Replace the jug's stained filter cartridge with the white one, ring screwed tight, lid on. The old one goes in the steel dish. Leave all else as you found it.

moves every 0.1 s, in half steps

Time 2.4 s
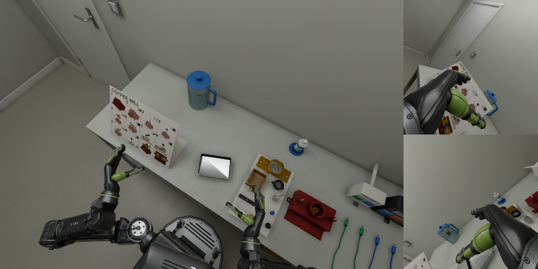C564 R540687274452513587587496549096t515488623i521606624m504606625r487607622l472604602e604720202 L436675307568513572571509430096t515512623i521394624m504394625r487393622l472396602e360714243

R503500501 L503498501
R503496501 L503496501
R503490501e500490500 L503490501e500490500
R503480501e500480500 L503480501e500480500
R503472501e500470500 L503470501e500470500
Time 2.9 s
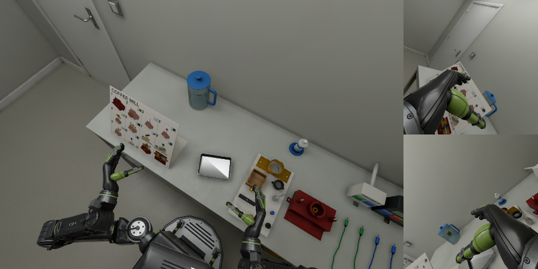C564 R540684274452513587587496549096t515488623i521606624m504606625r487607622l472604602e604717202 L436672307568513572571509430096t515512623i521394624m504394625r487393622l472396602e360712243

R504464501e499464498 L503462501e500462500
R503454501e500454500 L503454501e500454500
R503448501e498450501 L504448501e502450499
R503450501e499454503 L503450501e502452499
R503454501e501458502 L503452501e500456500
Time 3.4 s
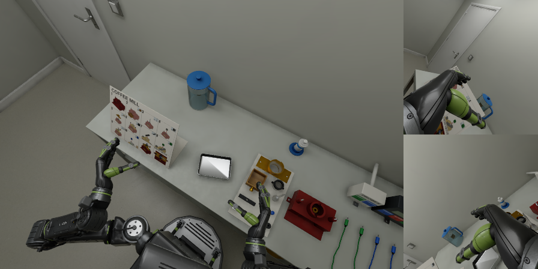C564 R540670274452513587587496549096t515488623i521606624m504606625r487607622l472604602e604705203 L436659307568513572571509430096t515512623i521394624m504394625r487393622l472396602e360700243

R503458501e500458500 L503456501e500458500
R503458501e500458500 L503458501e500458500
R503456501e500456500 L503454501e500456500
R503454501e500454500 L504452501e500454500
R503460501e500458500 L504460501e500458500
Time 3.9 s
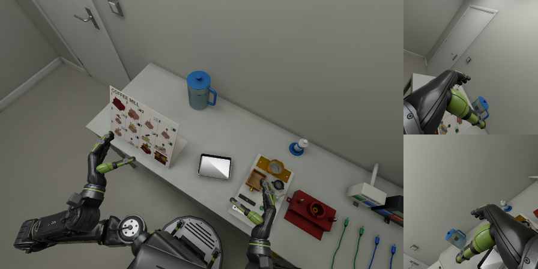C564 R540658274452513587587496549096t515488623i521606624m504606625r487607622l472604602e604693203 L436646307568513572571509430096t515512623i521394624m504394625r487393622l472396602e361687243

R503460501e500458500 L503460501e500460500
R503458501e500458500 L503456501e500458500
R503456501e500458500 L503456501e500458500
R502456499e500458500 L503456501e500458500
R502458499e500460500 L503458501e500460500
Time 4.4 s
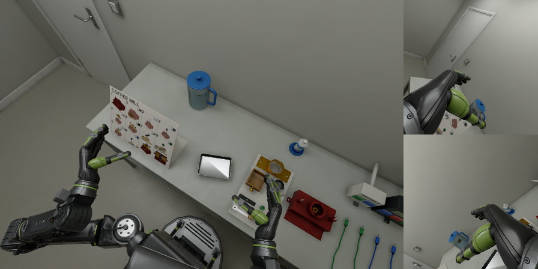C564 R540648274452513587587496549096t515488623i521606624m504606625r487607622l472604602e604681203 L436636307568513572571509430096t515512623i521394624m504394625r487393622l472396602e361676243

R503462501e500462500 L502462499e500462500
R503462501e500460500 L502460499e500462500
R502458499e500460500 L503458501e501458502
R502460499e500460500 L503460501e501460502
R503458501e500460500 L502458499e500458500
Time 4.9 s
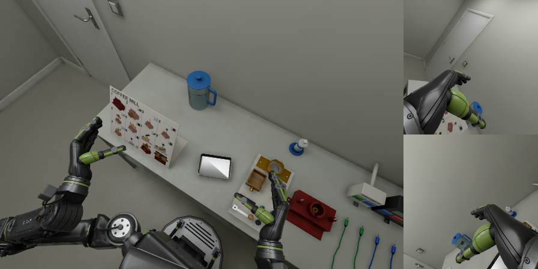C564 R540635274452513587587496549096t515488623i521606624m504606625r487607622l472604602e604670203 L436624307568513572571509430096t515512623i521394624m504394625r487393622l472396602e361665243

R503458501e499458498 L502456499e500458500
R502462499e501462497 L502462499e500462500
R502470499e501468497 L502470499e498468501
R502480499e501478497 L502478499e498478501
R502492499
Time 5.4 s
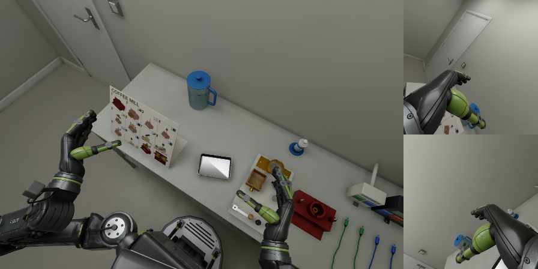C564 R540628275452513587587496549096t515488623i521606624m504606625r487607622l472604602e604660202 L436616307568513572571509430096t515512623i521394624m504394625r487393622l472396602e360655243

hold
hold
hold
L502496499
hold
B502503500
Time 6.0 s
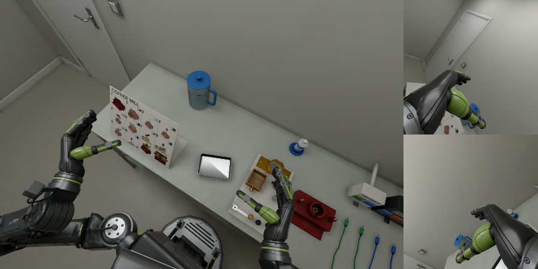C564 R540628275452513587587496549096t515488623i521606624m504606625r487607622l472604602e604660202 L436616307568513572571509430096t515512623i521394624m504394625r487393622l472396602e360655243

B505510499
B510519498
B514529498
B518537497
B522544496
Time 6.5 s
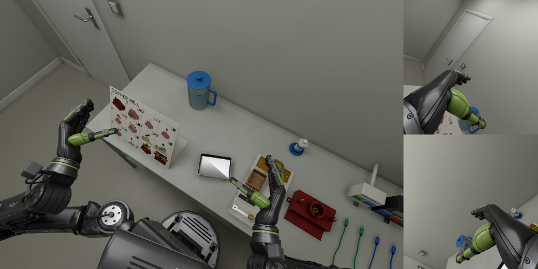C564 R535628285452513587587496549096t515488623i521606624m504606625r487607622l472604602e598660214 L431615318569513571571510430096t515512623i521394624m504394625r487393622l472396602e354655256

B525549496
B527553496
B528555496
B529556495
B529557495
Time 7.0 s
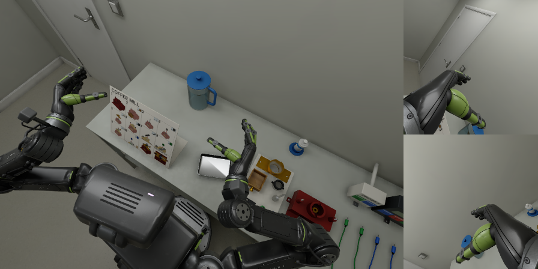C564 R520628314454513588588496547096t515488623i521606624m504606625r487607622l472604602e583660241 L417616349570513570570509429096t515512623i521394624m504394625r487393622l472396602e340655287

B528556496
B526553496
B524548496
B522543496
B518535497
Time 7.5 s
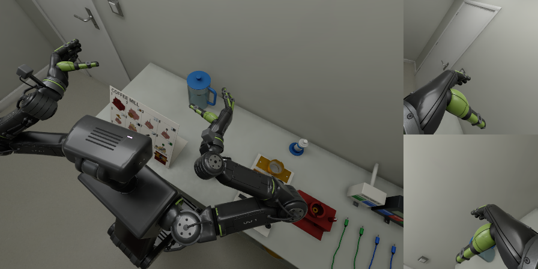C564 R508628341455513588589496546096t515488623i521606624m504606625r487607622l472604602e569661267 L405616377571513569568509428096t515512623i521394624m504394625r487393622l472396602e326655317

B514527498
B510519499
B505510499
hold
hold
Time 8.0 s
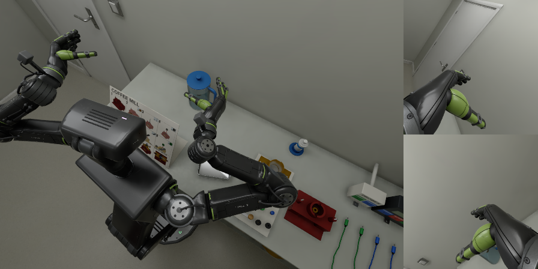C564 R503628351456513589589496545096t515488623i521606624m504606625r487607622l472604602e564661275 L401616389572513568568509427096t515512623i521394624m504394625r487393622l472396602e322654327

hold
hold
hold
hold
hold
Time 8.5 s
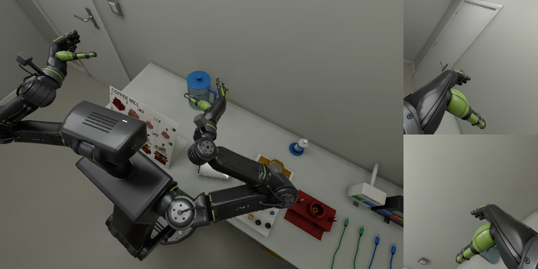C564 R503628351456513589589496545096t515488623i521606624m504606625r487607622l472604602e564660276 L401616388572513569568509427096t515512623i521394624m504394625r487393622l472396602e322655327

hold
hold
Rm500499500
Ri498500500m500485500r500492501l500499501
Ri496500500m500453485r500462496l502480507
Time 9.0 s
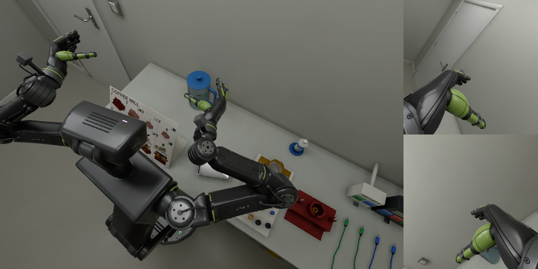C564 R503628350456513589589496545096t515488623i521606624m504602626r487604622l472604602e564660276 L401616388572513569568509427096t515512623i521394624m504394625r487393622l472396602e322655327

Ri495500500m501446465r502438470l505448498
Rm502461454r503449450l507439471
Ri498500500m502484466r503477453l505462452
Rl502489465
Rr500500492l500501484
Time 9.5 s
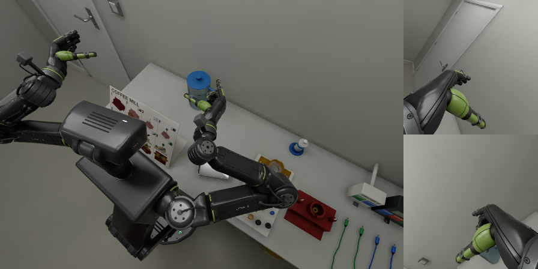C564 R503628351456513589589496545071t515488623i515605624m506544576r490540569l479538565e564660276 L401616388572513569568509427096t515512623i521394624m504394625r487393622l472396602e322655327

hold
Rr500500499
Rl500500499 Li501500500r500508501l500501501
Li502500500m501500500r500538496l502520507
Lm502500500r502562471l505552498
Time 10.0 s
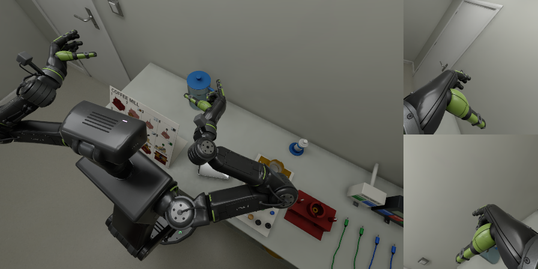C564 R503628351456513589589496545071t515488623i515606624m506543575r490540566l478539560e564660276 L401616388572513569568509427096t515512623i523395624m505394625r487422620l473410608e322655327

Li502500500r503551451l507561471
Lr503523453l505538452
Ll502511465
Ll500499484
Lr500500498
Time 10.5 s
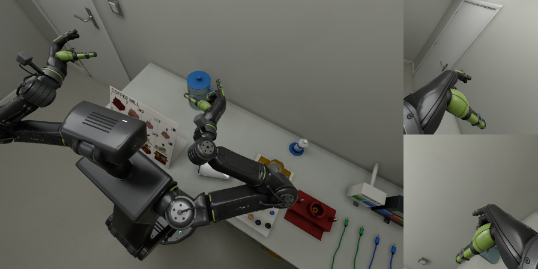C564 R503628351456513589589496545071t515488623i515606624m506543575r490540566l478539560e564660276 L401616388572513569568509427096t515512623i524395624m506394625r490460567l479461561e322655327

R501502515497498499500t500511502i500489502 Lt500489501i500515501m500512500r500500499l500500497
R498508539493496498500 Lt500488501
R496518566490492495500t500513501i500486501 Lt500486501i500512500m500512500
R496528592484490490500t500510500i500489500 Lt500488500m500512500
R496536604479488488500t500509499i500492499 Lt500495500i500505500m500505500
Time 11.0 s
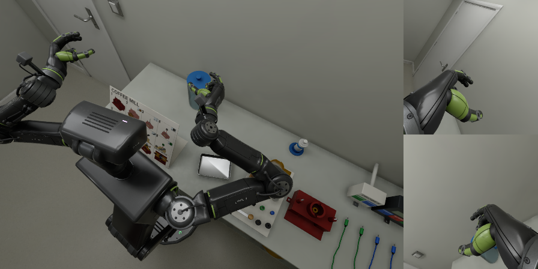C564 R503632364452522585586496550047t515503625i515588626m506543575r490540566l478539560e562662284 L401616388572513569568509427070t515496625i524411625m506410625r490460566l478461560e322655327

R495540609477486487500t500502499i500497499 Lt500496500m500505500
R495544609476484485500t500503500i500499500 Lt500493500i499504500m500503500r500500499
R495548607476484485500t500504500i500495500m500500499l501500499 Lt500498500i500501500
R496550604475482483500t499500500i500499500 Lt500493500i500504500m500504500
R495552602477482480500t500504500i500496500r500500499l500500499 Lt500502500i500499500m501500500
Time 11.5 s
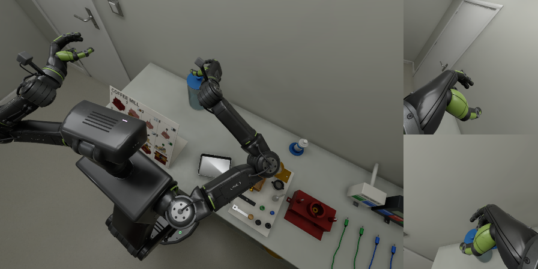C564 R501647397445551566576497565039t515509624i515582625m506543574r490540566l479539559e555663299 L401616388572513569568509427056t515488625i524417625m506417625r490460566l478461559e322655327

R495558601477484480500t499500500i500502500r499500500l500500501 Li500499500
R495562596477484480500t501500500m500500501l500500501 Lm500498500
R494568592479484480500t500499500
R494574584481484481500
R496582573483486480500
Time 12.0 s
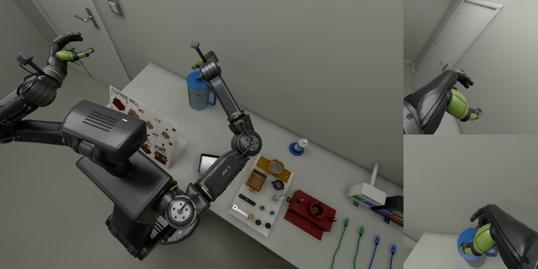C564 R499668422448573544564499577039t515510624i515584625m506543575r490540566l479539560e542662316 L401616388572513569568509427061t515491625i524415625m506415625r490460566l478461559e322655327

R498586559486488482500r501500500
R498578539489490485500
R498568520490492489500
R500546506494496494500
hold
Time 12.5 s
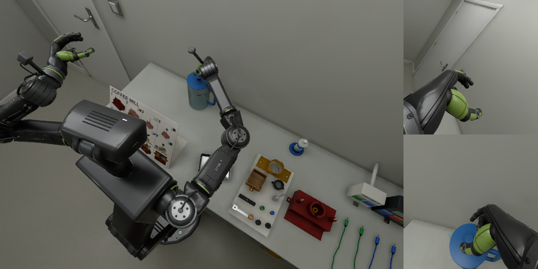C564 R498687430453582533558501582039t515509624i515584625m506543575r491540566l479539560e533666324 L401616388572513569568509427061t515491625i524415625m506415625r490460566l478461559e322655327

R501500496
hold
hold
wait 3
R501494496 L502496493
hold
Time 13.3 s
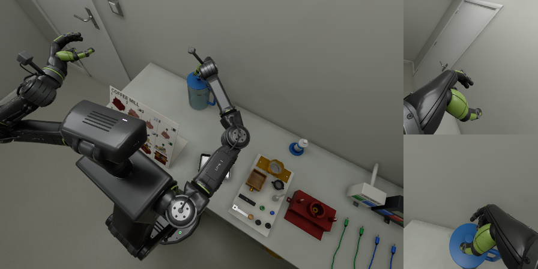C564 R498686430453582533558500581039t515509624i515584625m506543575r491540566l479539560e533667324 L401616388572513569568509427061t515491625i524415625m506415625r490460566l478461559e322655327

hold
L501496496
hold
R501500496t500504500i499495500
R500514494
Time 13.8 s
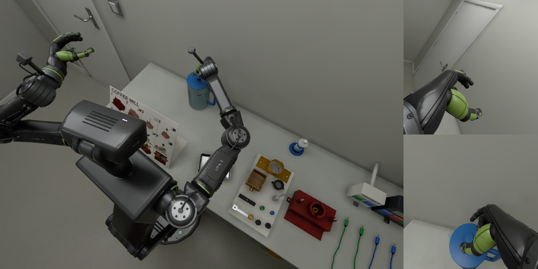C564 R498686430453582533558500581037t515510624i515583625m506543575r491540566l479539560e534667323 L401615388572513569568509427061t515491625i524415625m506415625r490460566l478461559e322654326

R501532491502500499500t500504500i500495500
R503542491t500504500i500495500
R503542491i500495500
R500536494t500504500i500495500
R499528496t500504500i500495500
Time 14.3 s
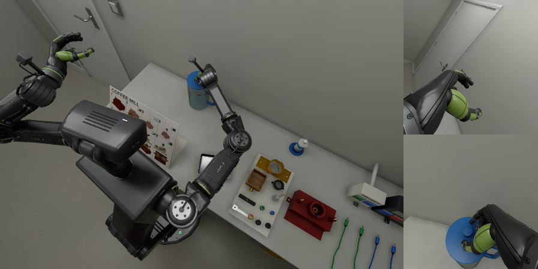C564 R499697428453582534558500581027t515516624i515574625m506543575r491540566l479539560e536672322 L401615388572513569568509427061t515491625i524415625m506415625r490460566l478461559e322654326

R499514498t500504500i500495500
Rt500504500i500495500
Rt500504500i500495500
Rt500505500i500495500
Rt500505500i500495500
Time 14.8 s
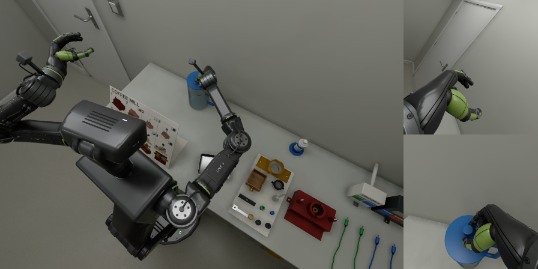C564 R499699428453582534558500581017t515523625i515567625m506543575r491540566l479539560e536674322 L401615388572513569568509427061t515491625i524415625m506415625r490460566l478461559e322654326

Rt500505500i500495500
Rt500505500i500500499
Rt500505500i500501500
Rt500503499i501494499m500500499l500500499 L501498496
Rt501509497i502485496m500500497r500500498l500500498
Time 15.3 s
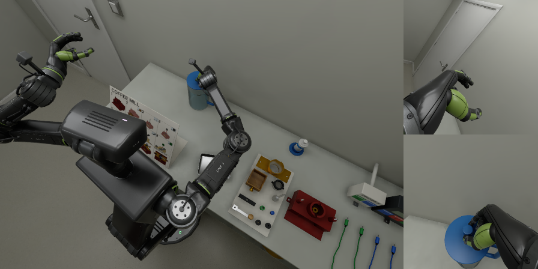C564 R499699428453582534558500581012t515528625i515567626m507543575r491540566l479539560e536674322 L401615388572513569568509427061t515491625i524415625m506415625r490460566l478461559e322654326

Rt501516495i503478493r500500497l501500497
Rt502519494i504479493m500500497
Rm500500497r500500497l501501497
R501492496i503480493m500500497r500500497
R501488496m500500497l500500498
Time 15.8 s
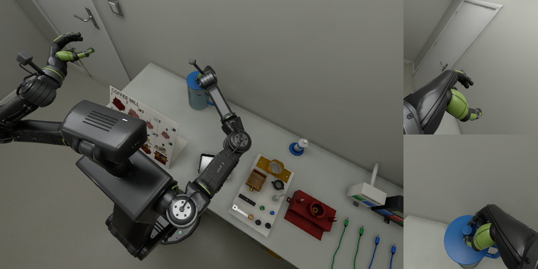C564 R499699428453582533558500581010t515528624i516564625m507543569r491540562l479540556e536673322 L401615388572513569568509427061t515491625i524415625m506415625r490460566l478461559e322654326

R501480497m500500497r499500497l500500498
R501474497
R499480496t502519494m500500497r500501497l500501498
R499490496
hold
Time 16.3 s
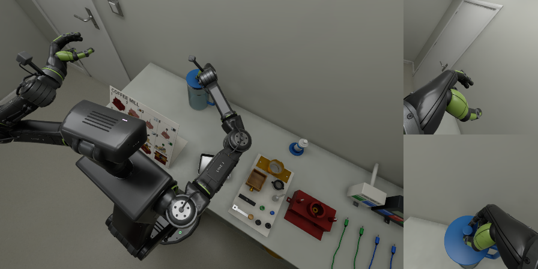C564 R499695428453582534558500581010t515528624i515563625m507544565r490540558l479541553e536671322 L401615388572513569568509427061t515491625i524415625m506415625r490460566l478461559e322654326

Rm500501498r499501499l500501498
R501496497
R504482492
R509468482m500501499r500501499
R521468462
R537474440e547504456
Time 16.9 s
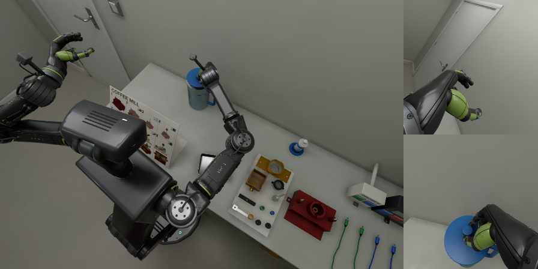C564 R501690425454582534558500581011t515528624i515563625m507545562r490542556l478542551e539669319 L401616388572513569568509427061t515491625i524415625m506415625r490460566l478461559e322654326

R550480421e561506440
R558490408e566510424
R560504401498498501500e565518414
R557518402e558522408
R551546410e548530409
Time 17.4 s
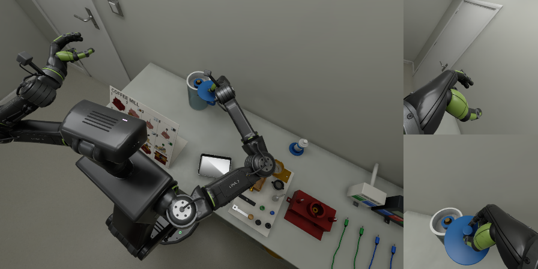C564 R516690400454582534558500581011t515528624i515563625m507545562r490542556l478542551e556673298 L401615387572513568568509427061t515491625i524415625m506415625r490460566l478461559e322655327

R543562425
R532586443
R521600462
R514612479
R509612489
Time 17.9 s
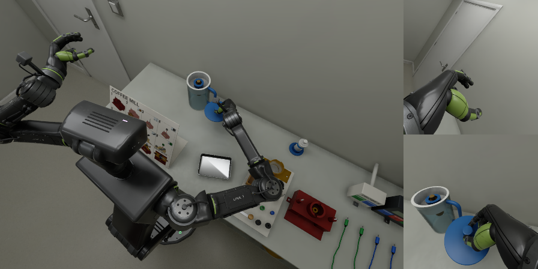C564 R524714387453582533558500582011t515528624i515563625m507545562r490542556l478542551e562686281 L401615387572513569568509427061t515491625i524415625m506415625r490460566l478461559e322655327

R504608492
R501600496
R499584496
R501566497
R501550497
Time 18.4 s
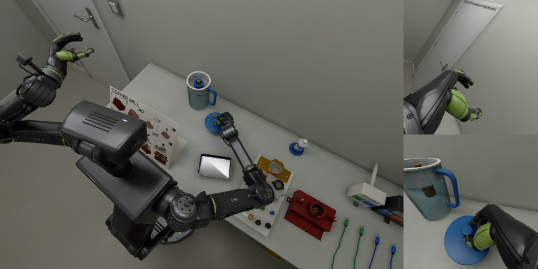C564 R524740386453582533558500582011t515528624i515563625m507545562r490542556l478542551e558698278 L401615387572513569568509427061t515491625i524415625m506415625r490460566l478461559e322655327

R499538498
R500528500
R500520500
R501510497
hold
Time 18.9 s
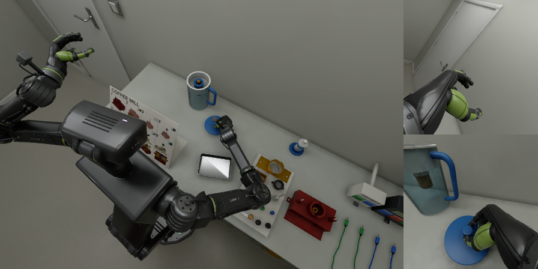C564 R524748386453582533557500582011t515528624i515563625m507545562r490542556l478542551e557702278 L401615387572513569568509427061t515491625i524415625m506415625r490460566l478461559e322655327

hold
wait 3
R500498500
R501498502
Rt503519494i503481493r500501499
hold
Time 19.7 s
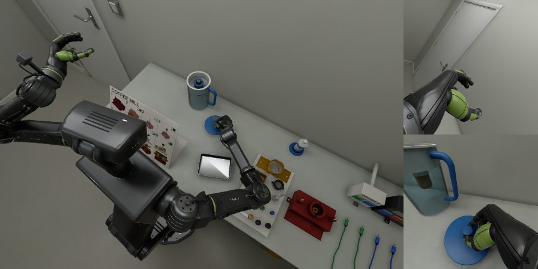C564 R524748386453582533558500582011t515528624i515563625m507545562r490543556l478542551e557702278 L401615387572513569568509427061t515491625i524415625m506415625r490460566l478461559e322655327

hold
R501498497501502502500t501511497i501489497
R501496497501504502500t500501500i500499500
R501496497500506500500t500498500i500502500
R499494498t500496500i500504500
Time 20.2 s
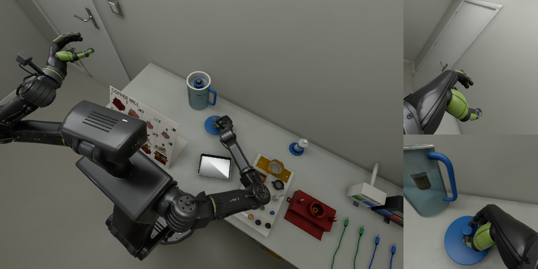C564 R524747386454582534560500580014t515526624i515566625m507545562r490543556l478542551e557703277 L401615387572513569568509427061t515491625i524415625m506415625r490460566l478461559e322655327

R499474498500498500500t500491500i500509500m500500502r500499502l500499501
R502450499503494501500t500485500i500516500m500498507r500497503l501497503
R508426504507500508500t500488500m500498507r500498506l501498505
R512410511512508517500m499499507r500499504
R519404525518514524500m499500505l500500502
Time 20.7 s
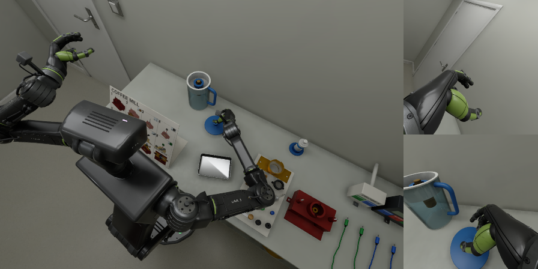C564 R526729389448575541562500578036t515511624i515582625m506543571r490540561l479539555e559697277 L401615387572513569568509427061t515491625i524415625m506415625r490460566l478461559e322655327

R526408540522516529500r500500502l500501503
R524422549523516526500m500500502l500500504
R518438555521514520500r500500502l500500503
R503468554516512516500r500500502
R489492545510508511500r500500502
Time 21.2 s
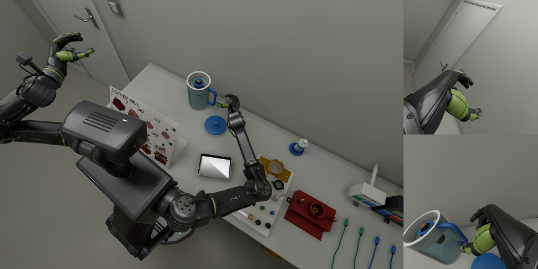C564 R529713403441555560571500570037t515511624i515582625m506543574r490540564l478539559e557698283 L401615387572513569568509427061t515491625i524415625m506415625r490460566l478461559e322655327

R489502525506504506500r500500502
hold
hold
hold
hold
hold
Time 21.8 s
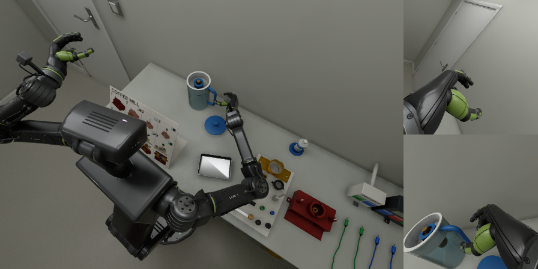C564 R528713406441552562572500569037t515511624i515582625m506543574r490540566l478539559e555700285 L401615387572513569568509427061t515491625i524415625m506415625r490460566l478461559e322655327

hold
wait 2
L502498499498502501500
L501498504497504503500
L501500510496506506500
L501502515494508506500
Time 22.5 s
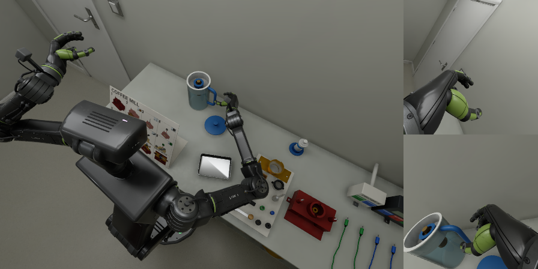C564 R528713406441552562572500569037t515511624i515582625m506543574r490540566l478539559e555700285 L401616389574517565565509425061t515491625i524415625m506415625r490460566l478461559e322655328

L502502520492512509500e501510535
L504502524491514511500e502510544
L505506530489516512500e505508547
L509508535488520514500e504512551
Re503494501 L512512538489526518500e508514556
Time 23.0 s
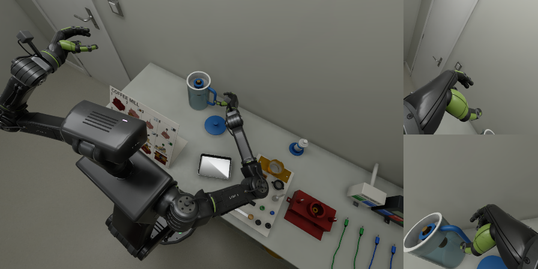C564 R528713406441552562572500569037t515511624i515582625m506543574r490540566l478539559e555700285 L403618398580532550550508414061t515491625i524415625m506415625r490460566l478461559e323658340

L515516541490528520500e511516560
L521518546490532520500e516512564
L529524550490536522500e520514569
L534530552493540523500e528514575
L543536554495544525500e533516577
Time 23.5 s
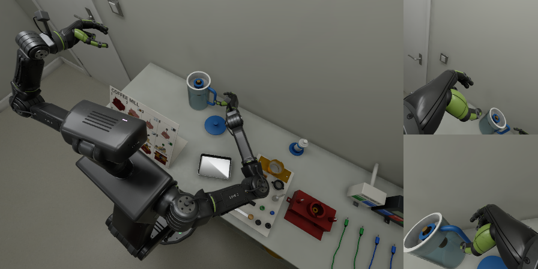C564 R528713406441552562572500569037t515511624i515582625m506543574r490540566l478539559e556700285 L409625409583551521521507402061t515491625i524415625m506415625r490460566l478461559e328662359

L549540554498548526500e540514578
L556544551500550525500e544512576
L564550549504552524500
L573552544507556523500
L578558540509558522500e567510571
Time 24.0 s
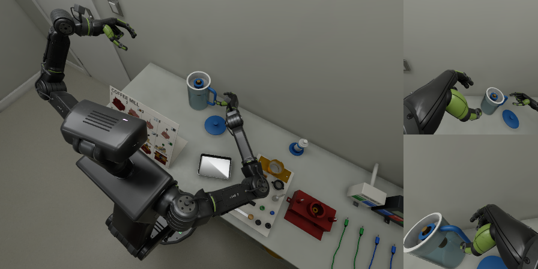C564 R528713406441552562572500569037t515511624i515582625m506543574r490540566l478539559e556700285 L425640423569570483470507405061t515491625i524415625m506415625r490460566l478461559e342666380

Re500498500 L585562536511560522500e570504568
L589564528514560518500e577498561
L591564521518560515500e582502558
L593568516519560513500e584502551
Re500496500 L594568510520560510500e586496544
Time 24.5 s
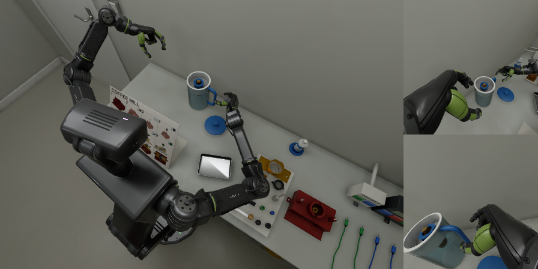C564 R528713406441552562572500569037t515511624i515582625m506543574r490540566l478539559e556699285 L451661431536585460418508443061t515491625i524415625m506415625r490460566l478461559e364666397

L590566505522558510500e585492536
L586566500523556507500e591496534
L582562494523554505500e588498524
L577560492522552503500e586494518
L570552490523548501500e580492512
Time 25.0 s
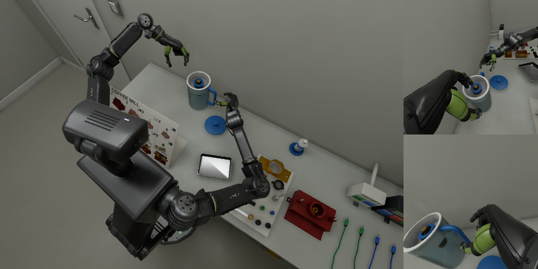C564 R528714406441553562572500569037t515511624i515582625m506543574r490540566l478539559e556700285 L471678432512593465401509489061t515491625i524415625m506415625r490460566l478461559e387665405

L568548489523546501500e580488508
L563546488523544501500e579486504
L555540488521540500500e569486499
L547536489520536498500e565492498
L543528490520534498500e559494494
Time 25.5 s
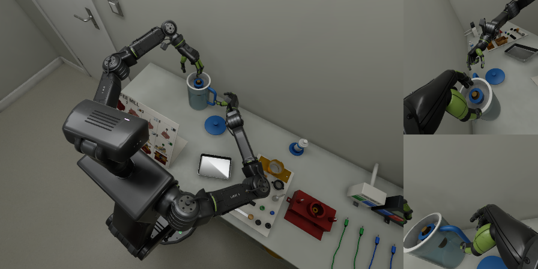C564 R528714406441552562572500569037t515511624i515582625m506543574r490540566l478539559e556699285 L489692430501599484406506534061t515491625i524415625m506415625r490460566l478461559e406661405

L537524490518530498500e554494493
L533520491515526499500e551492490
L527518491512522498500e541496491
L523510493512518498500e537494492
L515508495510514499500
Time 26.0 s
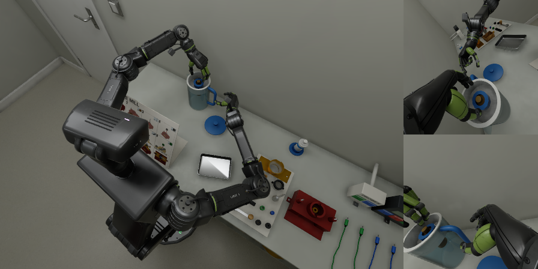C564 R529713406441552562572500569037t515511624i515582625m506543574r490540566l478539559e556699285 L497697429499600497415501553061t515491625i524415625m506415625r490460566l478461559e418659403

L509504495506510498500
L504502494504506499500
hold
hold
L499498498500500500500
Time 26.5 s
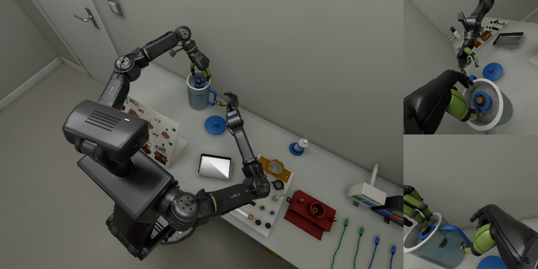C564 R528713406441552562572500569037t515511624i515582625m506543574r490540566l478539559e556699285 L498698429500600500418500558061t515491625i524415625m506415625r490460566l478461559e420660403

hold
Rt500502500i500498500
R490506507t500512500i500488500 L496510499
R476518523i500488500 L494528502
R468526531t499511500i500487500 L494540502500502500500
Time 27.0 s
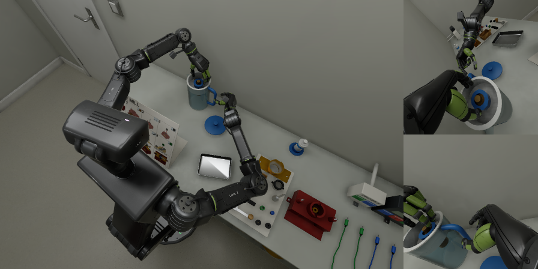C564 R525716409441552561572500569021t515521624i515571626m506543574r490540566l478539559e554701287 L498702429500600500418500558061t515491625i524415625m506415625r490460566l478461559e420661403

R467528534t499510500i500488500 L494540502
R469524529t500510500i500494500 L496534499
R475518521t500503500 L499526496
R486508509t501505499i501492498r500500499 L501516496
Rt500501500i500498500r500500501 L501504496e508496498
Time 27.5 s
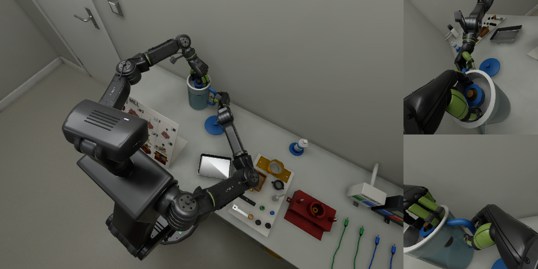C564 R519722416441553561572500569005t515531624i516559625m506543574r490540565l478539559e548705295 L497710430500600500419500558061t515491625i524415625m506416625r490460566l478461559e419666404

Rt501507498i501493498m500500499r500500499l501500499
Rt499500500i500501500m500500501r500500501l501500500
Rt500506498i501494498m500500499r500500499l500500499
Rt500497501i500503501m500500501r500500501l500500501 Lm500498500
Rt500503499i500497499m500500499r500500499l500500499
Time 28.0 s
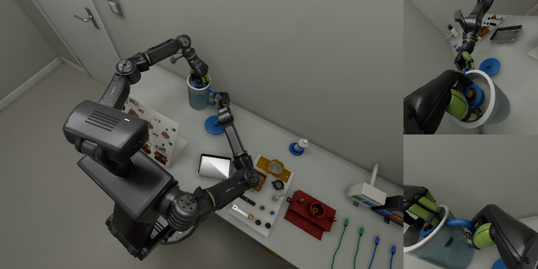C564 R519722415441552562572500569001t515534623i516557624m506543574r490540566l479539559e548706295 L497710430500600500419500558061t515491625i524415625m506416625r490460566l478461559e419665404

Rt501508498i501493498m500500497r500500497l500500498
Rt500499501i499503501m500500501r500500501l500500501 Lm501497500
Ri499507502m500500502r500500502
hold
hold
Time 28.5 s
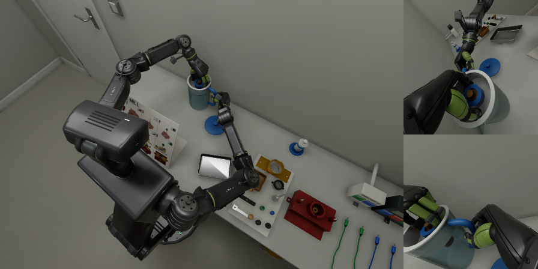C564 R519722415441552562572500569003t515534624i516560625m506543575r490540566l479539560e548706295 L498710430500600500419500558061t515491625i524415625m507415625r490460566l478461559e419665404

hold
hold
R499498496 Lm499499500
L498498494
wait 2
L499498498500498500500t500498500i500502500m500501500
L499498498500496500500t500495500i500505500m500505500
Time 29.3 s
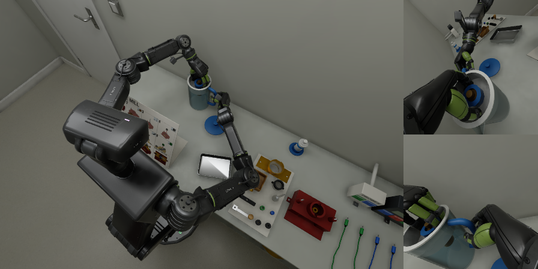C564 R519722415441552562572500569003t515534624i516560625m506543575r490540566l479539560e548706294 L497710430500600500419500558061t515491625i524416625m506415625r490460566l478461559e419665404

L499498496500494500500
Lt500496500i500499500m500505500
Lt500496500m500499500
L497498499500498500500t500496500
Lt500494499i500505500m500505499
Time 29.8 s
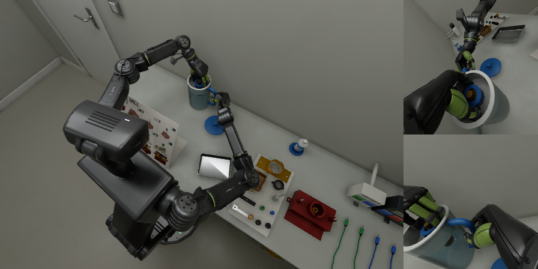C564 R519722415441552562572500569003t515534624i516560625m506543575r490540566l479539560e548706294 L497710430500600499417500555054t515485625i524416625m506416626r490460566l478461559e418665404

L501498496t501481497i499513499m500514497r500500498l501499498
Lt502468491i498520497m500521494r500500497
Lt503464489i498519497m500521494l501500497
L499498496502498499500t503462488i498520496m500522494r500500497l500500498
L499500496502496499500r500500497l500500498
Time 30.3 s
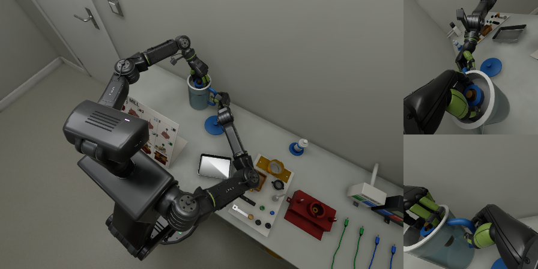C564 R519722415441552562572500569003t515534624i516560625m506543575r490540566l479539560e548706295 L498710430500600500416500555049t516483624i524420625m506419625r490460562l479461556e417665404

L499500496500486500500r500500497l500500498
L499500498500478500500i498519497r500500497l501499498
L499500498500470500500
L499500498500464500500r500499497l500499498
L499500498500458500500
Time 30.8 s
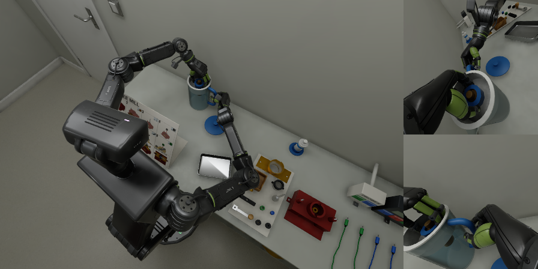C564 R519722415441552562572500569003t515534624i516560625m506543575r490540566l479539560e548706295 L498710430500600500406500534049t515484624i524420625m507420625r491459558l479459553e410664405

L499500498500450500500
L498500501503438501500r499499499l500499499e466470500
L498500501503428501500
L498500501500426500500
L499500498500426500500r500498499l500500499e499452492
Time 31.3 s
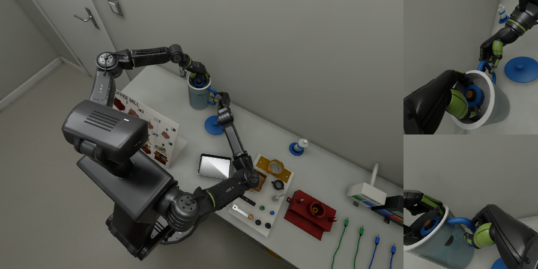C564 R519722415441552562572500569003t515534624i516560625m506543575r490540566l479539560e548705294 L498710430500600500402500483049t515484624i524420625m507420625r490458556l478458552e401656405

L499500498500424500500
L499500498500422500500e523476495
L498500501501420502500e532508500
L498500501501412502500
L498500501500402500500
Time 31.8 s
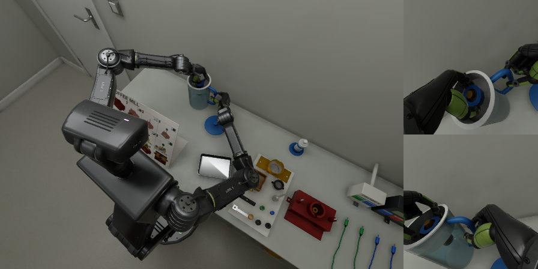C564 R519722415441552562572500569003t515534624i516560625m506543575r490540566l479539560e548705294 L498710430500600499439500421049t515484624i525420625m507420625r490457556l478458551e408650403

L497500499501396502500
L497498499501394502500e598494477
L497498499501394502500
L496498499501396502500e602504463
L494498496501422502500
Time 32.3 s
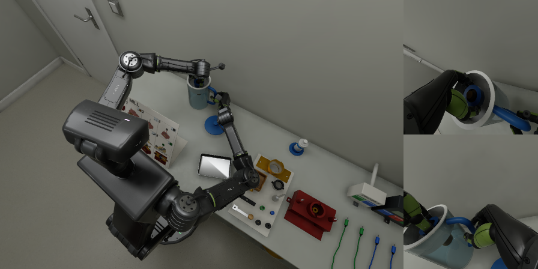C564 R520722415441552562572500569003t515534624i516561625m506543575r490540566l479539560e548705295 L498710430501600499540499408049t515484624i524420625m507420625r490457556l478458551e432649397

L496498495501466502500
hold
R495496497499500498500
hold
hold
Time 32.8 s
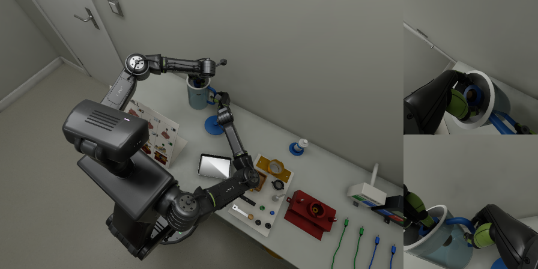C564 R519722415442553561572500569003t515534624i516561625m506543575r490540566l479539560e548705295 L497710430500600499554500416049t515484624i524420625m507420625r490457556l478458551e436650395

Lt504464490i498518497m499520495
R499498498 L497496499502498499500t502482497i499509499m499510498
L497494499502496499500t500501500i500499500m501500500
L498494501500496500500t500502500i500498500m501498500
L497494499t500503500i500496500m500496500
L497490499t500512499i500489500m500489500r500502502l500501502
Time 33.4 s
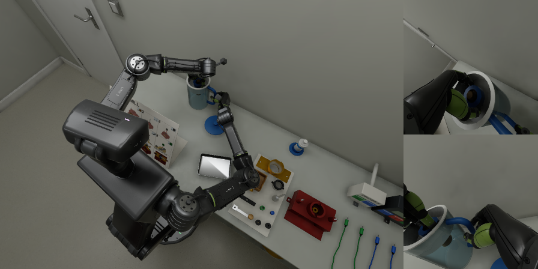C564 R519722415441553561572500569003t515534624i516561625m506543575r490540566l479539560e548705295 L497710430500600499555500417055t515488624i525418625m507417625r490457556l478458551e436650395

L497486499500508500500t500512499i499491500r500501504l500501503
L496482499500544500500t500507500i499497500m500491500r500502507l501503504
L496480501500582500500t500500501m499494499l501501505e424476525
L496486501499602498500r500500504e410482527
L496494501499606498500m500498500r500500502l500500503e406498526
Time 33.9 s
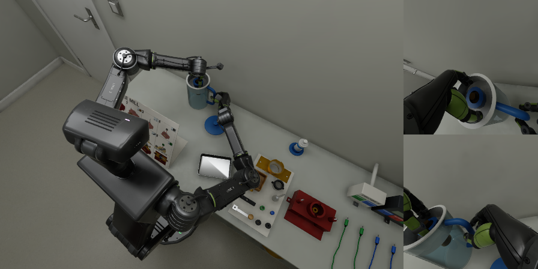C564 R520721415441553561572500569004t515533624i516561625m506543575r490540566l479539560e548705294 L497706430500600500516500401074t515497625i524411625m506406625r490459563l479461556e422645399

L497498499499604498500t500499500m500503501r500500502
L499498498497602499500l500500502
L500500500498596501500m500504500r500501501e433528513
L499500498499588498500r500501501
L499500498499584498500
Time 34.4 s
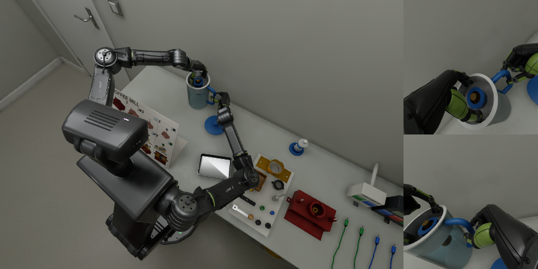C564 R519722415442553561572500569004t515533624i516561625m506543575r490540566l479539560e548705295 L497705431500600500424500436070t515496625i524411626m506411625r490460566l478461559e402651404

L499500498499580498500
L499498498500578500500
L499498498500580500500e521558508
L501498497500584500500e546576506
L497500499500588500500e565570500
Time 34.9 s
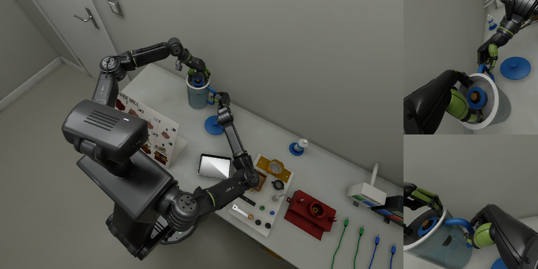C564 R519722415442553561572500569004t515533624i516561625m506543575r490540566l479539560e548705295 L497705431500600500400500506070t515496625i524411626m506411625r490460566l478461560e404665406

L497500497500586500500
L499498496500580500500m500499500
L501494496500552500500
L501496496502518499500
L497496497502504499500
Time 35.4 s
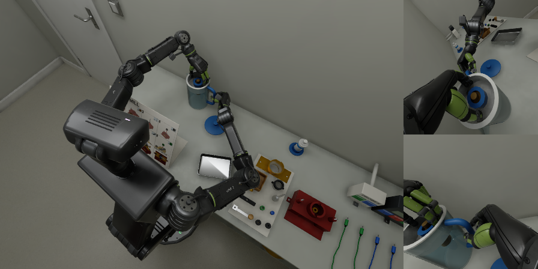C564 R520722415441553561572500569004t515533624i516561625m506543575r490540566l479539560e548705295 L497706431500600499419501558070t515496625i524411626m506411625r490460566l478461560e420669403

hold
hold
hold
Re499496503 Le506488498
Le504478499
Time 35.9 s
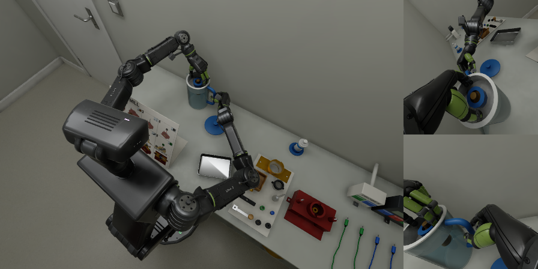C564 R519722415442553561572500569004t515533624i516561625m506543575r490540566l479539560e548705294 L496706431500600499419500559070t515496625i524411626m506411625r490460566l478461560e420668403

Le499472498
Le503470497
Le505472496
Le509474495
Le511472494
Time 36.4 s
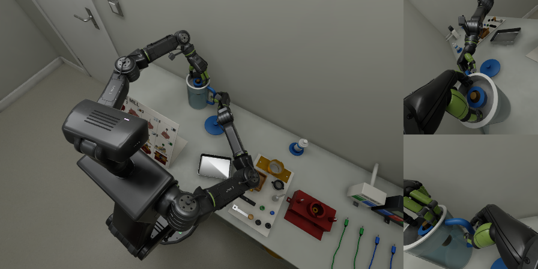C564 R519721415442553561572500569004t515533624i516561625m506543575r490540566l479539560e548705294 L496705431500600500419500559070t515496625i524411626m506410625r490460566l478461560e420660403

Le511478494
Le513476494
L499498496e514474491
Le516478491
Le518478490
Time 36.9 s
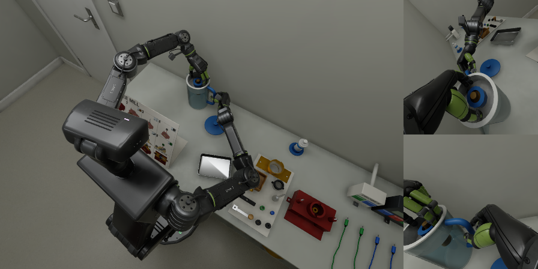C564 R519722415442553561572500569004t515533624i516561625m506543575r490540566l479539560e548705294 L496706431500600500419500559070t515496625i524411626m506410625r490460566l478461560e421652401

Le518482490
hold
hold
hold
L499506496500498500500t500497500i500504500m500505500
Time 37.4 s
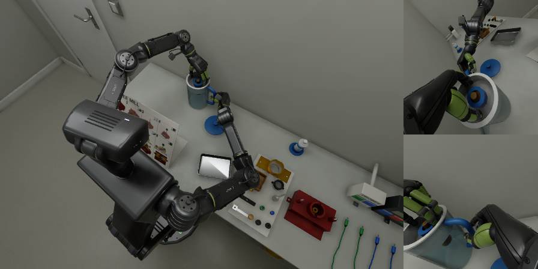C564 R519722415442553561572500569004t515533624i516561625m506543575r490540566l479539560e548705295 L496706431500600500419500559070t515496625i524411626m506410625r490460566l478461560e423649400

L501514496501496502500
L503518495t500497500i500504500m500505500
L501516496500498500500t500497500i500504500m500505500e504518505
L501508496t500497500i500505500m500505500e499518504
Lt500497500i500505500m500505500e503514503
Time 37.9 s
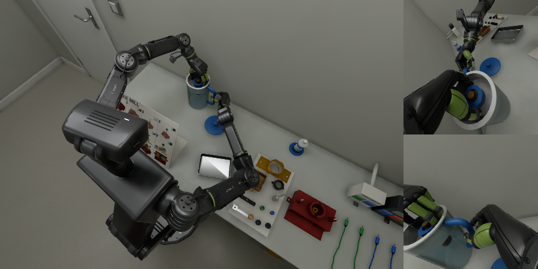C564 R519721415442553561572500569004t515533624i516561625m506543575r490540566l479539560e548705295 L497709431500600499418500557059t515492625i524417626m506419625r490460566l478461560e422652401

Lt500496500i500505500m500499500
Lt500496500i500505500m500498500
Lt500496500i500500499e505514503
L501498496500494500500t500494499i500504499m500504499
L499500496501462502500t501481497i499511498m500511497r500499498l501500498e458504512
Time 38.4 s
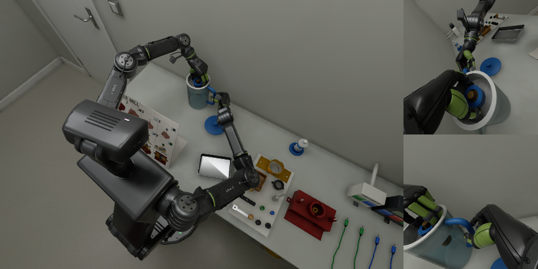C564 R519722415442553561572500569004t515533624i516561625m506543575r490540566l479539560e548705295 L497710431500600499417500556053t515488625i524420625m506420625r490460566l478461560e420653402

L499498498503428501500t503468493i498518498m500517496r500500497
L499496498502414499500t503465491i498518497m499517495r500500497l501500497
L499496496500410500500r500500497e465430484
L501496496500418500500r500500497l500500498
L503498495500434500500t504466492r500500497l500500498
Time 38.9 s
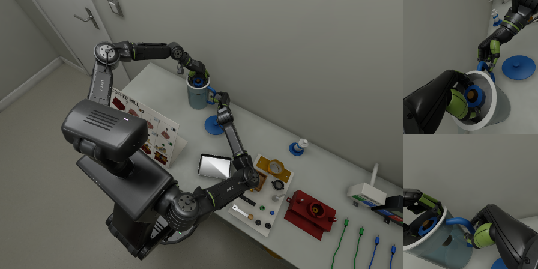C564 R519722415442553561572500569004t515533624i516561625m506543575r490540566l479539560e548705294 L497710431500600500401500484049t514486624i524422625m505423625r490460561l479461556e407639400

L503496495500446500500r500500497l500500498
L501496496501450502500e534450468
L501498496501450502500m500516496r500499497l500499498
L503498495500446500500
L503496495500444500500
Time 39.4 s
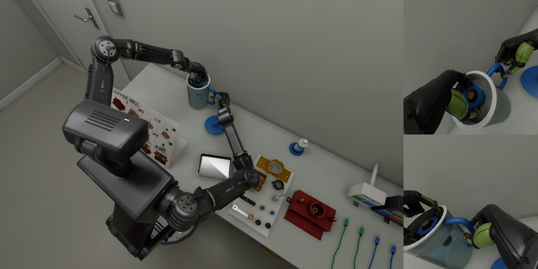C564 R519722415441553561572500569004t515533624i516561625m506543575r490540566l479539560e548705295 L497710431500600499418500443049t515486624i524422625m505423625r491459558l479460553e413627392

L503496497500444500500r499499499l500499499e529496491
L505496496502434499500e533506498
L505496496503414501500e544524505
L505496496500400500500r500498499l500499499e554544512
L503496497500396500500e559564514
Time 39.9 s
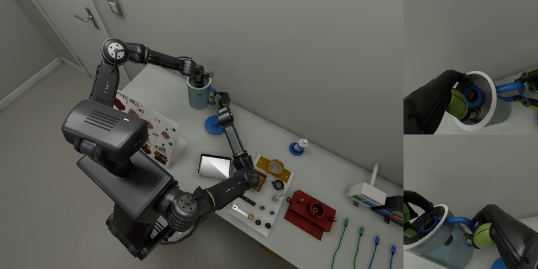C564 R519722415442553561572500569004t515533624i516561625m506543575r490540566l479539560e548705295 L498709431500600500480500402049t515486624i524422625m505423625r490458556l478458551e423630392

L503494497500396500500e568578514
L503494497500394500500e577584504
L499496496501418502500e564568496
L496498493501460502500
hold
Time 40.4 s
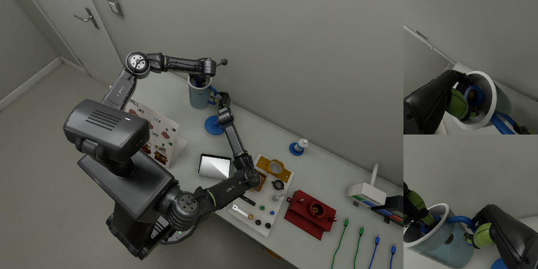C564 R520722415441553561572500569004t515533624i516561625m506543575r490540566l479539560e548705294 L498709431500600501553500415049t515486624i524422625m505423625r490457556l478458551e437646393

hold
hold
hold
hold
L499496498500498500500t501482497i499509499m500508498
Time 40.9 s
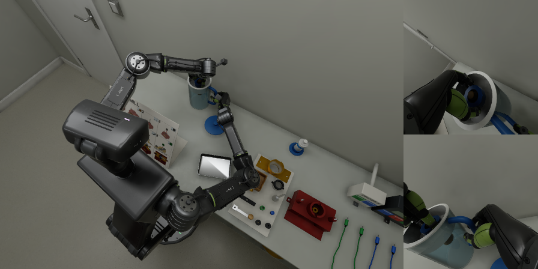C564 R519722415441553561572500569004t515533624i516561625m506543575r490540566l479539560e548705294 L498709430500600500553500416049t515487624i524422625m505423625r490457556l478458551e437646393

L499494498500496500500t501500500i500501500m500501500
Lt500502500i500498500m500498500
Lt500503500i500496500m500496500
L499492496t500509500i500490500m500490500r500501502l500501501
L499488496500506500500t500510500i500489500m500487500r500504504l501502505
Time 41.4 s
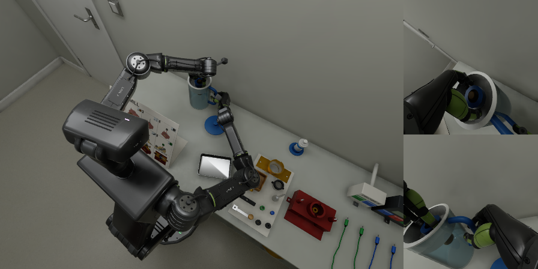C564 R519722415442553561572500569004t515533624i516561625m506543575r490540566l479539560e548705294 L498708430500600500554500416065t515494625i524414625m506416625r490458557l478458552e438646393

L498480501500544500500t500505500i500494500m501487499r500501505l500501503
L499476503498582501500i500499500m501490499r500501503l501501505
L496484501497600499500t500498500r500499504l500500503e411482529
L498494501499606498500m500502500l500500502e408494528
L497498499500606500500m500505501r500500503l500500502
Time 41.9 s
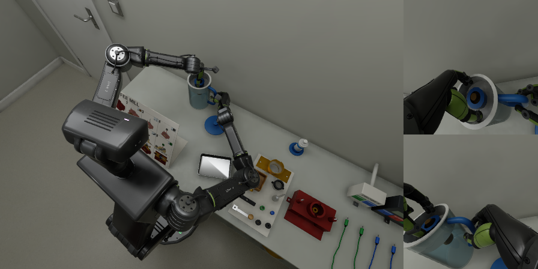C564 R519722415442553561572500569004t515533624i516561625m506543575r490540566l479539560e548705294 L498705431500600500476500403073t515496625i524410625m506407625r490459563l478460557e419641399

L501498497498602501500m500505501r500500502
L502500499497594499500e438530518
L502500499499588498500r500501501l501501501
L499498498499582498500r500501501
L499498498499580498500
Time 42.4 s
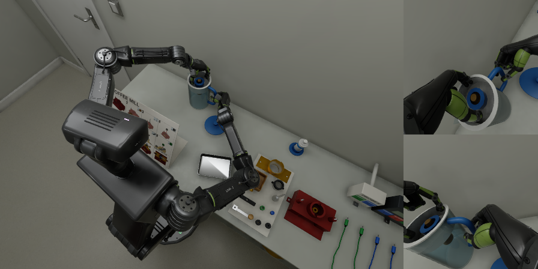C564 R519722415442553561572500569004t515533624i516561625m506543575r490540566l479539560e548705295 L499705431499600500411499455071t515496625i524410625m506410626r490460566l479461559e403650404

L501498497500578500500e499558511
L501498497500580500500e520574510
L501498497500586500500e549582507
Re499500503 L499500498500586500500e566564497
L499500498500584500500
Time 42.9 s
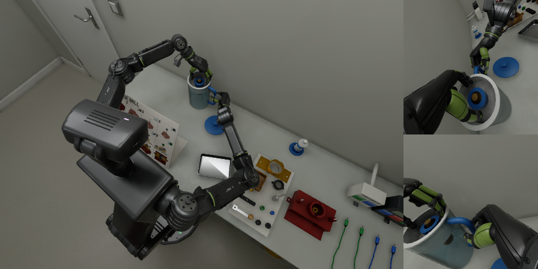C564 R519722415442553561572500569004t515533624i516561625m506543575r490540566l479539560e548705295 L499705432499600500405499530070t515496625i524410625m506411626r490460566l479461559e411667405

L501498497500578500500
L502496493502554499500
L500496494502520499500
L497496497
hold
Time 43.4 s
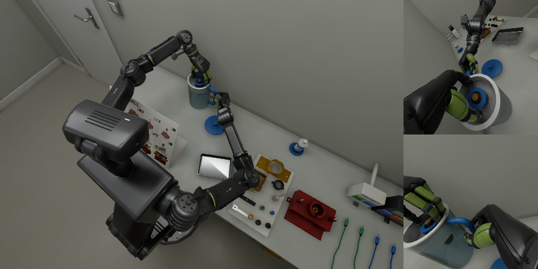C564 R519722415442553561572500569004t515533624i516561625m506543575r490540566l479539560e548705294 L499705431500600500419500559070t515496625i524410625m506411626r490460566l479461559e424668403

hold
hold
L497506499t500496500i500505500m500505500
L494516500500498500500
L493520498500496500500t500496500i500505500m500505500
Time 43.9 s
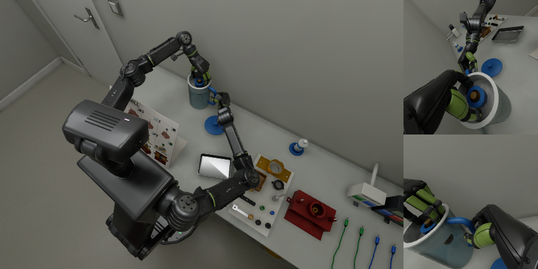C564 R519722415442553561572500569004t515533624i516561625m506543575r490540566l479539560e548705294 L498707432500600500418500558063t515493625i524415625m506415626r490460566l479461559e423668403

L497518497t500496500i500505500m500505500
L499506496t500496500i500505500m500505500
L501500496t500496500i500501500m500505500
Lt500496500i500499500m500500499
Lt500496500m500499500
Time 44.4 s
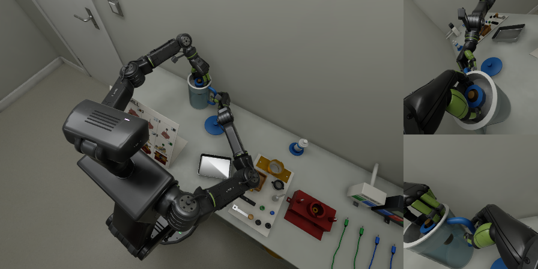C564 R519722415442553561572500569004t515533624i516561625m506543575r490540566l479539560e548705294 L499709432500600500418500557054t515488625i524418625m506420625r490460566l479461559e422670403

Lt500501500i500501500m500501500
L499498496500494500500t501488499i499507500m500508499r500500499l500500499
L501498496500466500500t502475495i499514498m500514496r500500497l500500497
L498498494501434502500t503464491i498518497m499518495e427498515
L496496495502420499500r500500497l501500497
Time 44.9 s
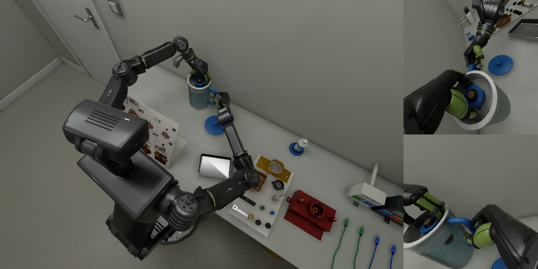C564 R519722415441553561572500569004t515533624i516561625m506543575r490540566l479539560e548705294 L499709432499600500406499534049t514485624i524421625m506422625r490460563l479461557e413670405

L498496494502418499500t504463490i498518497m499518496r500500497
L500496494500416500500l501499498
L502498493500414500500m500518495r500500497l500499498
L502498493502416499500
L502498493500416500500r500499497l500500498
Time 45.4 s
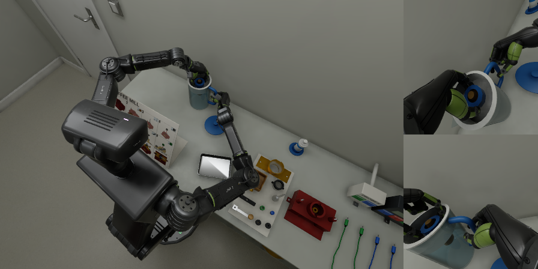C564 R519722415442553561572500569004t515533624i516561625m506543575r490540566l479539560e548705295 L498709431500600500413500450048t514485625i523421625m505423625r490460559l479460554e402665406

L503498495500414500500
L503496497500408500500l500499498
L503496497501402502500
L503496497503398501500t505463489r499499499
L503496497503396501500e594488480
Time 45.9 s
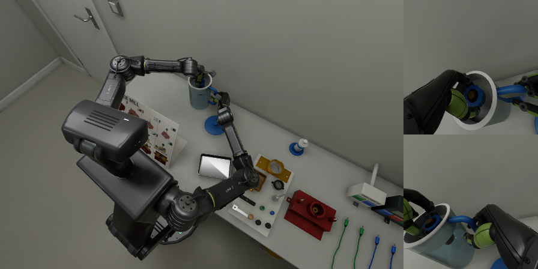C564 R519722415442553561572500569004t515533624i516561625m506543575r490540566l479539560e548705295 L499709430501600499485499401048t514485624i523421625m506423625r490459557l478459551e415661404

L501496497501394502500
L499496498501396502500r500498499l500499499
L499496496501412502500
L498494494501452502500
L496496495
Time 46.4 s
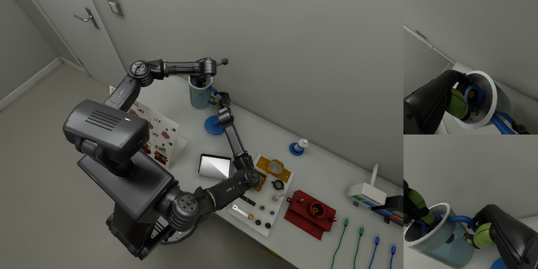C564 R520722415441553561572500569004t515533624i516561625m506543575r490540566l479539560e548705295 L499709430500600500553500415048t515485624i523421625m506423625r490457556l478458550e435661398

hold
hold
Ri499499500
hold
L499496498500498500500t501476495i499513498m500512497
L497494499500496500500t500494500i500503500m500503500
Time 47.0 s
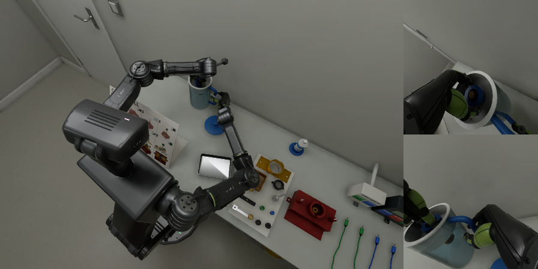C564 R519722415442553561572500569003t515533624i515560626m506543574r490540566l479539560e548705294 L499709430500600499553499416049t515485624i524421625m506422626r490457556l478458550e436661397

Lt500501500i500498500m500499500
L499496498t501503500i500496500m500496500
L499494498t501507500i500493500m500494500r500501501l500500501
L499492498t501512499i500489500m500488499r500502504l500502504
L500488500500512500500t500508500i500494500m501491500r500501503l501502506
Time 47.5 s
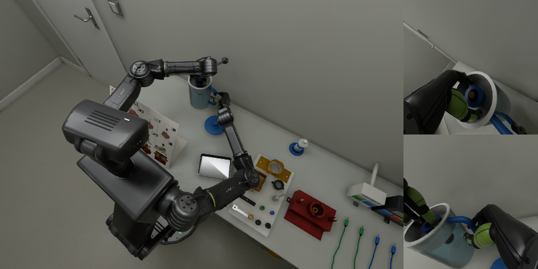C564 R519722415442553561572500569003t515533624i515560625m506543574r490540566l479539560e548705294 L499708430500600499554499416065t516494625i524412626m506416626r490458557l478459552e436661397

L501480502500548500500t499503500i500499500m501492500r500502506l500501503e461480515
L499476503500582500500t499499500m501495500r500501504l501502503e424478527
L496484499500598500500t500498500m500499500r500500504l501502503e415492530
Ri500501500 L496494499499600498500m500502500r500500502e414504526
L500498500497598499500r500500502
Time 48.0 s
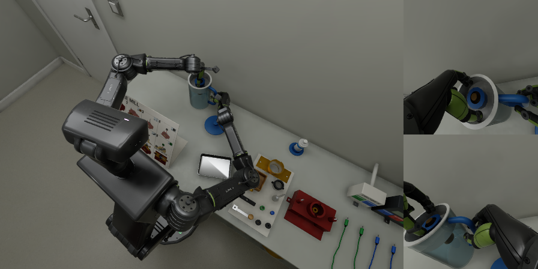C564 R519722415441553561572500569003t515533624i516560625m506543575r490540566l479539560e548705294 L499705431500600500476500403071t515496624i524411626m506409626r490459564l479462558e418658403

L502500499498598501500r500500502l500499501
L501500497500598500500r500500502
L499498498499594498500e456518506
L499498498499588498500l500500501
L500498500499584498500
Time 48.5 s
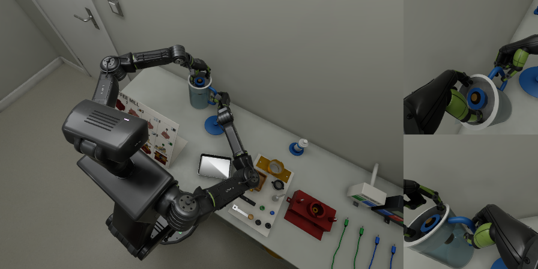C564 R519722415442553561572500569004t515533624i516561625m506543575r490540566l479539560e548705295 L499705431499600501413500451071t515496624i524411626m507410626r490459566l479461559e403663406

L500498500499558498500
L501498497499524498500
hold
hold
L498506494500498500500t500498500i500501500m500502500
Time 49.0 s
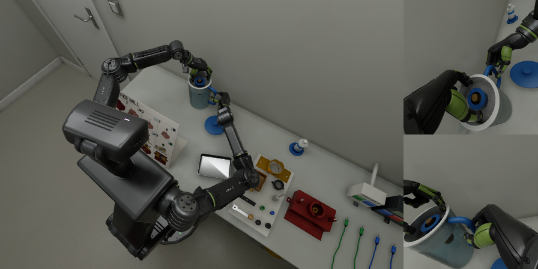C564 R519722415442553561572500569004t515533624i516561625m506543575r490540566l479539560e548705295 L499705432500600500403500475071t515496624i524411626m507410626r490459566l478461560e403666406

L496514495500496500500t500495500i500504500m500505500
L497518497t500495500m500505500
L497520499499498503500t500495500i500504500m500505500
L502512499t500496500i500504500m500505500
Lt500496500i500504500m500505500
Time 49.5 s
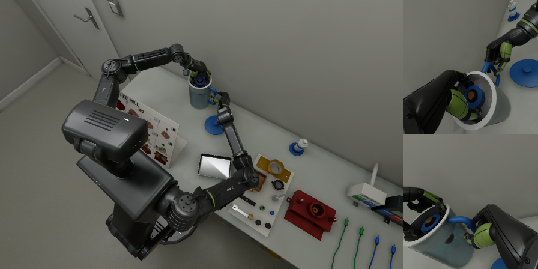C564 R519722415442553561572500569004t515533624i516561625m506543575r490540566l479539560e548705295 L499709431500600500404500473056t515489624i524417626m507420625r490459566l478461560e403667406

Lt500496500i500504500m500505500
Lt500501500i500505500m500501500
Li500505500
L501498496500494500500i500502500
L501498496500466500500t500486499i499506499m499507498r500500499l501500499
L500498494503434501500t502472496i499512498m499513497r500500497l501500497
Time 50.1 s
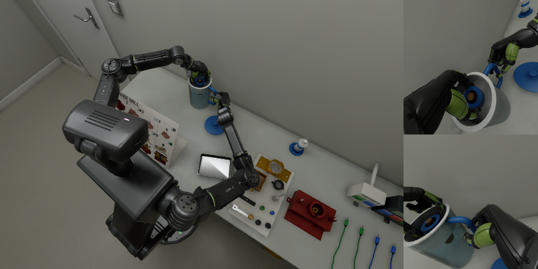C564 R519722415442553561572500569004t515533624i516561625m506543575r490540566l479539560e548705295 L499709431500600499410500456051t515488624i524422625m506422625r490459566l479461559e403667406

L502498493503416501500t503463491i498517496m499518494
L504496492500408500500i498517496r500500497l501500497
L504496492500404500500t504464490i498519496m500520494r500500497l501500497
L503496495502402499500r500500497
L501496497502402499500r500500497l500500498e583490484
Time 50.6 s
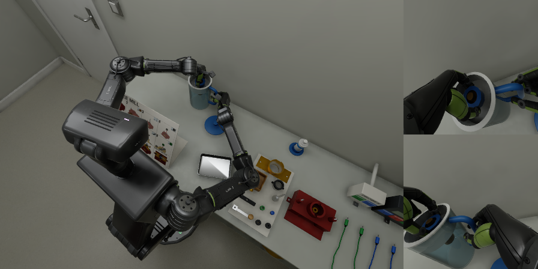C564 R519722415442553561572500569004t515533624i516561625m506543575r490540566l479539560e548705295 L500709431501600500477500403049t514486624i523423625m506422625r490460561l479461555e414662405

L499494496501400502500
L496494495501400502500r500499497l500499498
Ri500499500 L494494494503402501500e588502465
L494494494501428502500
L496494493500468500500r499499498l500499499
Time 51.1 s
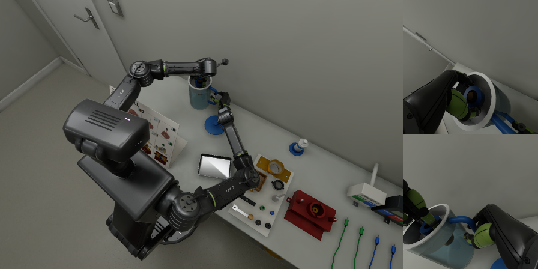C564 R520722415441553561572500569003t515533624i516561626m506543575r490540566l479539560e548705295 L499709430500600500551500414049t515486624i524423625m506422625r491459558l479460552e435662398

L496496495500492500500
hold
Lr500498499l500499499
hold
Lt502466492i498518497m500519495
Lt501483498i499509499m500509498r500501500
L499494496500496500500t500501500i500500499m499500500l500501501e511492494
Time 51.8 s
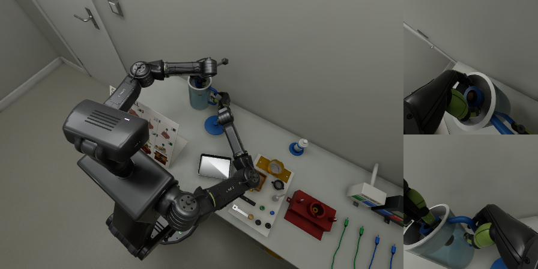C564 R519722415441553561572500569003t515533624i516560626m506543575r490540566l479539560e548705294 L499709430500600500554500416050t515487624i524423626m506422625r490457556l478458551e436662397

Lt500502500i500498500m500498500e506488494
Lt500503500i500496500m500496500
Ri500501500 L499492496t501510499i500489500m500489499r500501502l501500502
L497490497i500489500m500489500r500501504l501502503
L497486499500528500500t500505500i500494500m500494500l501501505e480484509
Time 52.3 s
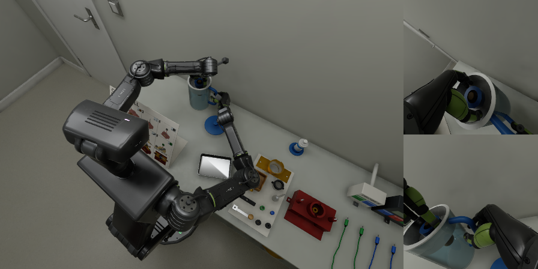C564 R519722415441553561572500569004t515533624i516561625m506543575r490540566l479539560e548705294 L499707429500600500555500416069t515496624i524412625m506413625r490459558l478460553e437660397

L496478501500570500500t500500501m500496500r500501506l500501503e437478525
L494480500500594500500e416488531
L496490499499604498500t500498500m501500500r500500505l500500502e407506530
L497498499497604499500m500501500r500500502
L499500498498604501500r500500502
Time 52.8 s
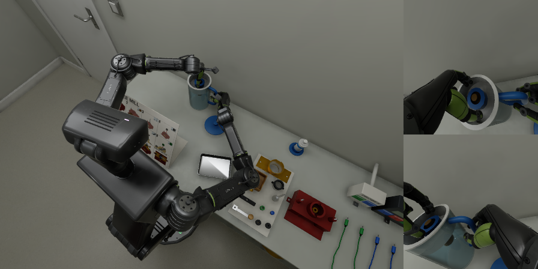C564 R519722415441553561572500569004t515533624i516561625m506543575r490540566l479539560e548705295 L498704430500600500474500403071t515496624i524410625m507410625r490460565l478461558e415658404

L501498497499602498500l501500502
L499500498499596498500m500501500
L499500498499592498500
L500498500497590499500e488520502
L499498498498588501500
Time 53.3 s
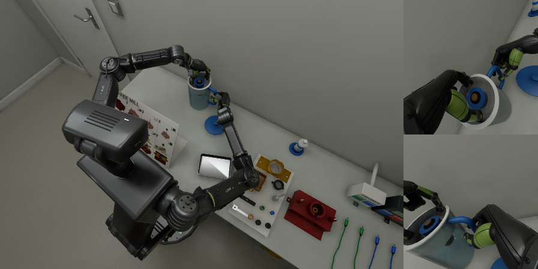C564 R519722415442553561572500569004t515533624i516561625m506543575r490540566l479539560e548705295 L499704430500600500411500454070t515496624i524411625m506411625r490460566l479461559e402664406

L499498498500586500500
L501498497499588498500
L501498497499588498500
L499498496500586500500
L499498496500576500500
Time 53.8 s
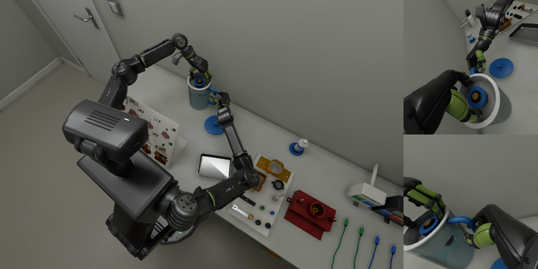C564 R519722415442553561572500569004t515533624i516561625m506543575r490540566l479539560e548705295 L499704431500600499406500534070t515496624i524411625m506411625r490460567l479461559e416669405

L500498494502546499500
hold
hold
L496496499500500500500
hold
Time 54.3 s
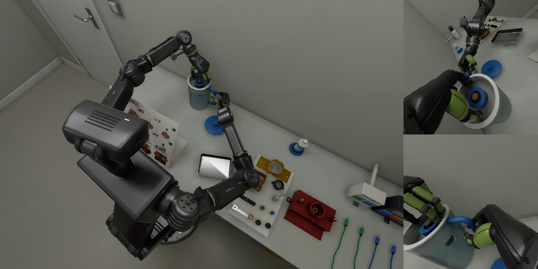C564 R519721415442553561572500569004t515533624i516561625m506543575r490540566l479539560e548705294 L499704430500600500419500559070t515496624i524411625m506411625r490460567l479461559e422669403

hold
L499508496500498500500t500495500i500505500m500505500
L497516497500496500500
L495518497t500495500i500505500m500505500
L497516497502498499500t500495500i500505500m500505500
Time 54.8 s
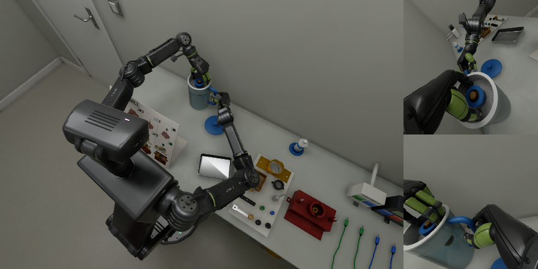C564 R519722415442553561572500569004t515533624i516561625m506543575r490540566l479539560e548705294 L498707430500600500418500558062t515491624i524415625m506415625r490460567l479461559e421670403

Lt500495500i500505500m500505500
Lt500496500i500505500m500505500
L501498497t500496500i500499500m500499500
Lt500494500i500503500m500503500r500500499
L499498496t501480497i499510499m500509498r500500497l500500498
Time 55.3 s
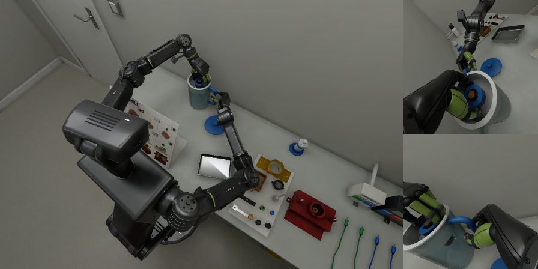C564 R519722415442553561572500569004t515533624i516561625m506543575r490540566l479539560e548705295 L498709430500600500418500557053t516487624i524418625m506419625r490460566l479461559e421671403

L499498496500494500500t502468493i498517498m500516496
L499498496501462502500t503465491i498518497m500517495r500500497l501500497
L499498496501428502500t503464490i498520497m499519495r500500497
L498498494500414500500r500500497l501499498e426494511
L498498494500414500500r500500497l500500498
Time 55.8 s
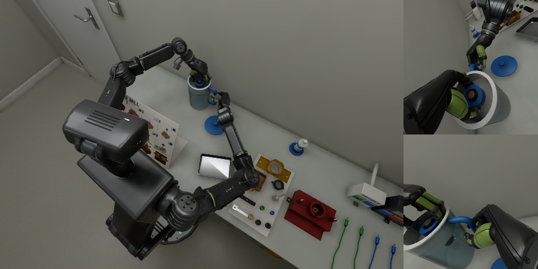C564 R519721415442553561572500569004t515533624i516561625m506543575r490540566l479539560e548705294 L498709430499600500401499516049t515485624i524420625m505422625r490460562l479460556e408671406

L500498494500414500500r500500497l500500498
L501498496502416499500
L503498495502416499500i498519496r500499497l500499498
L503498495500412500500
L503498495500408500500
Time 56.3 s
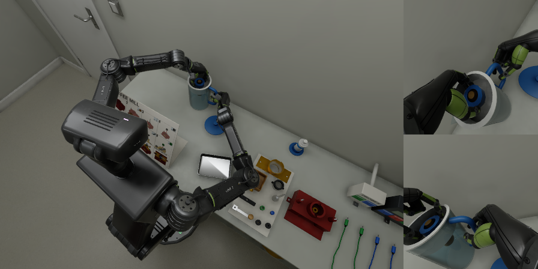C564 R519722415442553561572500569004t515533624i516561626m506543575r490540566l479539560e548705295 L498709430500600500420500440049t514485624i524421625m505422625r491459557l479460552e402666406

Ri500499500 L503498497500404500500t504463489r499499499l500499499
L503498497501400502500
L503496497501398502500e586486485
L501496497501396502500m501517495r500499499l500499499
L499496498501394502500
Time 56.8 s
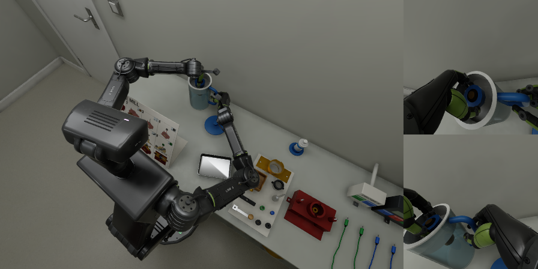C564 R519722415442553561572500569003t515533624i516560626m506543575r490540566l479539560e548705295 L498709430501600499492499400049t514485624i524421625m505422625r490458557l478459552e421663403

L499496496501396502500e602494463
L498496494501422502500e579482466
Ri499500500 L498496494501464502500
hold
hold
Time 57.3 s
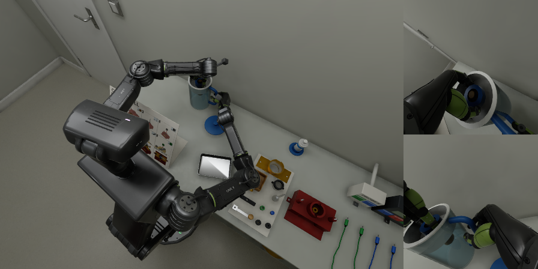C564 R520722415441553561572500569003t515533624i515561626m506543575r490540566l479539560e548705294 L499708429500600500554500416049t515485624i524420625m506422625r490458556l478458551e436661397

hold
hold
hold
L497498499
hold
hold
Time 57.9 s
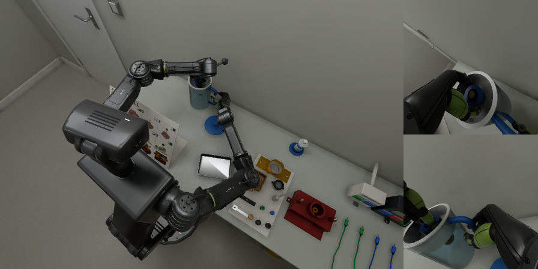C564 R519722415442553561572500569003t515533624i515561626m506543575r490540566l479539560e548705294 L499708430500600500553500415049t515485624i524420625m506422625r490458556l478458551e436661397

L497498499t503465491m500516496r500499500
L497498499500498500500t501483497i499509499m500508498
L497496499500496500500t500501500i500499500m500499500r500501500e509492495
L497496499t500502500i500497500m500498500r500501500e509488495
Lt500503500i500496500m500496500e505490496
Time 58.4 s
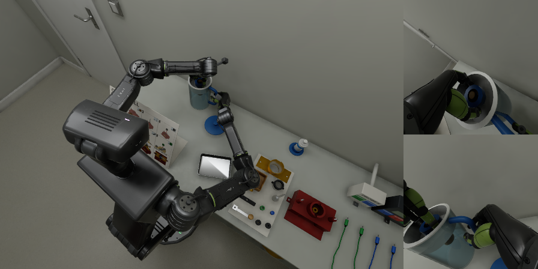C564 R519722415442553561572500569003t515533624i515561626m506543574r490540566l479539560e548705294 L498708430500600499555500416055t515488624i524418625m506420625r490458556l478458551e436659397

L500494500t500511499i500489500m500489500r500501502l500501502
L500488500500506500500t500512499i500491500r500501503l500501503
L499480503500538500500t500506500i500497500m500492500r500501507l500501503
L497476503500574500500t500500501m500495500r500501506l501502505
L496484501499590498500m500499500
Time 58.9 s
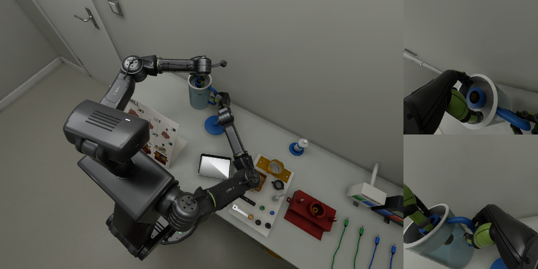C564 R520722415441553561572500569003t515533624i515561626m506543574r490540566l479539560e548705294 L499705430499600500520500402073t515498624i524411625m506409625r490460563l478460556e429657400

L497494499499592498500t500498500m500501500r500500502l500500503
L497498499499594498500m500502500r500500502l500500502
L500500500500592500500
L500500500498592501500e436514510
L499498498497592499500r500500501l501500501
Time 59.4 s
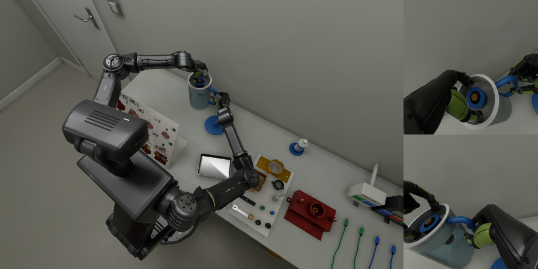C564 R519722415442553561572500569003t515533624i515561626m506543574r490540566l479539560e548705295 L499705431499600500437499423071t515496624i524411625m506410625r490460565l478461559e408659405

L499496498499590498500
L499498498499582498500
L500498500499554498500
hold
L501498497500504500500
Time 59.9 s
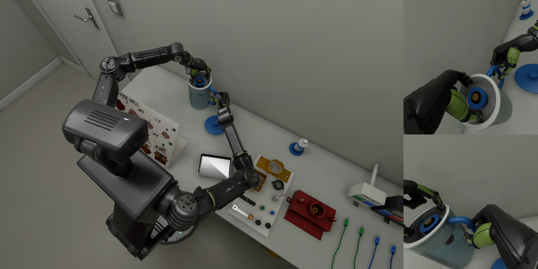C564 R519722415442553561572500569003t515533624i515561626m506543574r490540566l479539560e548705295 L499704431500600500407500462070t515496624i524411625m506410625r490460566l479460559e402664406

hold
L499498496
Lt500496500i500503500m500504500
L498504494500498500500t500495500i500505500m500505500
L500512494500496500500t500495500i500505500m500505500
L499516496t500495500i500505500m500505500
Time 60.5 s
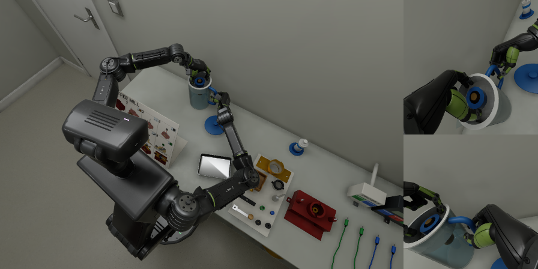C564 R519722415442553561572500569003t515533624i515561626m506543574r490540566l479539560e548705295 L499706431500600500408500461061t515492624i524415625m506415625r490460566l479460559e402665406

L499516496t500495500i500505500m500505500
Lt500496500i500505500m500505500
L501500497t499496500i500505500m500505500
Lt500496500i499502500m500502500
Lt501482498i499507499m500507498r500499498l500500498
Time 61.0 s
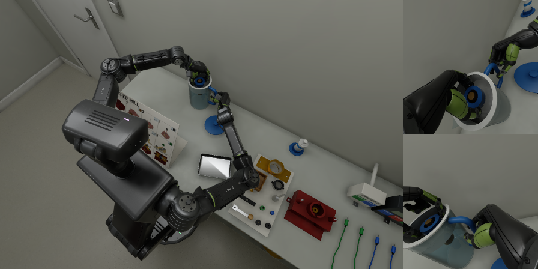C564 R519722415442553561572500569003t515533624i515561626m506543575r490540566l479539560e548705295 L499708431500600500408500461052t515488624i524421626m506421626r490460566l479460559e402666406

Lt502468493i499513498m500513496r500500497
L501498497500498500500t503464491i499517497m500516495r500500497l500500497
L503498495500472500500r500500497
L504498492501438502500t503463490i498519496m499518495r500500497l501500498e516498499
L506498492503420501500r500500497l501499498
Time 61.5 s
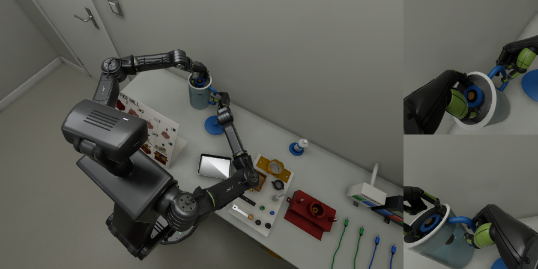C564 R519721415442553561572500569003t515533624i515561626m506543574r490540566l479539560e548705295 L499708430500600499424499435049t514486624i524422625m506422625r490460561l479460555e403665406

L508498491502412499500t504463490r500500497l500500498
L506496492502410499500
L503496495501408502500t506463489r500499497l500500498e573486487
L501498496501408502500e584482481
L499496496503408501500
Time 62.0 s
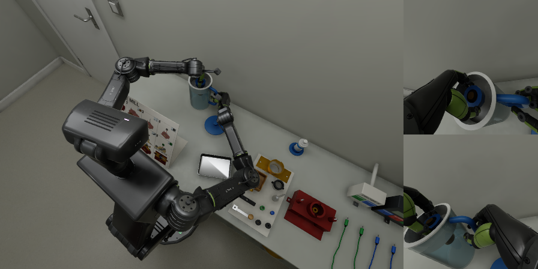C564 R519722415442553561572500569003t515533624i515560626m506543574r490540566l479539560e548705294 L500708430500600499500499400049t515485624i524421625m506422625r491459557l479460552e420662403

L496496495502408499500t505464490r499499499l500499499e586492472
L494498494500408500500
L492494494501434502500e558494473
L494492494501472502500r500499499l500499499
hold
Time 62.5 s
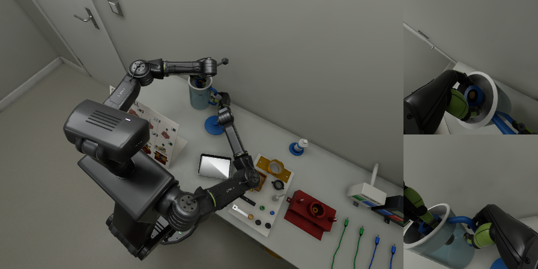C564 R520722415441553561572500569003t515533624i515560626m506543574r490540566l479539560e548705294 L499708429500600500554500416049t517486624i524421625m506422625r490458556l478458551e436660397

L497494499
Lt501463489r500499500
hold
Rt500499500i500501500
Rt500487500i500512500 L497488497
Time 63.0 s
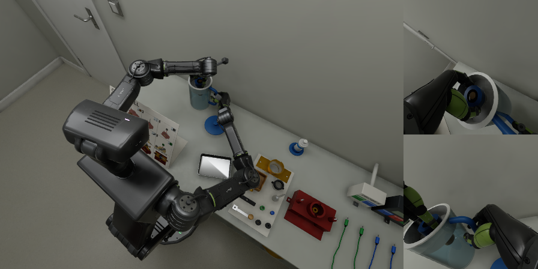C564 R520722415442553561572500569005t515532624i515561626m506543574r490540566l479539560e548705294 L499707429500600500553500415049t515485624i524421625m506422625r490457556l478458551e436660397

R497496499500498500500t500476500i500524500 L497472497e504474494
R497496499500496500500t500476500i500524500 L497452499e503452489
R499496498500494500500 L497436499500502500500e504446486
R499496498500494500500 L473436494500512500500e468442500
R499496498500494500500 L435448487500524500500e418446518
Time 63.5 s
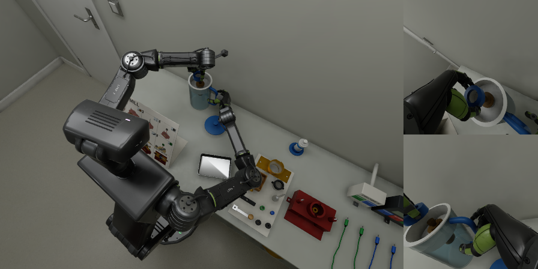C564 R520721415439553559570500572043t515507625i515587626m506543574r490540566l479539560e549703295 L497695429500600500550500413049t515485624i524421625m506422625r490457556l478458551e433648396

R506490487500500500500 L407468484500534500500e381466530
R520476470500510500500 L393486482498540501500e366488529
R535456457497510497500 L392498478498544501500e361502520
R543438450494502494500 L394504478498544501500e360512508
R516422478484494484500 L402504477498540501500
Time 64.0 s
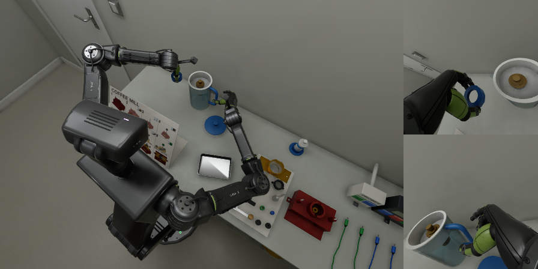C564 R528711406443557559572500569044t515506625i515587626m506543574r490540566l479539560e556698287 L466692424500600500511500401049t515485624i524421625m506422625r490457556l478458551e395644402

R464422524472488473500 L412502480500534500500
R427426561467486464500 L422502485500528500500
R413438574464486459500 L436500491498520501500
R413452574466486459500 L460500492498512501500
R415462569471486461500 L483498493
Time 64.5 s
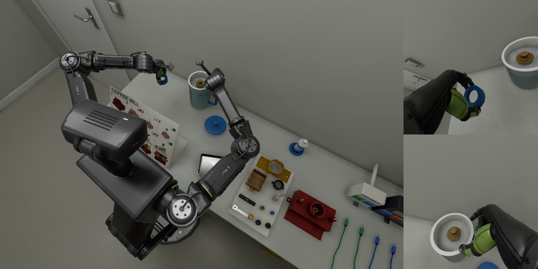C564 R508695423462588529562501579044t515506625i515587626m506543574r490540566l479539560e543672316 L449693421501600500490500400049t515485624i524421625m506422625r490457556l478458551e371650398

R433482553478490469500
R453506536484494478500e411462556
R476516518491496486500e445480530
R492506507
hold
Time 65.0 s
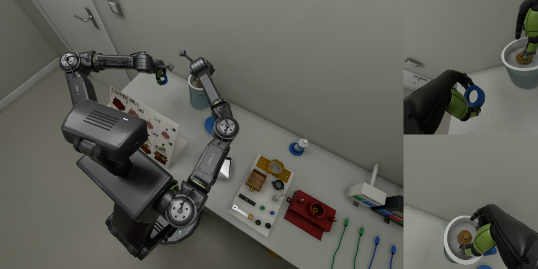C564 R499697430475595517558501582044t515506625i515587626m506543574r490540566l479539560e524662329 L450692421500600500491500400049t515485624i524421625m506422625r490457556l478458551e371650398

hold
hold
R499500496
R502512493502500499500t500504500i500496500e504498499
R505526490e511500494
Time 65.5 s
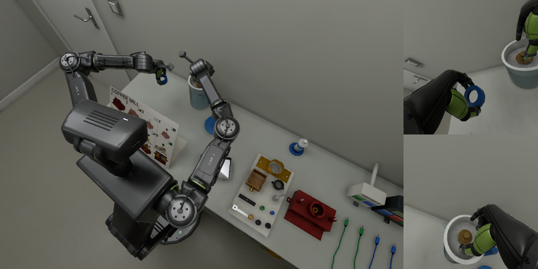C564 R499698430475595518558500582043t515507625i515586626m506543574r490540566l479539560e524662329 L450692421500600500491500400049t515485624i524421625m506422625r490457556l478458551e371650398

R507532489t500504500i500496500e511506494
R503534491t500503500i500496500e506514498
R502528493t500503500i500496500e502516499
R501520496t500503500i500496500e499516503
R499510496t500503500i500495500
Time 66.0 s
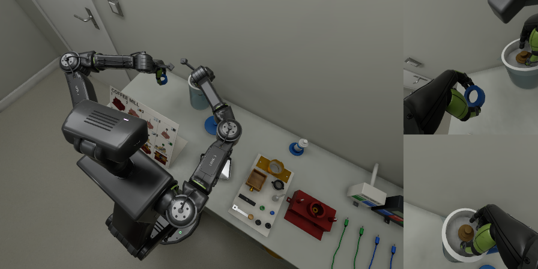C564 R500707429475595518558500582033t515512625i516579626m506543574r490540566l479539560e527665328 L450692421500600500491500400049t515485624i524421625m506422625r490457556l478458551e371650398

Rt500504500i500495500
Rt500504500i500494500
Rt500504500i500494500
Rt500504500i500494500
Rt500504500i500494500
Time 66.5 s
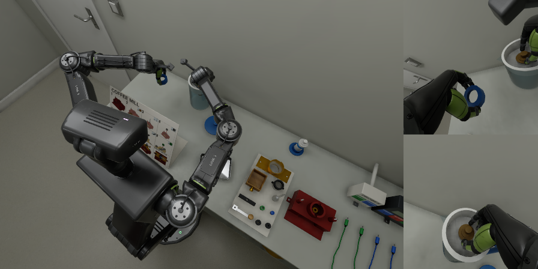C564 R500707429475595518558500582023t515518625i516570626m506543574r490540566l479539560e527665328 L450692421500600500491500400049t515485624i524421625m506422625r490457556l478458551e371650398

Rt500505500i500494500
Rt500505500i500494500
Rt500505500i500494500
Rt500505500i500493500
Rt500505500i500498500
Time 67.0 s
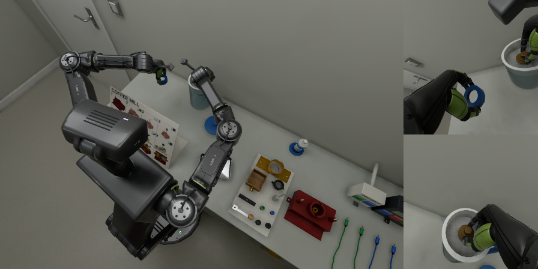C564 R500707429475595518558500581013t515525625i516563626m506543574r490540566l479539560e527665328 L450692421500600500491500400049t515485624i524421625m506422625r490457556l478458551e371650398

Rt500505500i500499499
Rt500506500
Rt500505500
Rt500505500
Rt500503499i501495499
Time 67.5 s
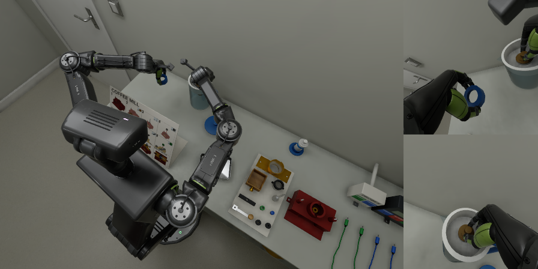C564 R500707429475595518558500582006t515532625i515564626m506543575r490540566l479539560e527665328 L450692421500600500491500400049t515485624i524421625m506422625r490457556l478458551e371650398

Rt500509497i501488497m500500497r500500498l500500498
Rt501515495i503482494r500500497l501500497
R501494497t501516494i503481493m500500497r500500497
R501478496t502517494m500500497r500500497l501501497
R501456496m500500497r500500497
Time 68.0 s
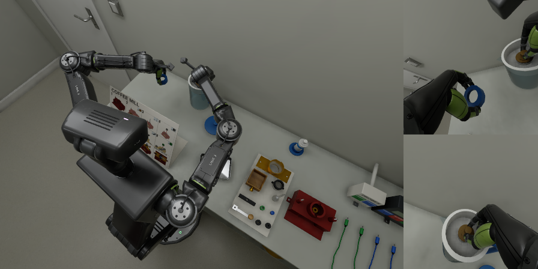C564 R500704429475595518558500582005t515533624i516561625m506544570r490540562l479540556e527664328 L450692421500600500491500400049t515485624i524421625m506422625r490457556l478458551e371650398

R501434496m500500497r500500497l500500498 Li497520497m501517496
R501416496m500500497r500500497l500500498
R501398497
R502390493m500500497r500501497l500501498e476434497
R507404470500498500500e503440482
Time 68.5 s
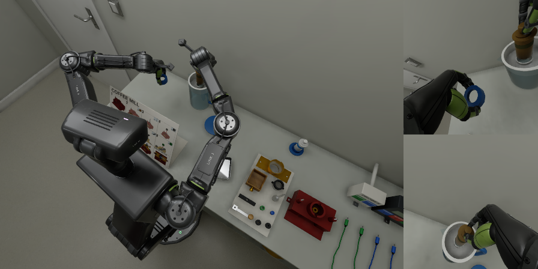C564 R500679428475595518558500582005t515533624i516561625m506544566r491540558l479541553e523651327 L450692421500600500491500400049t515485624i524421626m507421626r490457556l478458551e371650398

R516424444502496499500m500500497l500501498e537458465
R525458416500492500500m500501498r499501499
R531490393498488501500
R532506385501486502500e594518421
R531512387501486502500m500501499r500502499e584528420
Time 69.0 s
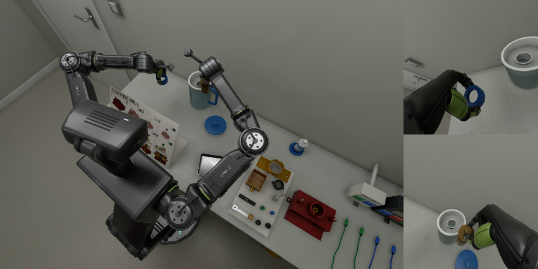C564 R507673406474595517551499586005t515533624i516561625m507545563r490541557l478541551e543646310 L450692421500600500491500400049t515485624i524421626m507421626r490457556l478458551e371650398

R531518387498486501500
R529520388498484501500
R529522388498484501500
R531526389498484501500 Lt504464490i498520496m500518495
R531530389498484501500
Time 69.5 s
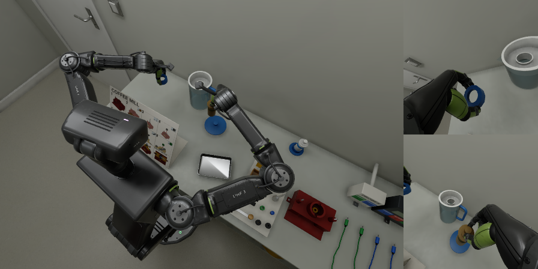C564 R516680373472595513537499593006t515533624i516561625m507546562r490543556l478541551e561654285 L450692421500600500491500400049t515485624i524421626m507421626r490457556l478458551e370651398

R530532391499484503500
R530534391499482503500
R528538392498482501500
R527544397500484500500
R527550401500486500500
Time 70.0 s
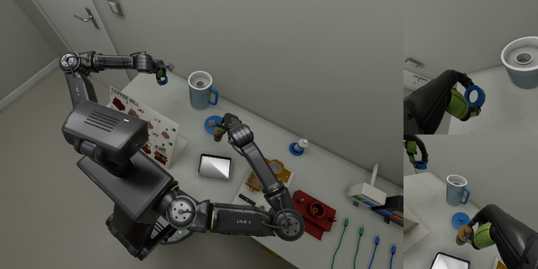C564 R524691344470595508523499597006t515533624i516561625m507546562r490543556l478541551e566664253 L450692421500600500491500400049t515485624i524421626m507421626r490457556l478458551e370651398

R526558405498486501500
R522566413498486501500
R519576429498488501500
R512578448500490500500
R507568468500492500500
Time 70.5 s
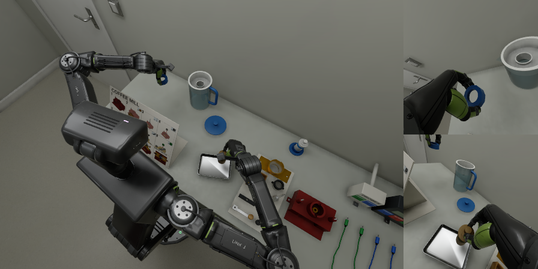C564 R529711324469595504512500599006t515533624i516561625m507546562r490543556l478541551e559671225 L450692420500600500491500400049t515485624i524421626m507421626r490457556l478458551e371651398

R503556484500494500500
R501530496
R499506498
R497498499
hold
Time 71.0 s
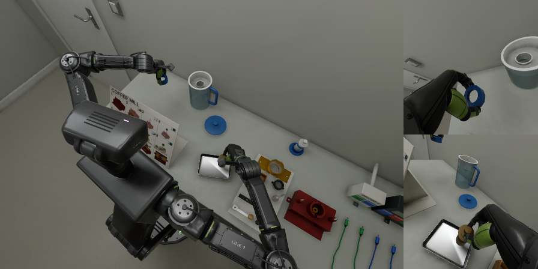C564 R529717323469595503510500599006t515533624i516561625m507546562r490543556l478541551e557672223 L450692421500600500491500400049t515485624i524421626m507421626r490457556l478458551e371651398

hold
hold
hold
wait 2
R498498501
hold
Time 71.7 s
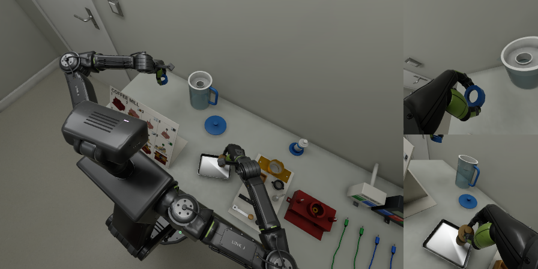C564 R529717323469595503510500599006t515533624i516561625m507546562r490543556l478541551e558672223 L450692421500600500491500400049t515485624i524421626m507421626r490457556l478458551e371651398

hold
hold
R497518499
R497538499500498500500
R499540498
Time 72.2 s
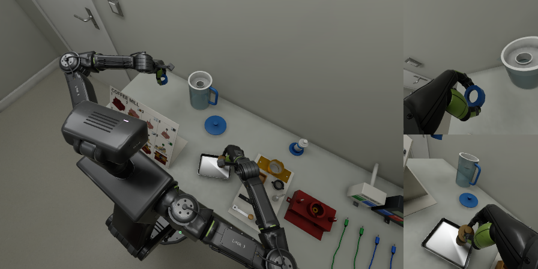C564 R529722324469595503509500600006t515533624i516561625m507546562r490543556l478541551e558673223 L450692421500600500491500400049t515485624i524421626m507421626r490457556l478458551e371651398

R499532498
R497526499
R497518499e502498508
R499508498
Rt503517495
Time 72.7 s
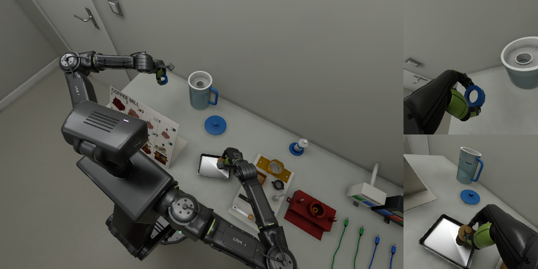C564 R529729324469595503509500600006t515533624i516561625m507546562r490543556l478541551e558673224 L450692421500600500491500400049t515485624i524421626m507421626r490457556l478458551e371650398

hold
hold
R497498499500502500500t501509497i501491497
R497498499500504500500t499500500i500499500
R497496499500506500500t500498500i500502500
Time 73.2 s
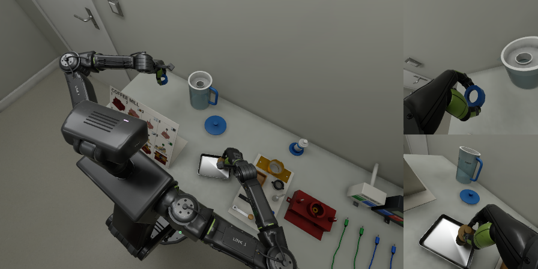C564 R529729324469595503510500599006t516532624i515562625m507546562r490543556l478541551e558673224 L450692421500600500491500400049t515485624i524421626m507421626r490457556l478458551e371650398

R499492498t500496500i500504500
R499472498500498500500t500490500i500510500m500500502r500499502l500499502
R504452501500496500500t500483500i500517500m500498506r500500504l501497503
R534446508500508500500i500513500m500499506r500499503l500498505
R568450514500524500500m500500506r500497504
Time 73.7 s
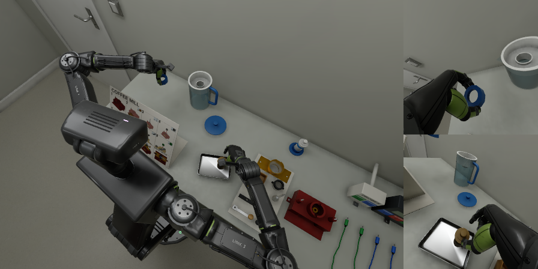C564 R531722324469595504512500599027t516518625i515577626m507544567r490542559l479539554e558672223 L450692421500600500491500400049t515485624i524421626m507421626r490457556l478458551e371650398

R590464519498534501500m500500506r500498504l501499503
R602474524500540500500r500498504l501500502
R605482525499542498500r500500502l501500502
R606486522499546498500r500500502
R606488522499548498500m500500501l500500501
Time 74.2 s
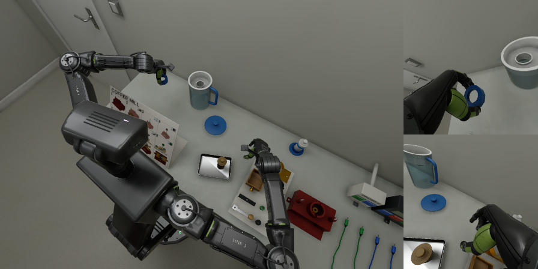C564 R557714330472595514545500589034t516513625i515580626m507544573r490540564l479538558e559671226 L450692421500600500491500400049t515485624i524421626m507421626r490457556l478458551e371650398

R604490523499548498500r500500502 Lt505464490m499518495
R607490524499550498500l500501501e517496541
R607492524499552498500
R605494525501550497500
R605496527501550497500
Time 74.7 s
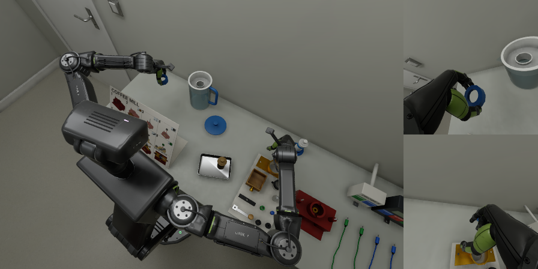C564 R591711338483595526584501554034t516513625i515580626m507544574r490540566l479539560e563671237 L450692421500600500491500400049t518485624i523421626m506422626r490457556l478458551e371650398

R603498526499550498500
R603500526499548498500 Lt501464490
R605502525499546498500
R603502526499544498500
R598506525499540498500
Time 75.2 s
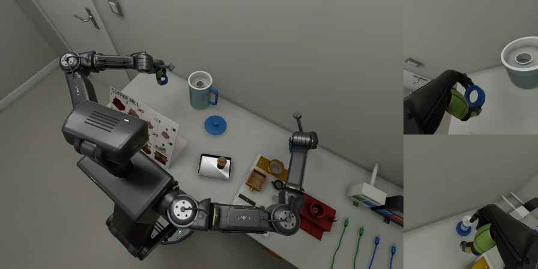C564 R618712345494595531599501517034t516513625i515580626m507544574r490540566l479539560e566672257 L450692421500600500491500400049t517485624i523421626m506422626r490457556l478458551e371650398

R588512524499534496500
R566520516499526496500
R544522511499518498500
R520516504499510498500
R504504501
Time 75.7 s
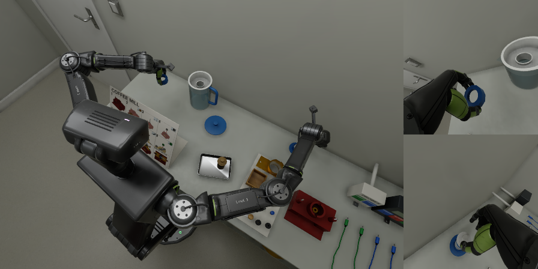C564 R638717350502595530600501491034t516513625i515580626m507544574r490540566l479539560e565673276 L450692421500600500491500400049t517485624i523421626m506422626r490457556l478458551e370650398

hold
Lt501464490i499520496
hold
hold
R492514496502500499500t500505500i500495500
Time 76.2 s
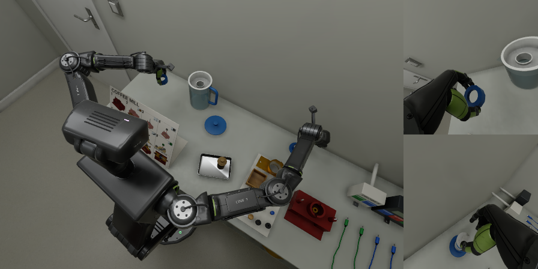C564 R638717350503595530600500491034t516513625i515580626m507544574r490540566l479539560e565673276 L450692421500600500491500400049t515485624i525421626m506422626r490457556l478458551e370650398

R489532493
R491540490t500505500i500495500
R492540494t500504500i500494500
R495534497t499504500
R497524499t499504500i499494500
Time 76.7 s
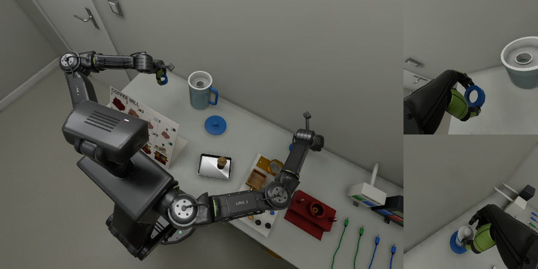C564 R636727349503595531600500491023t515520625i515571626m507544574r490540566l479539560e565678273 L450692420500600500491500400049t515485624i525421626m506422626r490457556l478458551e370650398

R497512499t500504500i500494500
Rt500505500i500494500
Rt500505500i500494500
Rt500505500i501494500
Rt500505500i501493500
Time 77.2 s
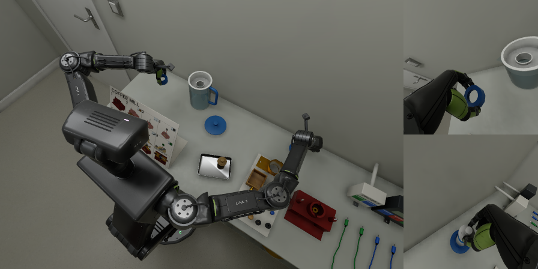C564 R636729349503595531600500491011t515527625i515563626m507544574r490540566l479539560e565678273 L450692421500600500491500400049t515485624i525421626m506422626r490457556l478458551e370650398

Rt500505500i501493500
Rt500501499i500498499
Rt500507498i501492497m500500499r500501499l500500499
Rt501514496i502486495m500500497r500500497l500500497
Rt502519494i503483493
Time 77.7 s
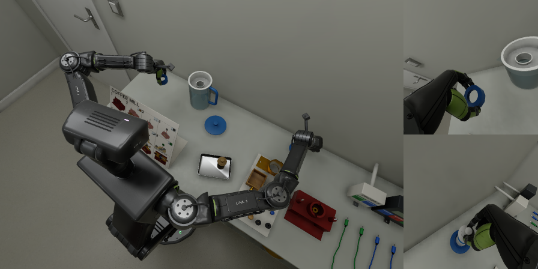C564 R636729349503595531600500491007t515529624i516559626m507544573r490540565l479539558e565678273 L450692421500600500491500400049t515485624i525421626m506422626r490457556l478458551e370650398

Rm500500497r500500497l501501497
Ri503483494m500500497r500500497
Rm500500497r500500497l501501498
Rt502517495i502482493m500500497r500500497l500500498
R497496497
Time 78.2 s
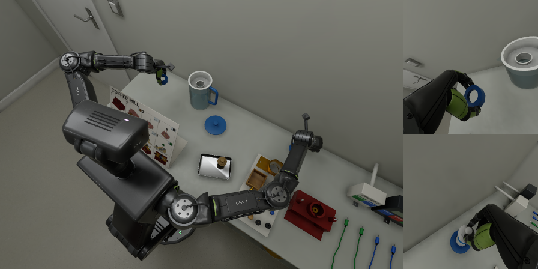C564 R636729349503595531600500491006t515530624i516559626m507544568r490540560l479541554e565678273 L450692421500600500491500400049t515485624i525421626m506422626r490457556l478458551e370650398

R497494497m500500497r500501497l500500498 Lt504464490i497520496
hold
Rm500500497l500501498
Rm500500497r499501499
hold
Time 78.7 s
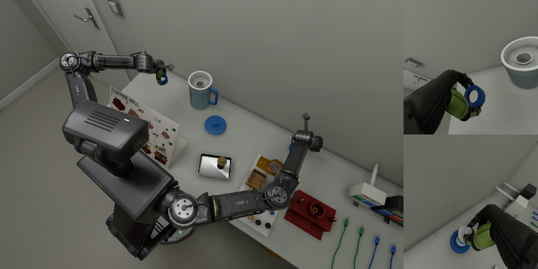C564 R636729349503595531600500491007t515530624i516558626m507544564r490541557l478541552e565678273 L450692421500600500491500400049t516485624i524421626m506422626r490457556l478458551e370650398

R497486499
R497468499m500501499r500501499
R496444499500498500500
R492420502500494500500
R476406512500490500500
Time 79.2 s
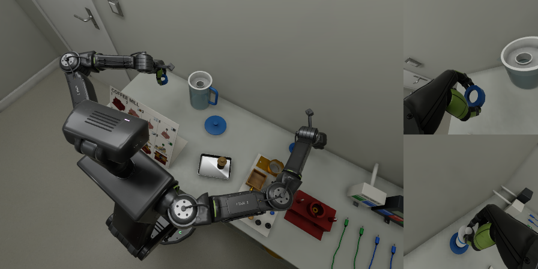C564 R636720349502595531600500492007t515530624i516558626m507545562r490542556l478541551e565674272 L450692421500600500491500400049t516485624i524421626m506422626r490457556l478458551e370650398

R451404524500486500500
R429410540500484500500
R417424548500482500500
R408436553500480500500
R402444555500478500500
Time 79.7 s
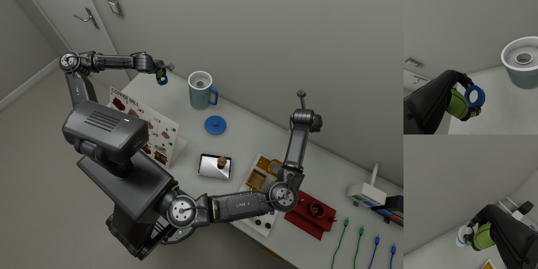C564 R617696360498595531600500508007t515530624i516558626m507545562r490542556l478541551e565665272 L450692421500600500491500400049t516485624i524421626m506422626r490457556l478458551e370650398

R402452555500478500500
R401458557501478502500
R401462557501476502500
R398464556500476500500e488476540
R398468556500476500500
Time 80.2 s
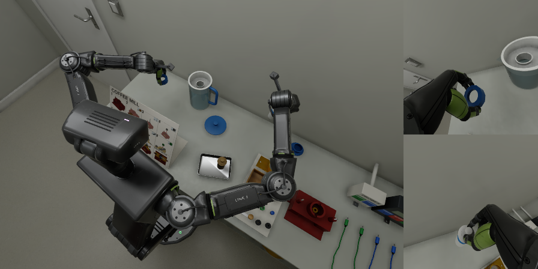C564 R592686375492595530596500528007t515530624i516558626m507545562r490542556l478541551e563660280 L450692421500600500491500400049t516485624i524421626m506422626r490457556l478458551e370650398

R397470559500476500500
R397472559501476502500
R397474559501476502500 Lt502464490
R399476558500476500500
R397476559500476500500
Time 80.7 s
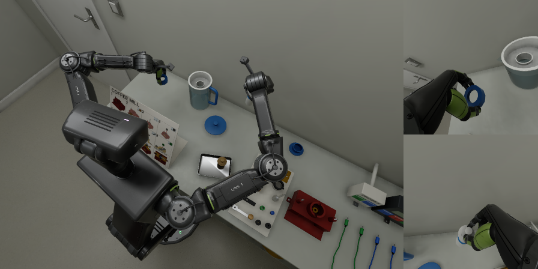C564 R561678394484595527586500551007t515530624i516558626m507545562r490542556l478541551e557655294 L450692421500600500491500400049t516485624i524421626m506422626r490457556l478458551e370650398

R397478559502476499500
R396480557503476501500
R398482556501478502500
R397482559500478500500
R397484559502480499500
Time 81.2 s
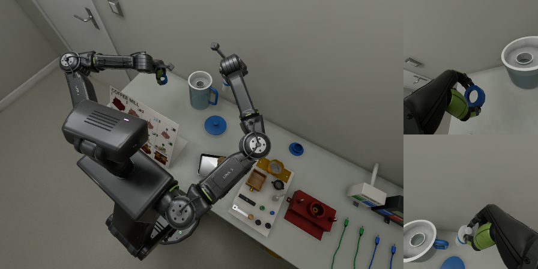C564 R532674411479595522573500569007t515530624i516558626m507545562r490542556l478541551e544652312 L450692421500600500491500400049t516485624i524421626m506422626r490457556l478458551e370650398

R397488559502480499500
R398492556500482500500
R405496552501484502500
R417502544503486501500e429484542
R441512532502490499500e445482526
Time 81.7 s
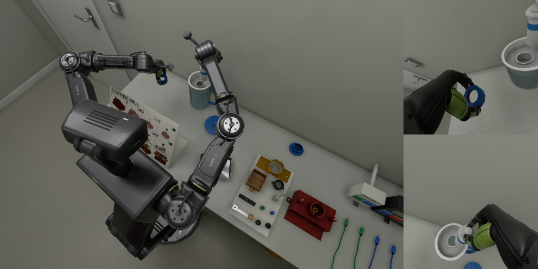C564 R506673425475595518561501579007t515530624i516558626m507545562r490542556l478541551e524648326 L450692421500600500491500400049t516485624i524421626m506422626r490457556l478458551e371650398

R466512517502494499500e465494515
hold
R499498496
hold
hold
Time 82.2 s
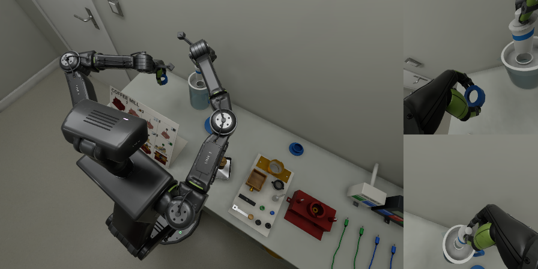C564 R500675429474595518558500581007t515530624i516558626m507545562r490542556l478541551e520647328 L450692421500600500491500400049t516485624i524421626m506422626r490457556l478458551e371650398

hold
hold
R503498495
R504498492
R504498492
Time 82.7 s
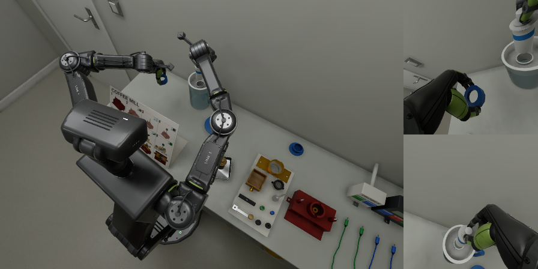C564 R500675429474595518558500581007t515530624i516558626m507545562r490542556l478541551e521647328 L450692421500600500491500400049t516485624i524421626m506422626r490457556l478458551e371650398

hold
hold
hold
R501512497
R504528499
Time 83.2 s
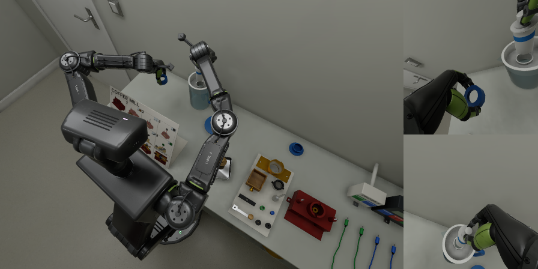C564 R500678429474595518558500581007t515530624i516558626m507545562r490542556l478541551e521648328 L450692421500600500491500400049t516485624i524421626m506422626r490457556l478458551e371650398

R506540500
R504544499
R501538496
R501526496
R501520496
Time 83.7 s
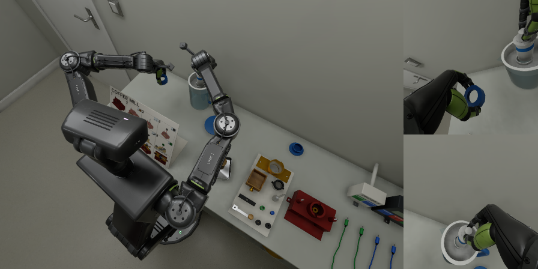C564 R501688430475595518558500581007t515530624i516558626m507545562r490542556l478541551e524653328 L450692421500600500491500400049t516485624i524421626m506422626r490457556l478458551e371650398

R501522496
R501532496 Lt501464490
R499542496
R499550496
R501552496
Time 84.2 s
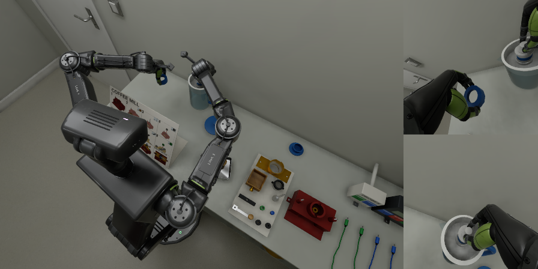C564 R501700430475595518558500581007t515530624i516558626m507545562r490542556l478541551e525658328 L450692421500600500491500400049t514485624i524421626m506421626r490457556l478458551e371650398

R501544496
R501534496
R501524496
R501518496
R501508496
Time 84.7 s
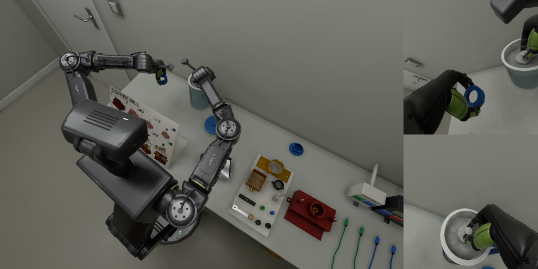C564 R501708430474595518558500581007t515530624i516558626m507545562r490542556l478541551e526663328 L450692421500600500491500400049t514485624i524421626m506421626r490457556l478458551e371650398

hold
Lt504464490
hold
Rt501513496i502487495
R501498496500502500500t501504499i501495499
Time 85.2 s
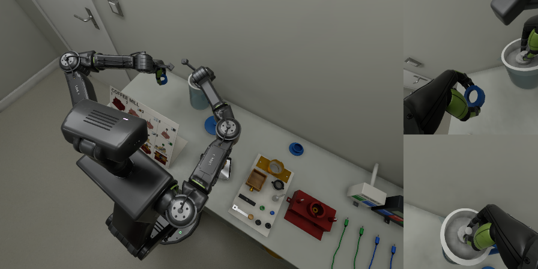C564 R501708430475595518558500581008t515529624i516558626m507545562r490542556l478541551e526663328 L450692421500600500491500400049t514485624i524421626m506421626r490457556l478458551e371650398

R501496496500504500500t500499500i500501500
R501496496500504500500t500497500i500503500
R501492496500504500500t500496500i499505500
R501474496500498500500t500484500i499520499m500499505r500500503l500499502
R503452495501494502500t500484500i500521500m500498507r500499504l500498506
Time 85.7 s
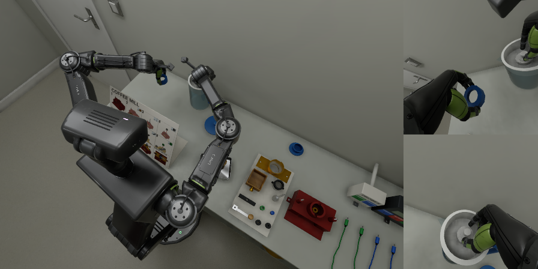C564 R501704430475595518559500581026t515518625i515573626m507544565r490542558l478541553e526662328 L450692421500600500491500400049t514485624i524421626m506421626r490457556l478458551e371650398

R516432484504498507500t500489500m499499508r500498507
R533424471510502511500t500497500i500505500m499500506r500499505l500500502 L501494497
R555438451514506517500m500500504r500499504l501500502 L508480498501498502500
R575460434516508522500m500500503r500500502l501499502 L518466498501494502500
R586482428519510525500r500500502 L544466505502486499500t505464490
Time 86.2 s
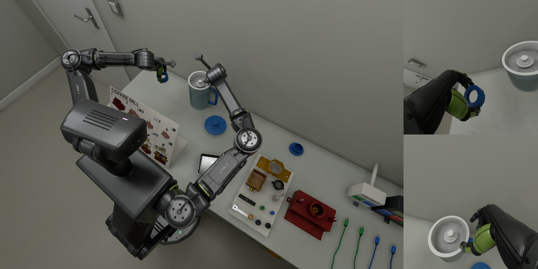C564 R514689419463587531563499578036t515511625i515582626m506544574r490540565l479539558e542658315 L453688421500600500494500400049t514485624i524421626m506421626r490457556l478458551e374648398

R586500428519510525500l500500502 L571476513502480499500e585466515
R578528435519510525500 L594490518500474500500e614468514
R568552442521510525500 L605500521500468500500e633478509
R541576464519508521500 L610512521501466502500e644492502
R514582485516506518500 L612516521503466501500e646502491
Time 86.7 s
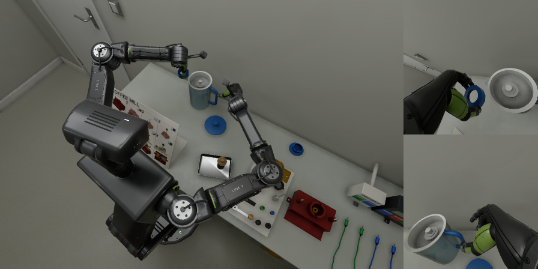C564 R531702406449570550569500572036t515511625i515582626m506544574r490540566l478539560e560672291 L481688427499600499522500402049t516485624i524421626m506422626r490457556l478458551e405641401

R497572499513504513500 L600524518502468499500e632512480
R492556502509504508500 L587532516502472499500
R492528501 L563538511502480499500
R494506500501502502500 L538538507501486497500
L514522504
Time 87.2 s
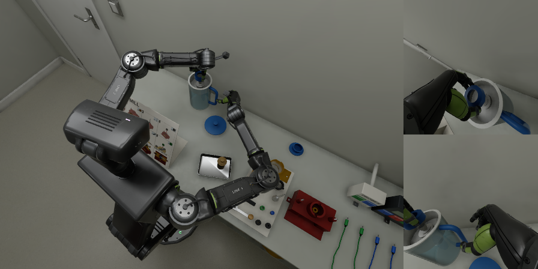C564 R530712407446564555571500570036t515511625i515582626m506544574r490540566l478539560e559683289 L500697430499600499541500409049t516485624i524421626m506422626r490457556l478458551e433647396

R496498499500500500500 L501506502502498499500t502464490
hold
hold
hold
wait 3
R496496501
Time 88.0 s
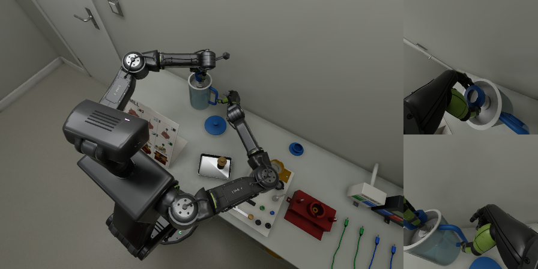C564 R530712407446564555571500570036t515511625i515582626m506544574r490540566l478539560e559683289 L499698431499600500542500409049t516485624i524421626m506422626r490457556l478458551e434648395

hold
hold
hold
R485512511t500512500i500489500
R472526524
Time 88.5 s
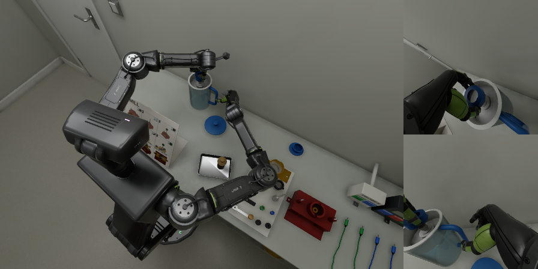C564 R528714409446564554571500570027t515518625i515576626m506544574r490540566l478539560e558683291 L499697431499600500542500409049t516485624i524421626m506422626r490457556l478458551e434648395

R466534530t500511500i500488500
R468532531t500510500i501487500
R473526526t500510500i500494500
R480518515t499504500i500493500
R489508506t500504500
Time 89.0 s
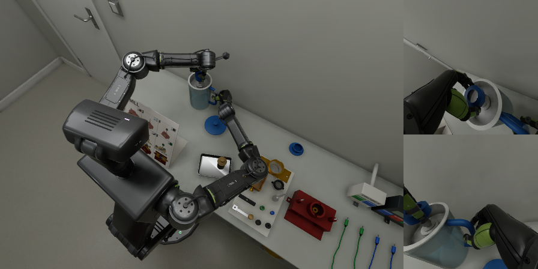C564 R521721416446564554571500570007t515530625i515562626m506544574r490540566l478539560e553689299 L499698431499600500542500409049t516485624i524421626m506422626r490457556l478458551e434648395

R496502499t500504499i501493499l500500499
Rt500502499i500499499 Lt501464490
Rt500501500l501500500
hold
hold
hold
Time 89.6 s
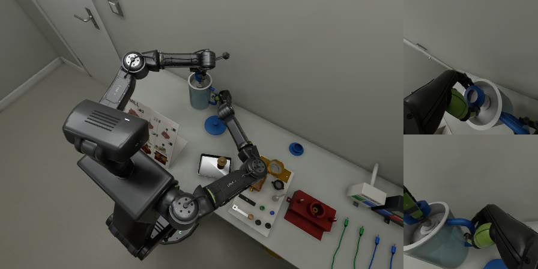C564 R521722416446564555571500570003t515533625i516560625m506544574r490540566l479539560e552690299 L499698431499600500542500409049t514485624i524421626m506421626r490457556l478458551e434648395

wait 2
L497500497
L497504497
L499508496
L499510496
L499510496t504464490
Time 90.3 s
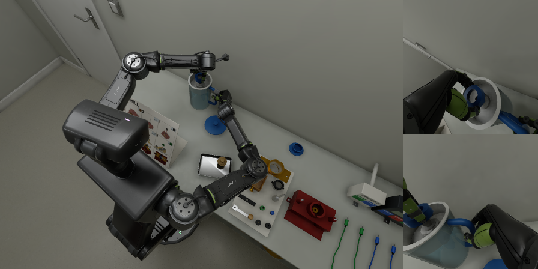C564 R521722416446564555571500570003t515533625i516560625m506544574r490540566l479539560e552690299 L499700430499600500542500409049t514485624i524421626m506421626r490457556l478458551e434649396

L496508495499500498500
L496508495
L496508495
L499508496
L499508496
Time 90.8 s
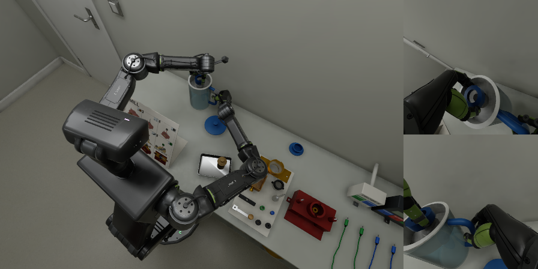C564 R521722416446564555571500570003t515533625i516560625m506544574r490540566l479539560e552690299 L499703430500600500542500409049t515485624i524421626m506421626r490457556l478458551e433650397

L499510496
L497510497
L497508497
L499508496
L499508498
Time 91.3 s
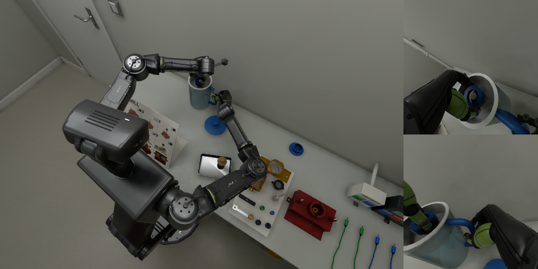C564 R521722416446564555571500570003t515533625i516560625m506544574r490540566l479539560e552690299 L499706430500600500542500409049t515485624i524421626m506421626r490457556l478458551e433652397

L499508498
L497508499
L497510497
L497510497
L499510498
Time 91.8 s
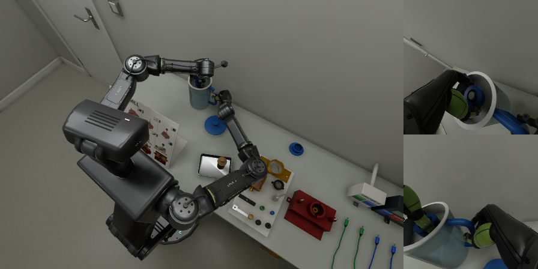C564 R521722416446564555571500570003t515533625i516560625m506544574r490540566l479539560e552690299 L499709430500600500542500409049t515485624i524421626m506422626r490457556l478458551e433653397

L497498499
hold
L499498498
hold
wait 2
L499500498499544498500
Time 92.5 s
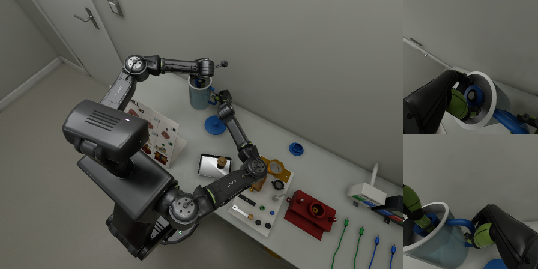C564 R521722416446564555571500570003t515533625i516560625m506544574r490540566l479539560e552690299 L499708430500600500542500409049t515485624i524421626m506422626r490457556l478458551e433653397

L498500501499590498500
L496502499500606500500e406498528
L496502499500604500500
L496502499498604501500
L496502499497602499500e428520513
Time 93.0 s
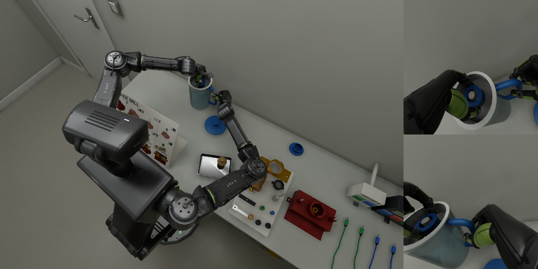C564 R521722416446564555571500570003t515533625i516560625m506544574r490540566l479539560e552690299 L499708430500600500461500408049t516485624i524421626m506422626r490457556l478458551e410655404

L496502499499592498500e447512506
L496502501500584500500
L496502501498580501500
L496502501497578499500
L498502501499578498500
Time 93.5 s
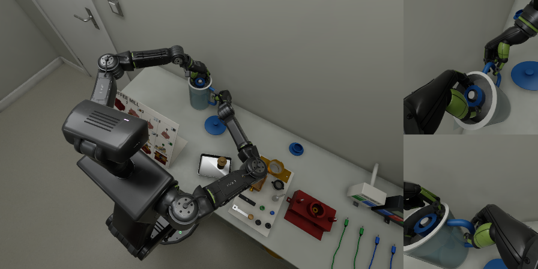C564 R521722416446564555571500570003t515533625i516560625m506544574r490540566l479539560e552690299 L499708430500600499404500474049t516485624i524421626m506422626r490457556l478458551e402661406

L499502503500582500500e540560502
Re499500503 L501500502500588500500e572570496
L499502498498580501500
L501502496498548501500
hold
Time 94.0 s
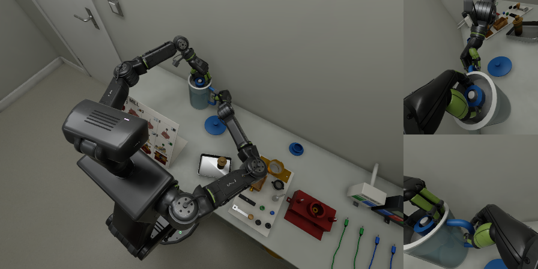C564 R521722416446564554571500570004t515533625i516560625m506544574r490540566l479539560e552690299 L499709431500600500408501540049t516485624i524421626m506422625r490457556l478458551e415671405

hold
Rt499500499
hold
hold
L497500497498502501500t501474495i499514498m500513497
L497500497498504501500t500492499i500504499m500504499
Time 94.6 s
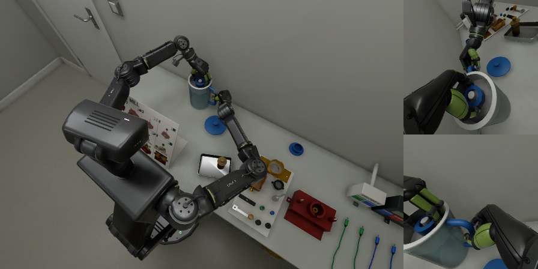C564 R521722416446564555571500570004t515533624i516560625m506544574r490540566l479539560e552690299 L499709431500600500409501541049t516485624i524421626m506422625r490457556l478458551e416672405

Rt500501501 Lt500501500i500499500m500499500
Lt500503500i500497500m500497500
L497496497t500506500i500495500m500495500
L497490497501494502500t500513500i500487500m500488500r500500503l500500503
L499482496503460501500t500508500i500491500m500489500r500501504l501502505
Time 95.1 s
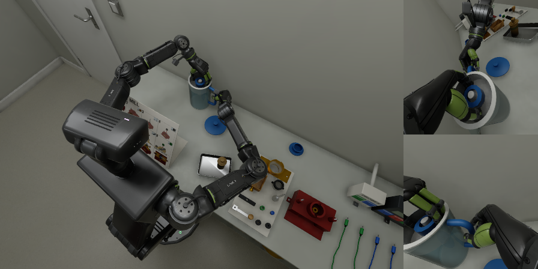C564 R521722416446564555571500570004t515533625i516560625m506544574r490540566l479539560e552690299 L499708431500600499409500540065t516493625i524413626m506415626r490457557l478458552e416671405

L501478496502426499500t500503500i500498500m500493500r500502507l501503504
L501482496502414499500t499499500i499500500m500498500l500502504
L501492497500412500500t500496500m500502499r500501505l500501504
L503498497500412500500t500491500i500502500m500506499r500501501l500500502
L503498497500412500500t499500500i500499500m500501500e502488499
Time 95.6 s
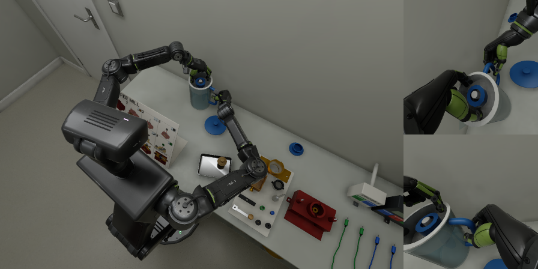C564 R521722416446564555571500570003t515533625i516560625m506544574r490540566l479539560e552690299 L499706431499600500406499465068t515493625i523409626m506411625r490459565l478461559e403667406

L503496497500410500500t500503500i500501500r500500501l501500501
L503496495500406500500t500504500
L501496497502398499500m500499500
L501498497502392499500
L501498497500392500500
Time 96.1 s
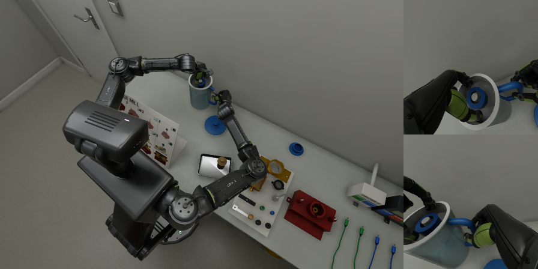C564 R521721416446564555571500570003t515533625i516560625m506544574r490540566l479539560e553690299 L499705431501600499471500404070t515495625i523410626m506411625r490460566l479461560e415664405

L501498497501394502500e603492473
L501498496501396502500
L499498496501428502500
L496500495500472500500
L495498497500494500500
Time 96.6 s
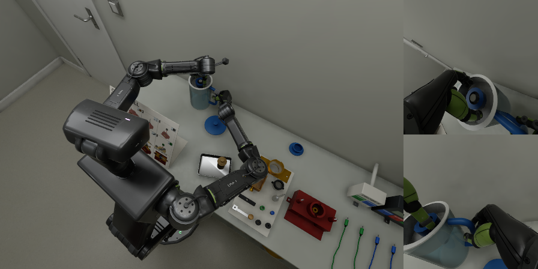C564 R522722416446564554571500570003t515533625i516560625m506544574r490540566l479539560e552690299 L500705431501600500542500409070t515495625i523410626m506411625r490460566l479461560e433663399

hold
hold
L499506496500504500500t500497500i500502500m500504500
L500512494t500496500i500503500m500505500
L499514496499502503500t500496500i500503500m500505500
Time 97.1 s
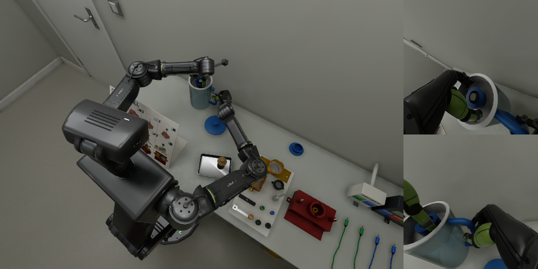C564 R521722416446564555571500570003t515533625i516560625m506544574r490540566l479539560e552690299 L500707430501600500541500409065t515493625i523412626m506414625r490459566l479461560e433664399

L497514499t500496500i500504500m500505500
L497506499t500496500m500505500
L497500499t500496500i500504500m500505500
Lt500496500i500504500m500505500
Lt500501500i500504500m501500500
L497498499i500504500m500499500
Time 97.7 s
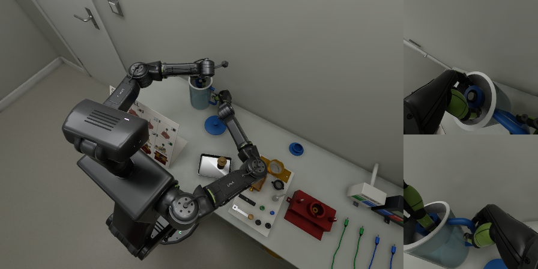C564 R521722416446564555571500570003t515533625i516560625m506544574r490540566l479539560e552690299 L500709430499600500541500409054t515489625i523419626m506420626r490460566l479461560e433665399

L497498499499508498500i500505500
L497498499499544498500i500505500e457492516
L497498499500584500500t500493499i500503499m500504499
L495498497500602500500t501479497i499509498m500510497r500500498l500500498
L495498497499604498500t502466493i499516497m500515496r500500497l500500497
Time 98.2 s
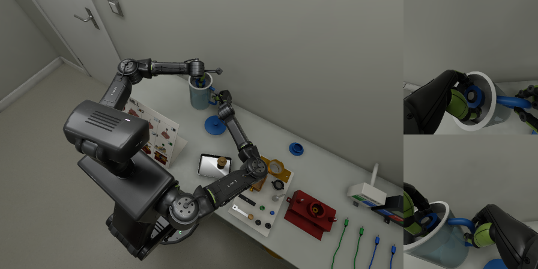C564 R521721416446564555571500570003t515533625i516560625m506544574r490540566l479539560e553690299 L499709430499600500488500401051t516488624i524421625m506422625r490460565l479461559e419664404

L496498499497604499500t501464492i499518497m500516496e416510514
L497498499498604501500t501464491i498520496m499518495r500500497l501500497
Re499498503 L497498499500598500500r500500497e451510505
Rt500500499 L497498499499590498500l501499498
L497498499499586498500m500518495r500500497l500500498
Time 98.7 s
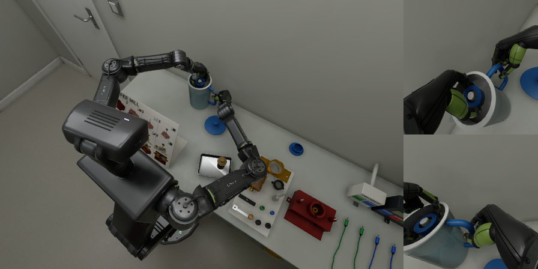C564 R521722416446564555571500570004t515533625i516560625m506544574r490540566l479539560e552689299 L499709430499600500413499451049t516486625i523422625m505422625r491460561l479461555e403667406

L500498500497586499500
L500498500497584499500t501464490r499499497l500500498
L499498498499586498500
L501498496500588500500
L501498496498560501500r500499499l500499499
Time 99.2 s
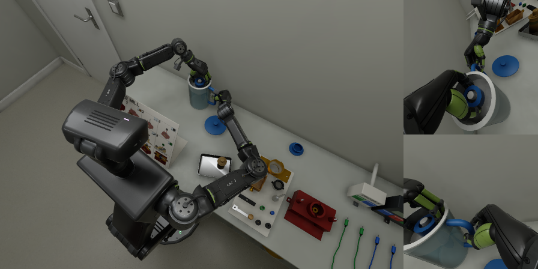C564 R521722416446564555571500570004t515532624i516560625m506544574r490540566l479539560e552689299 L499709431500600501405500530049t516486624i523422625m506422625r490459557l479460552e412673405

L501498496499524498500
hold
L499498496500500500500r500499499l500499499
L499498496
hold
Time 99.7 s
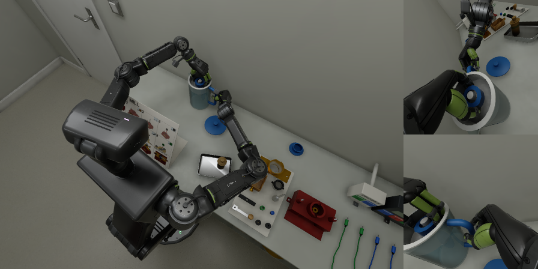C564 R521722416446564555571500570004t515533624i516560625m506544574r490540566l479539560e553689299 L499709430500600500408500540049t515486624i523422625m506422625r490458556l478459551e415673405

Le504488501
Le504470499
Rt500501500 Le504464499
Le503456497
Le503452497
Le501426497
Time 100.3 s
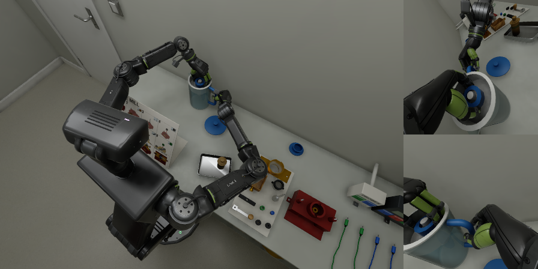C564 R521722416446564555571500570004t515533624i516560625m506544574r490540566l479539560e553690299 L499709430500600500408500540049t515486624i523422625m506422625r490458556l478459551e414671405

Le503406495
Le504428492
Le508464493
Le515470493
Le518470492
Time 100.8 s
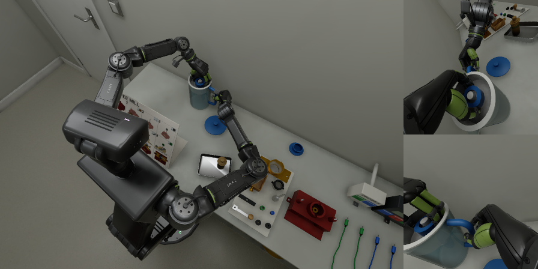C564 R521722416446564555571500570003t515533624i516560625m506544574r490540566l479539560e553689299 L499709430500600500408500540049t514487624i523423625m506422625r490458556l478459551e415654403

hold
Rt500500501
hold
hold
Rt500500499 Lt504464490r500499500
Rt500500499 Lt504467492i498517497m500516496
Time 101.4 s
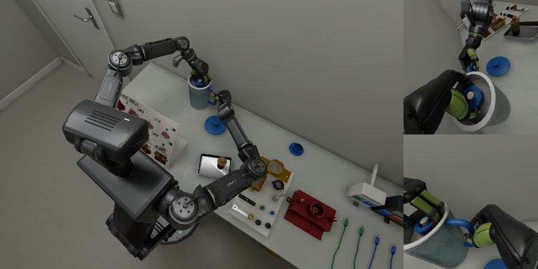C564 R521722416446564555571500570004t515533625i516560625m506544574r490540566l479539560e553689299 L499709430500600500408500540049t514487624i523423625m506422625r490457556l478459551e416652403

L497498497500502500500t501485498i499508499m500508499
L497496497500504500500t500501500i500499500m500499500r500501500
Lt500503500i500498500m500498500
Lt500504500i500496500m500496500
L499494498t500511500i500488500m500488500r500501502l500501503e507512502
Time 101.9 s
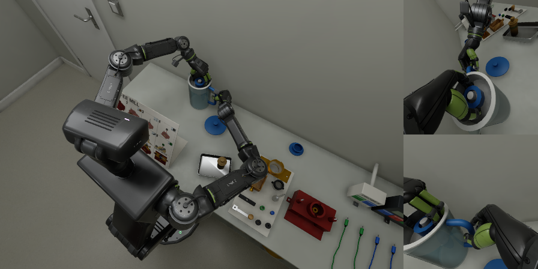C564 R521722416446564555571500570004t515532624i516560625m506544574r490540566l479539560e553689299 L499709430500600500409500542056t515490624i523419625m506419625r490458556l478459551e416652403

L500490500t500508500i500490500m501487500r500502506e507514502
L499486498501470502500t500504500i500495500m501487500l501502506e480494502
L501478497501430502500t500499500m501491499e455458498
L501478497502414499500r500500502l500500503e456434487
L501486496502414499500t501498500m499501500r500500504l500500503e482424476
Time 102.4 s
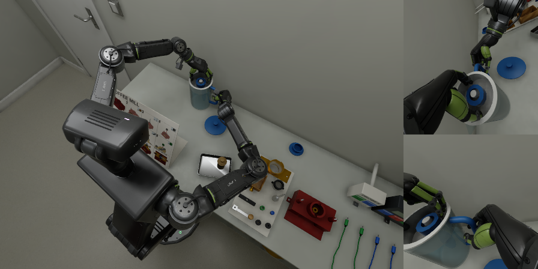C564 R521722416446564554571500570004t515533624i516560625m506544574r490540566l479539560e553689299 L499706431499600500400499510073t515496625i523410626m507405625r490460562l479461557e408645402

L500496494500418500500t501493500i500503500m499508500r500500502l500500501e514416464
L501498496500428500500t500501500i501500500m500506501r500500503l501500502
L499496498500436500500t500503500e545432456
L499496498500440500500i500499500
L499498498500436500500t500501500
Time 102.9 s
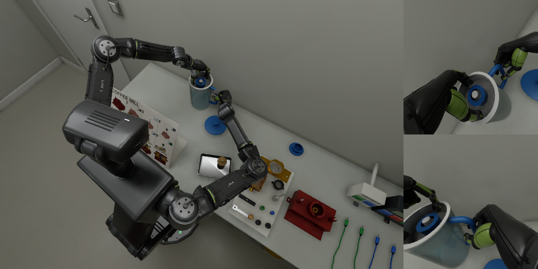C564 R521722416446564555571500570004t515533624i516560625m506544574r490540566l479539560e553689299 L499705430500600500420499440070t515496625i524411626m507410626r490460566l479461560e415625391

L499498498500430500500e536494486
L499496498502424499500e538506494
L499498498502414499500e545522502
L501498497500402500500e554542510
L501498496500396500500e563562513
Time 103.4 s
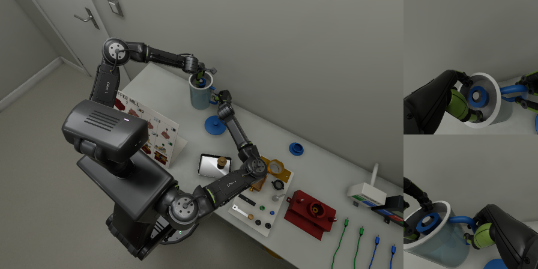C564 R521721416446564555571500570004t515533624i516560625m506544574r490540566l479539560e553689299 L499705431500600499485499401070t515496625i524411626m507410626r490460566l479461560e425627390

L501498496502394499500e569578513
L498500494500418500500e557570509
L496500495498460501500
hold
hold
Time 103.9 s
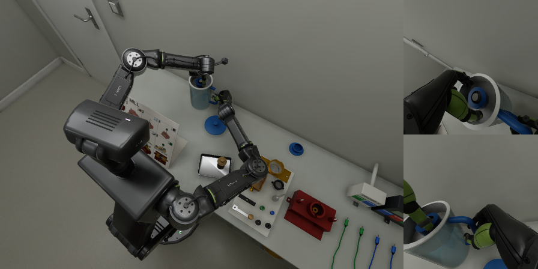C564 R522722416446564554571500570004t515533624i516560625m506544574r490540566l479539560e553689299 L499705430500600500542499409070t515496625i524411626m507410626r490460566l479461560e435639391

hold
L504508499500502500500t500496500i500504500m500505500
L508516498501504502500e508524506
L506518498t500496500i500504500m500505500e507528508
L500516500t500496500i500504500m500505500e501524508
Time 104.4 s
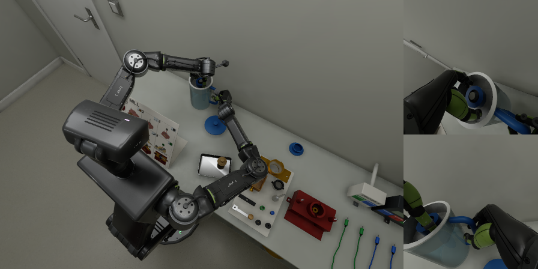C564 R521721416446564555571500570004t515533624i516560625m506544574r490540566l479539560e553689299 L500708430499600500540500408062t515492625i524415626m507415626r490460566l479461560e436643392

L497508499i500505500m500505500e496516506
Lt500496500i500505500m500506500e497514505
Lt500496500i500505500m500501500
Lt500496500i500505500e501514504
L499498498t500494500i500503500m500505499r500500499l500500499
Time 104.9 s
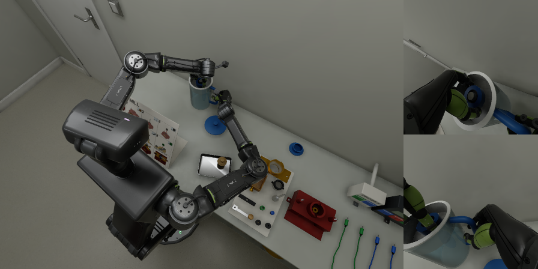C564 R521722416446564555571500570004t515533624i516560625m506544574r490540566l479539560e553689299 L500709430500600500540500408054t515488625i524420626m507419626r490460566l479461560e436646394

L497498499500508500500t501480497i499510499m499512497r500500497l500500498
L495498497499544498500t502467492i498516497m499518495l500500497
L495498497499584498500t503465491i498517497m499518495r500500497
L493498498500600500500t502464490i499520496m500520494r500500497l501500497e409494530
L491500499500606500500i499520496r500500497
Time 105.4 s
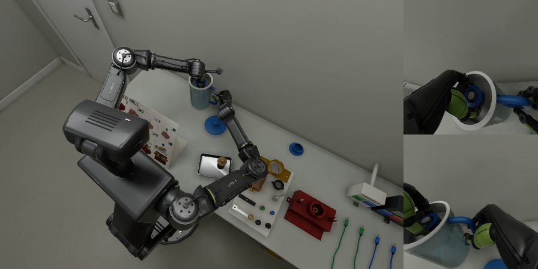C564 R521722416446564555571500570004t515533624i516560625m506544574r490540566l479539560e553689299 L500709430500600500489500401049t516486625i524421626m506422625r491460562l479461556e421644399

L493500498497602499500r500500497l501499498
L496500499497598499500r500500497l500500498e430524516
L496500501500590500500
L496500501500582500500r499499498l500500498
L497500499497576499500
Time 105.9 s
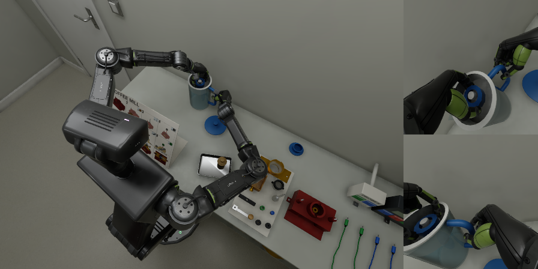C564 R521722416446564555571500570004t515533624i516560625m506544574r490540566l479539560e553689299 L499709430499600500416500445049t516486624i524422625m506422625r490460558l479460553e404651404

L499500498499576498500
L499500498500574500500r500499499l500499499e509562510
Rt500501500 L499498498500578500500e528578508
L499498496498586501500e556580503
L499500496498586501500r500499499l500499499
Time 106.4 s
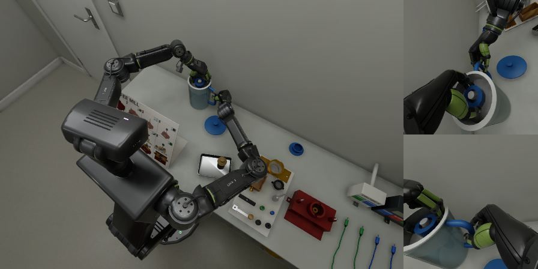C564 R521722416446564555571500570004t515532624i516560625m506544574r490540566l479539560e552689299 L499709431500600500401500517049t516486624i524422625m506422625r490459557l478459552e408668406

L500498494500556500500
Rt499502500 L500498494500520500500
L498498494
hold
Lt502472494i498514498m500515497r500499500
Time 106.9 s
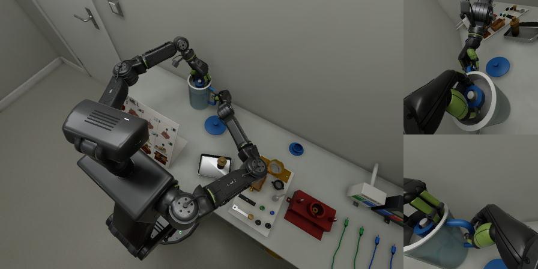C564 R521722416446564555571500570004t515533625i516560625m506544574r490540566l479539560e553689299 L499709430500600499408500540049t514486624i524422625m506422625r490458556l478458551e414670405

L499498496502502499500t501490499i499505499m500505499
L499498496502504499500t500501500i500499500m500499500r500501500
Lt500503500i500497500m500497500r500501500
L499498498t500505500i500495500m500496500
L499494498t501512500i500488500m500488500r500501504l500501504
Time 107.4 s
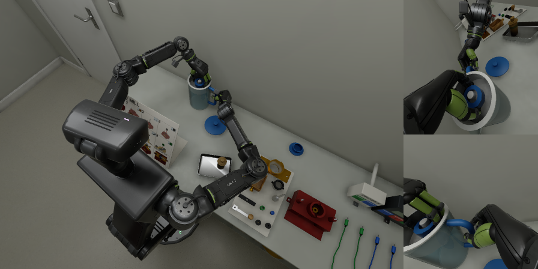C564 R521722416446564555571500570003t515533625i516560625m506544574r490540566l479539560e553689299 L499709430500600500409500542057t514490624i524418625m506419625r490458556l478458551e414670405

L501488497501494502500t501508500i500490500m500487500l500501503
Rt500500499 L501480497501462502500t500503500i500496500m500487499r500501507l501502506
Rt500499500 L501478496500426500500i500501500m500490499l500501503
L499482496502412499500t500500499i499500500m500499500r500500505l501501505
L499490496502412499500t501496500i500502500m499506500r500500502l501500502
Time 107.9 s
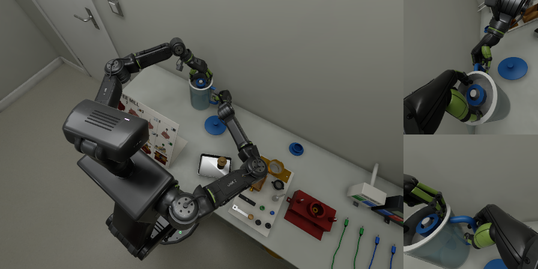C564 R521722416446564555571500570004t515533624i516560625m506544574r490540566l479539560e553689299 L499706430499600500400499498073t515495624i524410626m507405625r490460565l478461558e405667406

L501496496500414500500t501490500i500504500m500511500r500500498l501500499
Ri500500501 L501498497500414500500t500501500i500501500m500502500r500500501l500500501
L501498497500414500500
L501498496500408500500
L501496497502398499500
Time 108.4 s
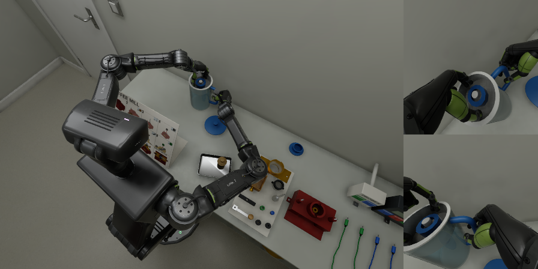C564 R521722416446564555571500570004t514533625i516561626m506544574r490540566l479539560e553689299 L499706430499600499435499424069t515495624i524411626m507411625r490460566l479461560e406660405

L501496497502394499500
Ri500500499 L501498497500392500500e591486481
L499498498501392502500
L497498497501394502500
L496500495501424502500
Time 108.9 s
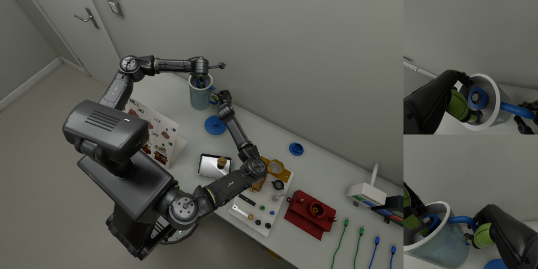C564 R521722416446564555571500570004t514533625i516560625m506544574r490540566l479539560e553689299 L499705430500600500529500404069t515495624i524411626m507411625r490460566l479461560e429658400

L496498495498470501500
L497498497498494501500m499499500
L496498499500500500500
Lt500497500i500502500m500502500
L501504497t500494500i500504500m500505500
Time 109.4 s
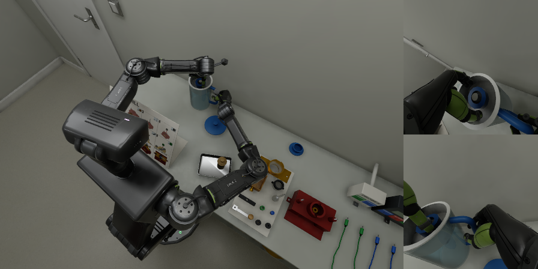C564 R521721416446564555571500570004t514533625i516561625m506544574r490540566l479539560e553689299 L499706430500600499542500409068t515495624i524411626m506411625r490460566l479461560e433658398

L506512498502504499500i500504500
L505518496t500495500i500504500m500505500e506504498
L501518497t500495500i500505500m500505500
L499508498i500505500m500505500
L497502499t500501500i500505500m500505500
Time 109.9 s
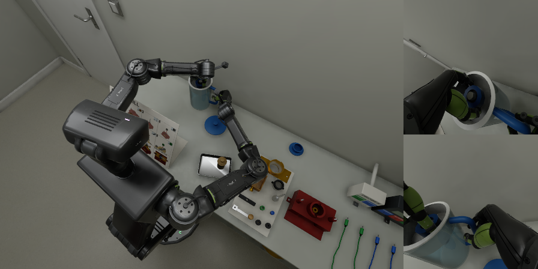C564 R521722416446564555571500570004t514533625i516561625m506544574r490540566l479539560e553689299 L500709430500600500540500408054t515488624i523419626m506419625r490460566l479461560e433659398

Li500505500m500499500
Lt500491499i500503499m500503499r500500499
Lt501476497i499508499m500510498r500500497l500500498
L497498499500502500500t503464492i499515498m500516496
L496498499500532500500t503464491i498517497m500517495r500500497l501500497
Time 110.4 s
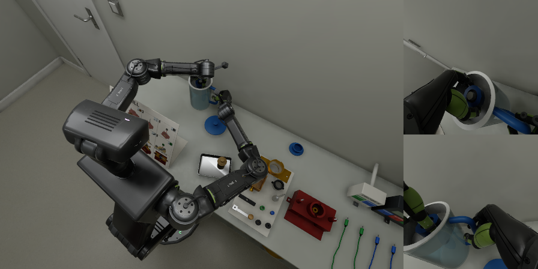C564 R521722416446564555571500570004t514533625i516561625m506544574r490540566l479539560e553689299 L500710429500600500537500407050t515486624i524421625m506421625r491460564l479461558e433660398

L496498499500574500500t502463490i498519496m500519495r500500497
L494500500497598499500l501499497e411500529
L491500499497604499500r499500497
L491500499500606500500i498518497l500500498
L496500499500606500500r500500497l500500498e426518511
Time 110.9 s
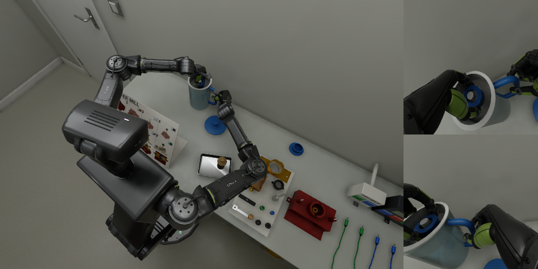C564 R521722416446564555571500570004t514533625i516561625m506544574r490540566l479539560e553689299 L499709430500600500457500410049t515486625i524422625m506421625r490460560l479460554e411661405

L496500499500600500500e443510506
L496500501499588498500r500499498l500499498
L498500501497582499500
L498500501497580499500e503520501
L498500501499580498500r500499499l500499499
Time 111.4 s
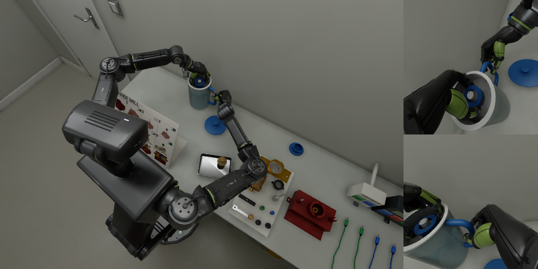C564 R521722416446564554571500570004t515533625i516561625m506544574r490540566l479539560e553689299 L498709430500600500402500480049t516486625i524422625m506421625r490459557l478459552e402665406

L499500498500586500500e540540500
L501498497500592500500e572554494
L501500496498580501500r499499499
L500500494497542499500
L499500492500514500500
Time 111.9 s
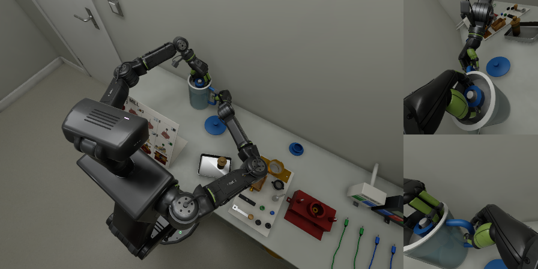C564 R521722416446564554571500570005t515532625i516561625m506544574r490540566l479539560e552689299 L498710430501600499408501540049t515486624i524422625m506421625r490458556l478458551e414673405

Rt501501499
hold
hold
hold
Rt500500501 Le504490501
Le501472502
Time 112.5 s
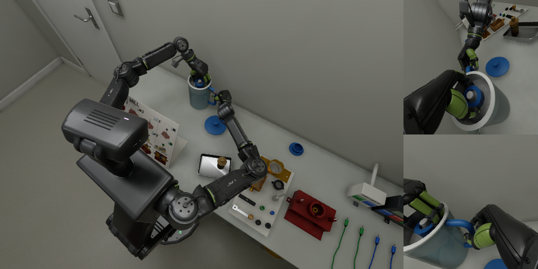C564 R521722416446564555571500570004t515533624i516561625m506544574r490540566l479539560e553689299 L499710430500600500409500541049t514486624i524422625m506421625r490458556l478458551e414672405

Re499500503 Le500466500
L499500498e504466499
Le503466497
Lt505463490r500499500e505466496
Le507470496
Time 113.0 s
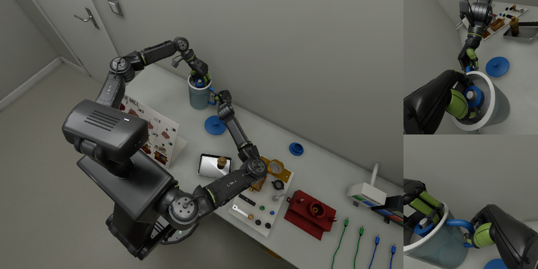C564 R521722416446564555571500570004t516533625i516561625m506544574r490540566l479539560e553689299 L499710430500600500409500540049t514486624i524422625m506421625r490458556l478458551e413662405

Le511468494
Le510468493
Le512470492
Le512474492
hold
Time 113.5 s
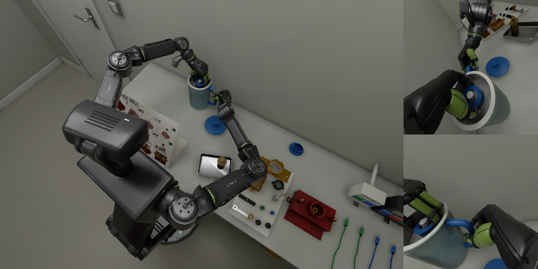C564 R521722416446564555571500570004t516533625i516561625m506544574r490540566l479539560e553689299 L499710430500600500409500541049t515486625i524422625m506421625r490457556l478458551e415653403

hold
Lt504465491i498517497m499517496
L497500497500502500500t502482497i499508499m500509498
L497498497500504500500t500501500i500499500m501500500
Lt500502500i500498500m501498500
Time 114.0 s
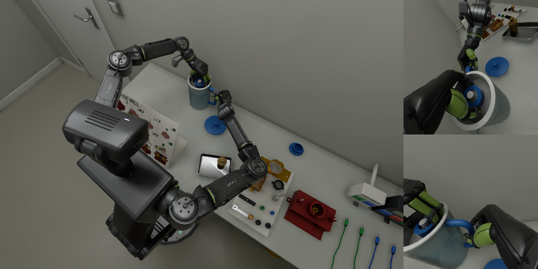C564 R521722416446564555571500570004t516533625i516561625m506544574r490540566l479539560e553689299 L499710430500600500409501542051t516487624i524420625m506420625r490457556l478458551e415653403

L499498498t500504500i500496500m500496500e507514502
Rt499500499 L499494498t500511499i500489500m500489500r500501502l500501502e505516503
L499490498500494500500m500487500r500503504l501502503e501508502
L501482497501460502500t500505500i500495500m500488500r500502506l501502505e471486501
L501478497503426501500m499489499r500500504e453454496
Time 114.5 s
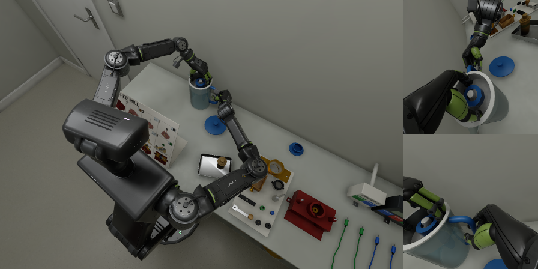C564 R521722416446564554571500570004t515533624i516561625m506544574r490540566l479539560e553689299 L499708430499600500403499523071t515495624i524410626m507409625r490459561l479461555e412653404

L499480496502416499500t500502500i500501500m499492499r500500503e460436488
L498490494500418500500r500500502l500500502e486426477
Ri500499500 L501498496500424500500t500501500i500499500m500498500r500501504l500500503e517418467
L503498497500430500500t500495500i500502500m500504501r500500502
L501498497500436500500t501489500i499504500m500508500r500500499l501500499
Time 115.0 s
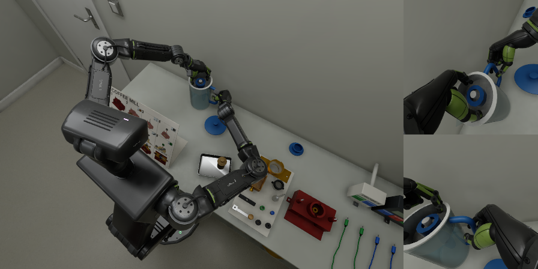C564 R521721416446564555571500570004t515533624i516561625m506544574r490540566l479539560e553689299 L499706430500600500412500453070t515493624i524411626m507406625r490460565l478461559e409631396

L499498498500440500500t501484499i499507500m499510500r500500497l501500497e543454463
L499498498500438500500t500505500i500499500m500504500r500500501l500500501e535480478
L497498499500430500500l500500502e537492486
L499496498502424499500m500498500r500500502e541502491
L501496496502416499500r500500501e544520500
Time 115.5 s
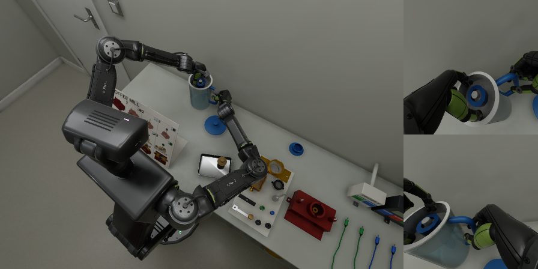C564 R521721416446564555571500570004t515533624i516560625m506544574r490540566l479539560e553689299 L498706430500600500451500413068t515495624i524411626m506411625r490460566l479461559e419624389

L501498496500404500500e554544510
L501498497500394500500e564564515
L501498497500394500500e569578513
L498500494500418500500e557568509
L496502493498462501500
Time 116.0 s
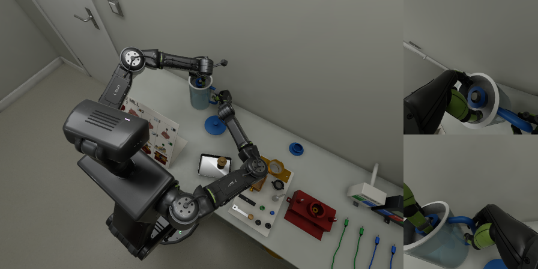C564 R522722416446564555571500570004t515533624i516560625m506544574r490540566l479539560e553689299 L499706430501600500541500409070t515496624i524411626m506411625r490460566l479461559e434639392

L495498497500490500500
hold
hold
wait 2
L499500498
hold
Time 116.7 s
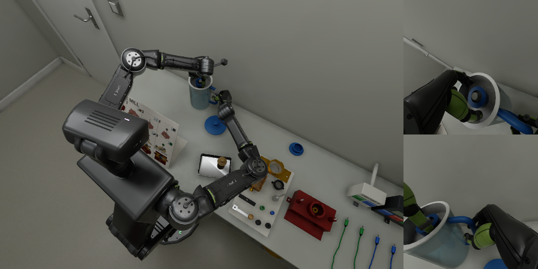C564 R521722416446564555571500570004t515533624i516560625m506544574r490540566l479539560e553689299 L499706430500600500542500409070t515496624i524411626m506411625r490460566l479461559e435640392

Lm500500501
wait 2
L504508501498502501500t500495500i500504500m500505500
L509516501498504501500e512528505
L504520501t500495500i500504500m500505500e509532510
L499514503500500500500t500496500i500505500m500505500e502522508
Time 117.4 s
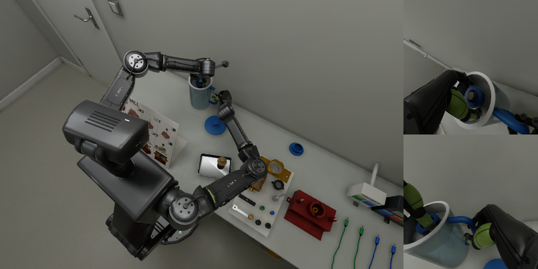C564 R521722416446564555571500570004t515533624i516560625m506544574r490540566l479539560e553689299 L500709430500600499540500408061t515491624i524415625m506416626r490460566l479461559e436644393

L498506501t500496500m500505500e501514504
Lt500496500i500505500m501500500
L497500497t500496500i500505500m500499500
Lt500501500i500500499m500501500
L497498499t500487498i499506499m500508498r500500499l500500499
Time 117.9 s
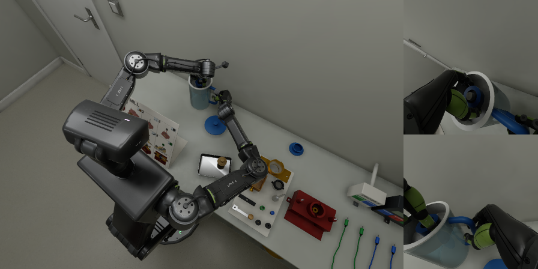C564 R521722416446564555571500570004t515533624i516560625m506544574r490540566l479539560e553689299 L500710430500600500541500409054t515488624i524419625m506419626r490460566l479461559e436645393

L497500499500508500500t502472494i499514498m500515496r500500497l500500497
L496502499499546498500t503462490i498519497m499520495l501500497
L493502498497588499500m499519495r500500497e419486530
L491502499498606501500t502461489i498520497m500521495r500500497l501499498
L491504499498608501500l501499498
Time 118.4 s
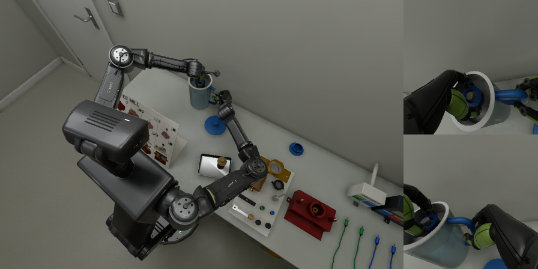C564 R521721416446564555571500570004t515533624i516560625m506544574r490540566l479539560e553689299 L500710430499600500477500403049t517486624i523422625m506421625r490460561l479460555e422643398

L492504501497602499500r500500497l500500498e416520525
L494504500499594498500m500519494l500500498e432524518
L496504499500588500500t500460488r500499497l500500498
L497504499498580501500
L497504499498576501500r500499498l500499498
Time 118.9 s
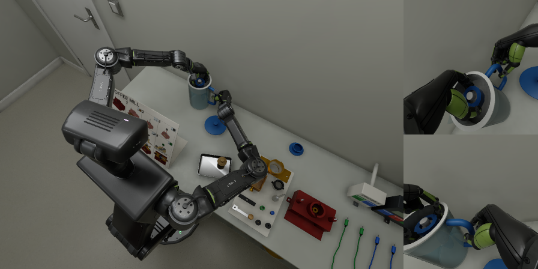C564 R521722416446564555571500570004t515532624i516560625m506544574r490540566l479539560e553689299 L499710430500600500412500452049t517486624i524422626m506422625r490459558l479460552e404649403

L499504498500576500500
L499504498500576500500e506578513
L499504496498576501500t499461488r499499499l500499499e526586510
L499504496498552501500
L499504496498522501500
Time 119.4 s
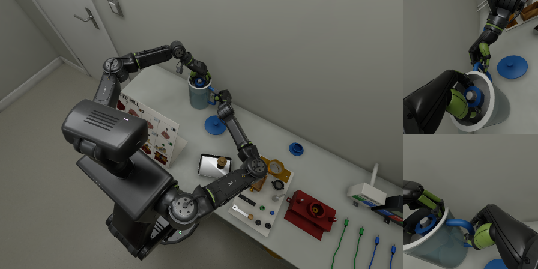C564 R521722416446564554571500570005t515532624i516560625m506544574r490540566l479539560e552689299 L499710430500600500400500508049t515486624i524423626m506421625r490458556l478458551e405665406

Rt501501500
Rt501502501
hold
L499504498501514502500
L499504498501532502500
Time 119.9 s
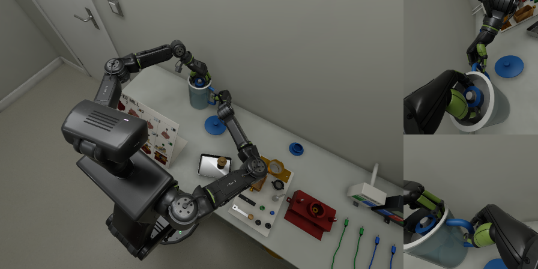C564 R521721416446564555571500570004t515533625i516560625m506544574r490540566l479539560e553689299 L499710430500600500401500513049t514486624i524423626m506421625r490458556l478458551e406666406

L499504498501540502500
Rt500501499 L499504498501542502500
L499504496499530503500
hold
Lt503461489r500499500
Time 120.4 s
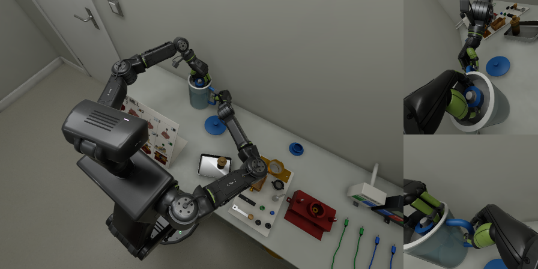C564 R521722416446564555571500570004t516533625i516560625m506544574r490540566l479539560e552689299 L499710430500600500408500540049t514486624i524423626m506421625r490458556l478458551e414668405

Rt499502499
Lt502466492i499516497m499517496
L499502496501502502500t501485498i500507499m500507499
L499500496501504502500t500501500i500499500m500499500r500501500
L497498499501504502500t500503500i499497500m500497500
Lt500504500i499496500m500496500
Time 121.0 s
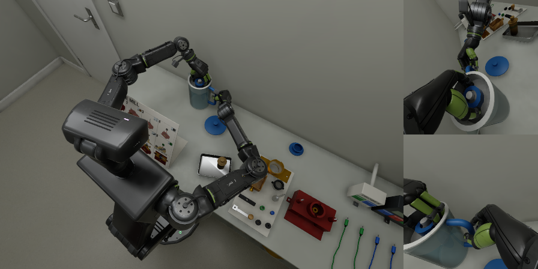C564 R521722416446564555571500570004t515533624i516560625m506544574r490540566l479539560e552689299 L498710430500600500409500542055t515488624i524419626m506419625r490458556l478458550e414668405

L500496500t500512500i500488500m500488500r500501504l500501503
L503492501500498500500t500509500i500488500m500486500
Rt500500501 L504484499502470499500t500504499i500493499m500487499r500499505l501502506
L501480497503434501500i500501500m500489499r500501505l501501503e452470507
Rt500499500 L497480499501416502500m500490499r500501505e446456503
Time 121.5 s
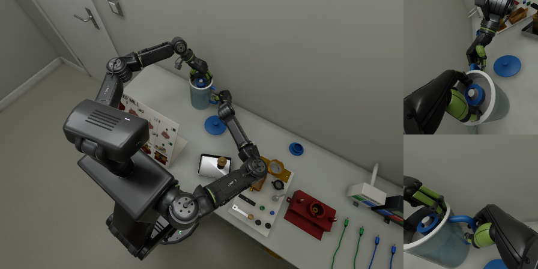C564 R521722416446564555571500570003t515534625i516561625m506544574r490540566l479539560e553689299 L499707431499600501401499510070t514493624i524409625m507407625r490459563l479460556e409665406

L499490496500416500500t501504500i500502500m499493499l500500502
L501496497501420497500r500500502
L503500497500420500500t501504501
L501502497498420501500t501504500m498498500l500500502e515460493
L502504499501418502500t501501500m499503501l501501502e530458490
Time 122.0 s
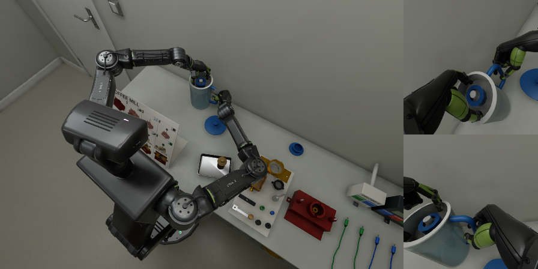C564 R521721416446564555571500570004t515533624i516561626m506544574r490540566l479539560e553689299 L499706431500600500420500440075t515497625i524411625m507404625r490460566l478460559e403654404

L500504500501410502500t500499500m499505501
L497504499499400503500m499506501e568470484
Ri500499500 L498502501499396503500t500496500i500502500m499501500
L500498500499394503500t500490500i500505500m499502500r500500498l500500498e597486475
L497498499499392503500t500501500i500499500m500499500r500500501l500499500
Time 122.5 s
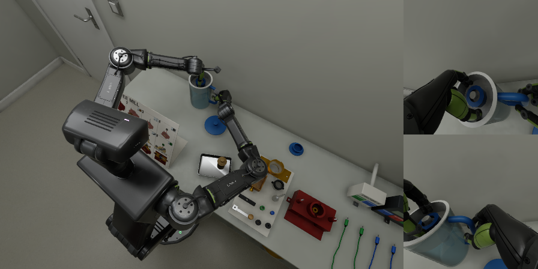C564 R521722416446564554571500570004t515533624i516561626m506544574r490540566l479539560e552689299 L499707431500600499502499400063t515491625i524414625m506412625r490460565l479461559e421646400

L497498497501396502500t500503500i500498500r500500501
L498498494501432502500r500500501l500500501
Lm499497500
L497498497500496500500t500501500
Ri499499500 L495498497
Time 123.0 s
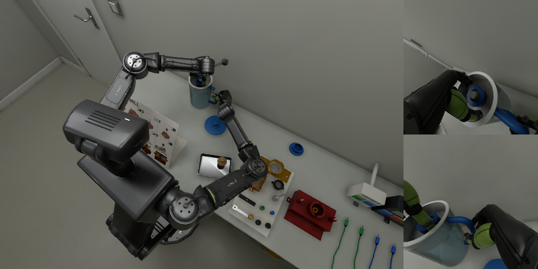C564 R521722416446564555571500570004t515533624i516560626m506544574r490540566l479539560e553689299 L499707430500600499542499409070t515495625i524411625m506411625r490460566l478461560e434648395

hold
hold
hold
L501506502500502500500t500496500i500505500m500505500
L501512504500504500500
Ri499500499 L501514504t500496500i500505500m500505500
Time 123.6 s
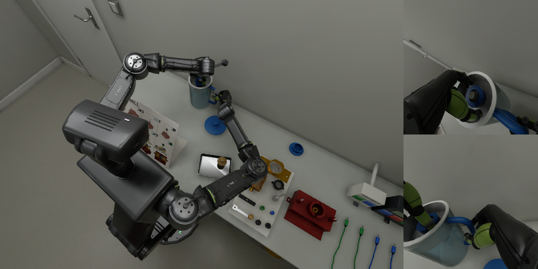C564 R521722416446564555571500570003t515533624i515560626m506544574r490540566l479539560e553689299 L500708431500600499540500408063t515493625i524415625m506415625r490460566l478461560e434649396

Ri500501499 L498512501t500496500i500505500m500505500
Ri500501500 L497506499i500505500m500505500
Lt500496500i500505500m500505500
Lt500496500i500500501m501500500
Lt500501500i500499500m500499500
L499498498t500487498i499507499m500507498r500500498l500500499
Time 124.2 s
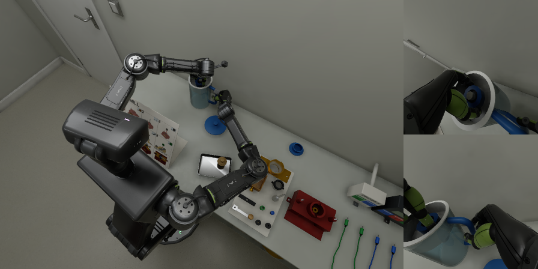C564 R521722416446564555571500570004t515533624i516560625m506544574r490540566l479539560e553689299 L500710432500600499540500408054t515488625i524419626m506420626r490460566l478461560e434650396

Lt501472494i499515497m499515496r500500497l501500497
L497500499502504499500t503462490i498520496m499520494r500500497
L497500499502506499500r500500497l501499497e500498500
L497500499500504500500t503462489i498521496m500521494r500500497e499496498
Lr500500497l500500498
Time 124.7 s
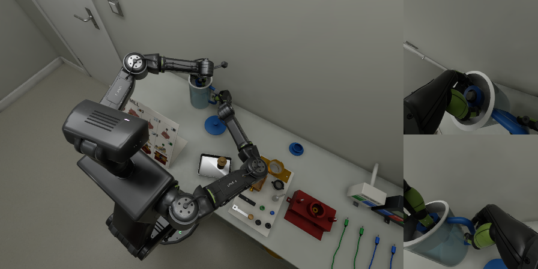C564 R521721416446564555571500570004t515533624i516560625m506544574r490540566l479539560e553689299 L500710432500600500537500407049t516486624i523422625m505422625r490460562l479460556e434649396

Lt502461489r500500497l500500498
hold
L497500499500504500500r500499497l500499498
L497500497500524500500
L497502497500546500500
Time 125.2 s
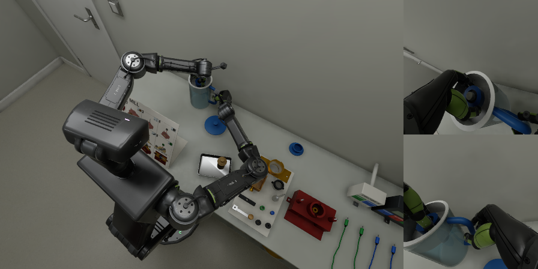C564 R521722416446564555571500570004t515533624i516560625m506544574r490540566l479539560e553689299 L500710432500600500525500403049t516486624i523422625m505422625r490459557l478459552e431649397

L497502497500556500500r500499499l500499498
L497502497500556500500
L499502498500556500500e454500513
L499502498500558500500r499499499
L499502496500558500500
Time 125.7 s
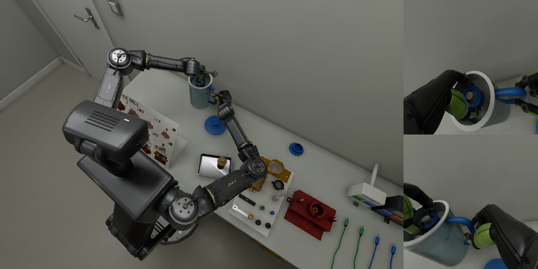C564 R521722416446564555571500570004t515533624i516560625m506544574r490540566l479539560e553689299 L500710432500600500472500404049t515486624i524422625m506422625r490458556l478458551e418648401

L497502497498556501500
L497502497498556501500e457512510
L499502496499558498500
L499502496500558500500
L499502496498558501500
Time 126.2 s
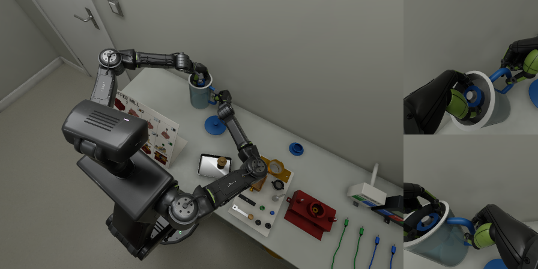C564 R521722416446564555571500570004t515533624i516560625m506544574r490540566l479539560e553689299 L500710431500600500427500432049t517486625i523422625m505422625r490458556l478458551e407652404

L499502496498558501500
L499502496500556500500t499461488i499520496r500499500e487522504
L499504496500558500500
Rt501502500 L498504494498556501500t494461489m501519495
R501498497t501504500 L499498496500488500500
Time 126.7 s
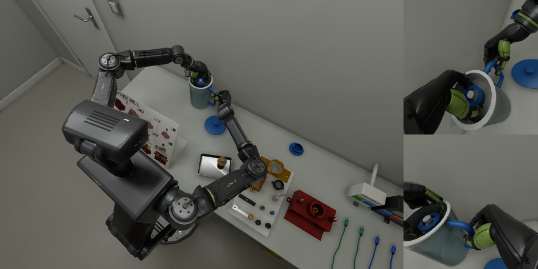C564 R521722416446564554571500570008t515529625i516560625m506544574r490540566l479539560e553689299 L500710432500600500405500469048t523485624i523421625m505423625r490457556l478458551e403658405

Lt490462488i499522495
Rt501506499 L499498496
Rt500506499
hold
Rt499498499i499507500 Lt497473494i499515498m501515496
R501496497500498500500t499483499i499519500 L497498497500500500500t498492499i500504500m500505499
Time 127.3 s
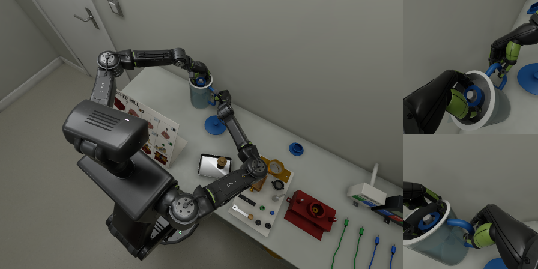C564 R521722416446564554571500570007t516531625i515562625m506544574r490540566l479539560e553689299 L500710432500600500410500456049t517486624i524422625m505422626r490457556l478458551e403655405

R501496497500496500500t499472498i499525500 L499498496501498502500t500501500i500499500m500499500
R501496497500494500500t500473498i500519500 L499496496501496502500t500503500i500497500m500497500
R499496498500494500500t500488500 L499496496500496500500t500505500i500495500m500495500
R499496498500496500500t500499501 L499496498500496500500t499507500i500492500m500492500r500500503l500501501
R502492493t500504501 L499492498t499504500i500495500m500492500r500501504l501502505
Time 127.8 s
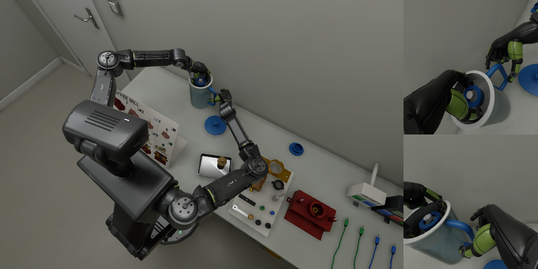C564 R521721416444565552568500573047t515503624i515587626m506544574r490540566l479539560e553688300 L500710432500600501411500454058t517491624i524417626m506418626r490457556l478458551e403655405

R515480481500504500500 L501472497500504500500t499500500i499500500m501493499r500504505l500502504
R530464463500508500500 L499446498499508498500i500502500r500502505l500501503
R542450442499504498500 L486424502503498495500t499498500r500499504l501501505
R541454424496498495500 L468416510505482490500m500503500r500499503l501500504e464468493
R512500414490490489500 L440428523507470483500m500504500r500500502e434472490
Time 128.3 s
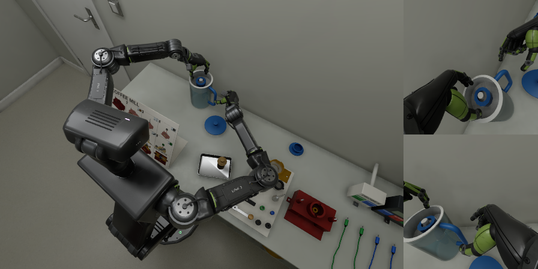C564 R530712405447566553570500571044t515506624i515587626m506544574r490540566l479539560e560682288 L497695433504600502413505450064t515492624i524415626m507411625r490459564l479461558e398650404

R484548413484484482500 L414446538510460478500m500504500l500500501
R471576430483482480500 L402464547513454477500r500501501
R473582450484484482500 L402472547515452476500
R482574470487488487500 L403480546518450477500
R491556484493490492500 L403482544521450481500e430522478
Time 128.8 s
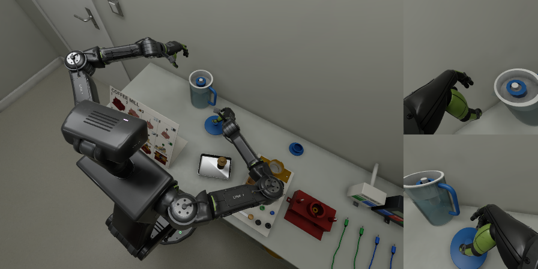C564 R525731387452581535560500580044t515506624i515587626m506544574r490540566l479539560e562685280 L471685446521595522446530421062t515492624i524415626m507415625r490460566l479461559e373652399

R498530492 L405482543524450482500e443518479
L406482541524452484500
L412486539522458489500
L419488537520464491500
L436490531515472495500
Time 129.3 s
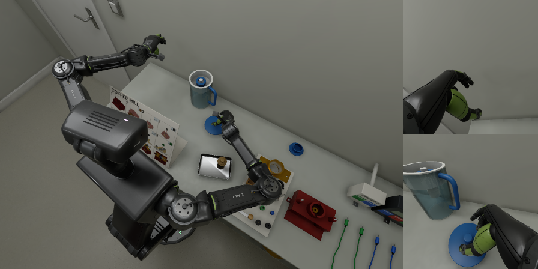C564 R524735386453582533558500582044t515506624i515587626m506544574r490540566l479539560e562686280 L446681460519585549487552416062t515492624i524415626m507415625r490460566l479461559e359658393

L454492521510480499500
L476494510506490500500
hold
hold
L501498496
hold
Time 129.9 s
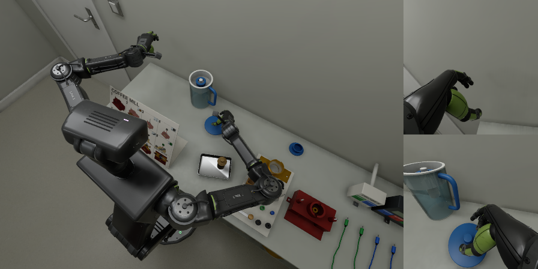C564 R524735387453582533558500582044t515506624i515587626m506544574r490540566l479539560e562686280 L440680463515582555495556418062t515492624i524415626m507415625r490460566l479461559e357659392

hold
R501498496 L501496496
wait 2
R501502496
R499516496t500504500i500496500
R498534494499500498500
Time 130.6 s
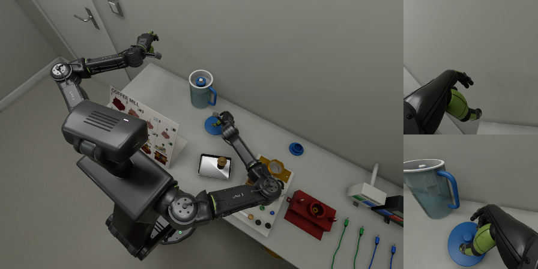C564 R524738386453582533558500582041t515508624i515585626m506544574r490540566l479539560e562687279 L440680463515582555495556418062t515492624i524415626m507415625r490460566l479461559e357659392

R498542494t500504500i500496500
R498544494t500504500i500496500
R499536496i500496500
R499526498t500503500i500496500
R501512497t500503500i500495500
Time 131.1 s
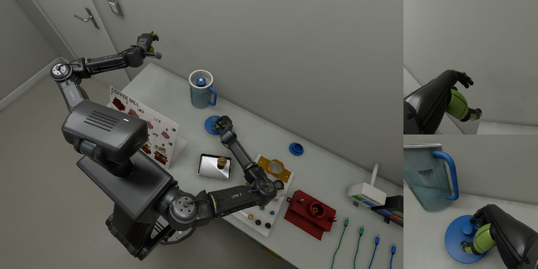C564 R524748386454582533558500582033t515513624i515579626m506544574r490540566l479539560e560693280 L440680463515582555495556418062t515492624i524415626m507415625r490460566l479461559e357659392

Rt500504500i500495500
Rt500504500i500494500
Rt500504500i500494500
Rt500504500i500494500
Rt500504500i500494500
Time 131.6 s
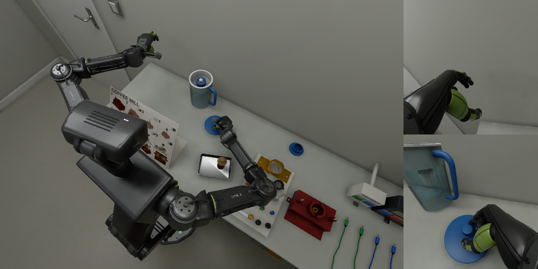C564 R524748386454582533558500582022t515519624i515570626m506544574r490540566l479539560e560693280 L440680463515582555495556418062t515492624i524415626m507415625r490460566l479461559e357659392

Rt500504500i500494500
Rt500505500i500494500
Rt500505500i500493500
Rt500505500i500493500
Rt500505500i500497500
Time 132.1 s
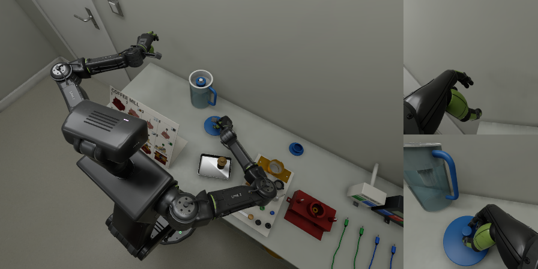C564 R524748386454582533558500582014t515524625i515563626m506544574r490540566l479539560e560693280 L440680463515582555495556418062t515492624i524415626m507415625r490460566l479461559e357659392

Rt500507498i501491497m500500499r500500499l500500499
Rt501515496i503484494m500500497r500500497l500500498
Rt502521493i504479491l500500497
R499496498m500500497r500500497
R499480498t502522494i503480493m500500497r500500497l501501497
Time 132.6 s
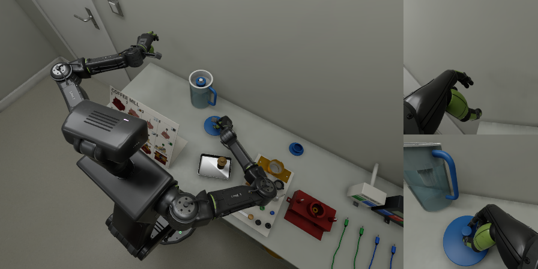C564 R524748386454582533558500582011t515526624i516561625m506544571r490540562l479539556e560693280 L440680463515582555495556418062t515492624i524415626m507415625r490460566l479461559e357659392

R499460498t502521494m500500497r500500497e509470501
R501438497500502500500m500500497r500500497l501501498
R501422496i503479492m500500497r500500497l500500498
R501402497500504500500
R501392497500506500500m500500497r500501498l500500498
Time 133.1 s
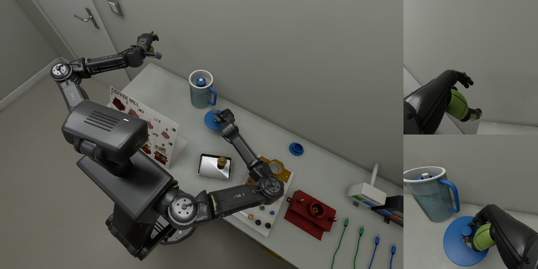C564 R524727386454582534560500580011t515526624i515561626m506544566r490540558l479540553e563683279 L440680463515582555495556418062t515492624i524415626m507415625r490460566l479461559e357659392

R502386499500506500500
R503386501500506500500m500500497l500501499
R503384510500506500500m500501498r499501499l500501499
R502388518500506500500
R498398539500506500500e484442543
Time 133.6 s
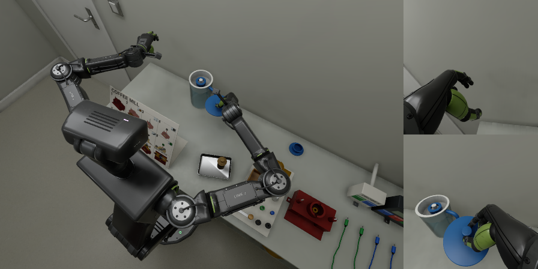C564 R525699388457582537565500576012t515526624i515561626m506545563r490541557l478541551e563668282 L440680463515582555495556418062t515492624i524415626m507415625r490460566l479461559e357659392

R492416561500506500500r500501499
R487444584500506500500
R481472597502506499500
R474494597502506499500
R471508587
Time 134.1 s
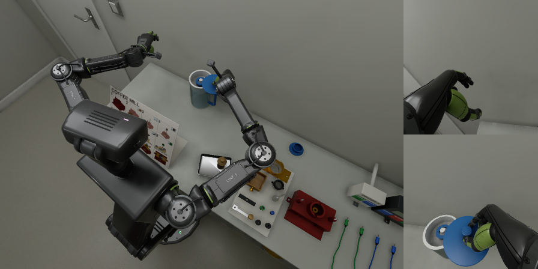C564 R519687414458582539569501573012t515526624i515561626m506545563r490542556l478541551e552660304 L440680463515582555495556417062t515492624i524415626m507415625r490460566l479461559e357660392

R470518564502504499500
R473520540
R485512518502502499500
hold
hold
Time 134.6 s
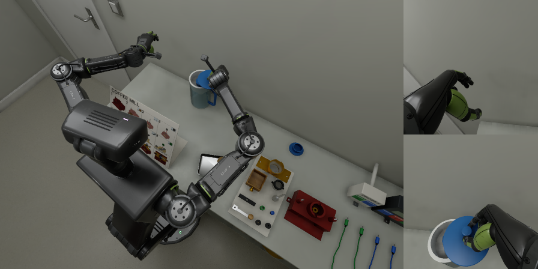C564 R515690423459582540570500572012t515526624i515561626m506545563r490542556l478541551e544661314 L440680463515582555495556418062t515492624i524415626m507415625r490460566l479461559e357659392

hold
R499498498
R490498503
R477500514
R467500521
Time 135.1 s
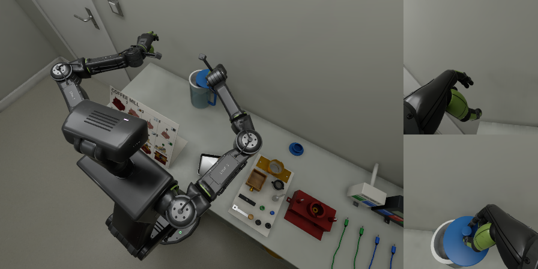C564 R512691425459582540570500572012t515526624i515561626m506545563r490542556l478541551e542661316 L440680463515582555495556418062t515492624i524415626m507415625r490460566l479461559e357659392

R458500526
R460504526
R466508519
R478514511
R490518503
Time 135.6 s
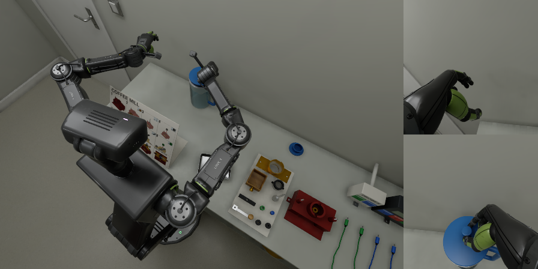C564 R503694432459582540570500572012t515526624i515561626m506545563r490542556l478541551e534662323 L440680463515582555495556418062t515492624i524415626m507415625r490460566l479461559e357659392

R497516499
R499508498
R501504496
R501504496
R501506496
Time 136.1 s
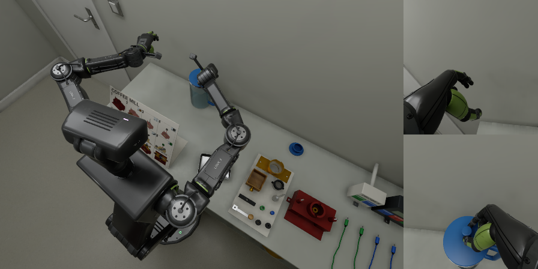C564 R503697432459582540570500572012t515526624i515561626m506545563r490542556l478541551e534664323 L440680463515582555494556418062t515492624i524415626m507415625r490460566l479461559e357659392

R501508496
R501508496
R501508496
R499510496
R499516496
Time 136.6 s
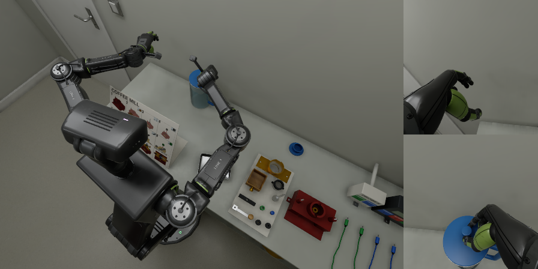C564 R503699432459582540570500572012t516526624i515561626m506545563r490542556l478541551e534665323 L440680463515582555495556418062t515492624i524415626m507415625r490460566l479461559e357659392

R501520496
R501520497
R499514498
R499504498
R499502498
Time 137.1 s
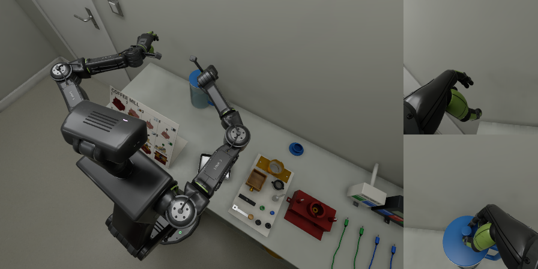C564 R503699432459582540570500572012t516526624i515561626m506545563r490542556l478541551e534665323 L440680463515582555495556418062t515492624i524415626m507415625r490460566l479461559e357659393

R501502496
R501502496
hold
hold
R501498496500500500500
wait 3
R501496496
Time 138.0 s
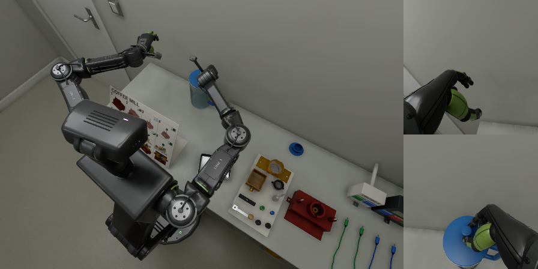C564 R503699432459582540570500572012t516526624i515561626m506545563r490542556l478541551e534665323 L440680463515582555495556418062t515492624i524415626m507415625r490460566l479461559e357659392

hold
hold
hold
R499500498500498500500t501515496i502485495
R499502498500496500500t500504499i500496499
R499502496500496500500t500499500i500501500
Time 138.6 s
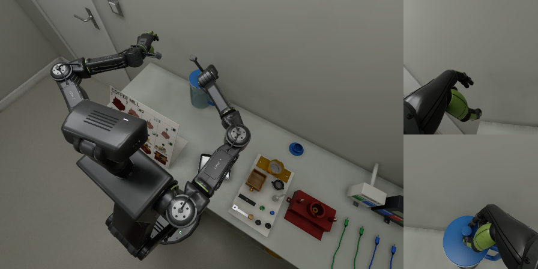C564 R503699432459582539569500573013t515525624i515561626m506545563r490542556l478541551e534665323 L440680463515582555495556418062t515492624i524415626m507415625r490460566l479461559e357659392

R501496496t500497500i500503500
R501476497500502500500t500495500i500506500m500500501r500500501
R500450494501504496500t500485500i500520499m500501503r500498503l501498502
R493434466504498480500t500489500i500516499m500499506r500498506l500498505
R486430437509488461500t500496500i500509500m500500506r500499504l500499504
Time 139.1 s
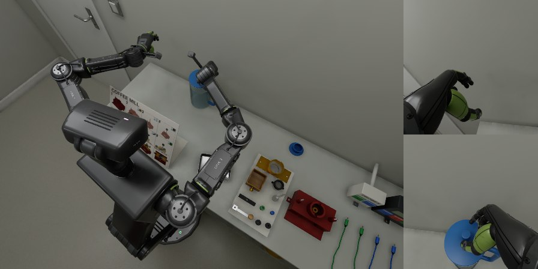C564 R502690429464584540568494573034t515512624i515578625m506545566r490540559l479539554e535659321 L440680463515582555494556417062t515492624i524415626m507415625r490460566l479461559e357659392

R487448414513482450500i500501500m500500505r500500503l500500502 L500496494
R484468398516480446500t500502500m500499505r500500502l501500502
R483484396519482450500r500500502
R485490402521482453500r500500502l500500502
R488494418518486465500m500500501r500500502l500500502
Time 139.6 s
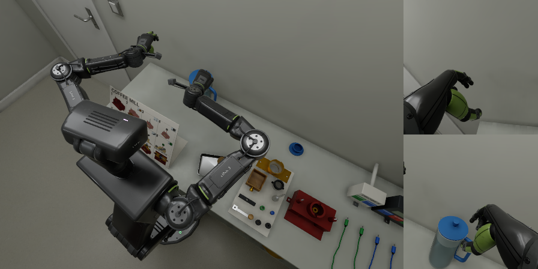C564 R499682404498585552543454578032t515514624i515579625m506544573r490540564l479539557e546648308 L440680463515582555495556418062t515492624i524415626m507415625r490460566l479461559e357659392

R490494438513490477500r500500502
R495498464506494487500r500500502l500500502
R498498486
hold
hold
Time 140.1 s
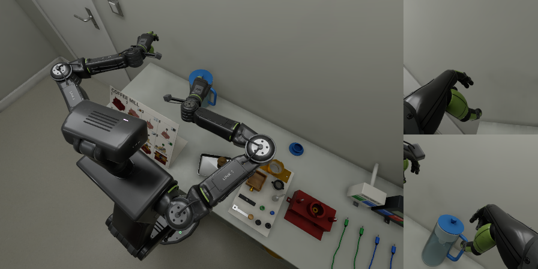C564 R498681396505582557534445576032t515514624i515579625m506544574r490540566l478539560e549647304 L440680463515582555495556418062t515492624i524415626m507415625r490460566l479461559e357659393

Rl501500500
hold
hold
R501498497
hold
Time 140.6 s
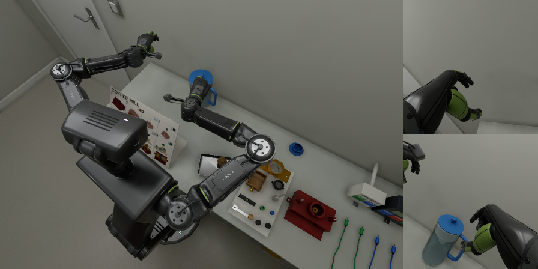C564 R498681396505582557534445576032t515514624i515579625m506544574r490540566l479539560e549647304 L440680463515582555495556418062t515492624i524415626m507415625r490460566l479461559e357659393

done
